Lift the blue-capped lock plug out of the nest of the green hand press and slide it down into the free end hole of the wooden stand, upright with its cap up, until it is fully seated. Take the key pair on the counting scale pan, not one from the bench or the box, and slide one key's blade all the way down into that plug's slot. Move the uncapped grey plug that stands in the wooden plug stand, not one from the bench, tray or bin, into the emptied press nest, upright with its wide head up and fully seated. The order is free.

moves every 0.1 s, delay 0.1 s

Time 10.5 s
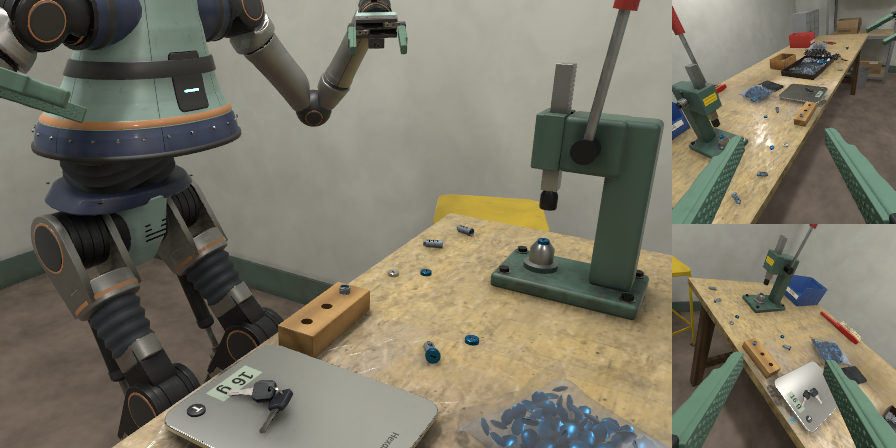C520 R431523408594534509521466408080e346551447 L519517530498530405400503503080e487557612

hold
R500502500 L500502500
R500509500e500509500 L500509500e500509500
R500517500e500517499 L500517500e501517500
R500523500e500522500 L500523500e499522500
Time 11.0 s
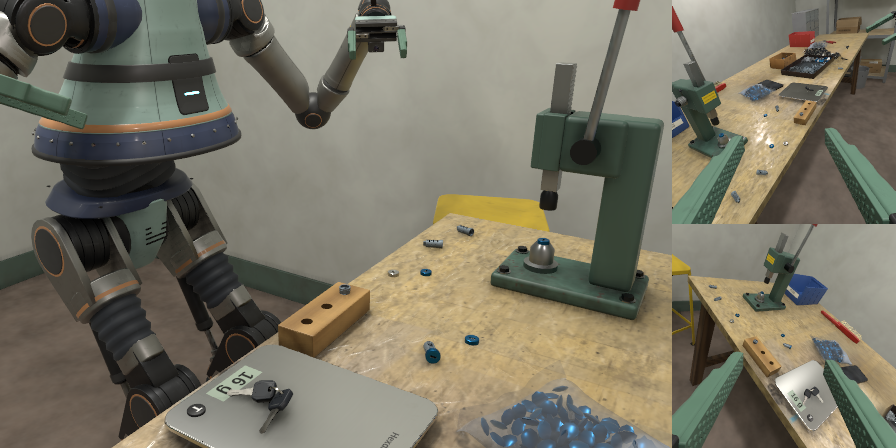C520 R431527408594534509521466408080e346554447 L519521530498530405400503503080e486561612

R500526500e500524503 L500526500e496524500
R500525500e500523503 L500525500e497523500
R500522500e500522501 L500522500e499521500
R500520500e500520499 L500519500e501520500
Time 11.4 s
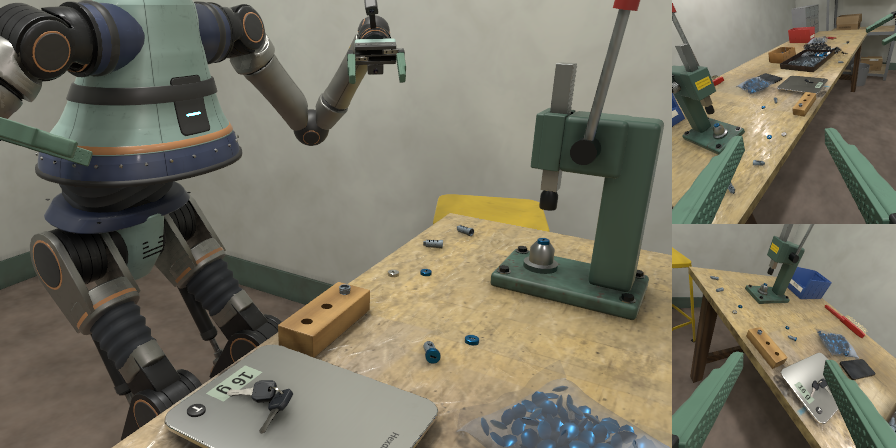C520 R431538408594534509521466408080e346564448 L519532530498530405400503503080e485571612

R500519500e500520499 L500519500e501520500
R500518500e500519498 L500518500e502519500
R500513500e500517496 L500513500e505516500
L500506500
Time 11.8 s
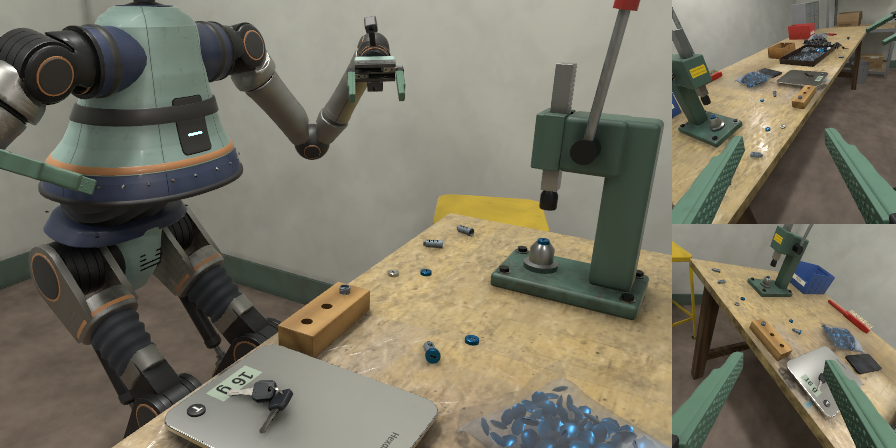C520 R431545408594534509521466408080e346573447 L519539530498530405400503503080e486579612

hold
hold
hold
hold
hold
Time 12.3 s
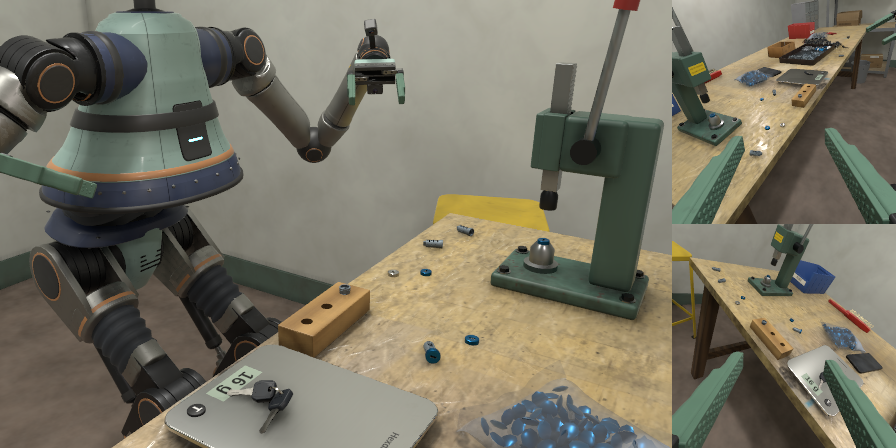C520 R431545408594534509521466408080e346573447 L519540530498530405400503503080e486579612

Re488492501
Re478484502
Re476480502
R500500499e478480502
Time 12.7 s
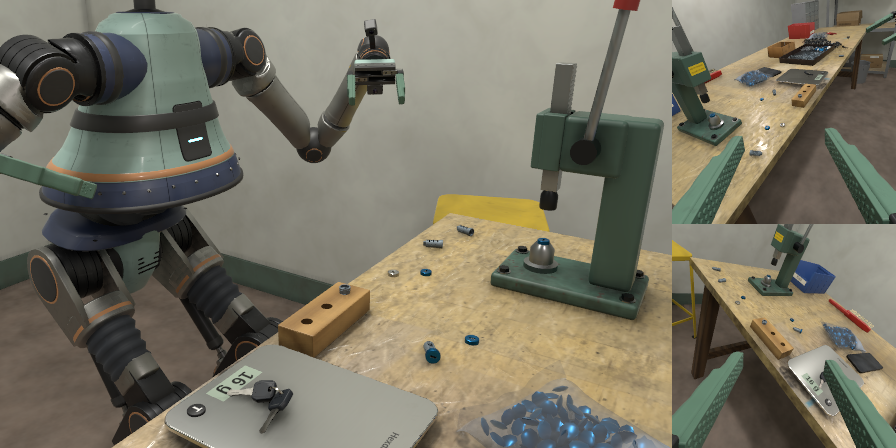C520 R431545408593534509521466408080e339567447 L519540530498530405400503503080e487579612

R499501499e480480502
Re482479502
Re483479502
R500500500500501500500e485479502
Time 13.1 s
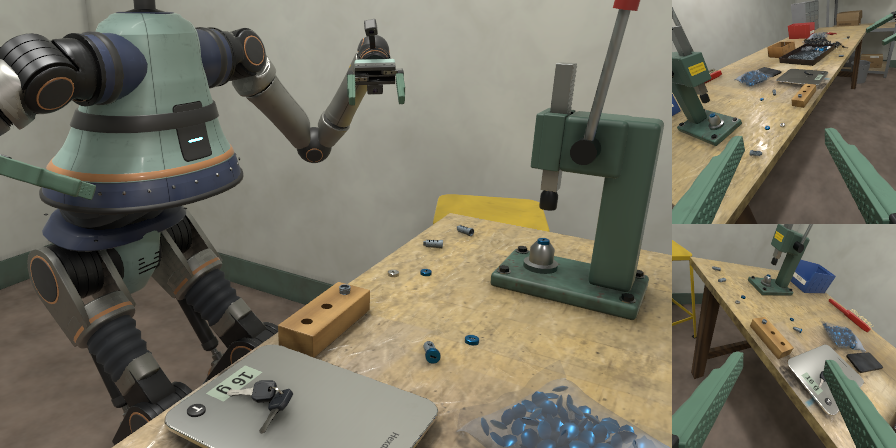C520 R430546408593534509521466408080e331558448 L519540530498530405400503503080e487579612

R500500500e486479502
R500500500500500500460e488478501
R505501501500500499460
R512503503501500497460
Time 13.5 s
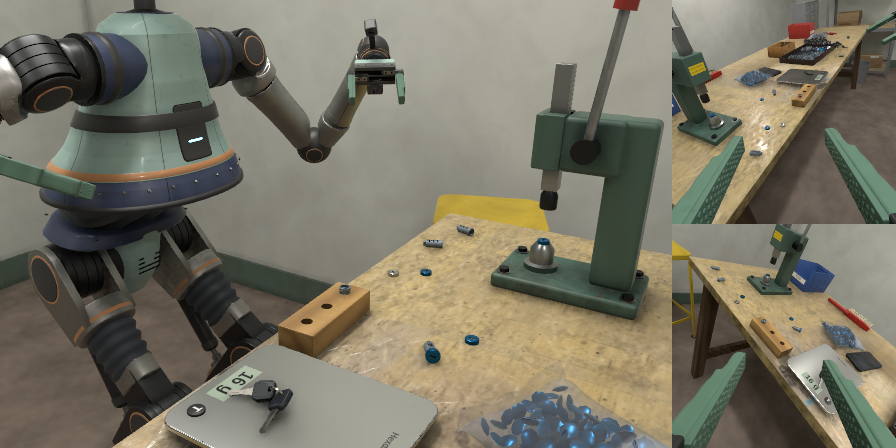C520 R431546408594534509521467408067e327550448 L519540530498530405400503503080e487579612

R523506506502500494463
R534509509502500491500
R543511512503500489500
R547512514504500488500
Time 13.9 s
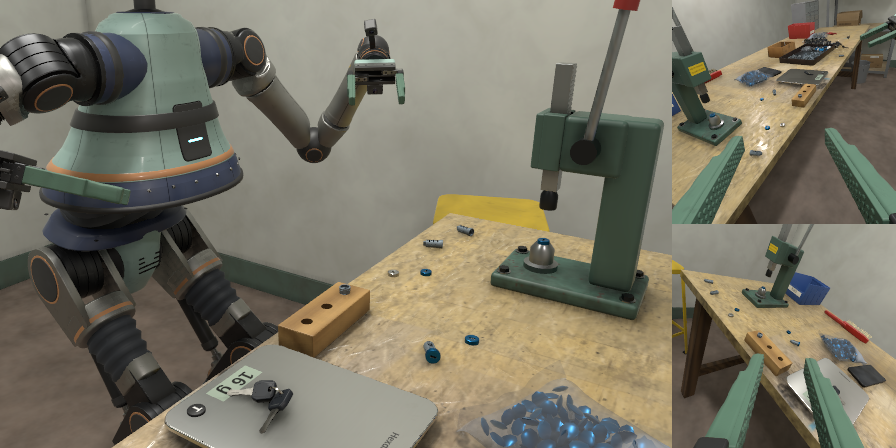C520 R448550413598519511517468407030e330553445 L519540530498530405400503503080e487579612

R548512514504500488500
R549513514504500489500
R549513514504501489500
R548512515504502489500
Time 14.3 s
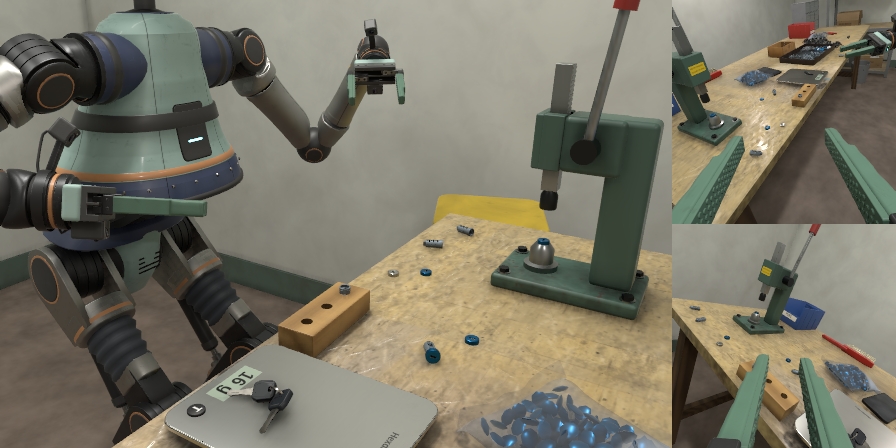C520 R466554418599503511512471405030e341560439 L519540530498531405400503503080e487579612

R548512516504502489500
R548512517504502490500
R550512518504503492500
R549510518504503493500
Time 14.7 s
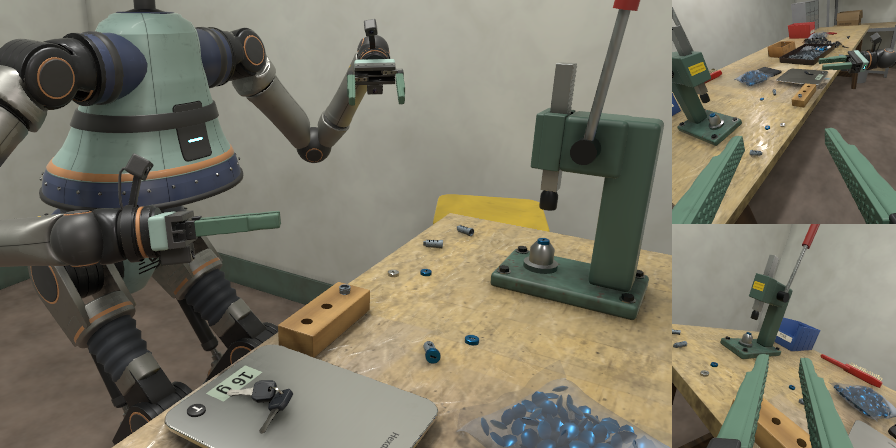C520 R487559424599488507504476403030e360576440 L519540530498531405400503503080e487579612

R549510519504504494500
R548509519505505496500
R549508520505505498500
R549508519505506500500
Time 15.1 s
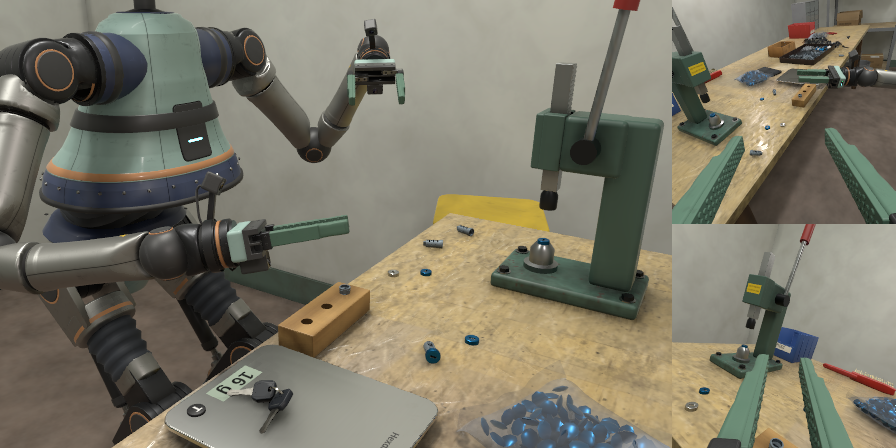C520 R508562432598480499496483402030e380585446 L519540530498531405400503503080e487579612

R549507519505506502500
R548506518505506505500e543479479
R548506517506506507500
R548506516505506510500
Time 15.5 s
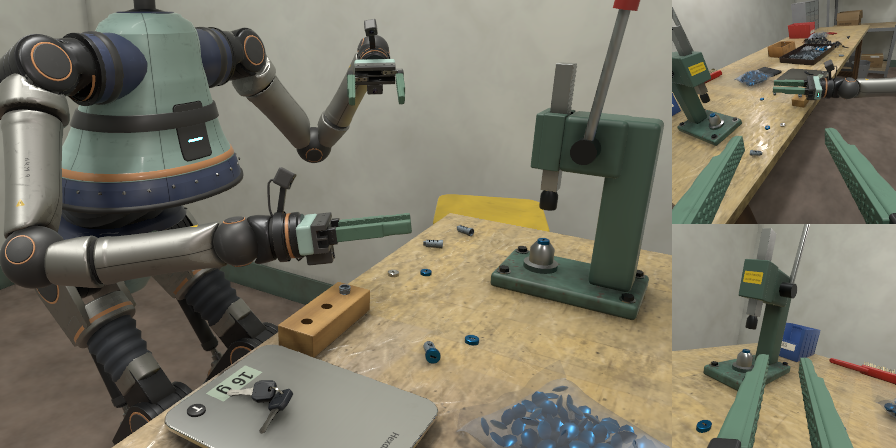C520 R530565440598486489488492401030e400579440 L519540530498530405400503503080e486579612

R547505517505505513500
R547504517506505514500
R547503518506504515500
R546503518506503516500
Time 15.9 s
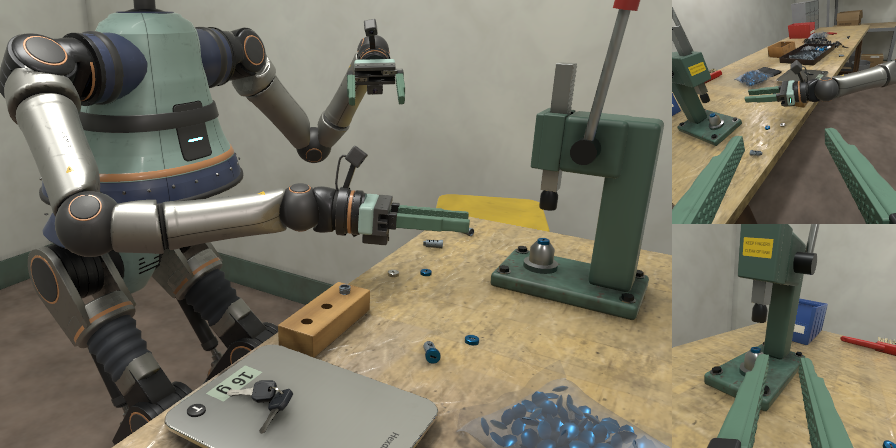C520 R551567448598507483483497402030e423564439 L519540530498530405400503503080e486579612

R542504514505502513500
R535509508503501509500
R526511502502500505500
R518510500
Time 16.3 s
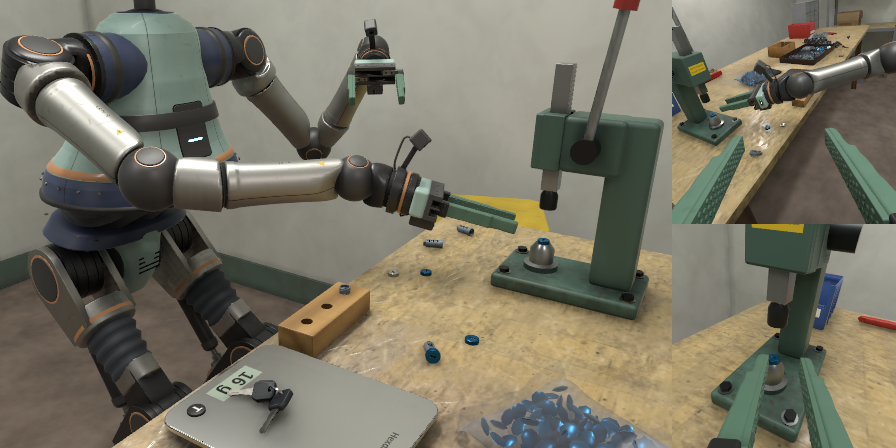C520 R567571452596523482481499402030e439553448 L519540530498530405400503503080e486579612

R510507499501500500500
R504503500
hold
hold
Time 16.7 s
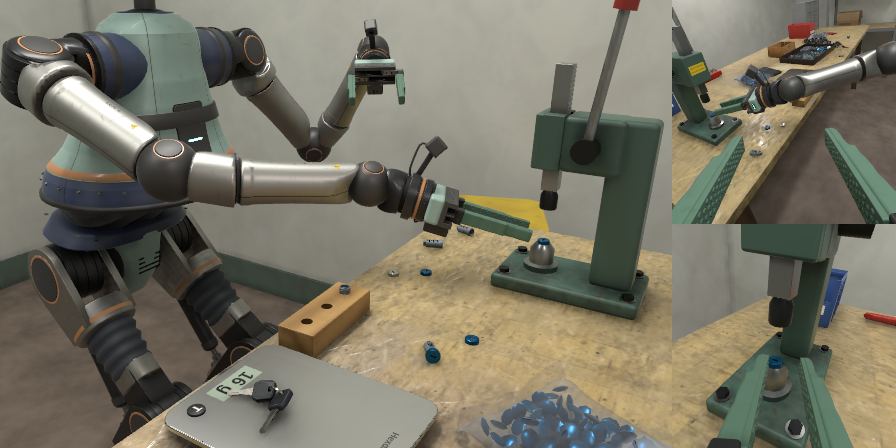C520 R569573452596523482481500402030e441553451 L519540530498530405400503503080e486579612

R506500500500500500497
R513501501
R517502503
R516503502
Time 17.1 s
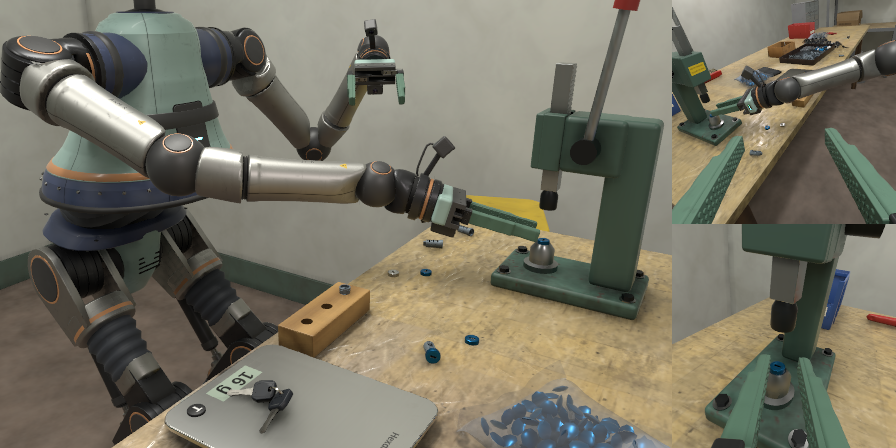C520 R574573452596523482481500402027e446550457 L519540530498530405400503503080e486579612

R510504501
R505505501
R501505500
hold
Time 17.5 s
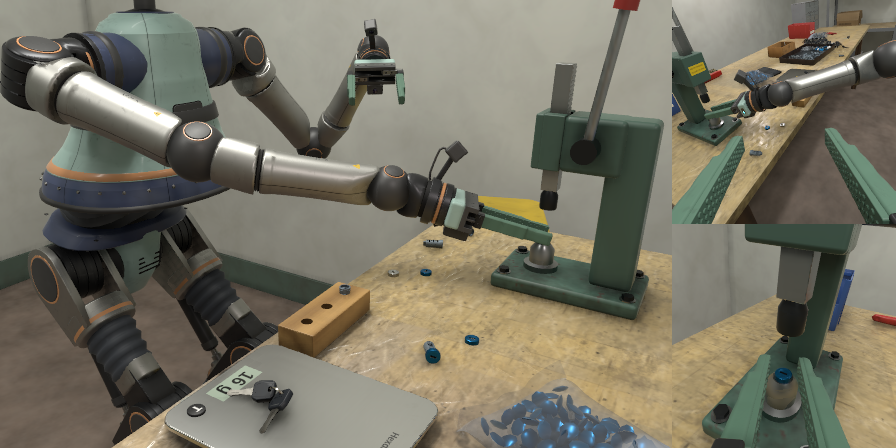C520 R577575453596523482481500402027e449549463 L519540530498530405400503503080e486579612

hold
R500500500500500500473
hold
hold
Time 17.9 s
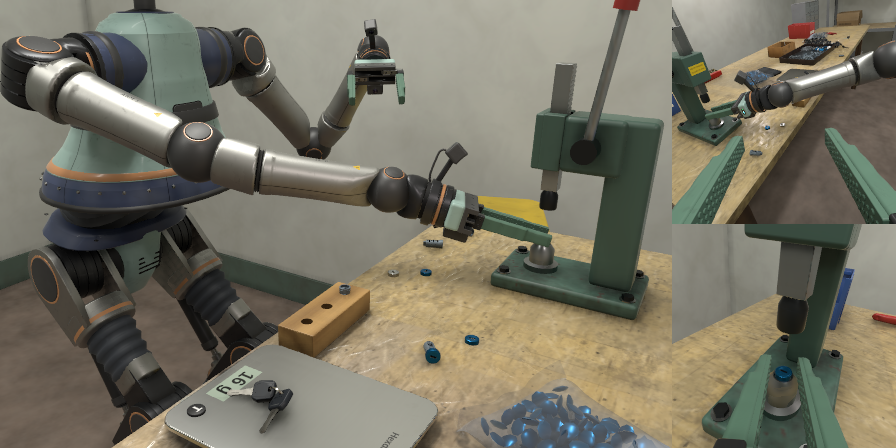C520 R577576453596523482481500402017e449549463 L519540530498530405400503503080e486579612

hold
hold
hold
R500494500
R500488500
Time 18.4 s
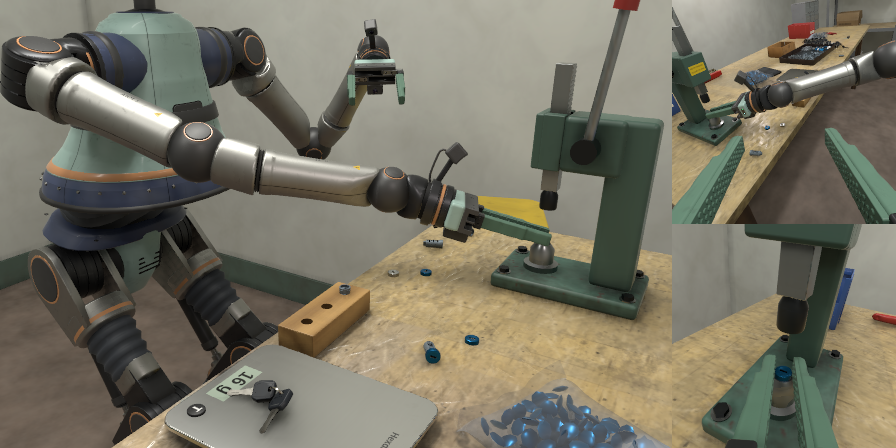C520 R577575453596523482481500402017e449549463 L519540530498530405400503503080e486579612

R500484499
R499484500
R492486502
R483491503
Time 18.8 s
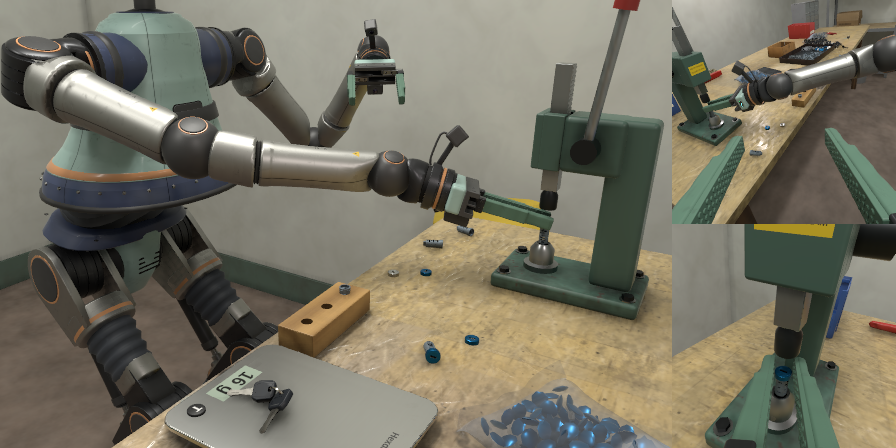C520 R575568453596523482481500402018e447547457 L519540530498530405400503503080e486579612

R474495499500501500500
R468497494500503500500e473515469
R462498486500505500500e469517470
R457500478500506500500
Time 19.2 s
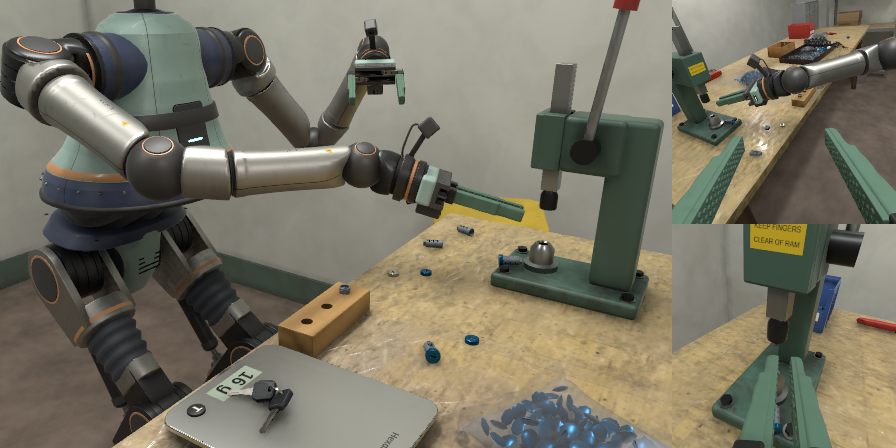C520 R561566450595523478477500403002e436553443 L519540530498530405400503503080e486579612

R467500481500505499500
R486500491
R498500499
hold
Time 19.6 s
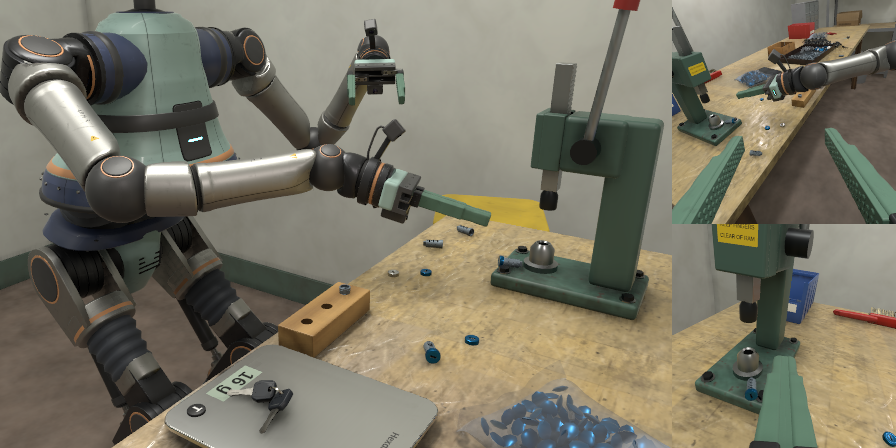C520 R553566445594522473473500404000e429555438 L519540530498530405400503503080e486579612

hold
R502502501500499502529
R505505502501498504500
R509508504501497506500
R512511506502496509500
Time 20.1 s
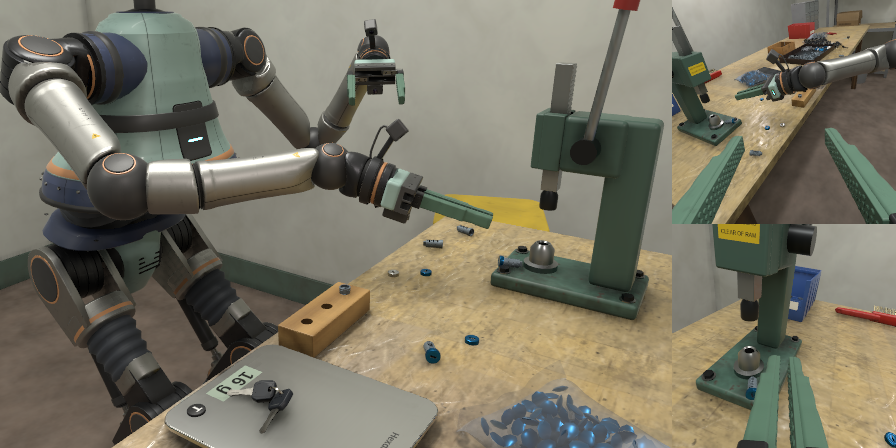C520 R554567446593526475475500403017e431553438 L519540530498530405400503503080e486579612

R513511506502496510500
R513511506502495510500
R513511506502495510500
R513511506502496510500
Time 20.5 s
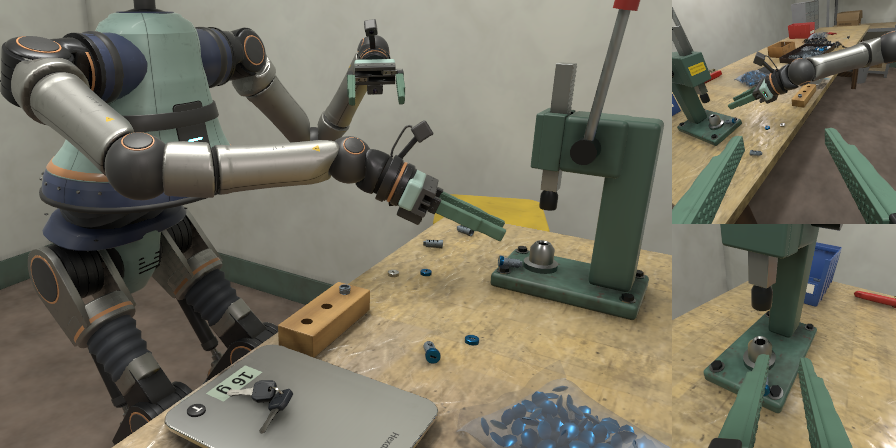C520 R561573449589542484483499402029e438545441 L519540530498530405400503503080e486579612

R512511506502496510500
R511510505502496509500
R509507504502496507500
R506505504501497505500
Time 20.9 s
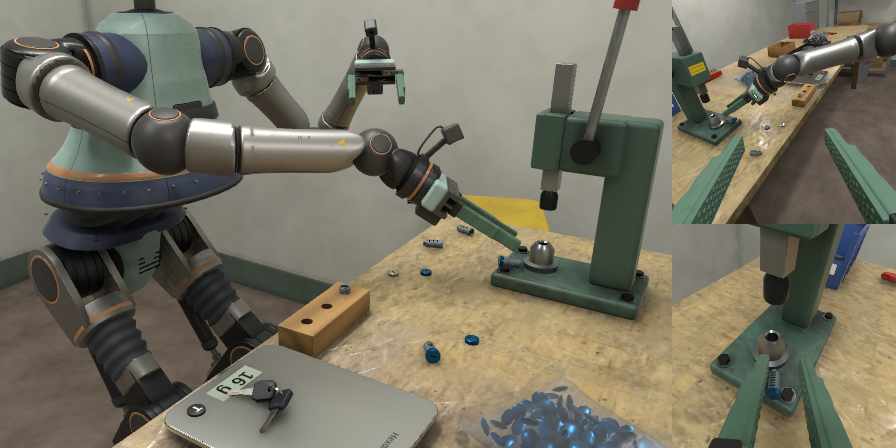C520 R565578451584553490488500401029e445540448 L519540530498530405400503503080e486579612

R503503502
R501501501500500501500
hold
R500500500
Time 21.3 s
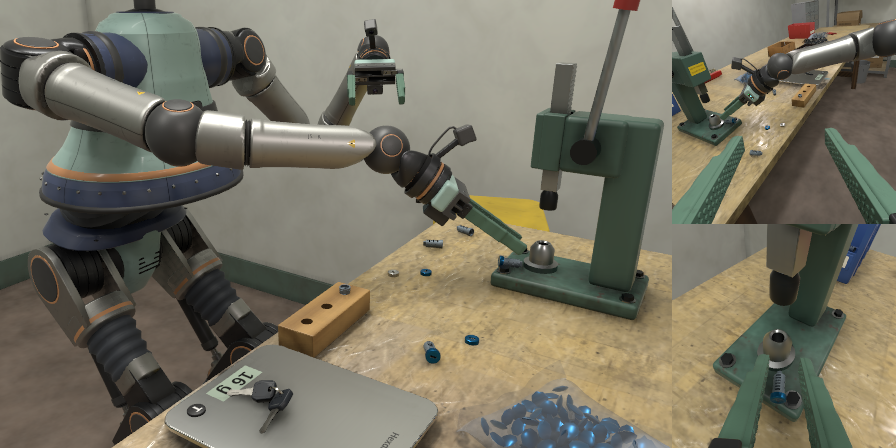C520 R567579452583556492490500400029e446539450 L519540530498530405400503503080e486579612

hold
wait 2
R499501499
hold
R500500500
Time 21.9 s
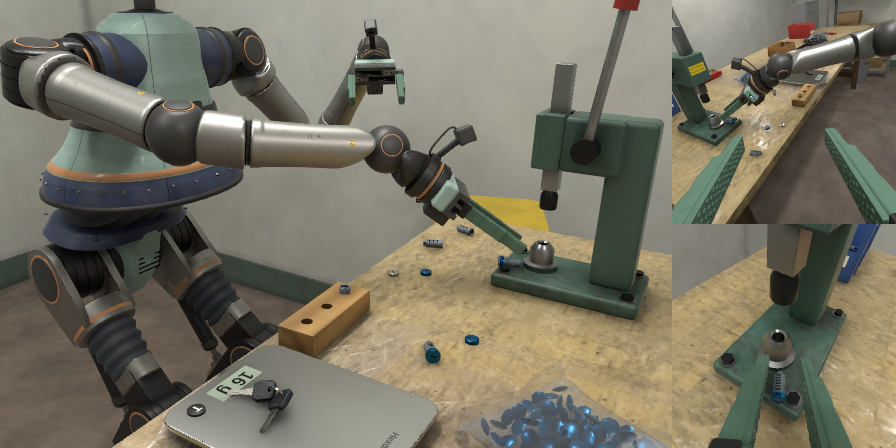C520 R566579452583556491490500401029e446539450 L519540530498530405400503503080e486579612

hold
hold
R501505501500500500497
R501511502
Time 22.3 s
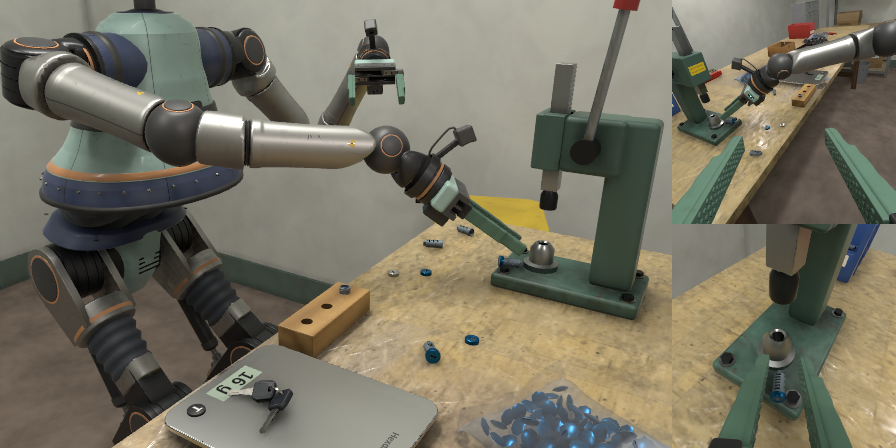C520 R567579452583556492490500401027e446540451 L519540530498530405400503503080e486579612

R501513502
R501511501
R501510500
R501508500
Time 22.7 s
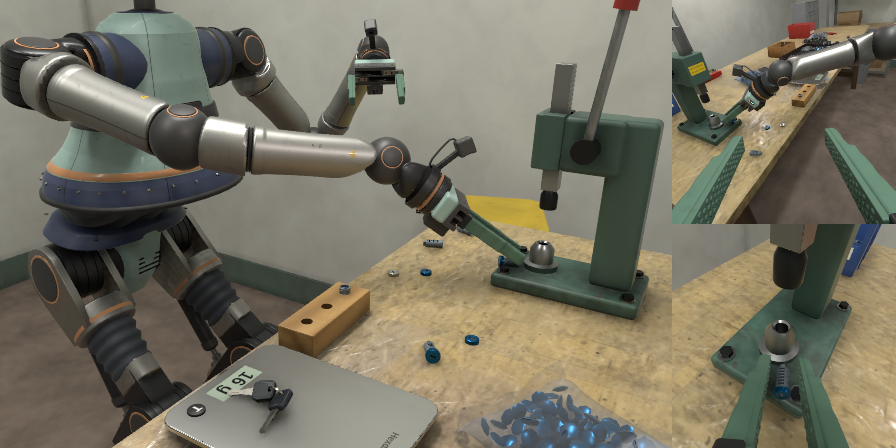C520 R567585453583556492490500401026e447542453 L519540530498530405400503503080e486579612

R501504500
hold
hold
R500500499500500500474
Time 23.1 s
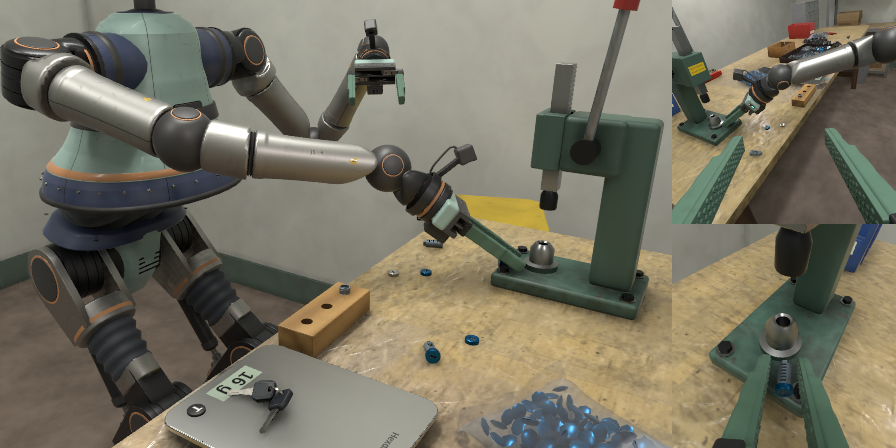C520 R567586453583556492490500401026e447542454 L519540530498530405400503503080e486579612

hold
R500500500
hold
hold
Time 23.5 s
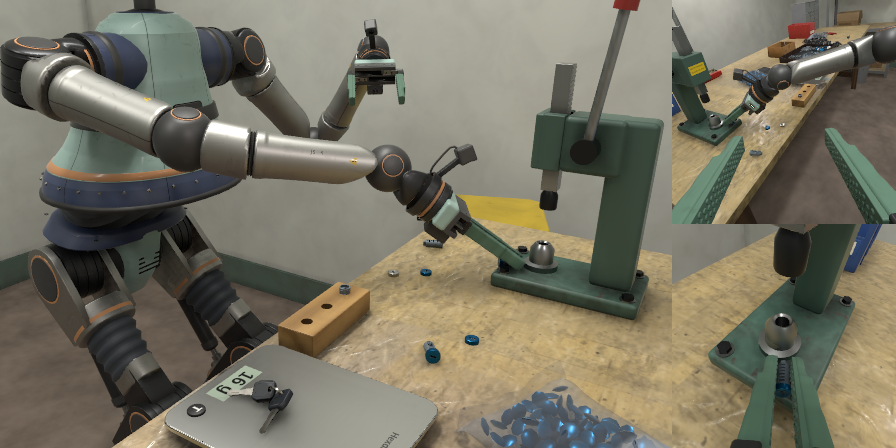C520 R567586453583556492490500401012e447542454 L519540530498530405400503503080e486579612

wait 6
R500499500
hold
hold
hold
R499494500
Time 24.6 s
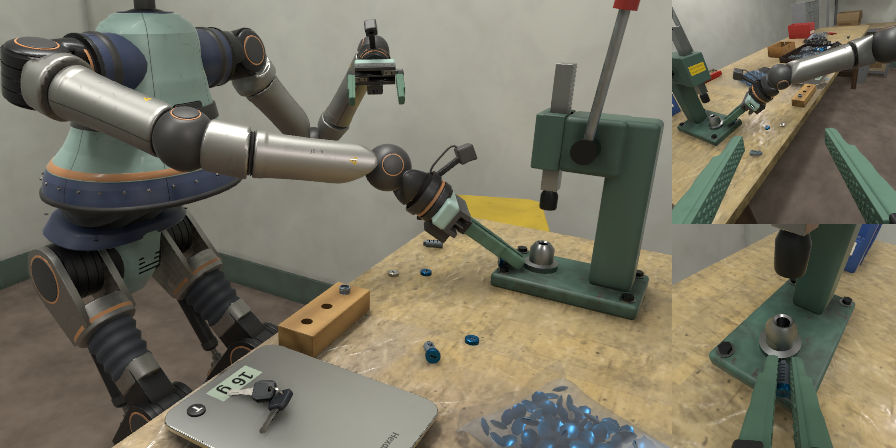C520 R567585453582556492490500401012e447542454 L519540530498530405400503503080e486579612

R496487500
R489485498500502500500
R480487495500505500500
R467492490500510500500
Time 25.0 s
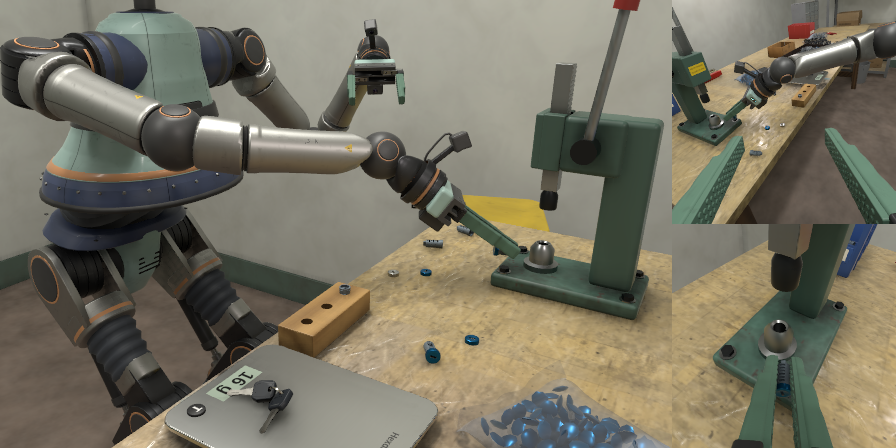C520 R563580452582556488486500401012e443541446 L519540530498530405400503503080e486579612

R456498486500514500500
R450503484501516500500
R450505483501516500500
R450509483500517501500
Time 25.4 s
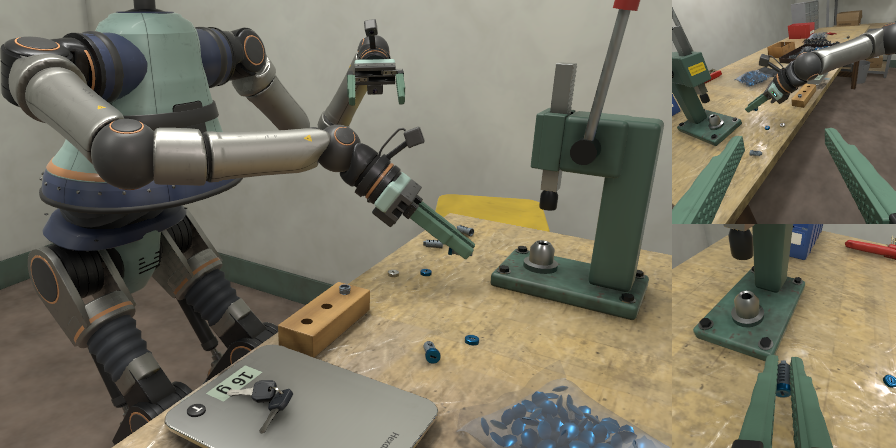C520 R542579445578555471465500406012e430544433 L519540530498530405400503503080e486579612

R452512484500516501500
R459515487500513501500
R470517490500510501500
R484519495
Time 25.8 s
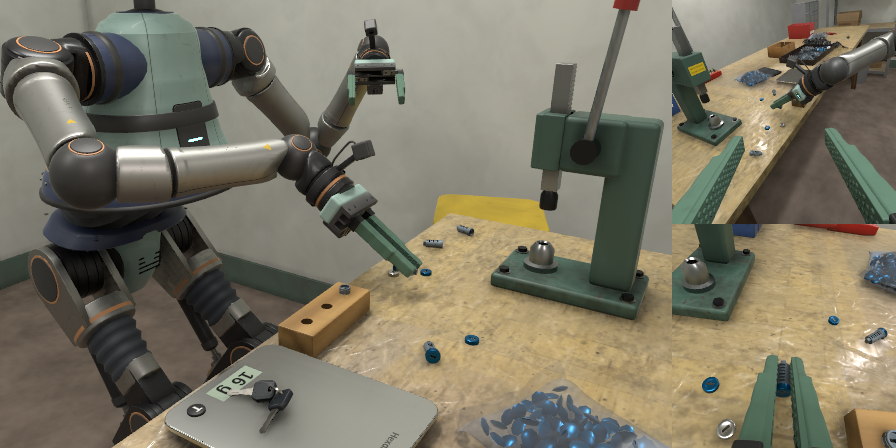C520 R525585439571556456447500415012e421549428 L519540530498530405400503503080e486579612

R494519498
R499515499
R500510500
R500505501
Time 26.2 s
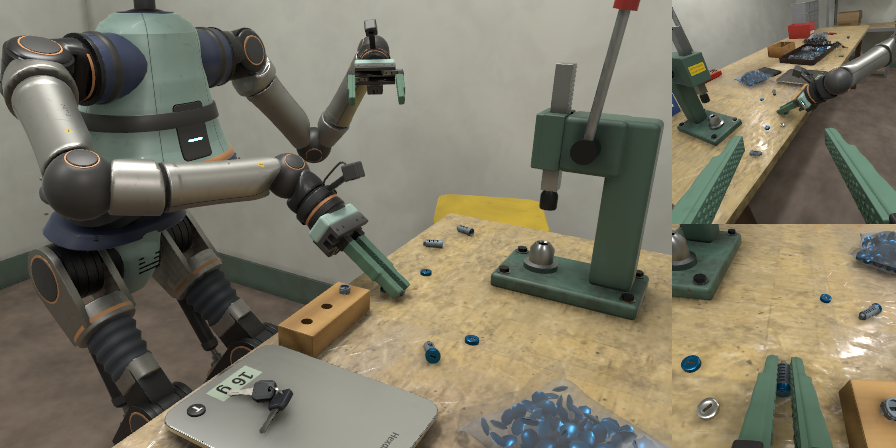C520 R523591438570556455446500416012e420552429 L519540530498530405400503503080e486579612

R500504501500500500500
hold
hold
R500502501
R500501501500500501520
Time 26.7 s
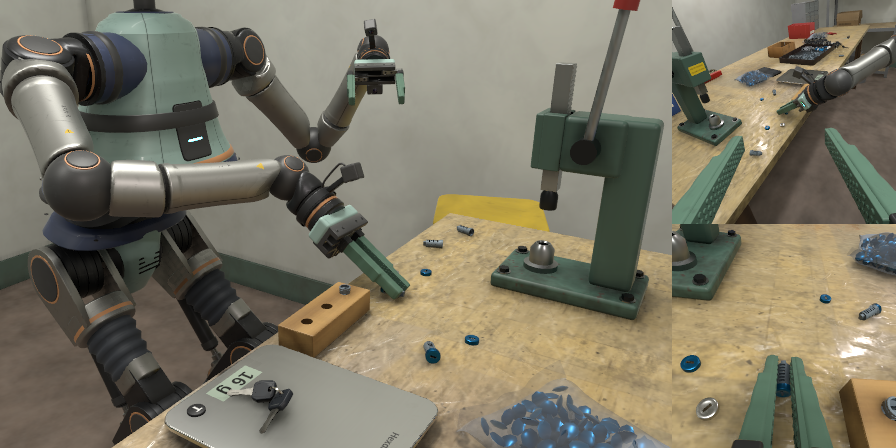C520 R523591438570555455446500416012e420552429 L519540530498530405400503503080e486579612

hold
hold
hold
R500500501501500500500
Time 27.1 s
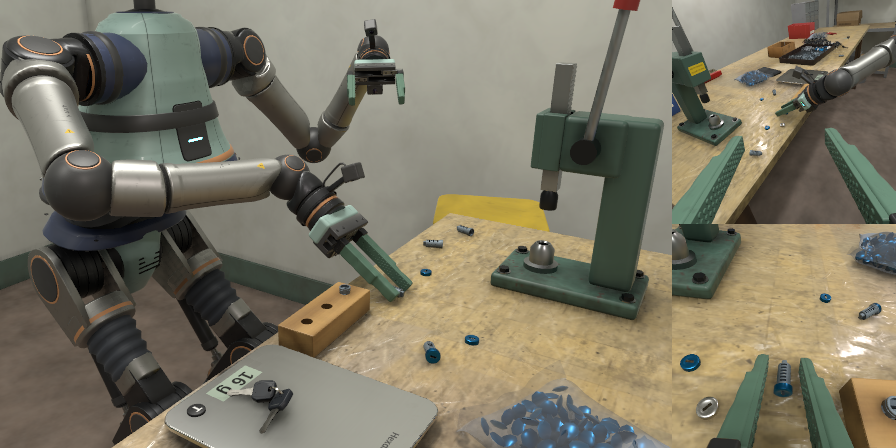C520 R523591438570556455446500416031e420552429 L519540530498530405400503503080e486579612

R500498501502500502500
R500494500503500505500
R500491500504501507500
R499490501506501508500
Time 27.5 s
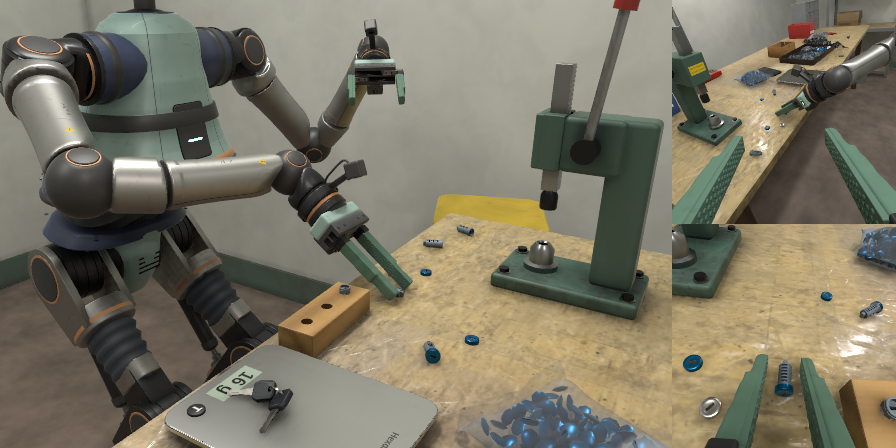C520 R523589439567561457446500416032e421549429 L519540530498530405400503503080e486579612

R497492501507500509500
R497494501507500511500
R496496503508500513500
R494498504510500515500
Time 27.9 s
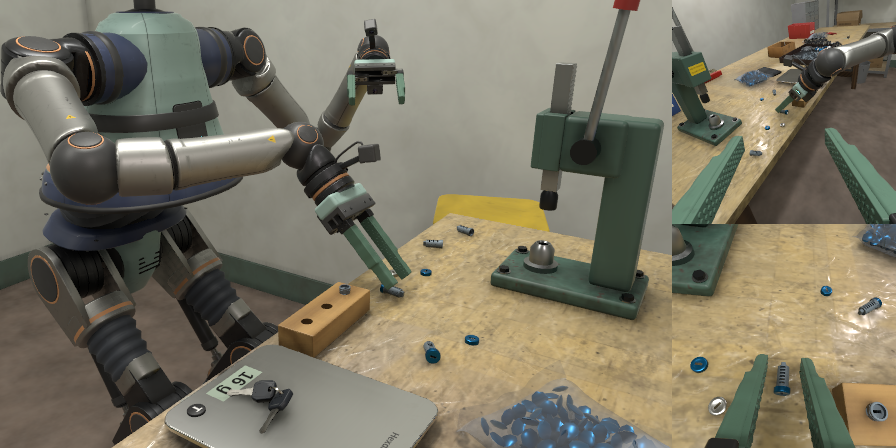C520 R522586439556574463446500416032e425544429 L519540530498530405400503503080e486579612

R493499504510501515500
R493498504510501516500
R494498505510500516500
R493498505510500515500
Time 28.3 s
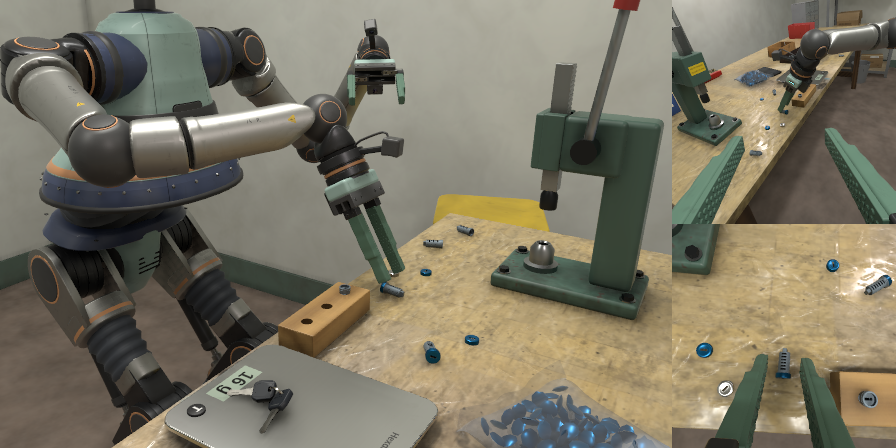C520 R519585441534591477446500416032e431539432 L519540530498530405400503503080e486579612

R493498504510500514500
R494497504509500514500
R495498503507500510500
R497498502504503506500
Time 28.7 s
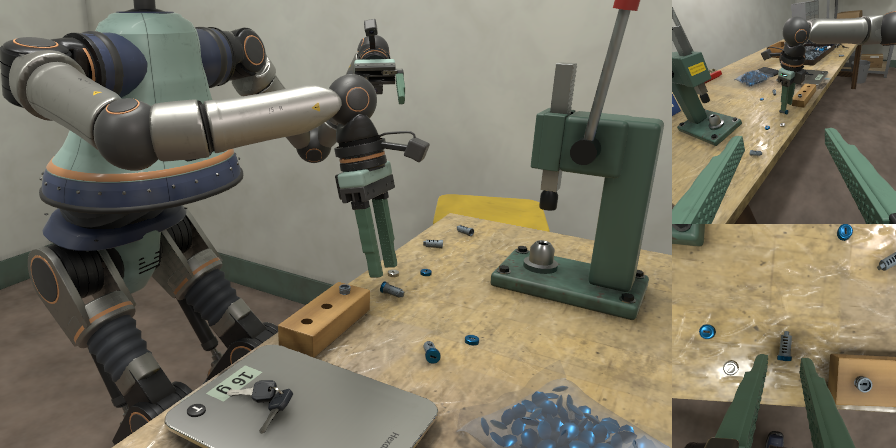C520 R516585443517598489446500416032e437536437 L519540530498530405400503503080e486579612

R498499501503514502500
R500500501504527499500
R500501500505538496500e499501499
R500501500505546495500
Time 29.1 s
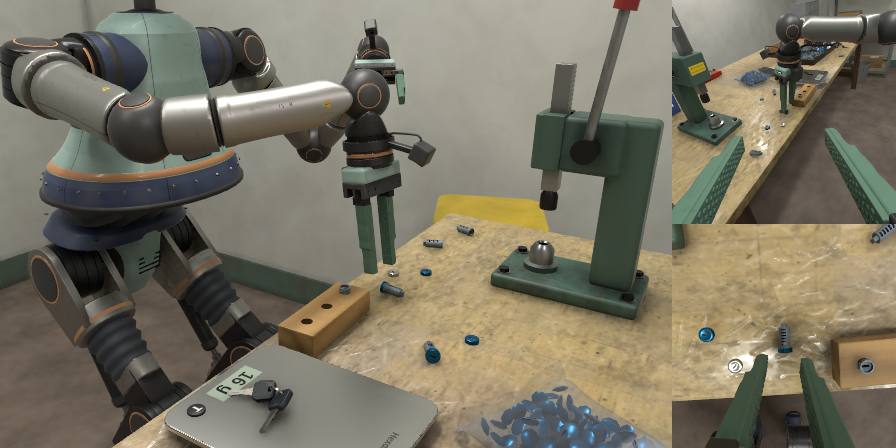C520 R516584443512599492424504435032e438536438 L519540530498530405400503503080e486579612

R500500500505550496500
R500500500506552496500
R500500500506553495500
R500500500506554495500
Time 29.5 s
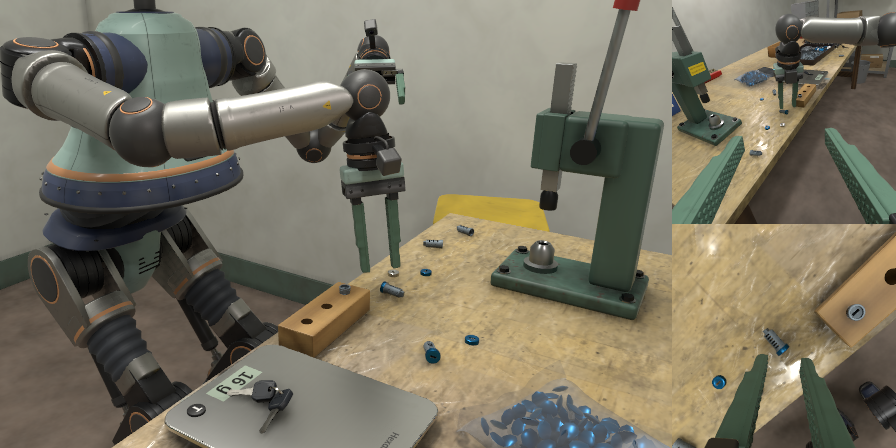C520 R516584443513599492401513505032e438538439 L519540530498530405400503503080e486579612

R500501501506553495500
R500500500506553495500
R500500500506553496500
R500500500506553496500e501503503
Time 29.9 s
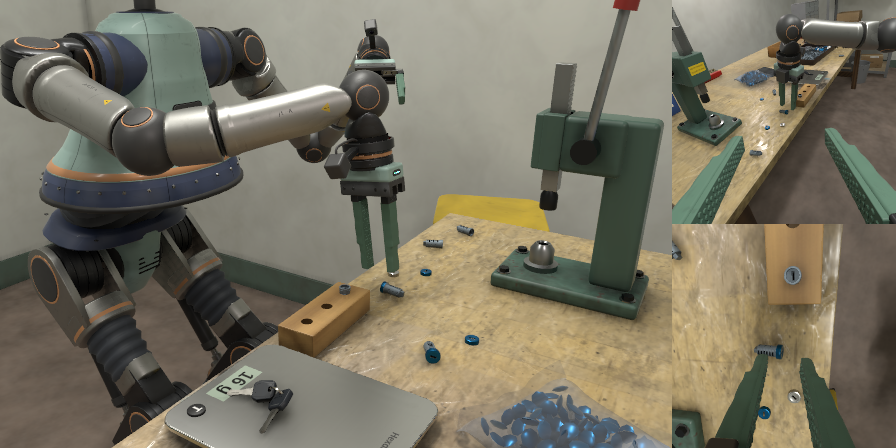C520 R516584443513599492436515575032e439541441 L519540530498530405400503503080e486579612

R500501501506552495500
R499500500506550495500
R500500501506548496500
R500500500505543496500
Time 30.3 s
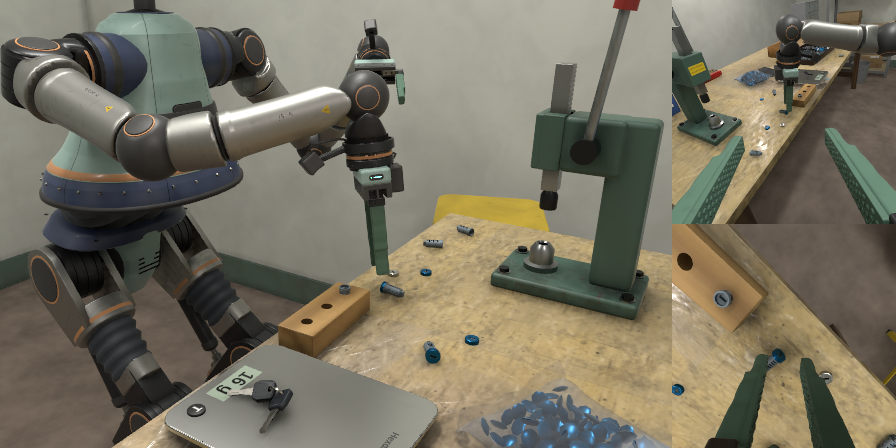C520 R516584443513599492507507599032e439543442 L519540530498530405400503503080e487579612

R500501500504536497500
R500500500503528498500
R500500500502515499500
R500500500
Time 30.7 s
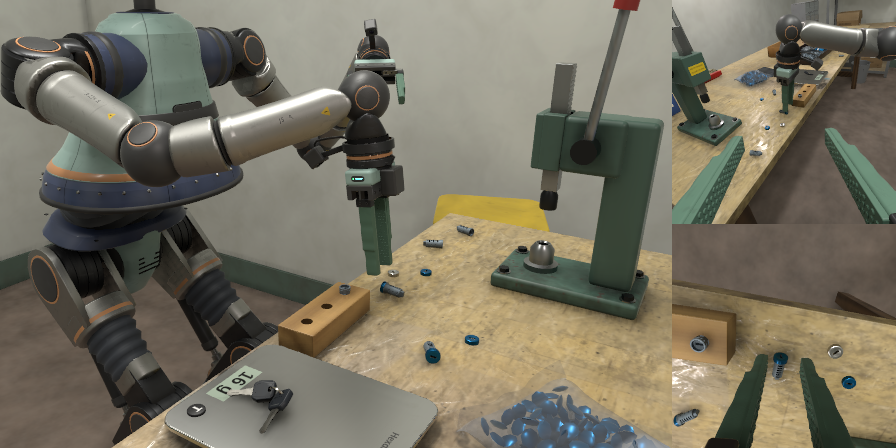C520 R516584443513599492553500585032e440545443 L519540530498530405400503503080e487579612

hold
hold
R500506499500500500496
R501513497
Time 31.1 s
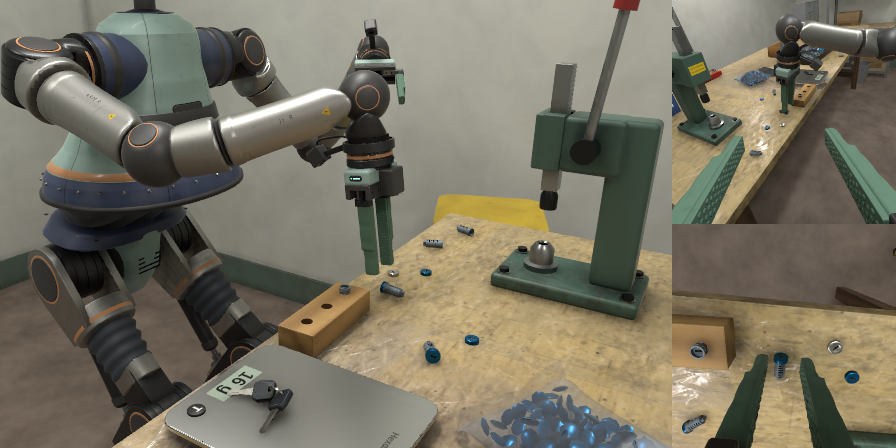C520 R516585443513599492554500584031e440545444 L519540530498530405400503503080e487579612

R501515497
R500512499
R500509500
R500508499
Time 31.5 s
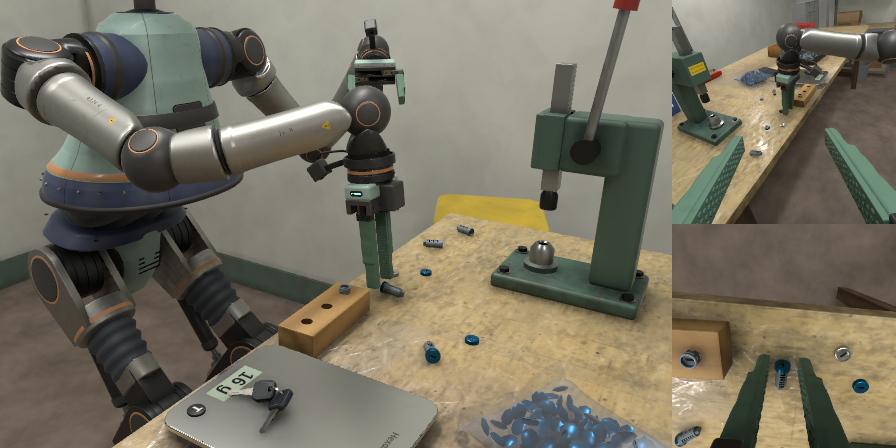C520 R516590443512599492555500584028e439548444 L519540530498530405400503503080e487579612

hold
hold
R500500500499501500472
hold
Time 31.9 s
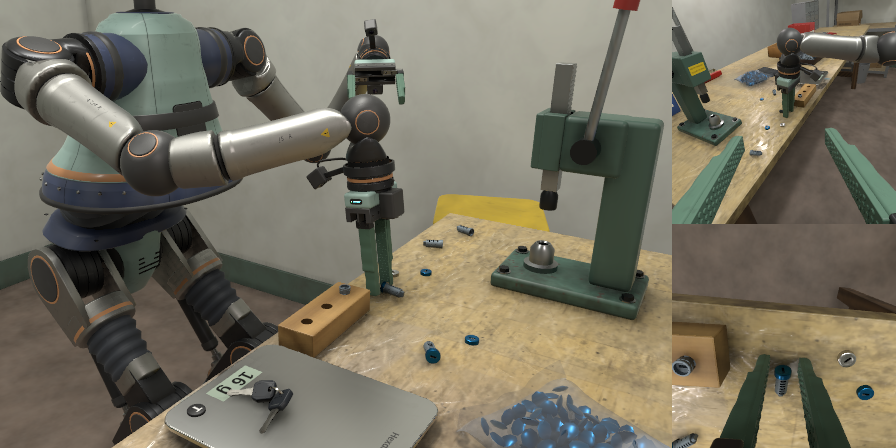C520 R516592442513599492555500584028e439548444 L519540530498530405400503503080e487579612

R500500501500500500500
hold
hold
hold
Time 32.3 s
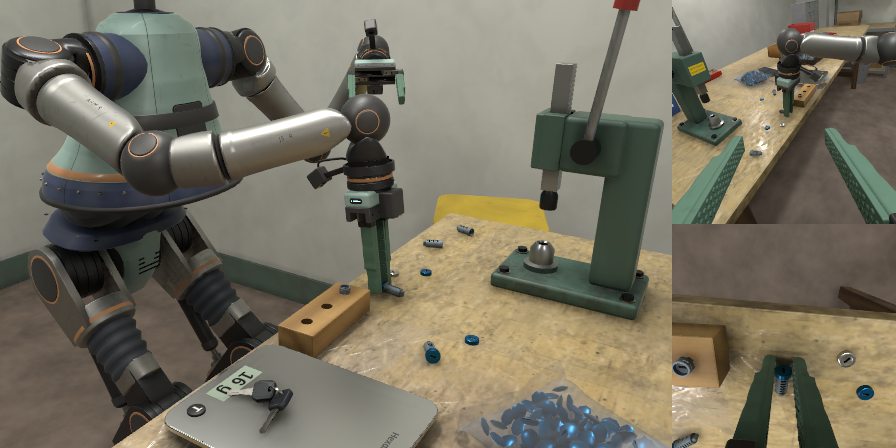C520 R516592442512599492555500583016e439548444 L519540530498530405400503503080e487579612

R500492500
R500484500
R500474499501501499500
R500470499503503499500
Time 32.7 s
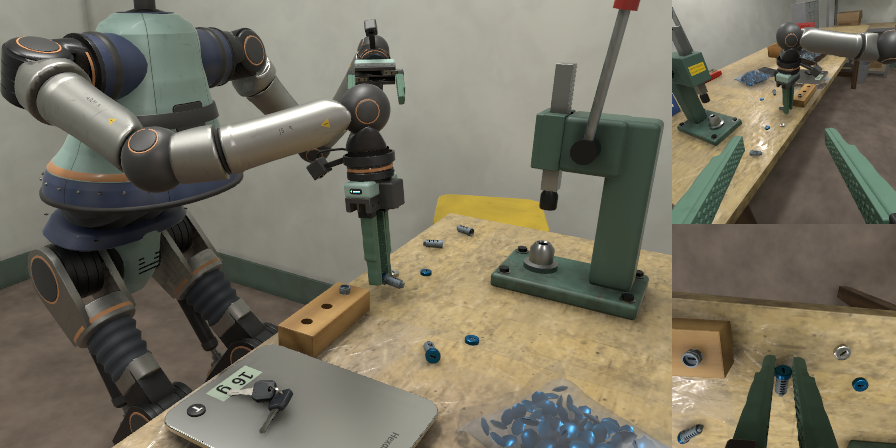C520 R516586442513599492556499583016e439546443 L519540530498530405400503503080e487579612

R498476497506507498500
R496486496509511496500e491498489
R495493495511513495500
R495495496512513495500
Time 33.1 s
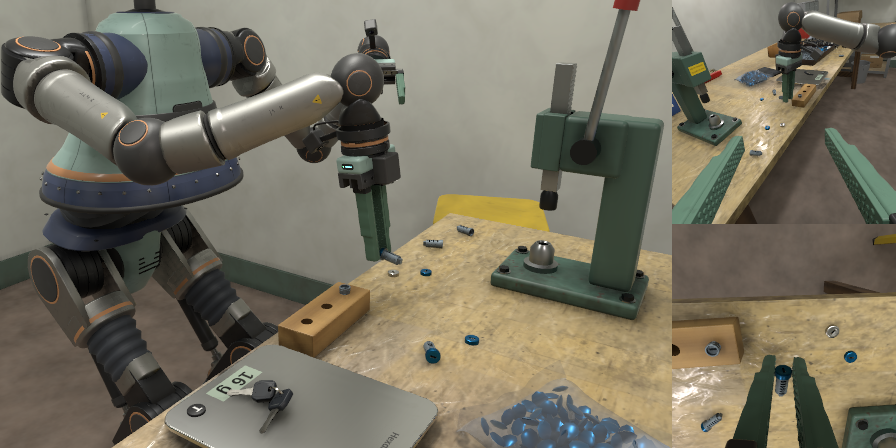C520 R514578441518598502567487573016e437544440 L519540530498530405400503503080e486579612

R496495496511513495500
R495495494511514495500
R495495494512514495500
R495496495512513495500
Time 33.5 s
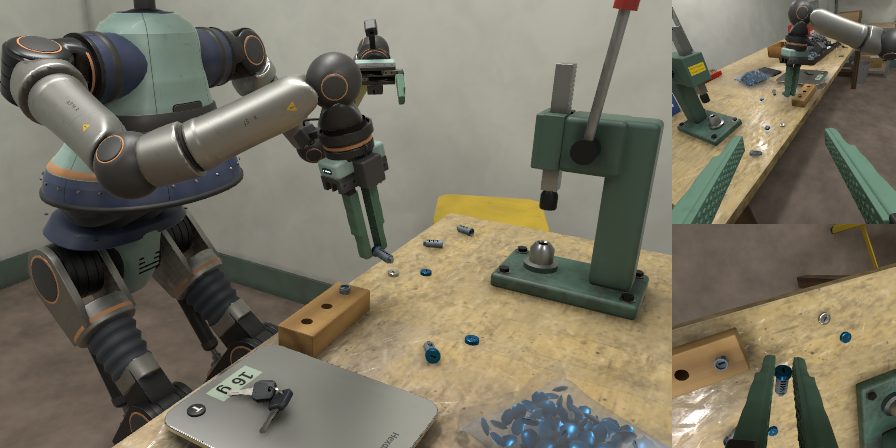C520 R512576438527595515578469554016e431548436 L519540530498530405400503503080e486579612

R496495495511513496500
R496495495511514496500
R496495494512514495500
R496495493512513495500
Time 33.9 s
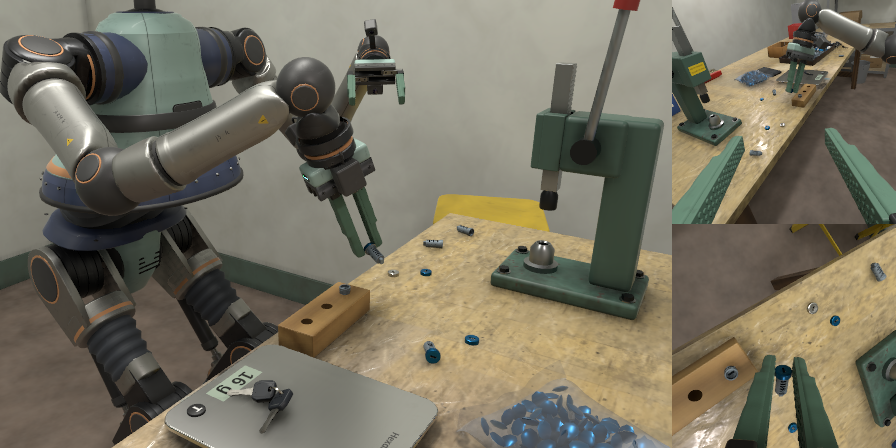C520 R510573436538589524584456531016e426553434 L519540530498530405400503503080e486579612

R496495494511513496500
R496496494511514496500
R495496493512513496500
R496496493512513495500
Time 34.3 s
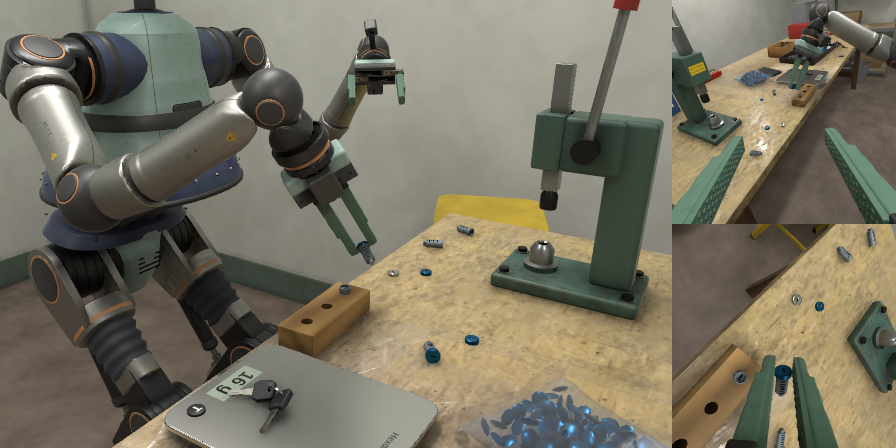C520 R508571432550580531584446502016e420558433 L519540530498530405400503503080e486579612

R496496494511513495500
R496496493511514496500
R496496493512513496500
R496496493512513496500
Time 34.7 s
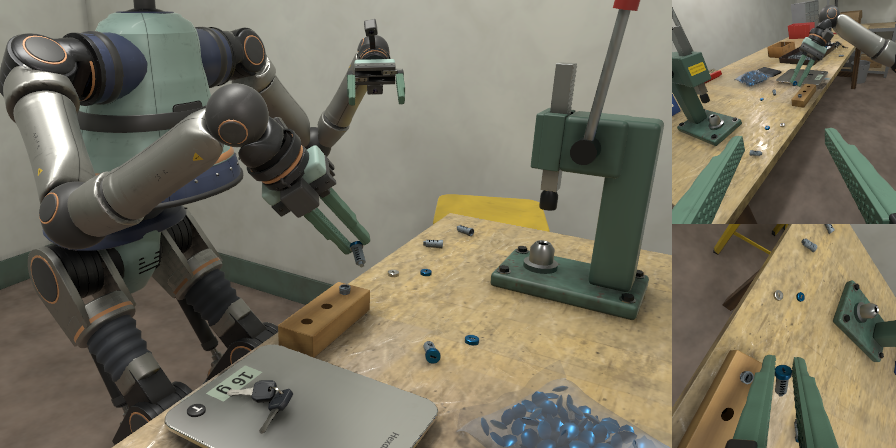C520 R506570429561572533579443479016e414564433 L519540530498530405400503503080e486579612

R496496492512513496500
R496496492512513495500
R496497492512513495500
R495498492512514496500
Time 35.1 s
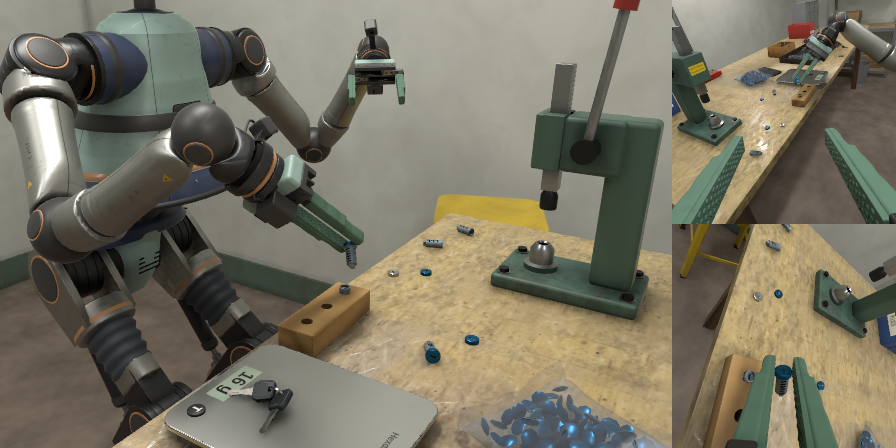C520 R504568425573560532567445450016e408570435 L519540530498530405400503503080e486579612

R496498492511513496500
R496497492512513496500
R495497491512513496500
R495498491512513496500
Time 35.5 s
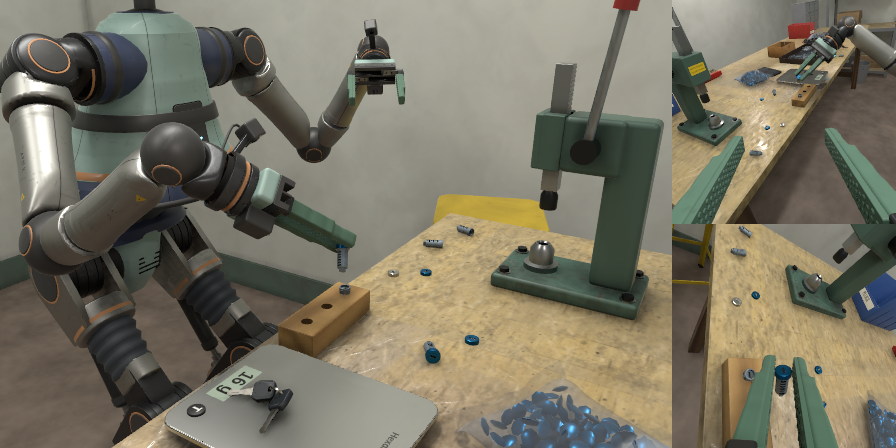C520 R502567422582551527554451431016e403576438 L519540530498530405400503503080e486579612

R495499491512513495500
R495499490512513495500
R495499490512513496500
R495499490512513496500
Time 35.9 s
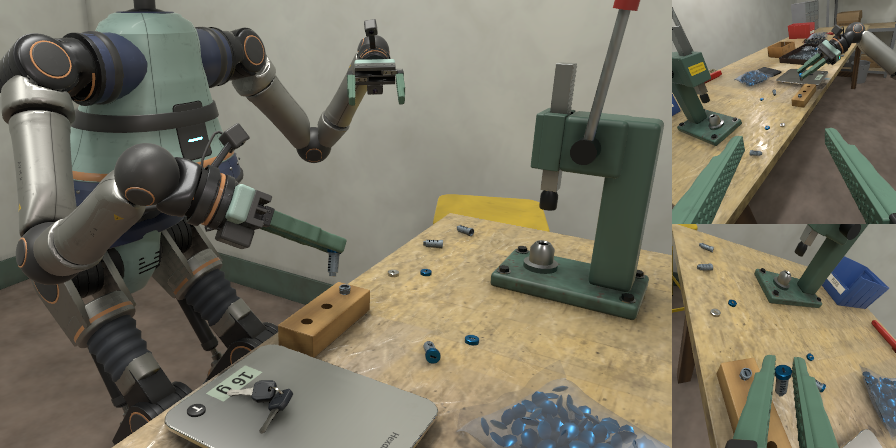C520 R499566417589541519535463414016e400581443 L519540530498530405400503503080e486579612

R495499491512513495500
R494499490512513495500
R494500490512512495500
R494500490512512495500
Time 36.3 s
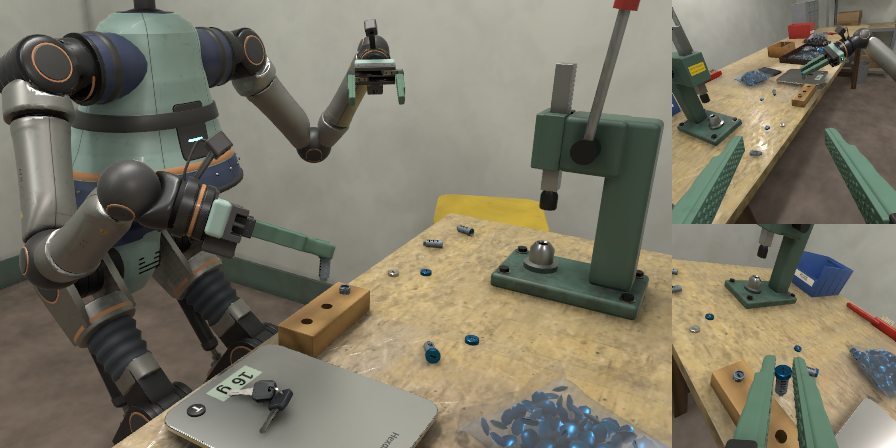C520 R497566413595531508515478404016e397586450 L519540530498530405400503503080e486579612

R494500489512513495500
R494501489512513496500
R494505491511511496500
R495510493509509496500
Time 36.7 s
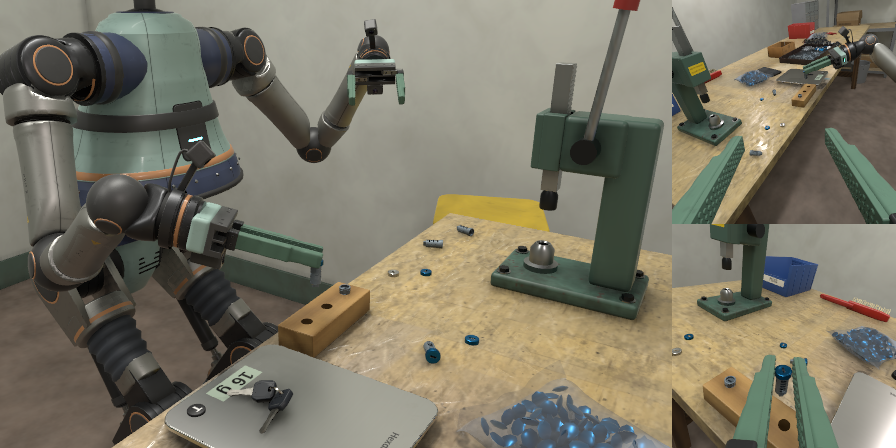C520 R494567408597524495496495400016e396590457 L519540530498530405400503503080e486579612

R497514496505505498500
R499515499
R500510500
hold
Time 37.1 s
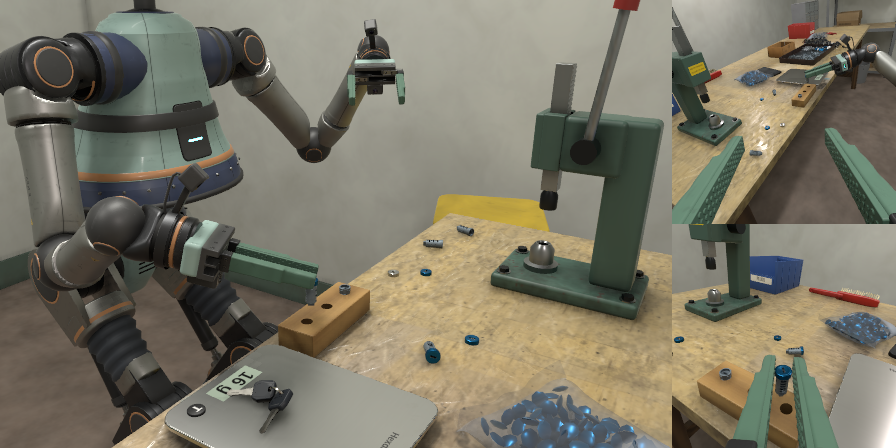C520 R493572407597523492492500400016e395592461 L519540530498530405400503503080e486579612

hold
R500500500
hold
R498504497
R496507495
R497508495
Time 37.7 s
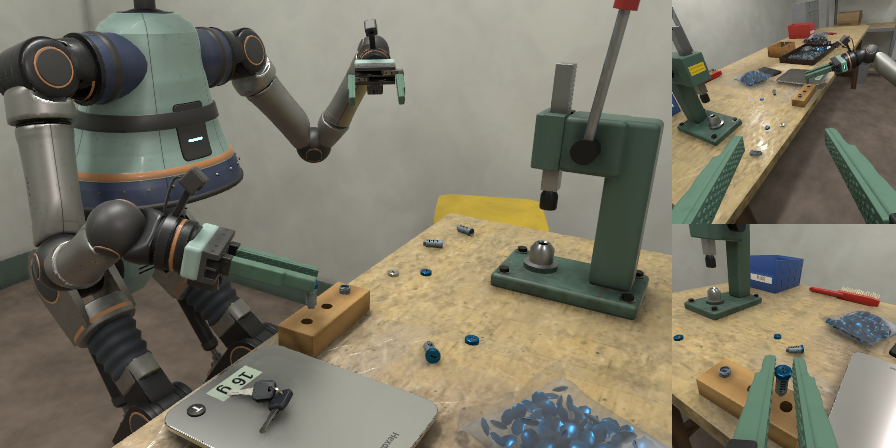C520 R492573407597523492492500400016e394592461 L519540530498530405400503503080e486579612

R498507497
R499506499
R500506500
R500506500
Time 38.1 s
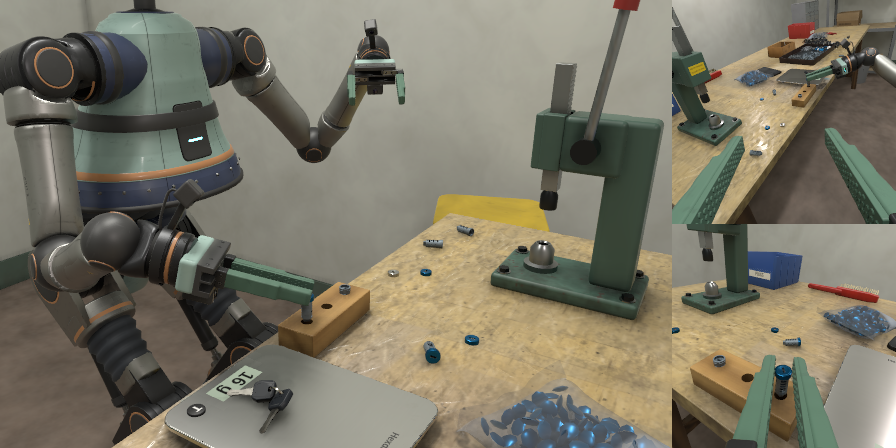C520 R492576405597523492492500400016e394592462 L519540530498530405400503503080e486579612

R500505500
R500503500
hold
hold
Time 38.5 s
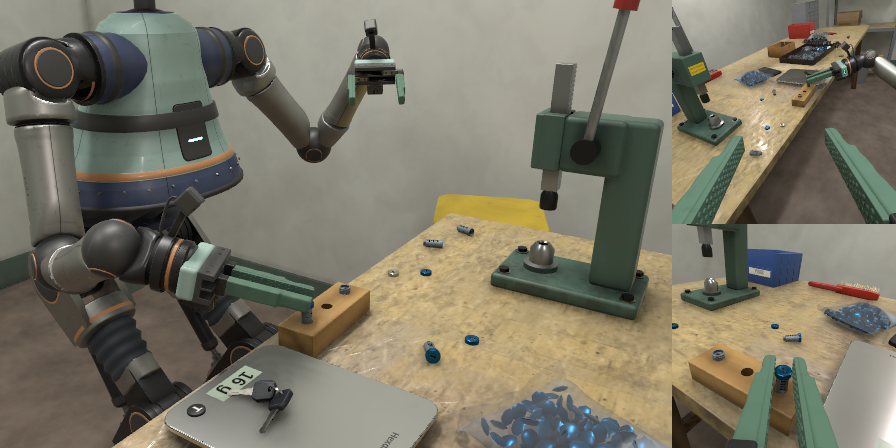C520 R492578405597523492492500400016e393593462 L519540530498530405400503503080e486579612

hold
R500504500
R500508500
R500510501
R500509501
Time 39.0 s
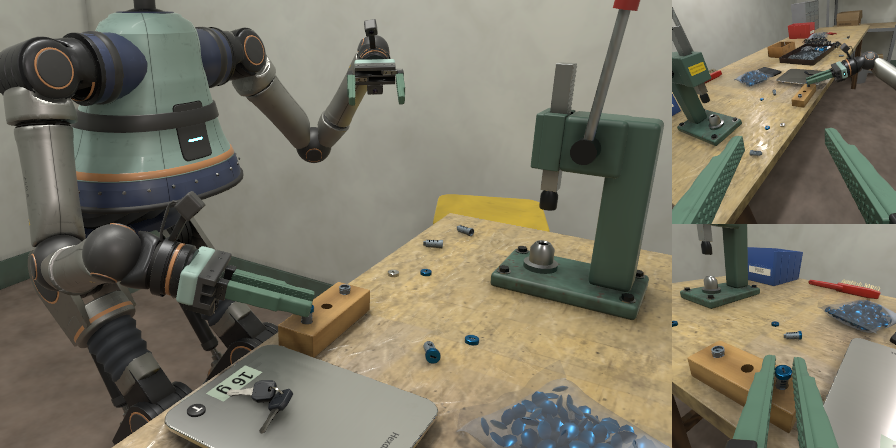C520 R492581406597523492492500400016e393593463 L519540530498530405400503503080e486579612

hold
R500502500
hold
hold
R500501500500500500512
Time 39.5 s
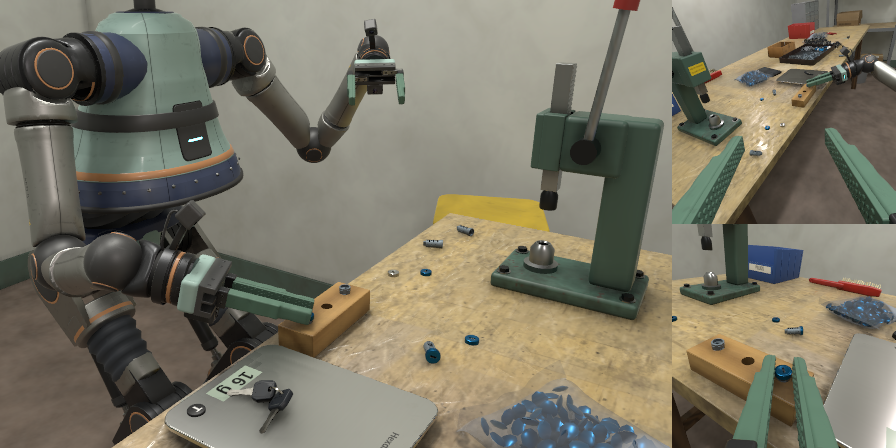C520 R492582406597522492492500400016e393593464 L519540530498530405400503503080e486579612

hold
hold
hold
hold
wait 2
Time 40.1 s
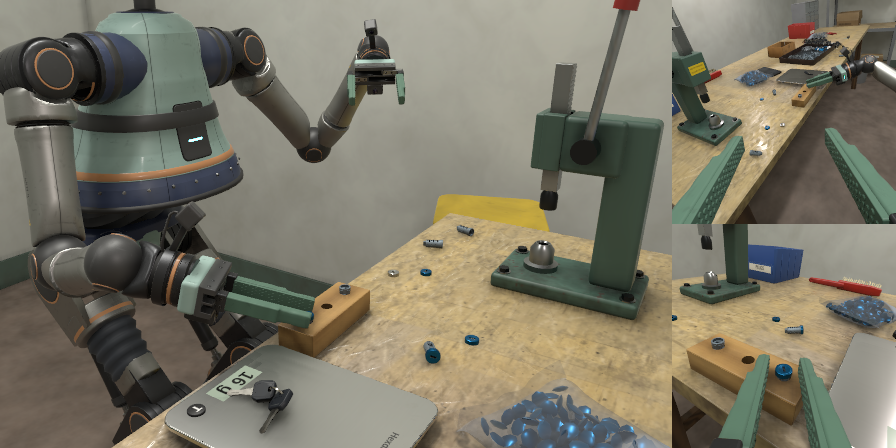C520 R492582406597522492492500400028e393593464 L519540530498530405400503503080e486579612

R499494501
R498489504
R504490516500499500500
R511495529500498500500
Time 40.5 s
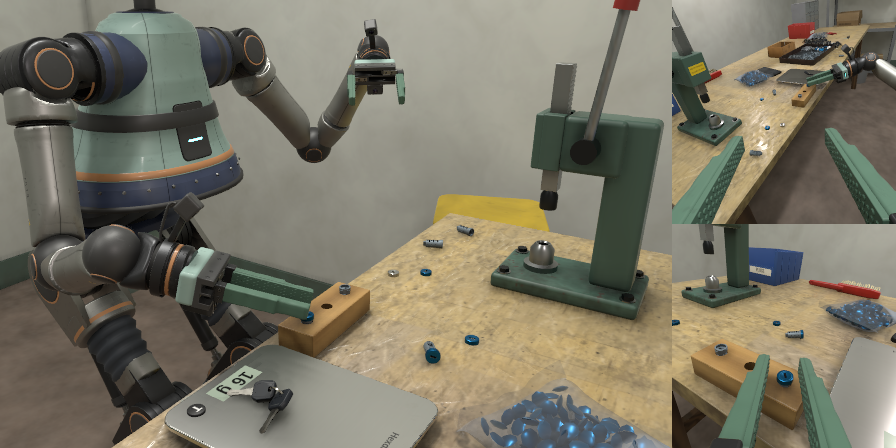C520 R492579409597522492492500400028e393593465 L519540530498530405400503503080e486579612

R516498536500497500500
R517500537500497500500
R513501529500498500500
R508500519
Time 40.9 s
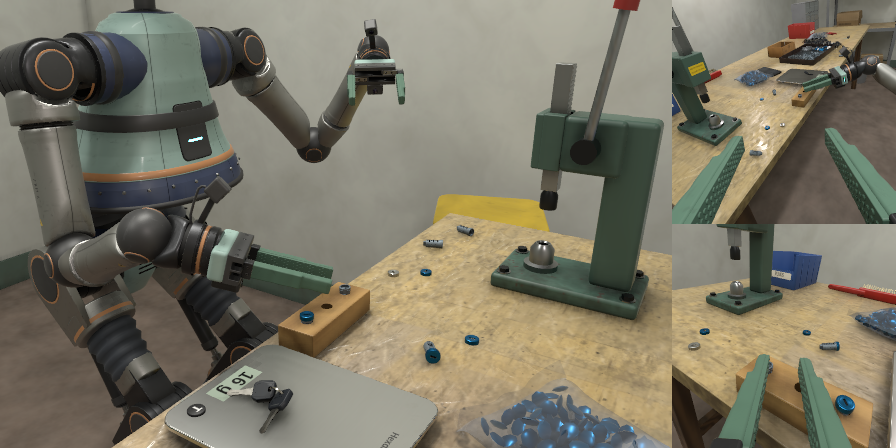C520 R498579423597523496496499400028e395595472 L519540530498530405400503503080e486579612

R503500508500499500500
R501500503
hold
hold
R503501499501500500496
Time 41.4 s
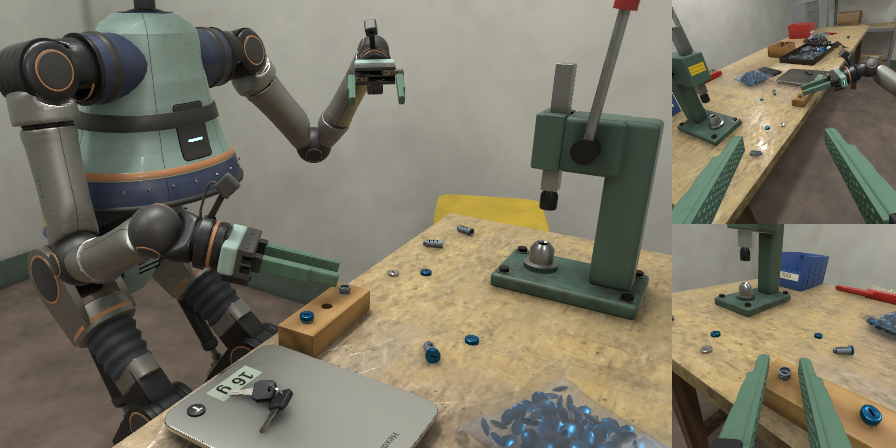C520 R499579425597523496497499400028e395595473 L519540530498530405400503503080e486579612

R507503498
R508504498
R506505499
R504505499
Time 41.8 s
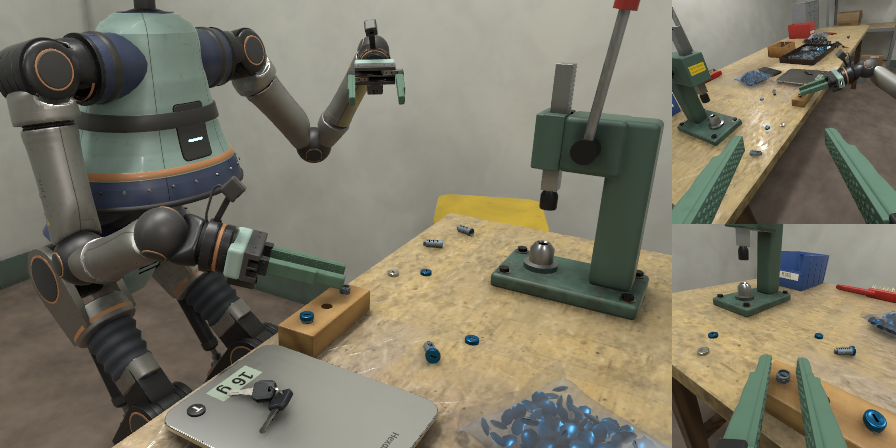C520 R502580425597523497497500400024e397595473 L519540530498530405400503503080e486579612

R502505499
hold
hold
hold
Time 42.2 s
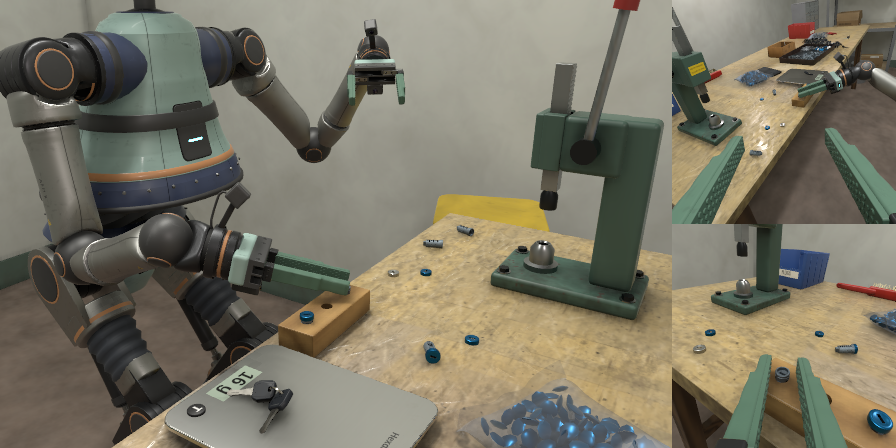C520 R503581424597523497497500400024e398595473 L519540530498530405400503503080e486579612

R500501500500500500476
hold
hold
hold
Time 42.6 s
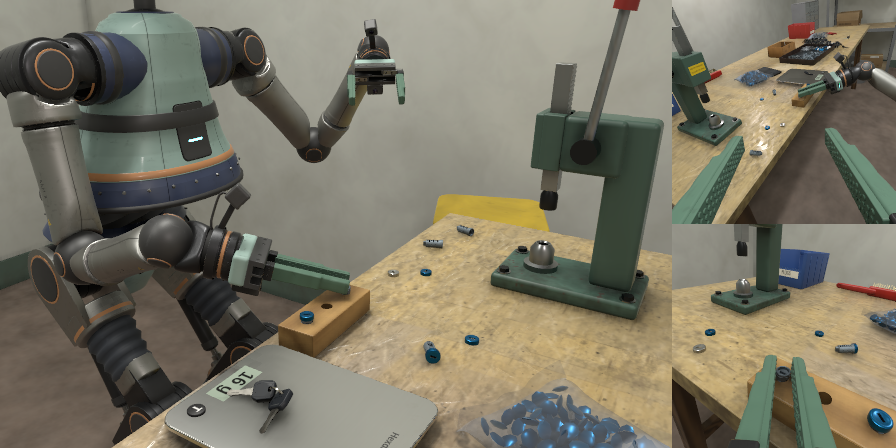C520 R503582424597522497497500400014e397595473 L519540530498530405400503503080e486579612

hold
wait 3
R500493500
R500486500
R500481500
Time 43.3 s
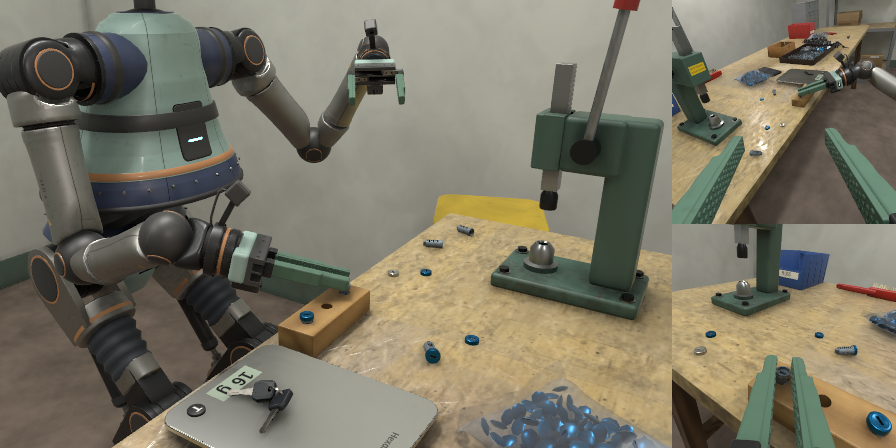C520 R503579424597523497497500400014e398595472 L519540530498530405400503503080e486579612

R502480501
R511483505
R521488510
R533492516
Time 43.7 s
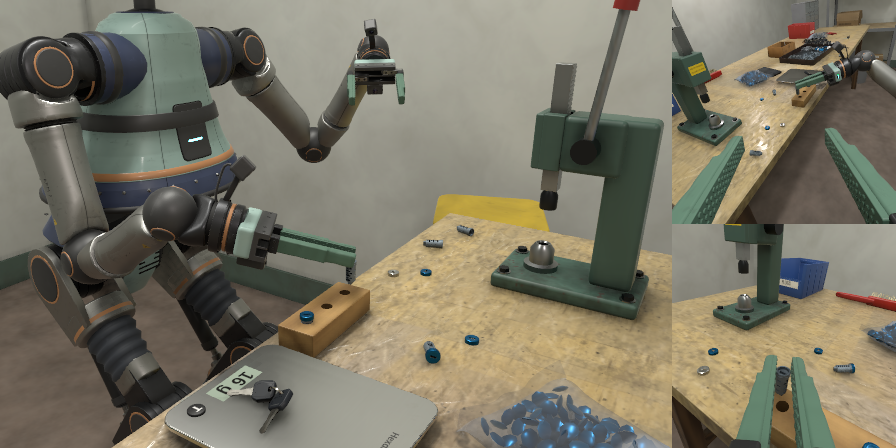C520 R507572427597523497497500400014e404593471 L519540530498530405400503503080e486579612

R542493521499499500500e527492504
R545495523e524490497
R546495523e521489491
R546496522e523487491
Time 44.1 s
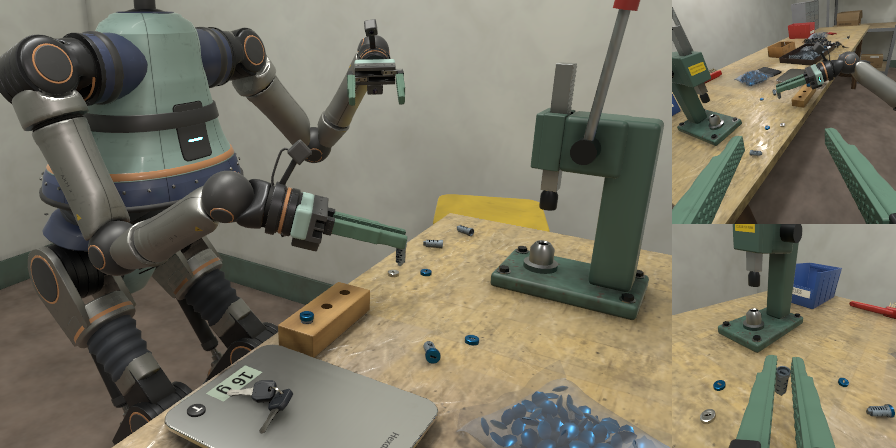C520 R527569436597523498498500400014e415589470 L519540530498530405400503503080e486579612

R546496522e524484489
R546495523e526481490
R546495521e528478492
R545496521e531476499
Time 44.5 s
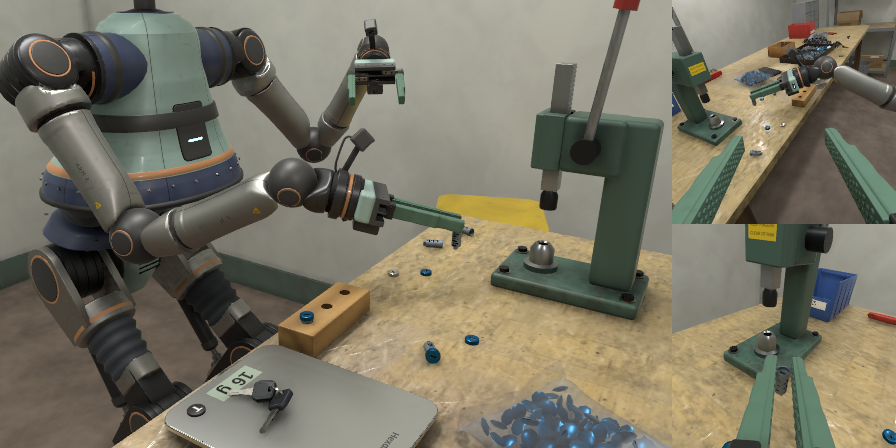C520 R550567447597522498498500400014e426581466 L519540530498530405400503503080e486579612

R544496520e533474506
R539498516
R533501510
R526503504
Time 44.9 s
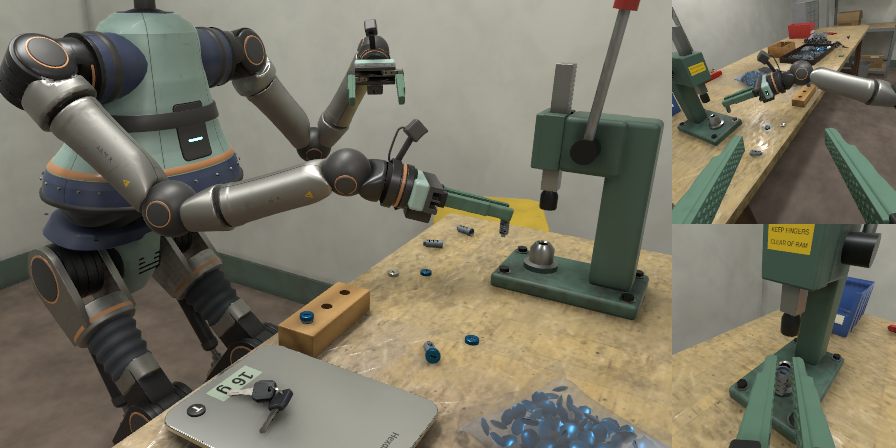C520 R565566453597522499498500400014e439569469 L519540530498530405400503503080e486579612

R517504500
R509503499500500500500
hold
hold
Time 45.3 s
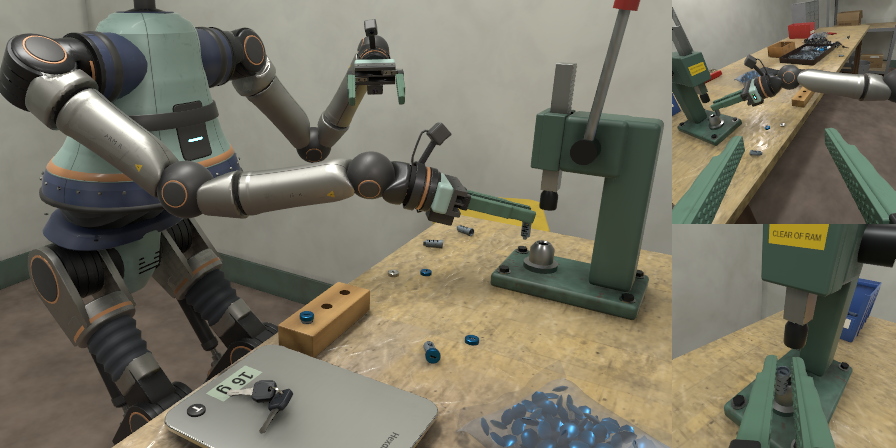C520 R570567453597522499499500400014e443564468 L519540530498530405400503503080e486579612

hold
R503500497
R506500495
R509500494
R510500494
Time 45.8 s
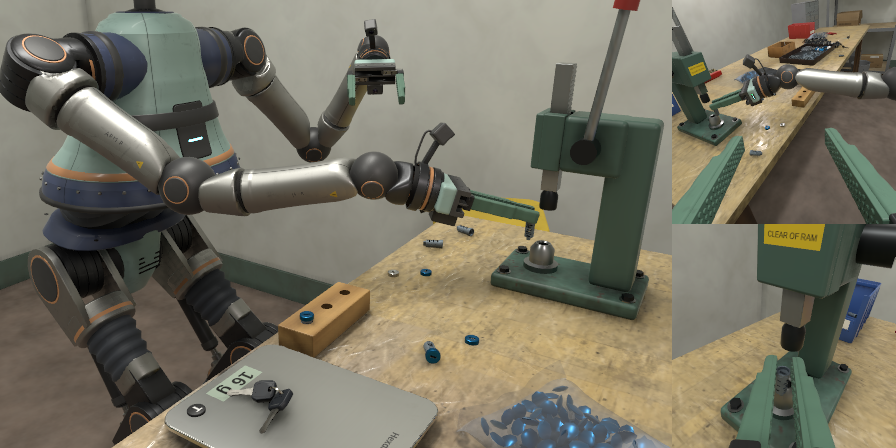C520 R572567452597522499499500400014e445561467 L519540530498530405400503503080e486579612

R509500496
R507500498
R504500499
hold
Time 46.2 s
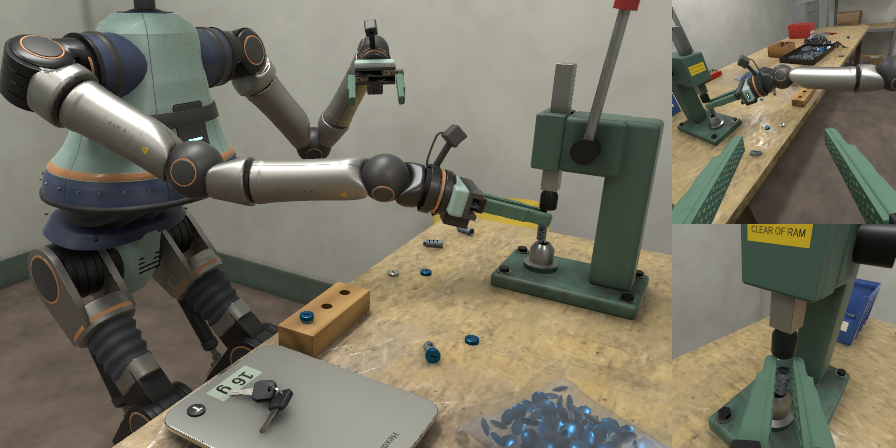C520 R576567450597522499499501400014e448555467 L519540530498530405400503503080e486579612

hold
R500500501499500501500
R501501502498500501500
R501500502497500501500
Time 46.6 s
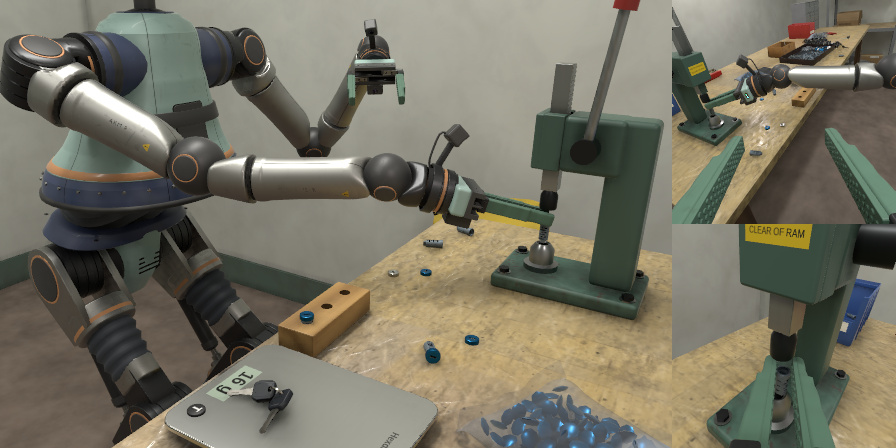C520 R576567450597523499499499400014e448555467 L519540530498530405400503503080e486579612

R501501502
hold
R500500500499500500500
hold
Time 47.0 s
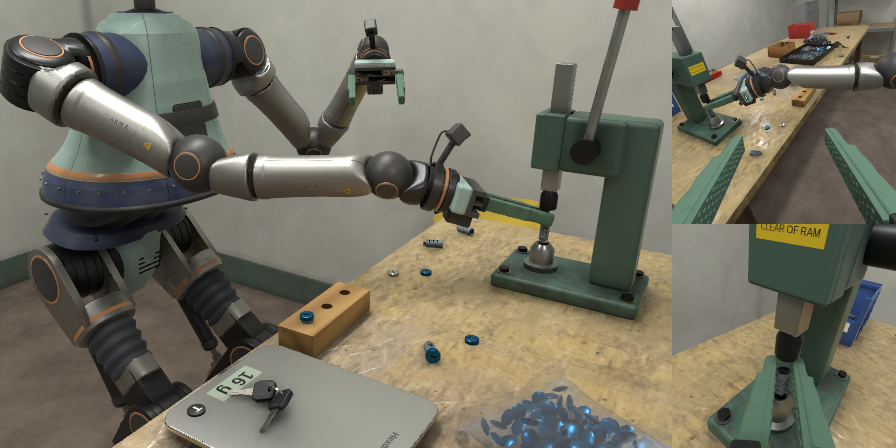C520 R576567451597524498499497400014e448554467 L519540530498530405400503503080e486579612

hold
R500503500
R500505500
R500506500
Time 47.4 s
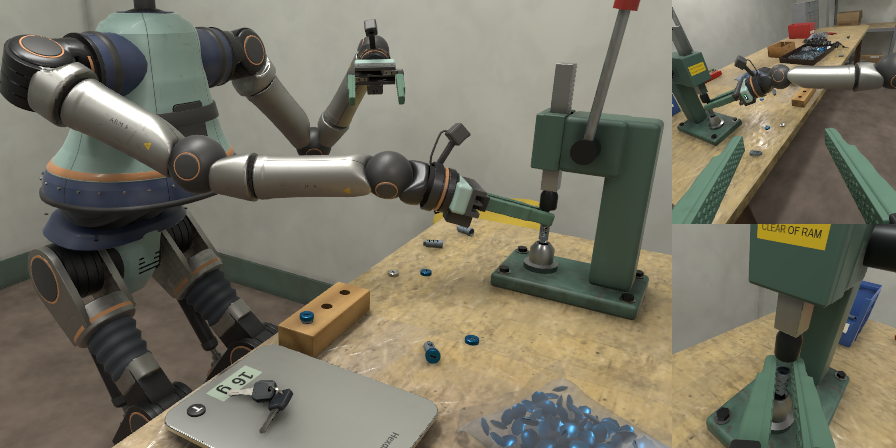C520 R576568451597524498499496400014e448555467 L519540530498530405400503503080e486579612

R500506500
R500507500
R499509499
R499508499
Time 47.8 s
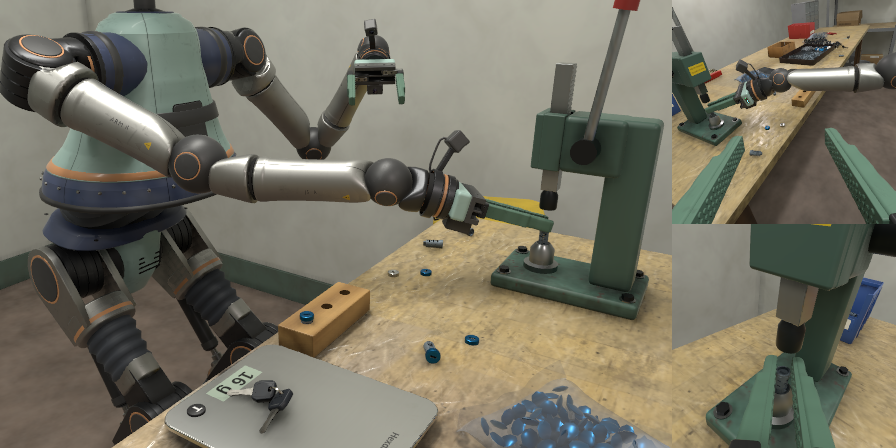C520 R576570451597523498499496400014e448555467 L519540530498530405400503503080e486579612

R499509499
hold
hold
hold
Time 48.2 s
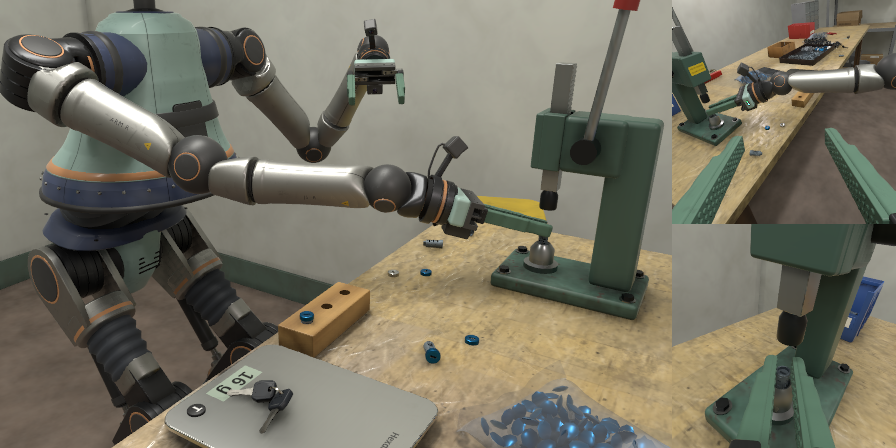C520 R576572451597523498499496400014e448555468 L519540530498530405400503503080e486579612

R500507499
R500509499
R500510499
R499510499
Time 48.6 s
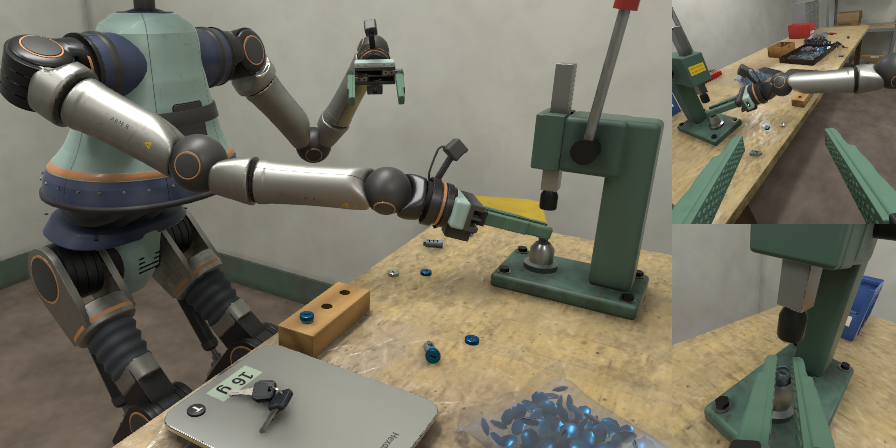C520 R576573451597523498499496400014e448554468 L519540530498530405400503503080e486579612

R499510499
R499510499
R500508499
hold
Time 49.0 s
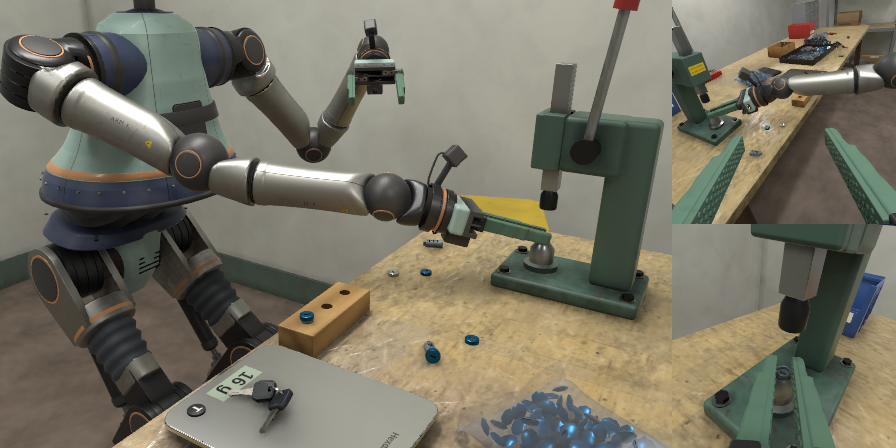C520 R576575451597522498499496400014e449554468 L519540530498530405400503503080e486579612

hold
R500504499
R500501499500501501511
R500500499
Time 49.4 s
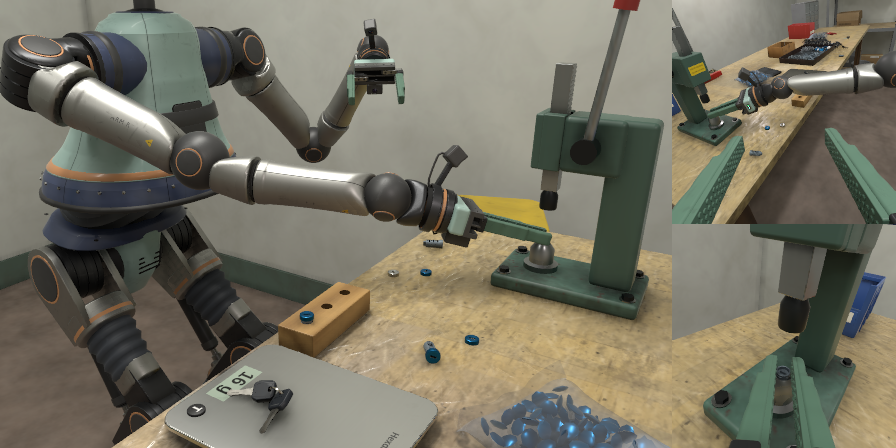C520 R576575451597523498499497400014e449554468 L519540530498530405400503503080e486579612

R499500499500500501500
R500500501
hold
hold
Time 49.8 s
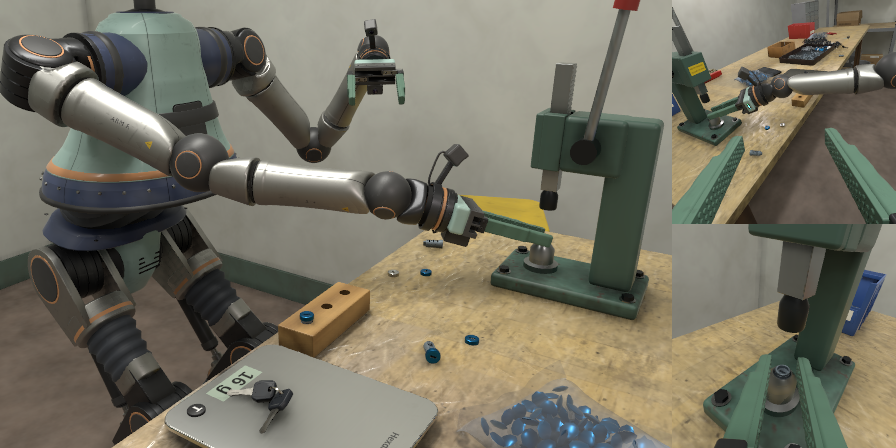C520 R576575451597524498499497400025e449554468 L519540530498530405400503503080e486579612

hold
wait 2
R500499501
hold
hold
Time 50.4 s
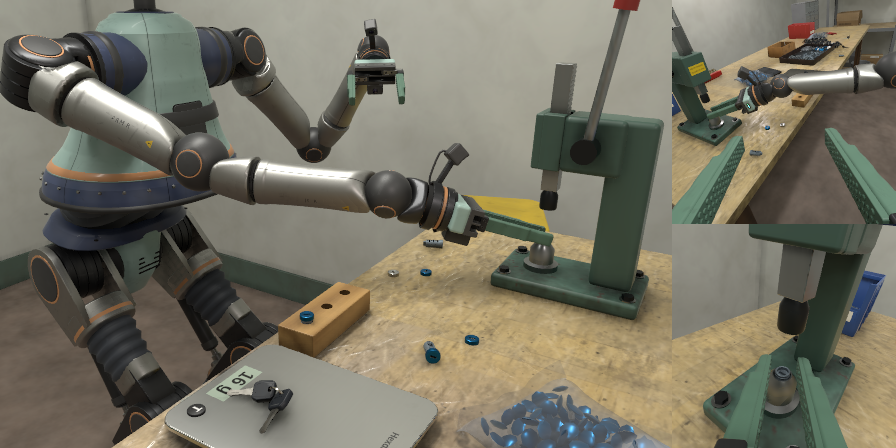C520 R576574451597524498499497400025e448554468 L519540530498530405400503503080e486579612

hold
R496496501500500500507
R491491502
R481491501500499500500e480531495
R472492500e475536494
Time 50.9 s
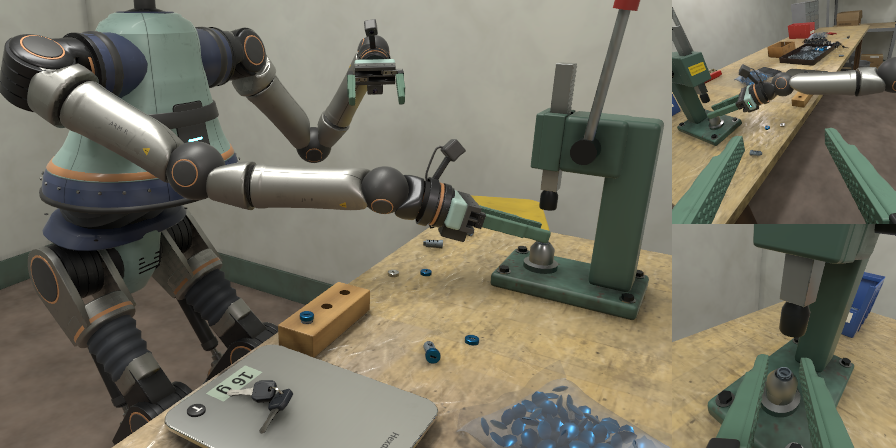C520 R572571451597524498499496400032e444562467 L519540530498530405400503503080e486579612

R467492493497498503500e476530492
R467490483493496508500e483516489
R468490475491494511500
R472491470490493513500
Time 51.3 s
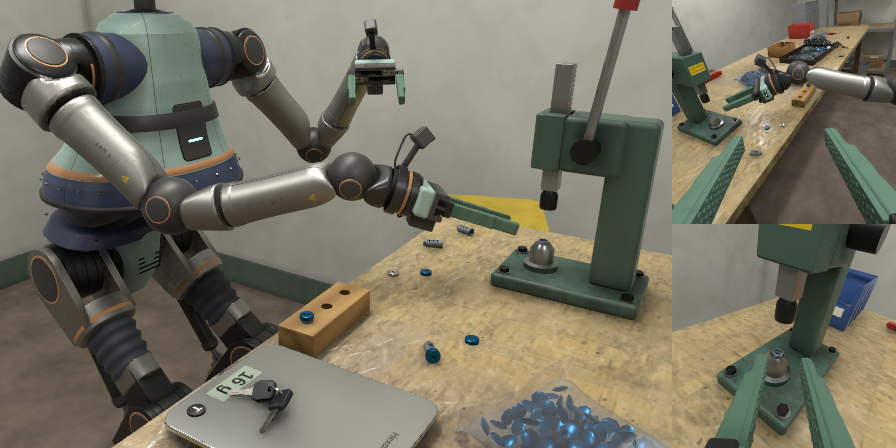C520 R559569446595532499503490401032e435571462 L519540530498530405400503503080e487579612

R475491469490493513500
R475492468490493513500
R474494469490493513500
R473494468490493513500
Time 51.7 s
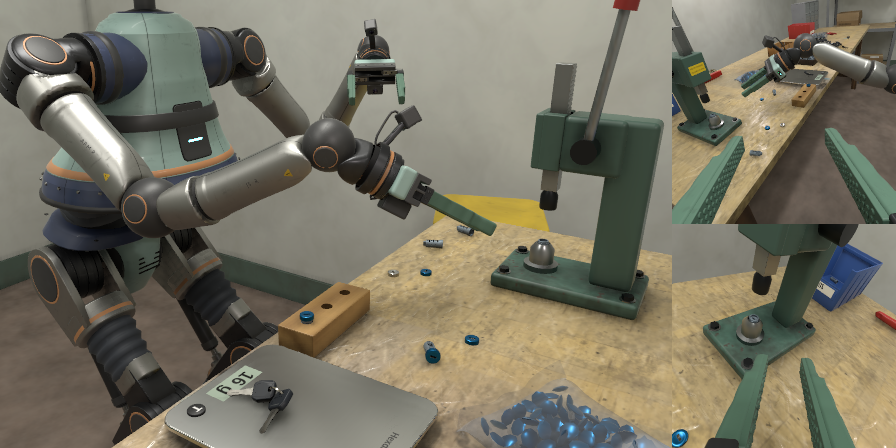C520 R547565433587550502516477404032e433564449 L519540530498530405400503503080e486579612

R474495470491493513500
R473496469490494514500
R472497469490494514500
R471498469490493513500
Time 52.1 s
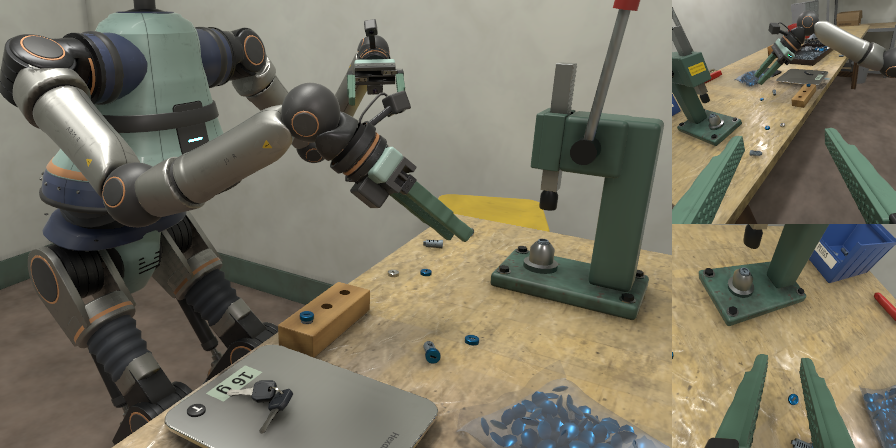C520 R535563420575567501531467411032e431556440 L519540530498530405400503503080e486579612

R470500468490493513500e493479480
R471501469491493513500
R470501468490494513500
R470503469490494514500
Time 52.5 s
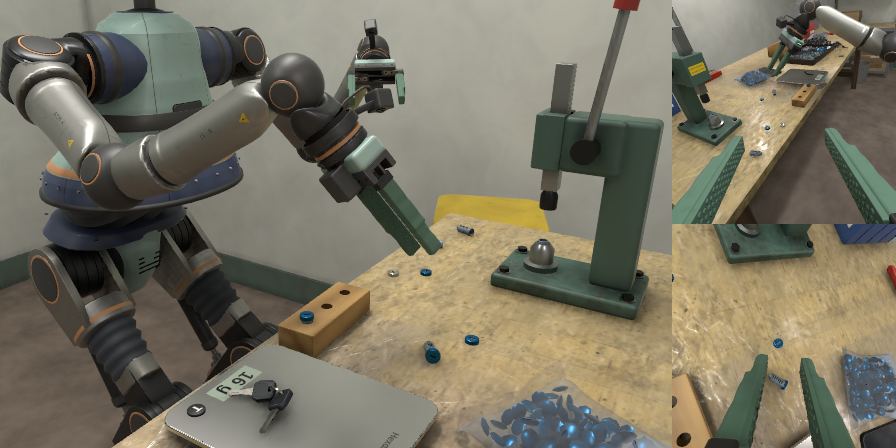C520 R522563406560580498547462420032e428548433 L519540530498530405400503503080e486579612

R470504469490493514500
R469505468491493514500
R469506468491493513500
R469506469490493513500
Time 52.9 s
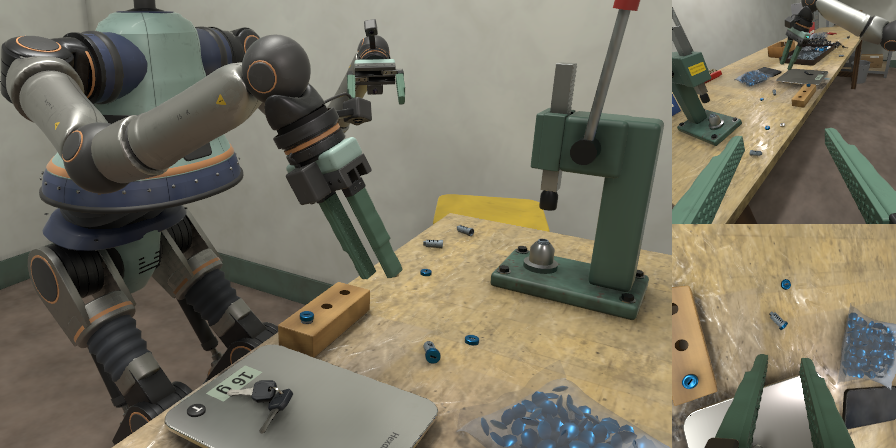C520 R509566393543590491563463432032e426541429 L519540530498530405400503503080e486579612

R469507469490493514500
R469508468491493514500
R468508468491494513500
R468509469491494513500
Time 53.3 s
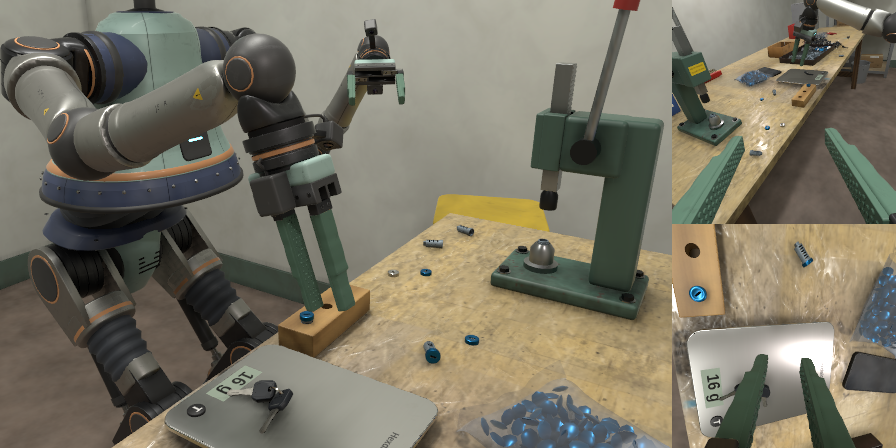C520 R495569379525595481577468444032e423537426 L519540530498530405400503503080e486579612

R472511472491494512500
R477514476493495511500
R485517485496497507500
R494516493498498503500
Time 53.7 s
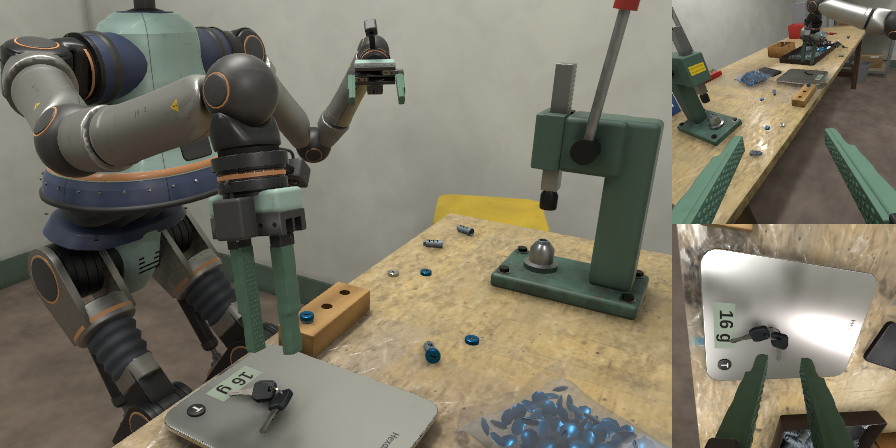C520 R484575368511595471585476454032e421537425 L519540530498530405400503503080e486579612

R499512499
R501506501
hold
hold
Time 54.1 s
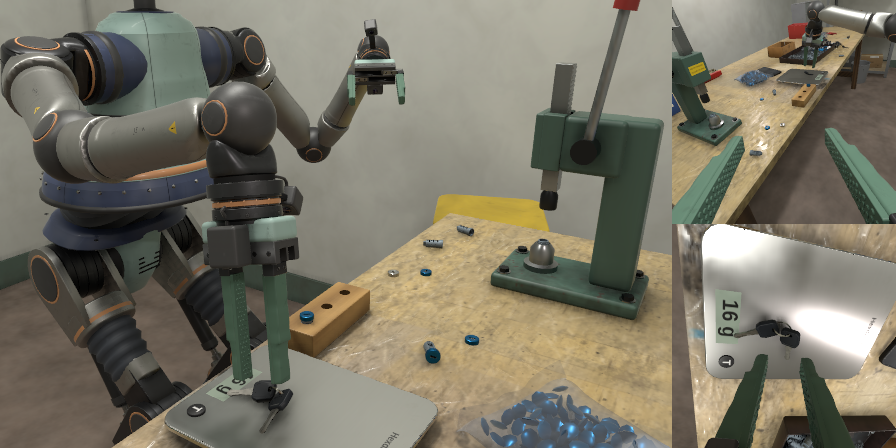C520 R483579367510595471586477455032e421538425 L519540530498530405400503503080e486579612

R501500500500500499495
R502504498
R503509497
R504512497
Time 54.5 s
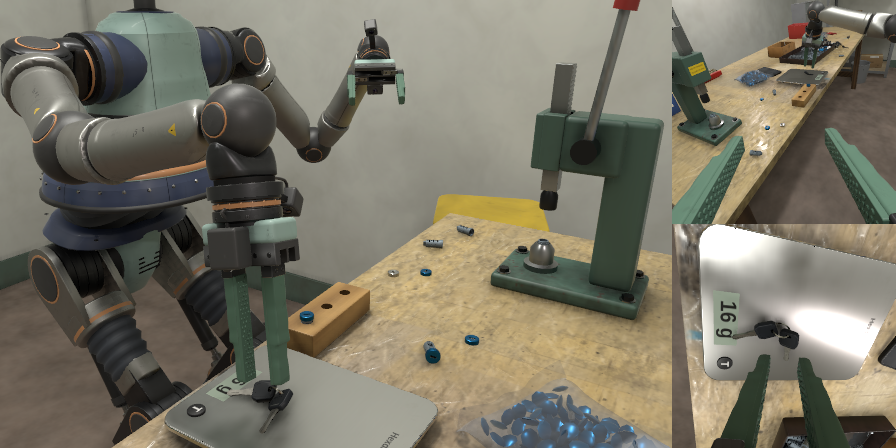C520 R484580366511595471586476455027e422539425 L519540530498530405400503503080e486579612

R505512497
R504511499499500500500
R503510500
R502508501
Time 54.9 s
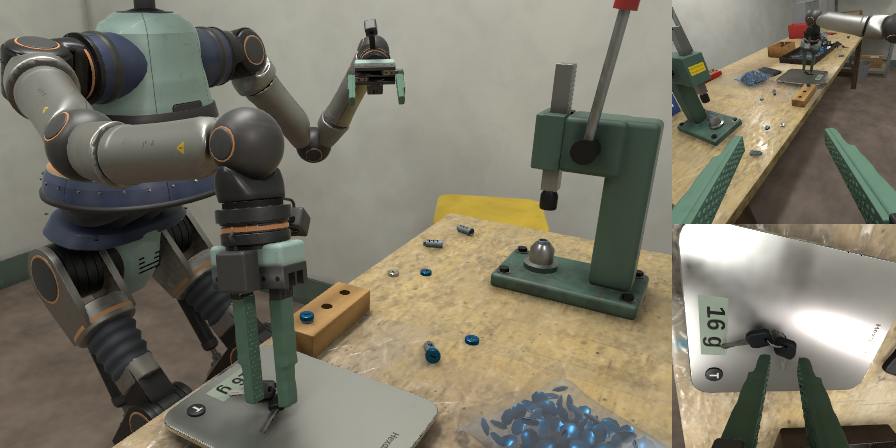C520 R486585366511595470586476455027e424539427 L519540530498530405400503503080e486579612

R503505502
hold
R501501501
hold
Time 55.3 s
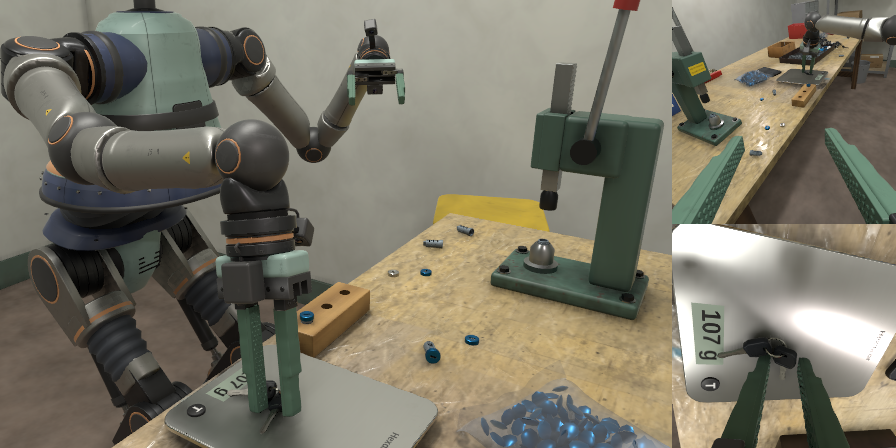C520 R487587366510595470586476455027e424539427 L519540530498530405400503503080e486579612

R500501500500500500473
hold
hold
hold
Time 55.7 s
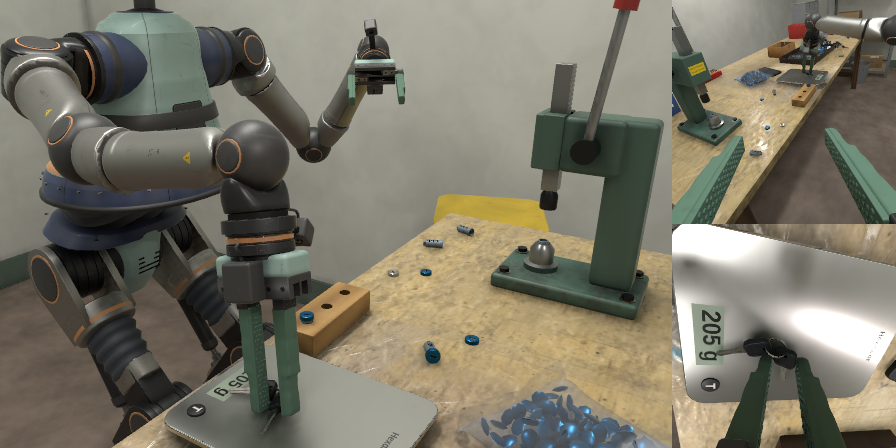C520 R487587366510595470586476455022e424540427 L519540530498530405400503503080e486579612

hold
hold
Re499496497
R500500499e497492495
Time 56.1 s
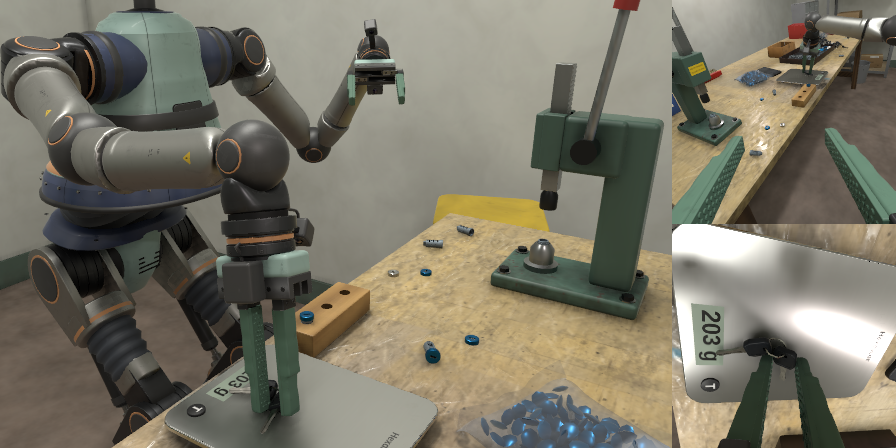C520 R487587366510595470586476455022e424539427 L519540530498530405400503503080e486579612

Re496490494
Re496489494
R499499499
Re497492496
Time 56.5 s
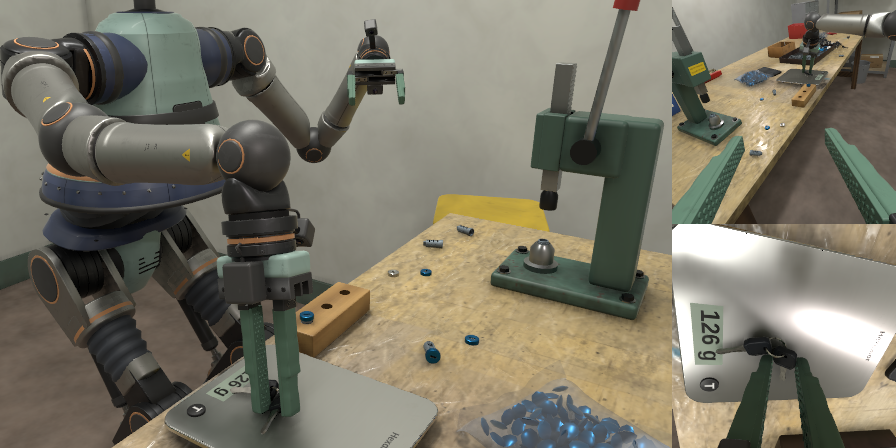C520 R487587366510595470586477456022e422535425 L519540530498530405400503503080e486579612

R500500499e497490497
R500499499e498488497
R500499499e499489498
R500499499500501500500e500489499
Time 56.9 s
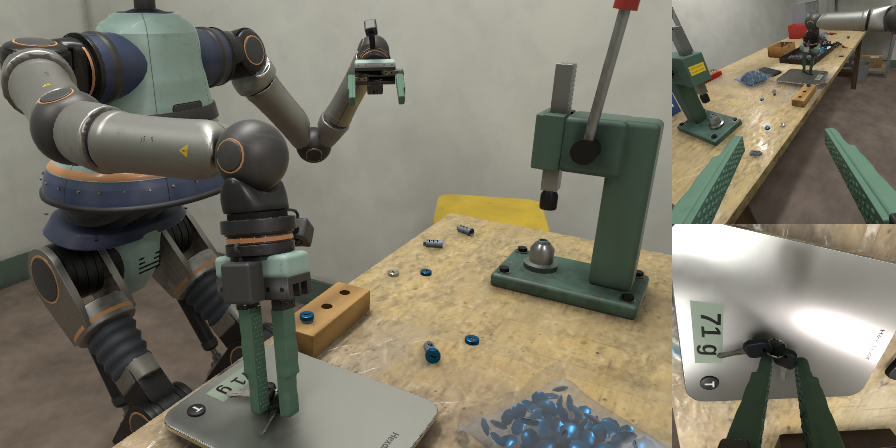C520 R487587366510595470587477456022e421530424 L519540530498530405400503503080e486579612

Re499489498
R500499499500500499500e498491498
Re499487498
R500499500
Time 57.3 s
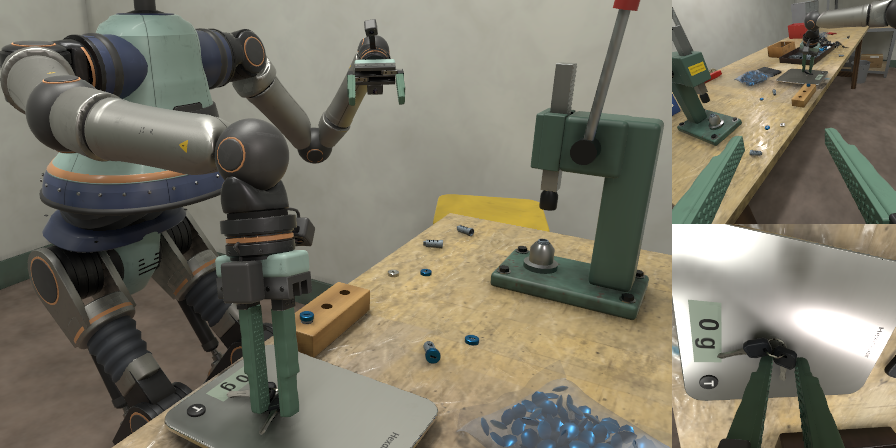C520 R487587366510595470586476455022e421526423 L519539530498531405400503503080e487579612

R501499500e501490500
R501499500e503487502 Le499499500
R500498499e503488502 Le501500500
R501499500499500500500e502490502
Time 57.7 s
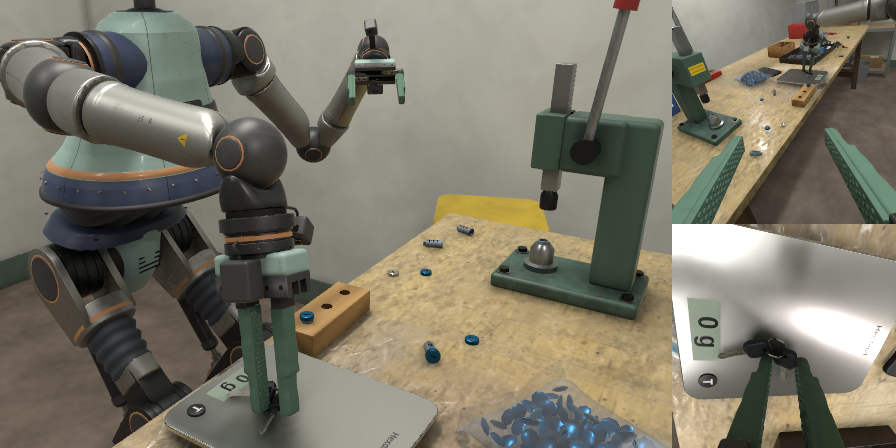C520 R487587366510595470586477455022e422521424 L519540530498530405400503503080e486579612

R500498499e503489502
R500492500
R500486500
R501479500501500498500
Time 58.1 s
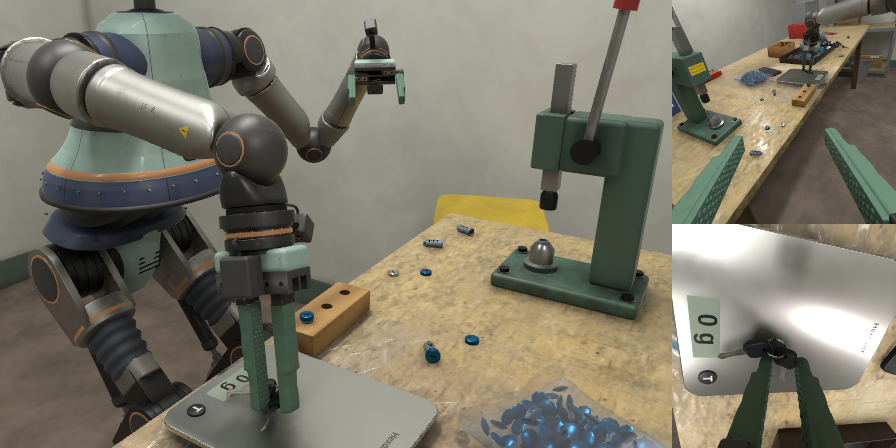C520 R487585366510595470586476455022e422517424 L519540530498530405400503503080e486579612

R501474501501500496500
R504480502502501492500
R507490502503501487500
R508496502503501483500
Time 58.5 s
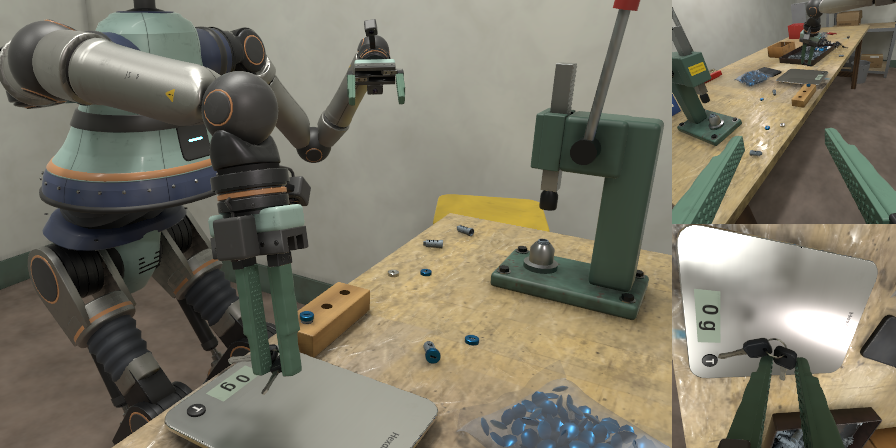C520 R488576367519594472583470454022e415513421 L519540530498530405400503503080e486579612

R508495502503501482500
R508495503504501482500
R509496503504502482500
R508496503503502482500e474503493
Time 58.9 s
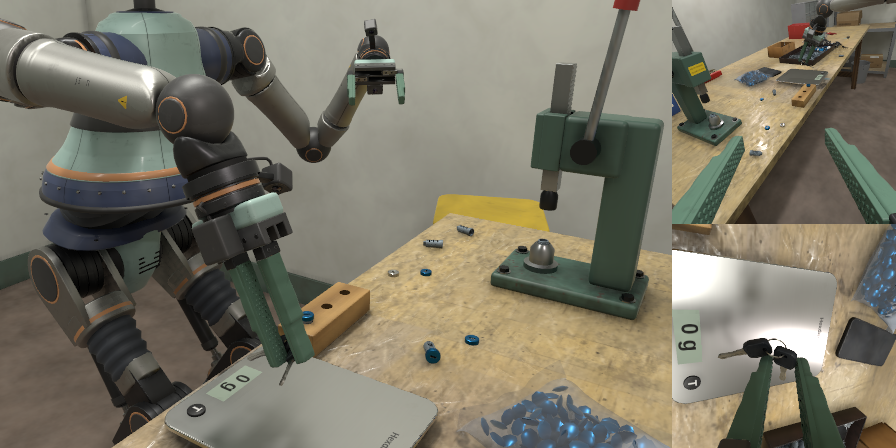C520 R492574368543587476572451450022e402513416 L519540530498530405400503503080e486579612

R507496504503501482500e475503494
R507495504503501482500e475506495
R507495504503502482500
R506495504503502482500
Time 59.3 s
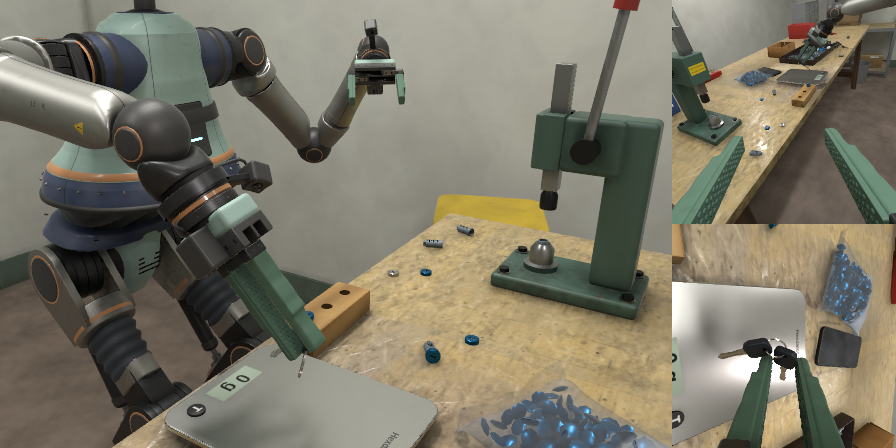C520 R495571369564574478555436446022e392516414 L519540530498530405400503503080e486579612

R505496505503502482500
R505496505503502482500
R505496505502502482500
R505495505502503482500
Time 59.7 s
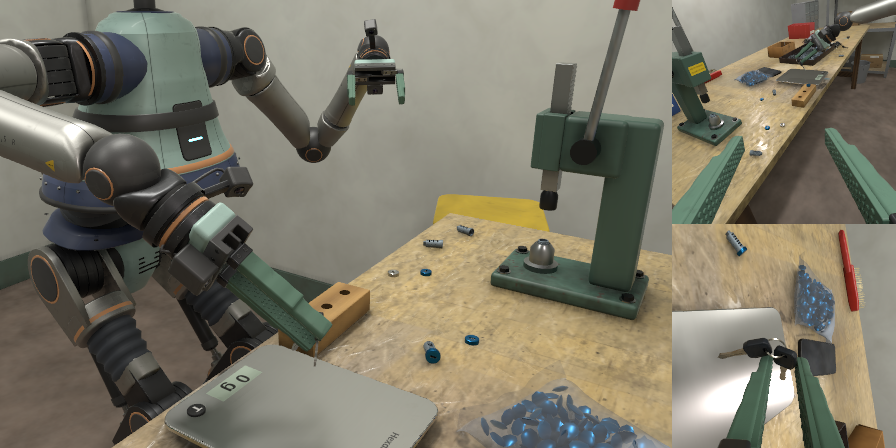C520 R498569371581554478534426441022e384521413 L519540530498530405400503503080e486579612

R505495505503503482500
R504496506503503482500
R503498507502503483500
R503498507502503484500
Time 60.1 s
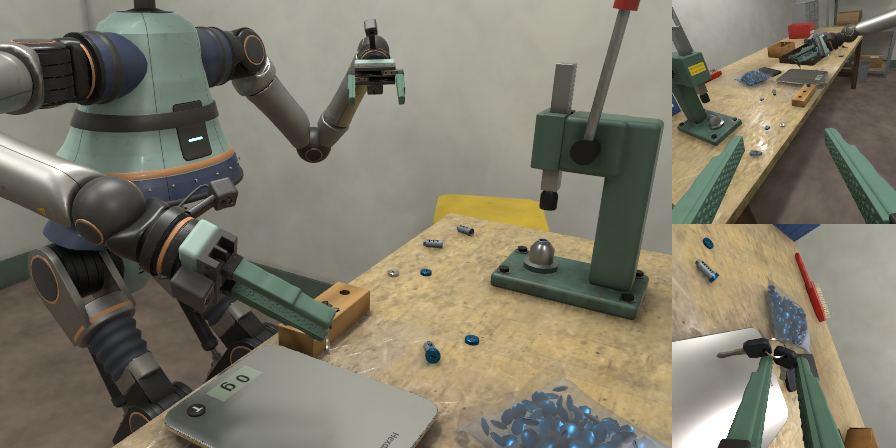C520 R499567374592532476510423437022e379532414 L519540530498530405400503503080e486579612

R503498506502503486500
R503498507502504486500
R504498509503504485500
R502498508504505485500
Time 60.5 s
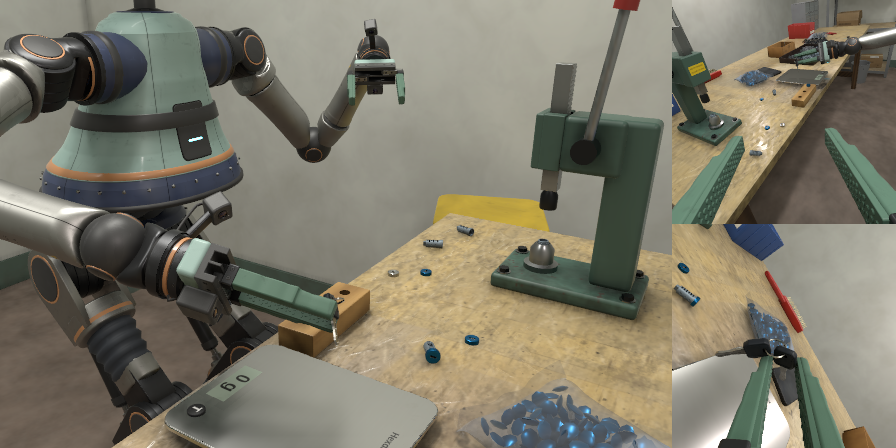C520 R501566377595512471490425435022e377550418 L519540530498530405400503503080e486579612

R500499508504507484500
R501498510504508484500e506550529
R499500509505510485500e507541527
R499498509506510486500e507528521
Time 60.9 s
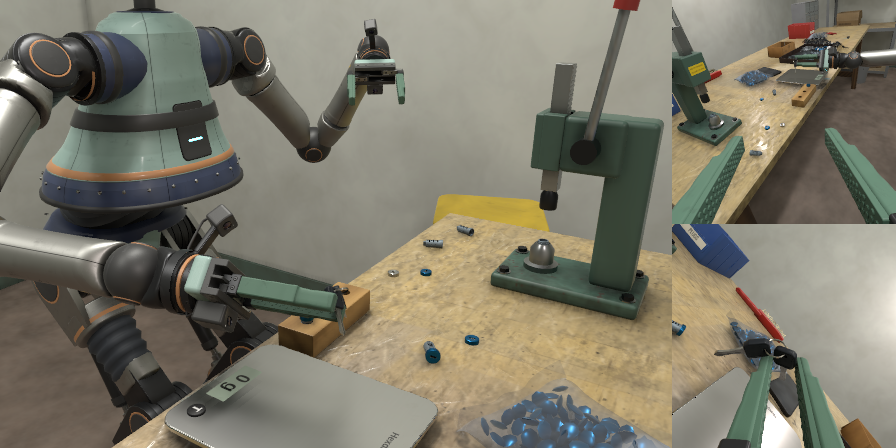C520 R500565380592493461466434432022e378569429 L519540530498530405400503503080e486579612

R499497510507511487500e507519515
R499498511509512488500
R498499512510512491500
R497499513511512493500
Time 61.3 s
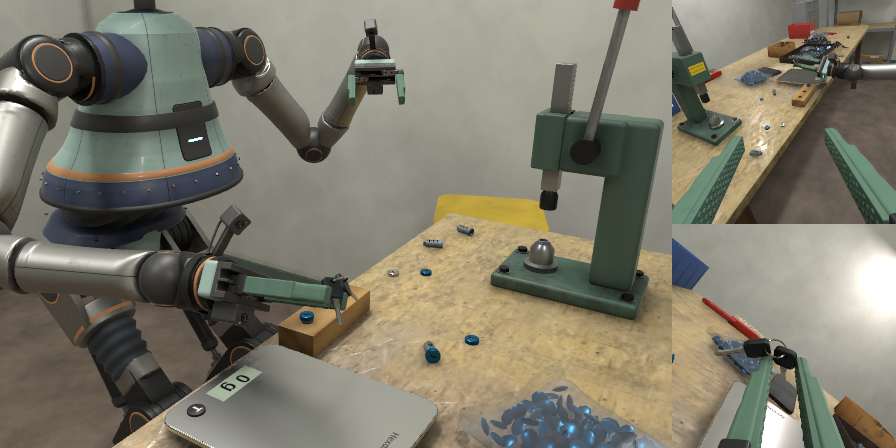C520 R499564384581482445444451433022e382576435 L519540530498530405400503503080e486579612

R497500513513512496500
R497500513514512497500
R496500513514511498500
R496500513515510500500
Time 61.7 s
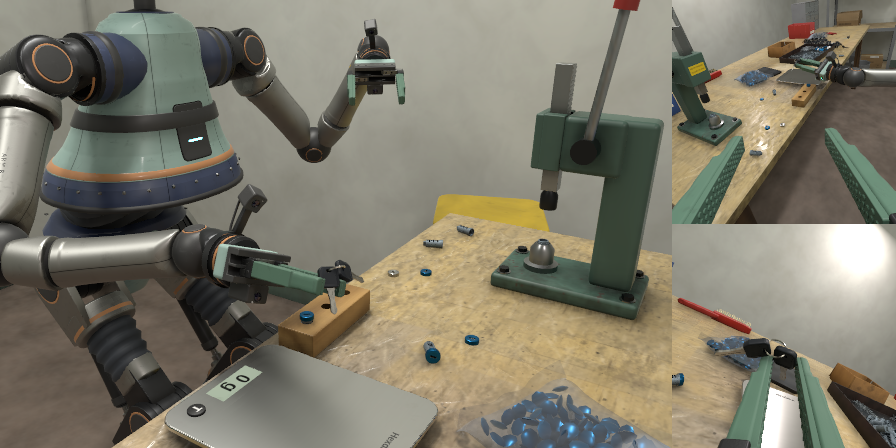C520 R498564389569490428429468437022e386580439 L519540530498530405400503503080e486579612

R495500513515510501500
R495500513515509501500
R495501513515509501500
R494501513516509501500e521502508
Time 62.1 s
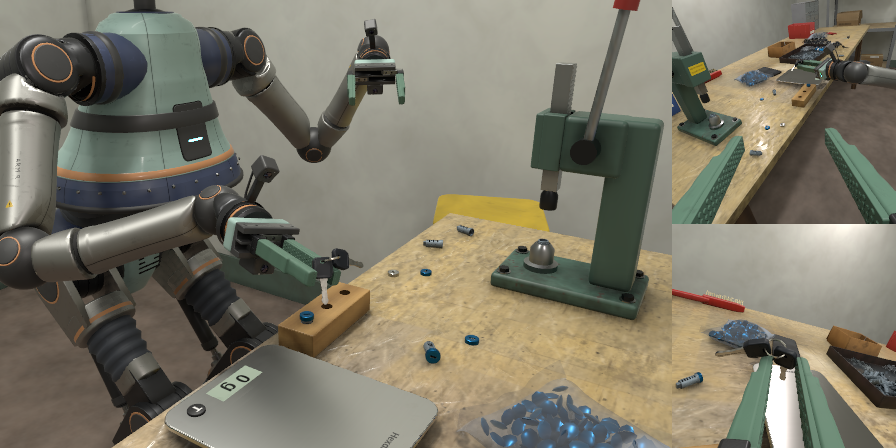C520 R495565395558508419421482441022e394583444 L519540530498530405400503503080e486579613

R494501514516508502500
R494501515516508502500
R494501515517508502500e527504518
R495502515516508502500e528505524
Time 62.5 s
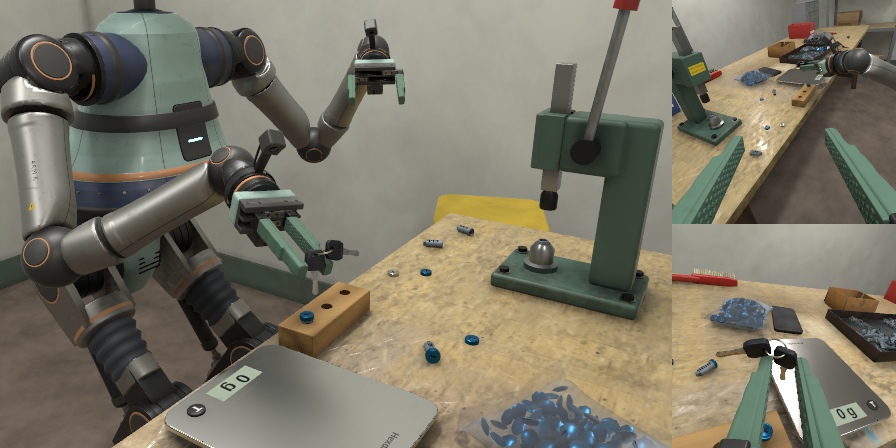C520 R492566402547533418414495449022e404584449 L519540530498530405400503503080e487579612

R496504513514506502500e525505526
R496507510511505502500e519505525
R497512505506503501500e510507523
R499514500e502508519
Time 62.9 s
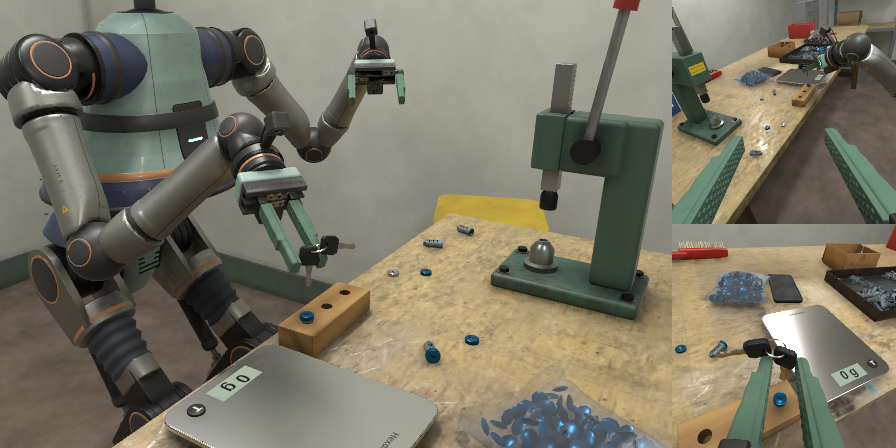C520 R491569406540548422411501455022e412586459 L519540530498530405400503503080e486579612

R500509499e499504510
R500503500500500500500
hold
hold
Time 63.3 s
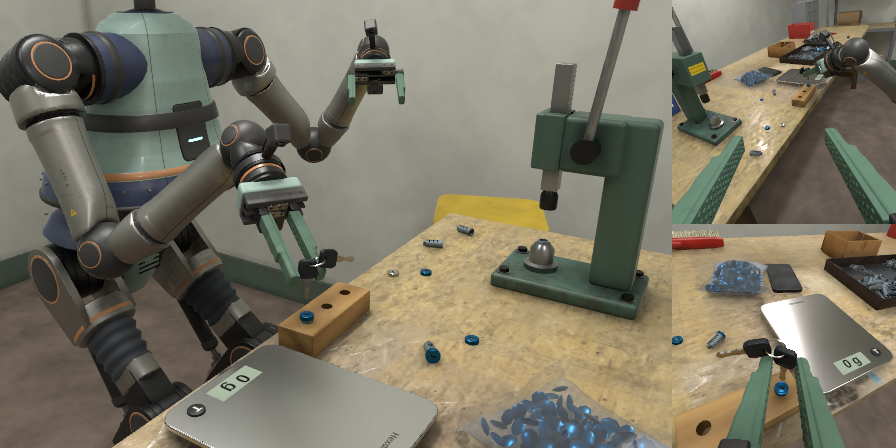C520 R491571406540548422411501455022e412587462 L519540530498530405400503503080e486579612

hold
hold
R500499499
hold
R500500499
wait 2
R500504500
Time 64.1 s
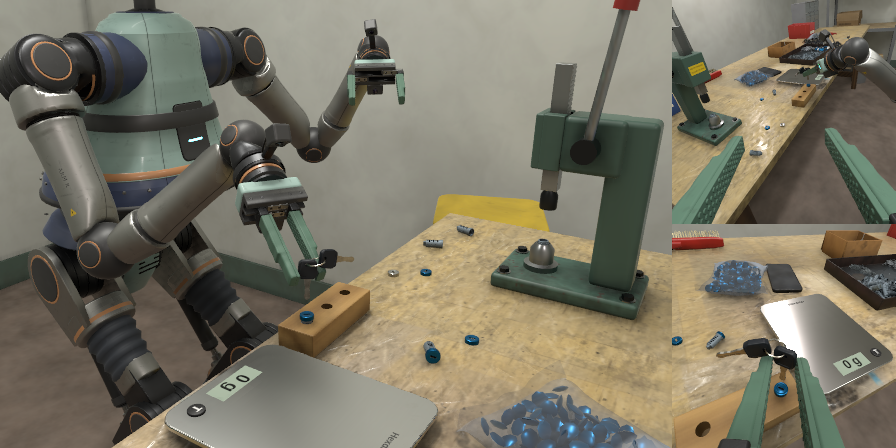C520 R491571405540548422411501455022e412587462 L519540530498530405400503503080e486579612

R500509501499500500500
R500510500
R500508500
R500505500
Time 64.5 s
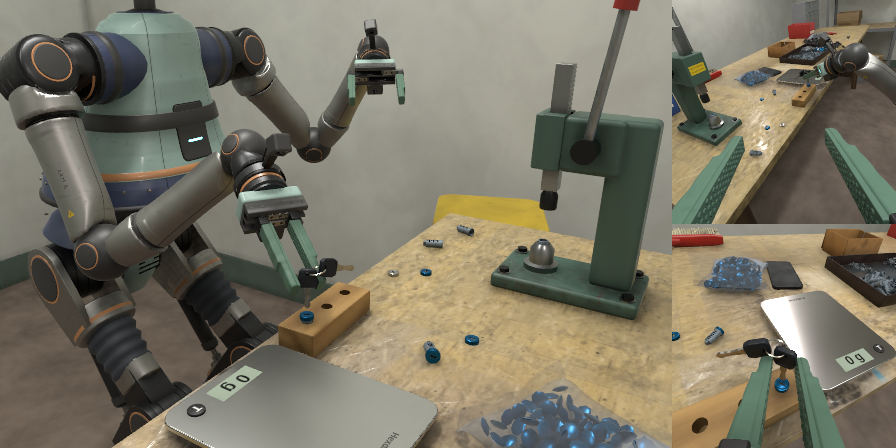C520 R491575406540547421411501455022e410588463 L519540530498530405400503503080e486579612

hold
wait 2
R500501500
R500502500
R500504500
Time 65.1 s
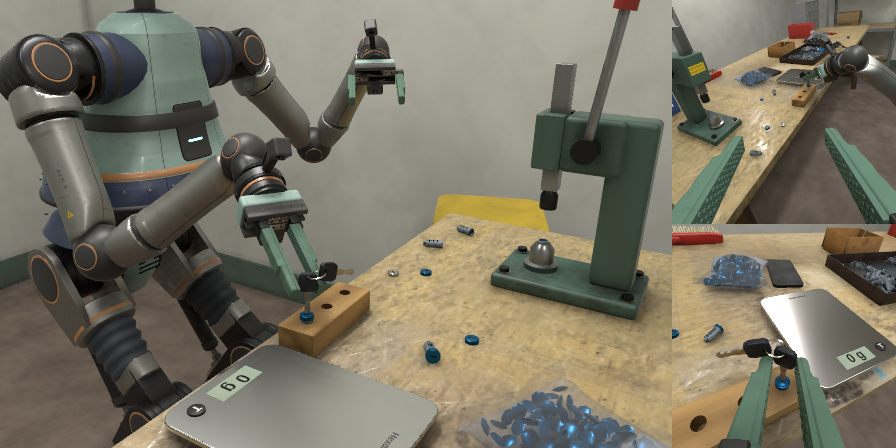C520 R491576406540547421411501455022e410589463 L519540530498530405400503503080e486579612

R500504500
hold
hold
hold
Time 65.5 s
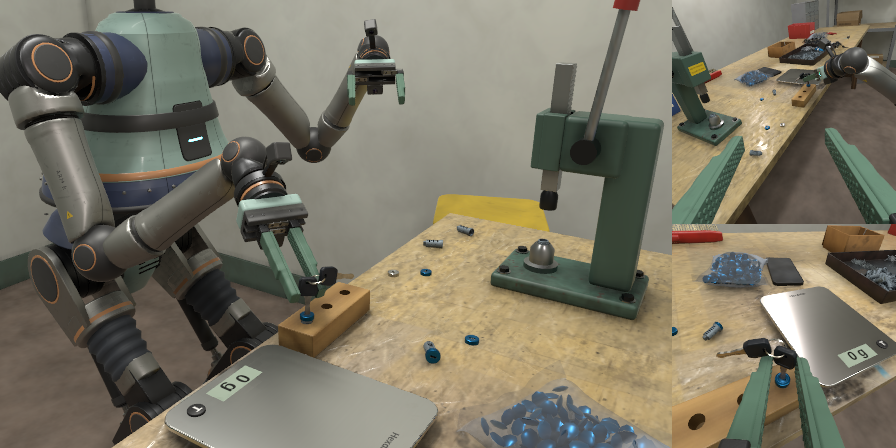C520 R491577406540547421410501455022e409589463 L519540530498530405400503503080e486579612

R500504500
R499508500
R499510500
R500510500
R500509500
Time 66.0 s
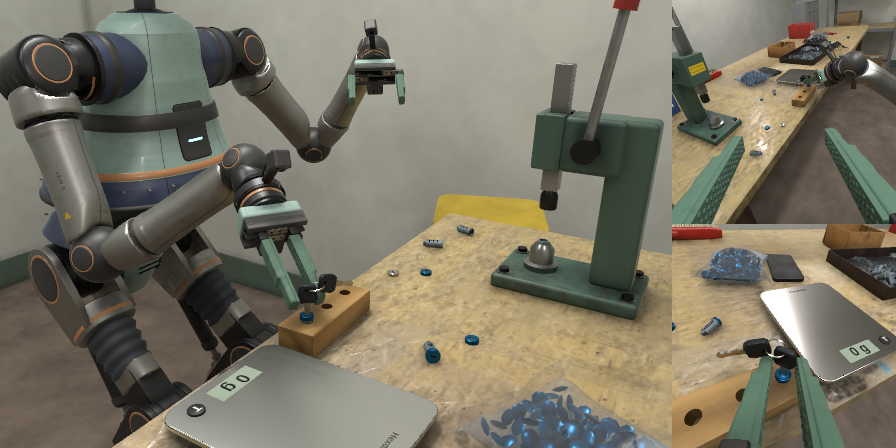C520 R491581405540547421410501455022e407590464 L519540530498530405400503503080e486579612

R500509500
hold
hold
hold
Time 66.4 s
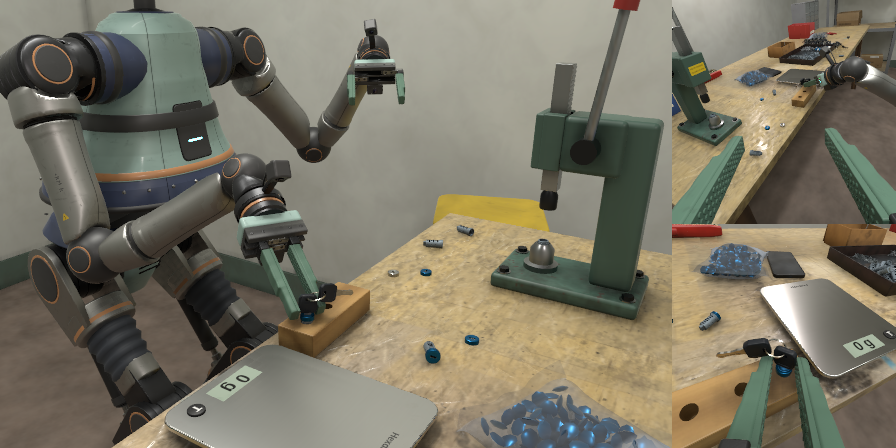C520 R491582405540546421411501455022e406590465 L519540530498530405400503503080e486579612

R500502500
R500500500500501501510
R500500500500501501507
R500499500500500500500
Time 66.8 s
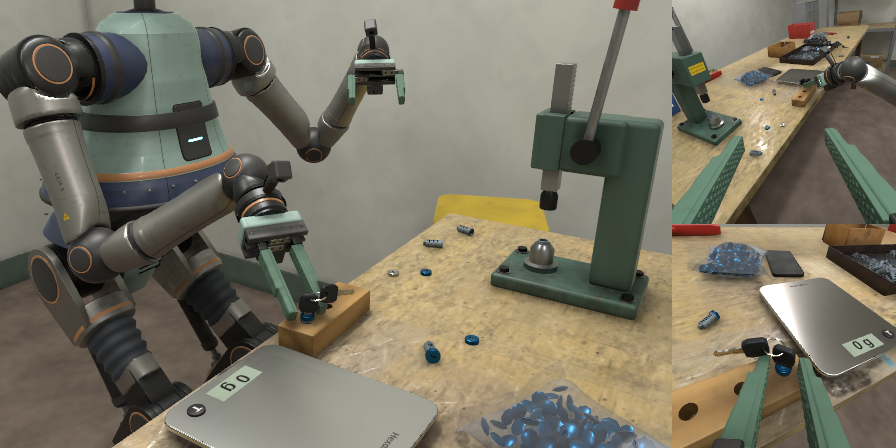C520 R491582405539547420410500456030e407590465 L519540530498530405400503503080e486579612

hold
R499499501
R498498505
R496496510e497501501
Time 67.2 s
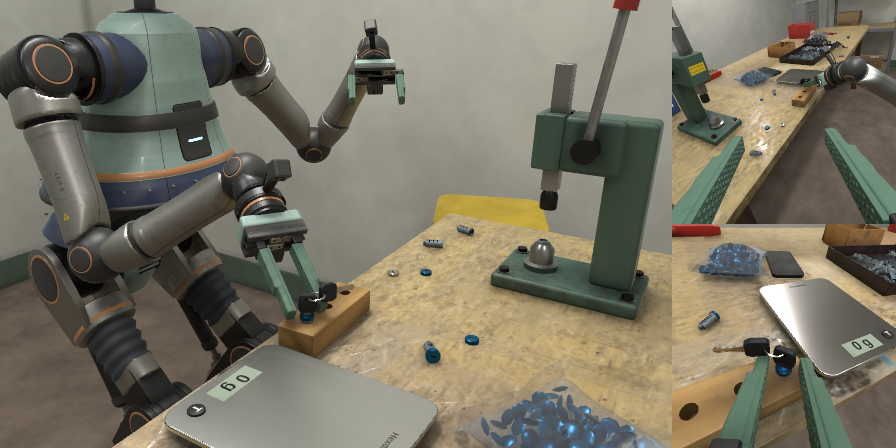C520 R490582406539547421410500456029e406591465 L519540530498530405400503503080e486579612

R493494514
R492491515
R491486519
R489481522
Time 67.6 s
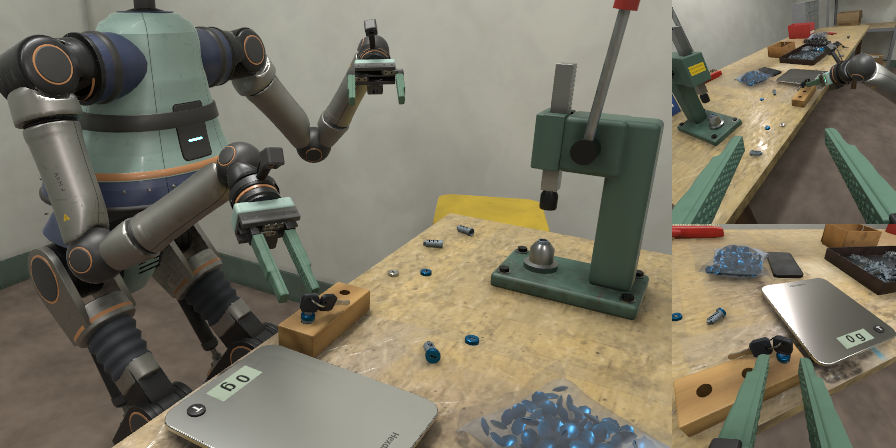C520 R487578413539547421410500456029e406591468 L519540530498530405400503503080e486579612

R488477525
R488477524500500500500
R491480519
R494488512
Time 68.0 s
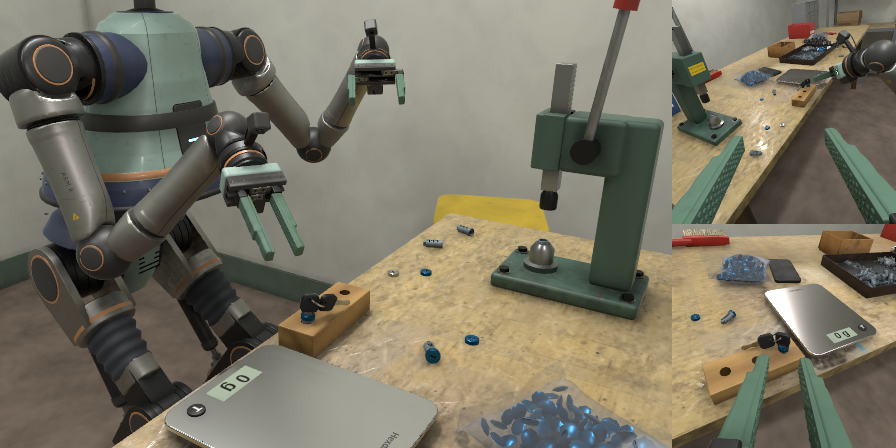C520 R482569423540547421410501456029e408592471 L519540530498530405400503503080e486579612

R497494505e503499498
Re501499496
hold
hold
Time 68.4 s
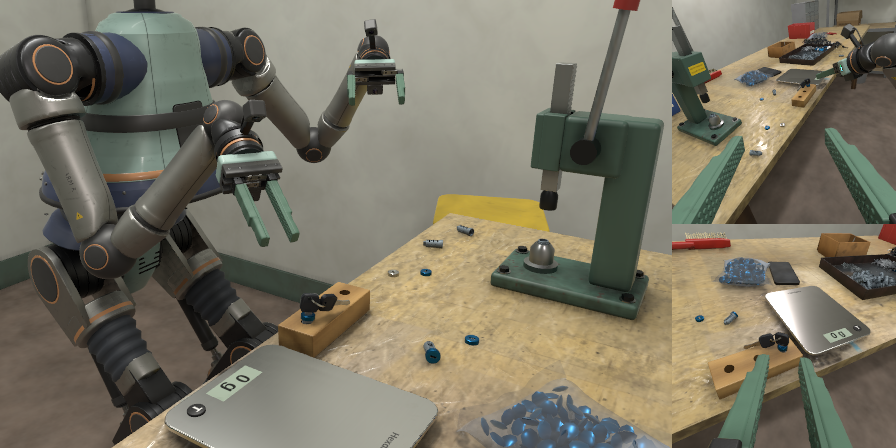C520 R481567425539547421410501456029e409591471 L519540530498530405400503503080e486579612

hold
hold
hold
hold
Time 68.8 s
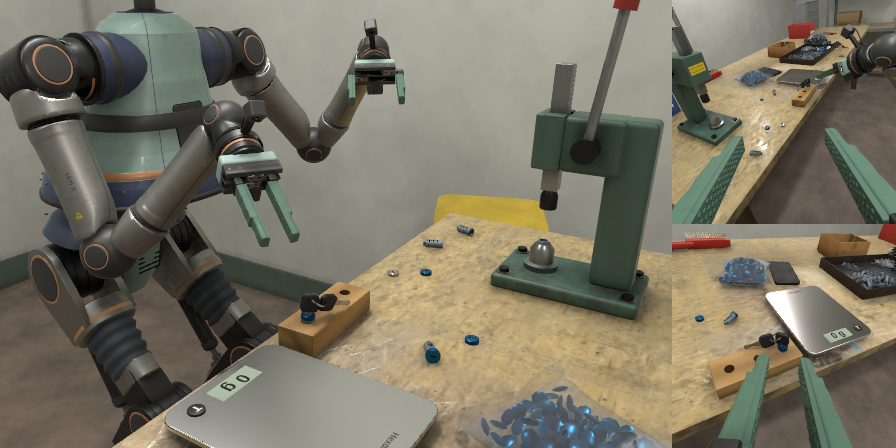C520 R481567424539547421410501456029e409591471 L519540530498530405400503503080e486579612

hold
hold
hold
hold
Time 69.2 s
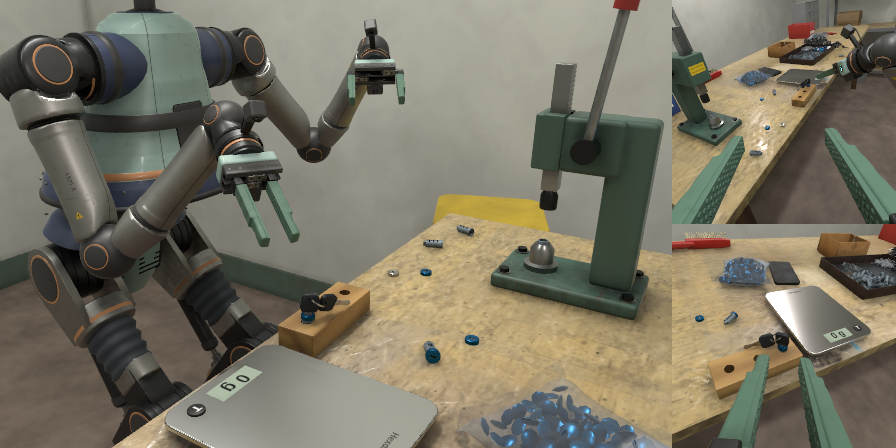C520 R481567424539547421410501456029e409591471 L519540530498530405400503503080e486579612

done
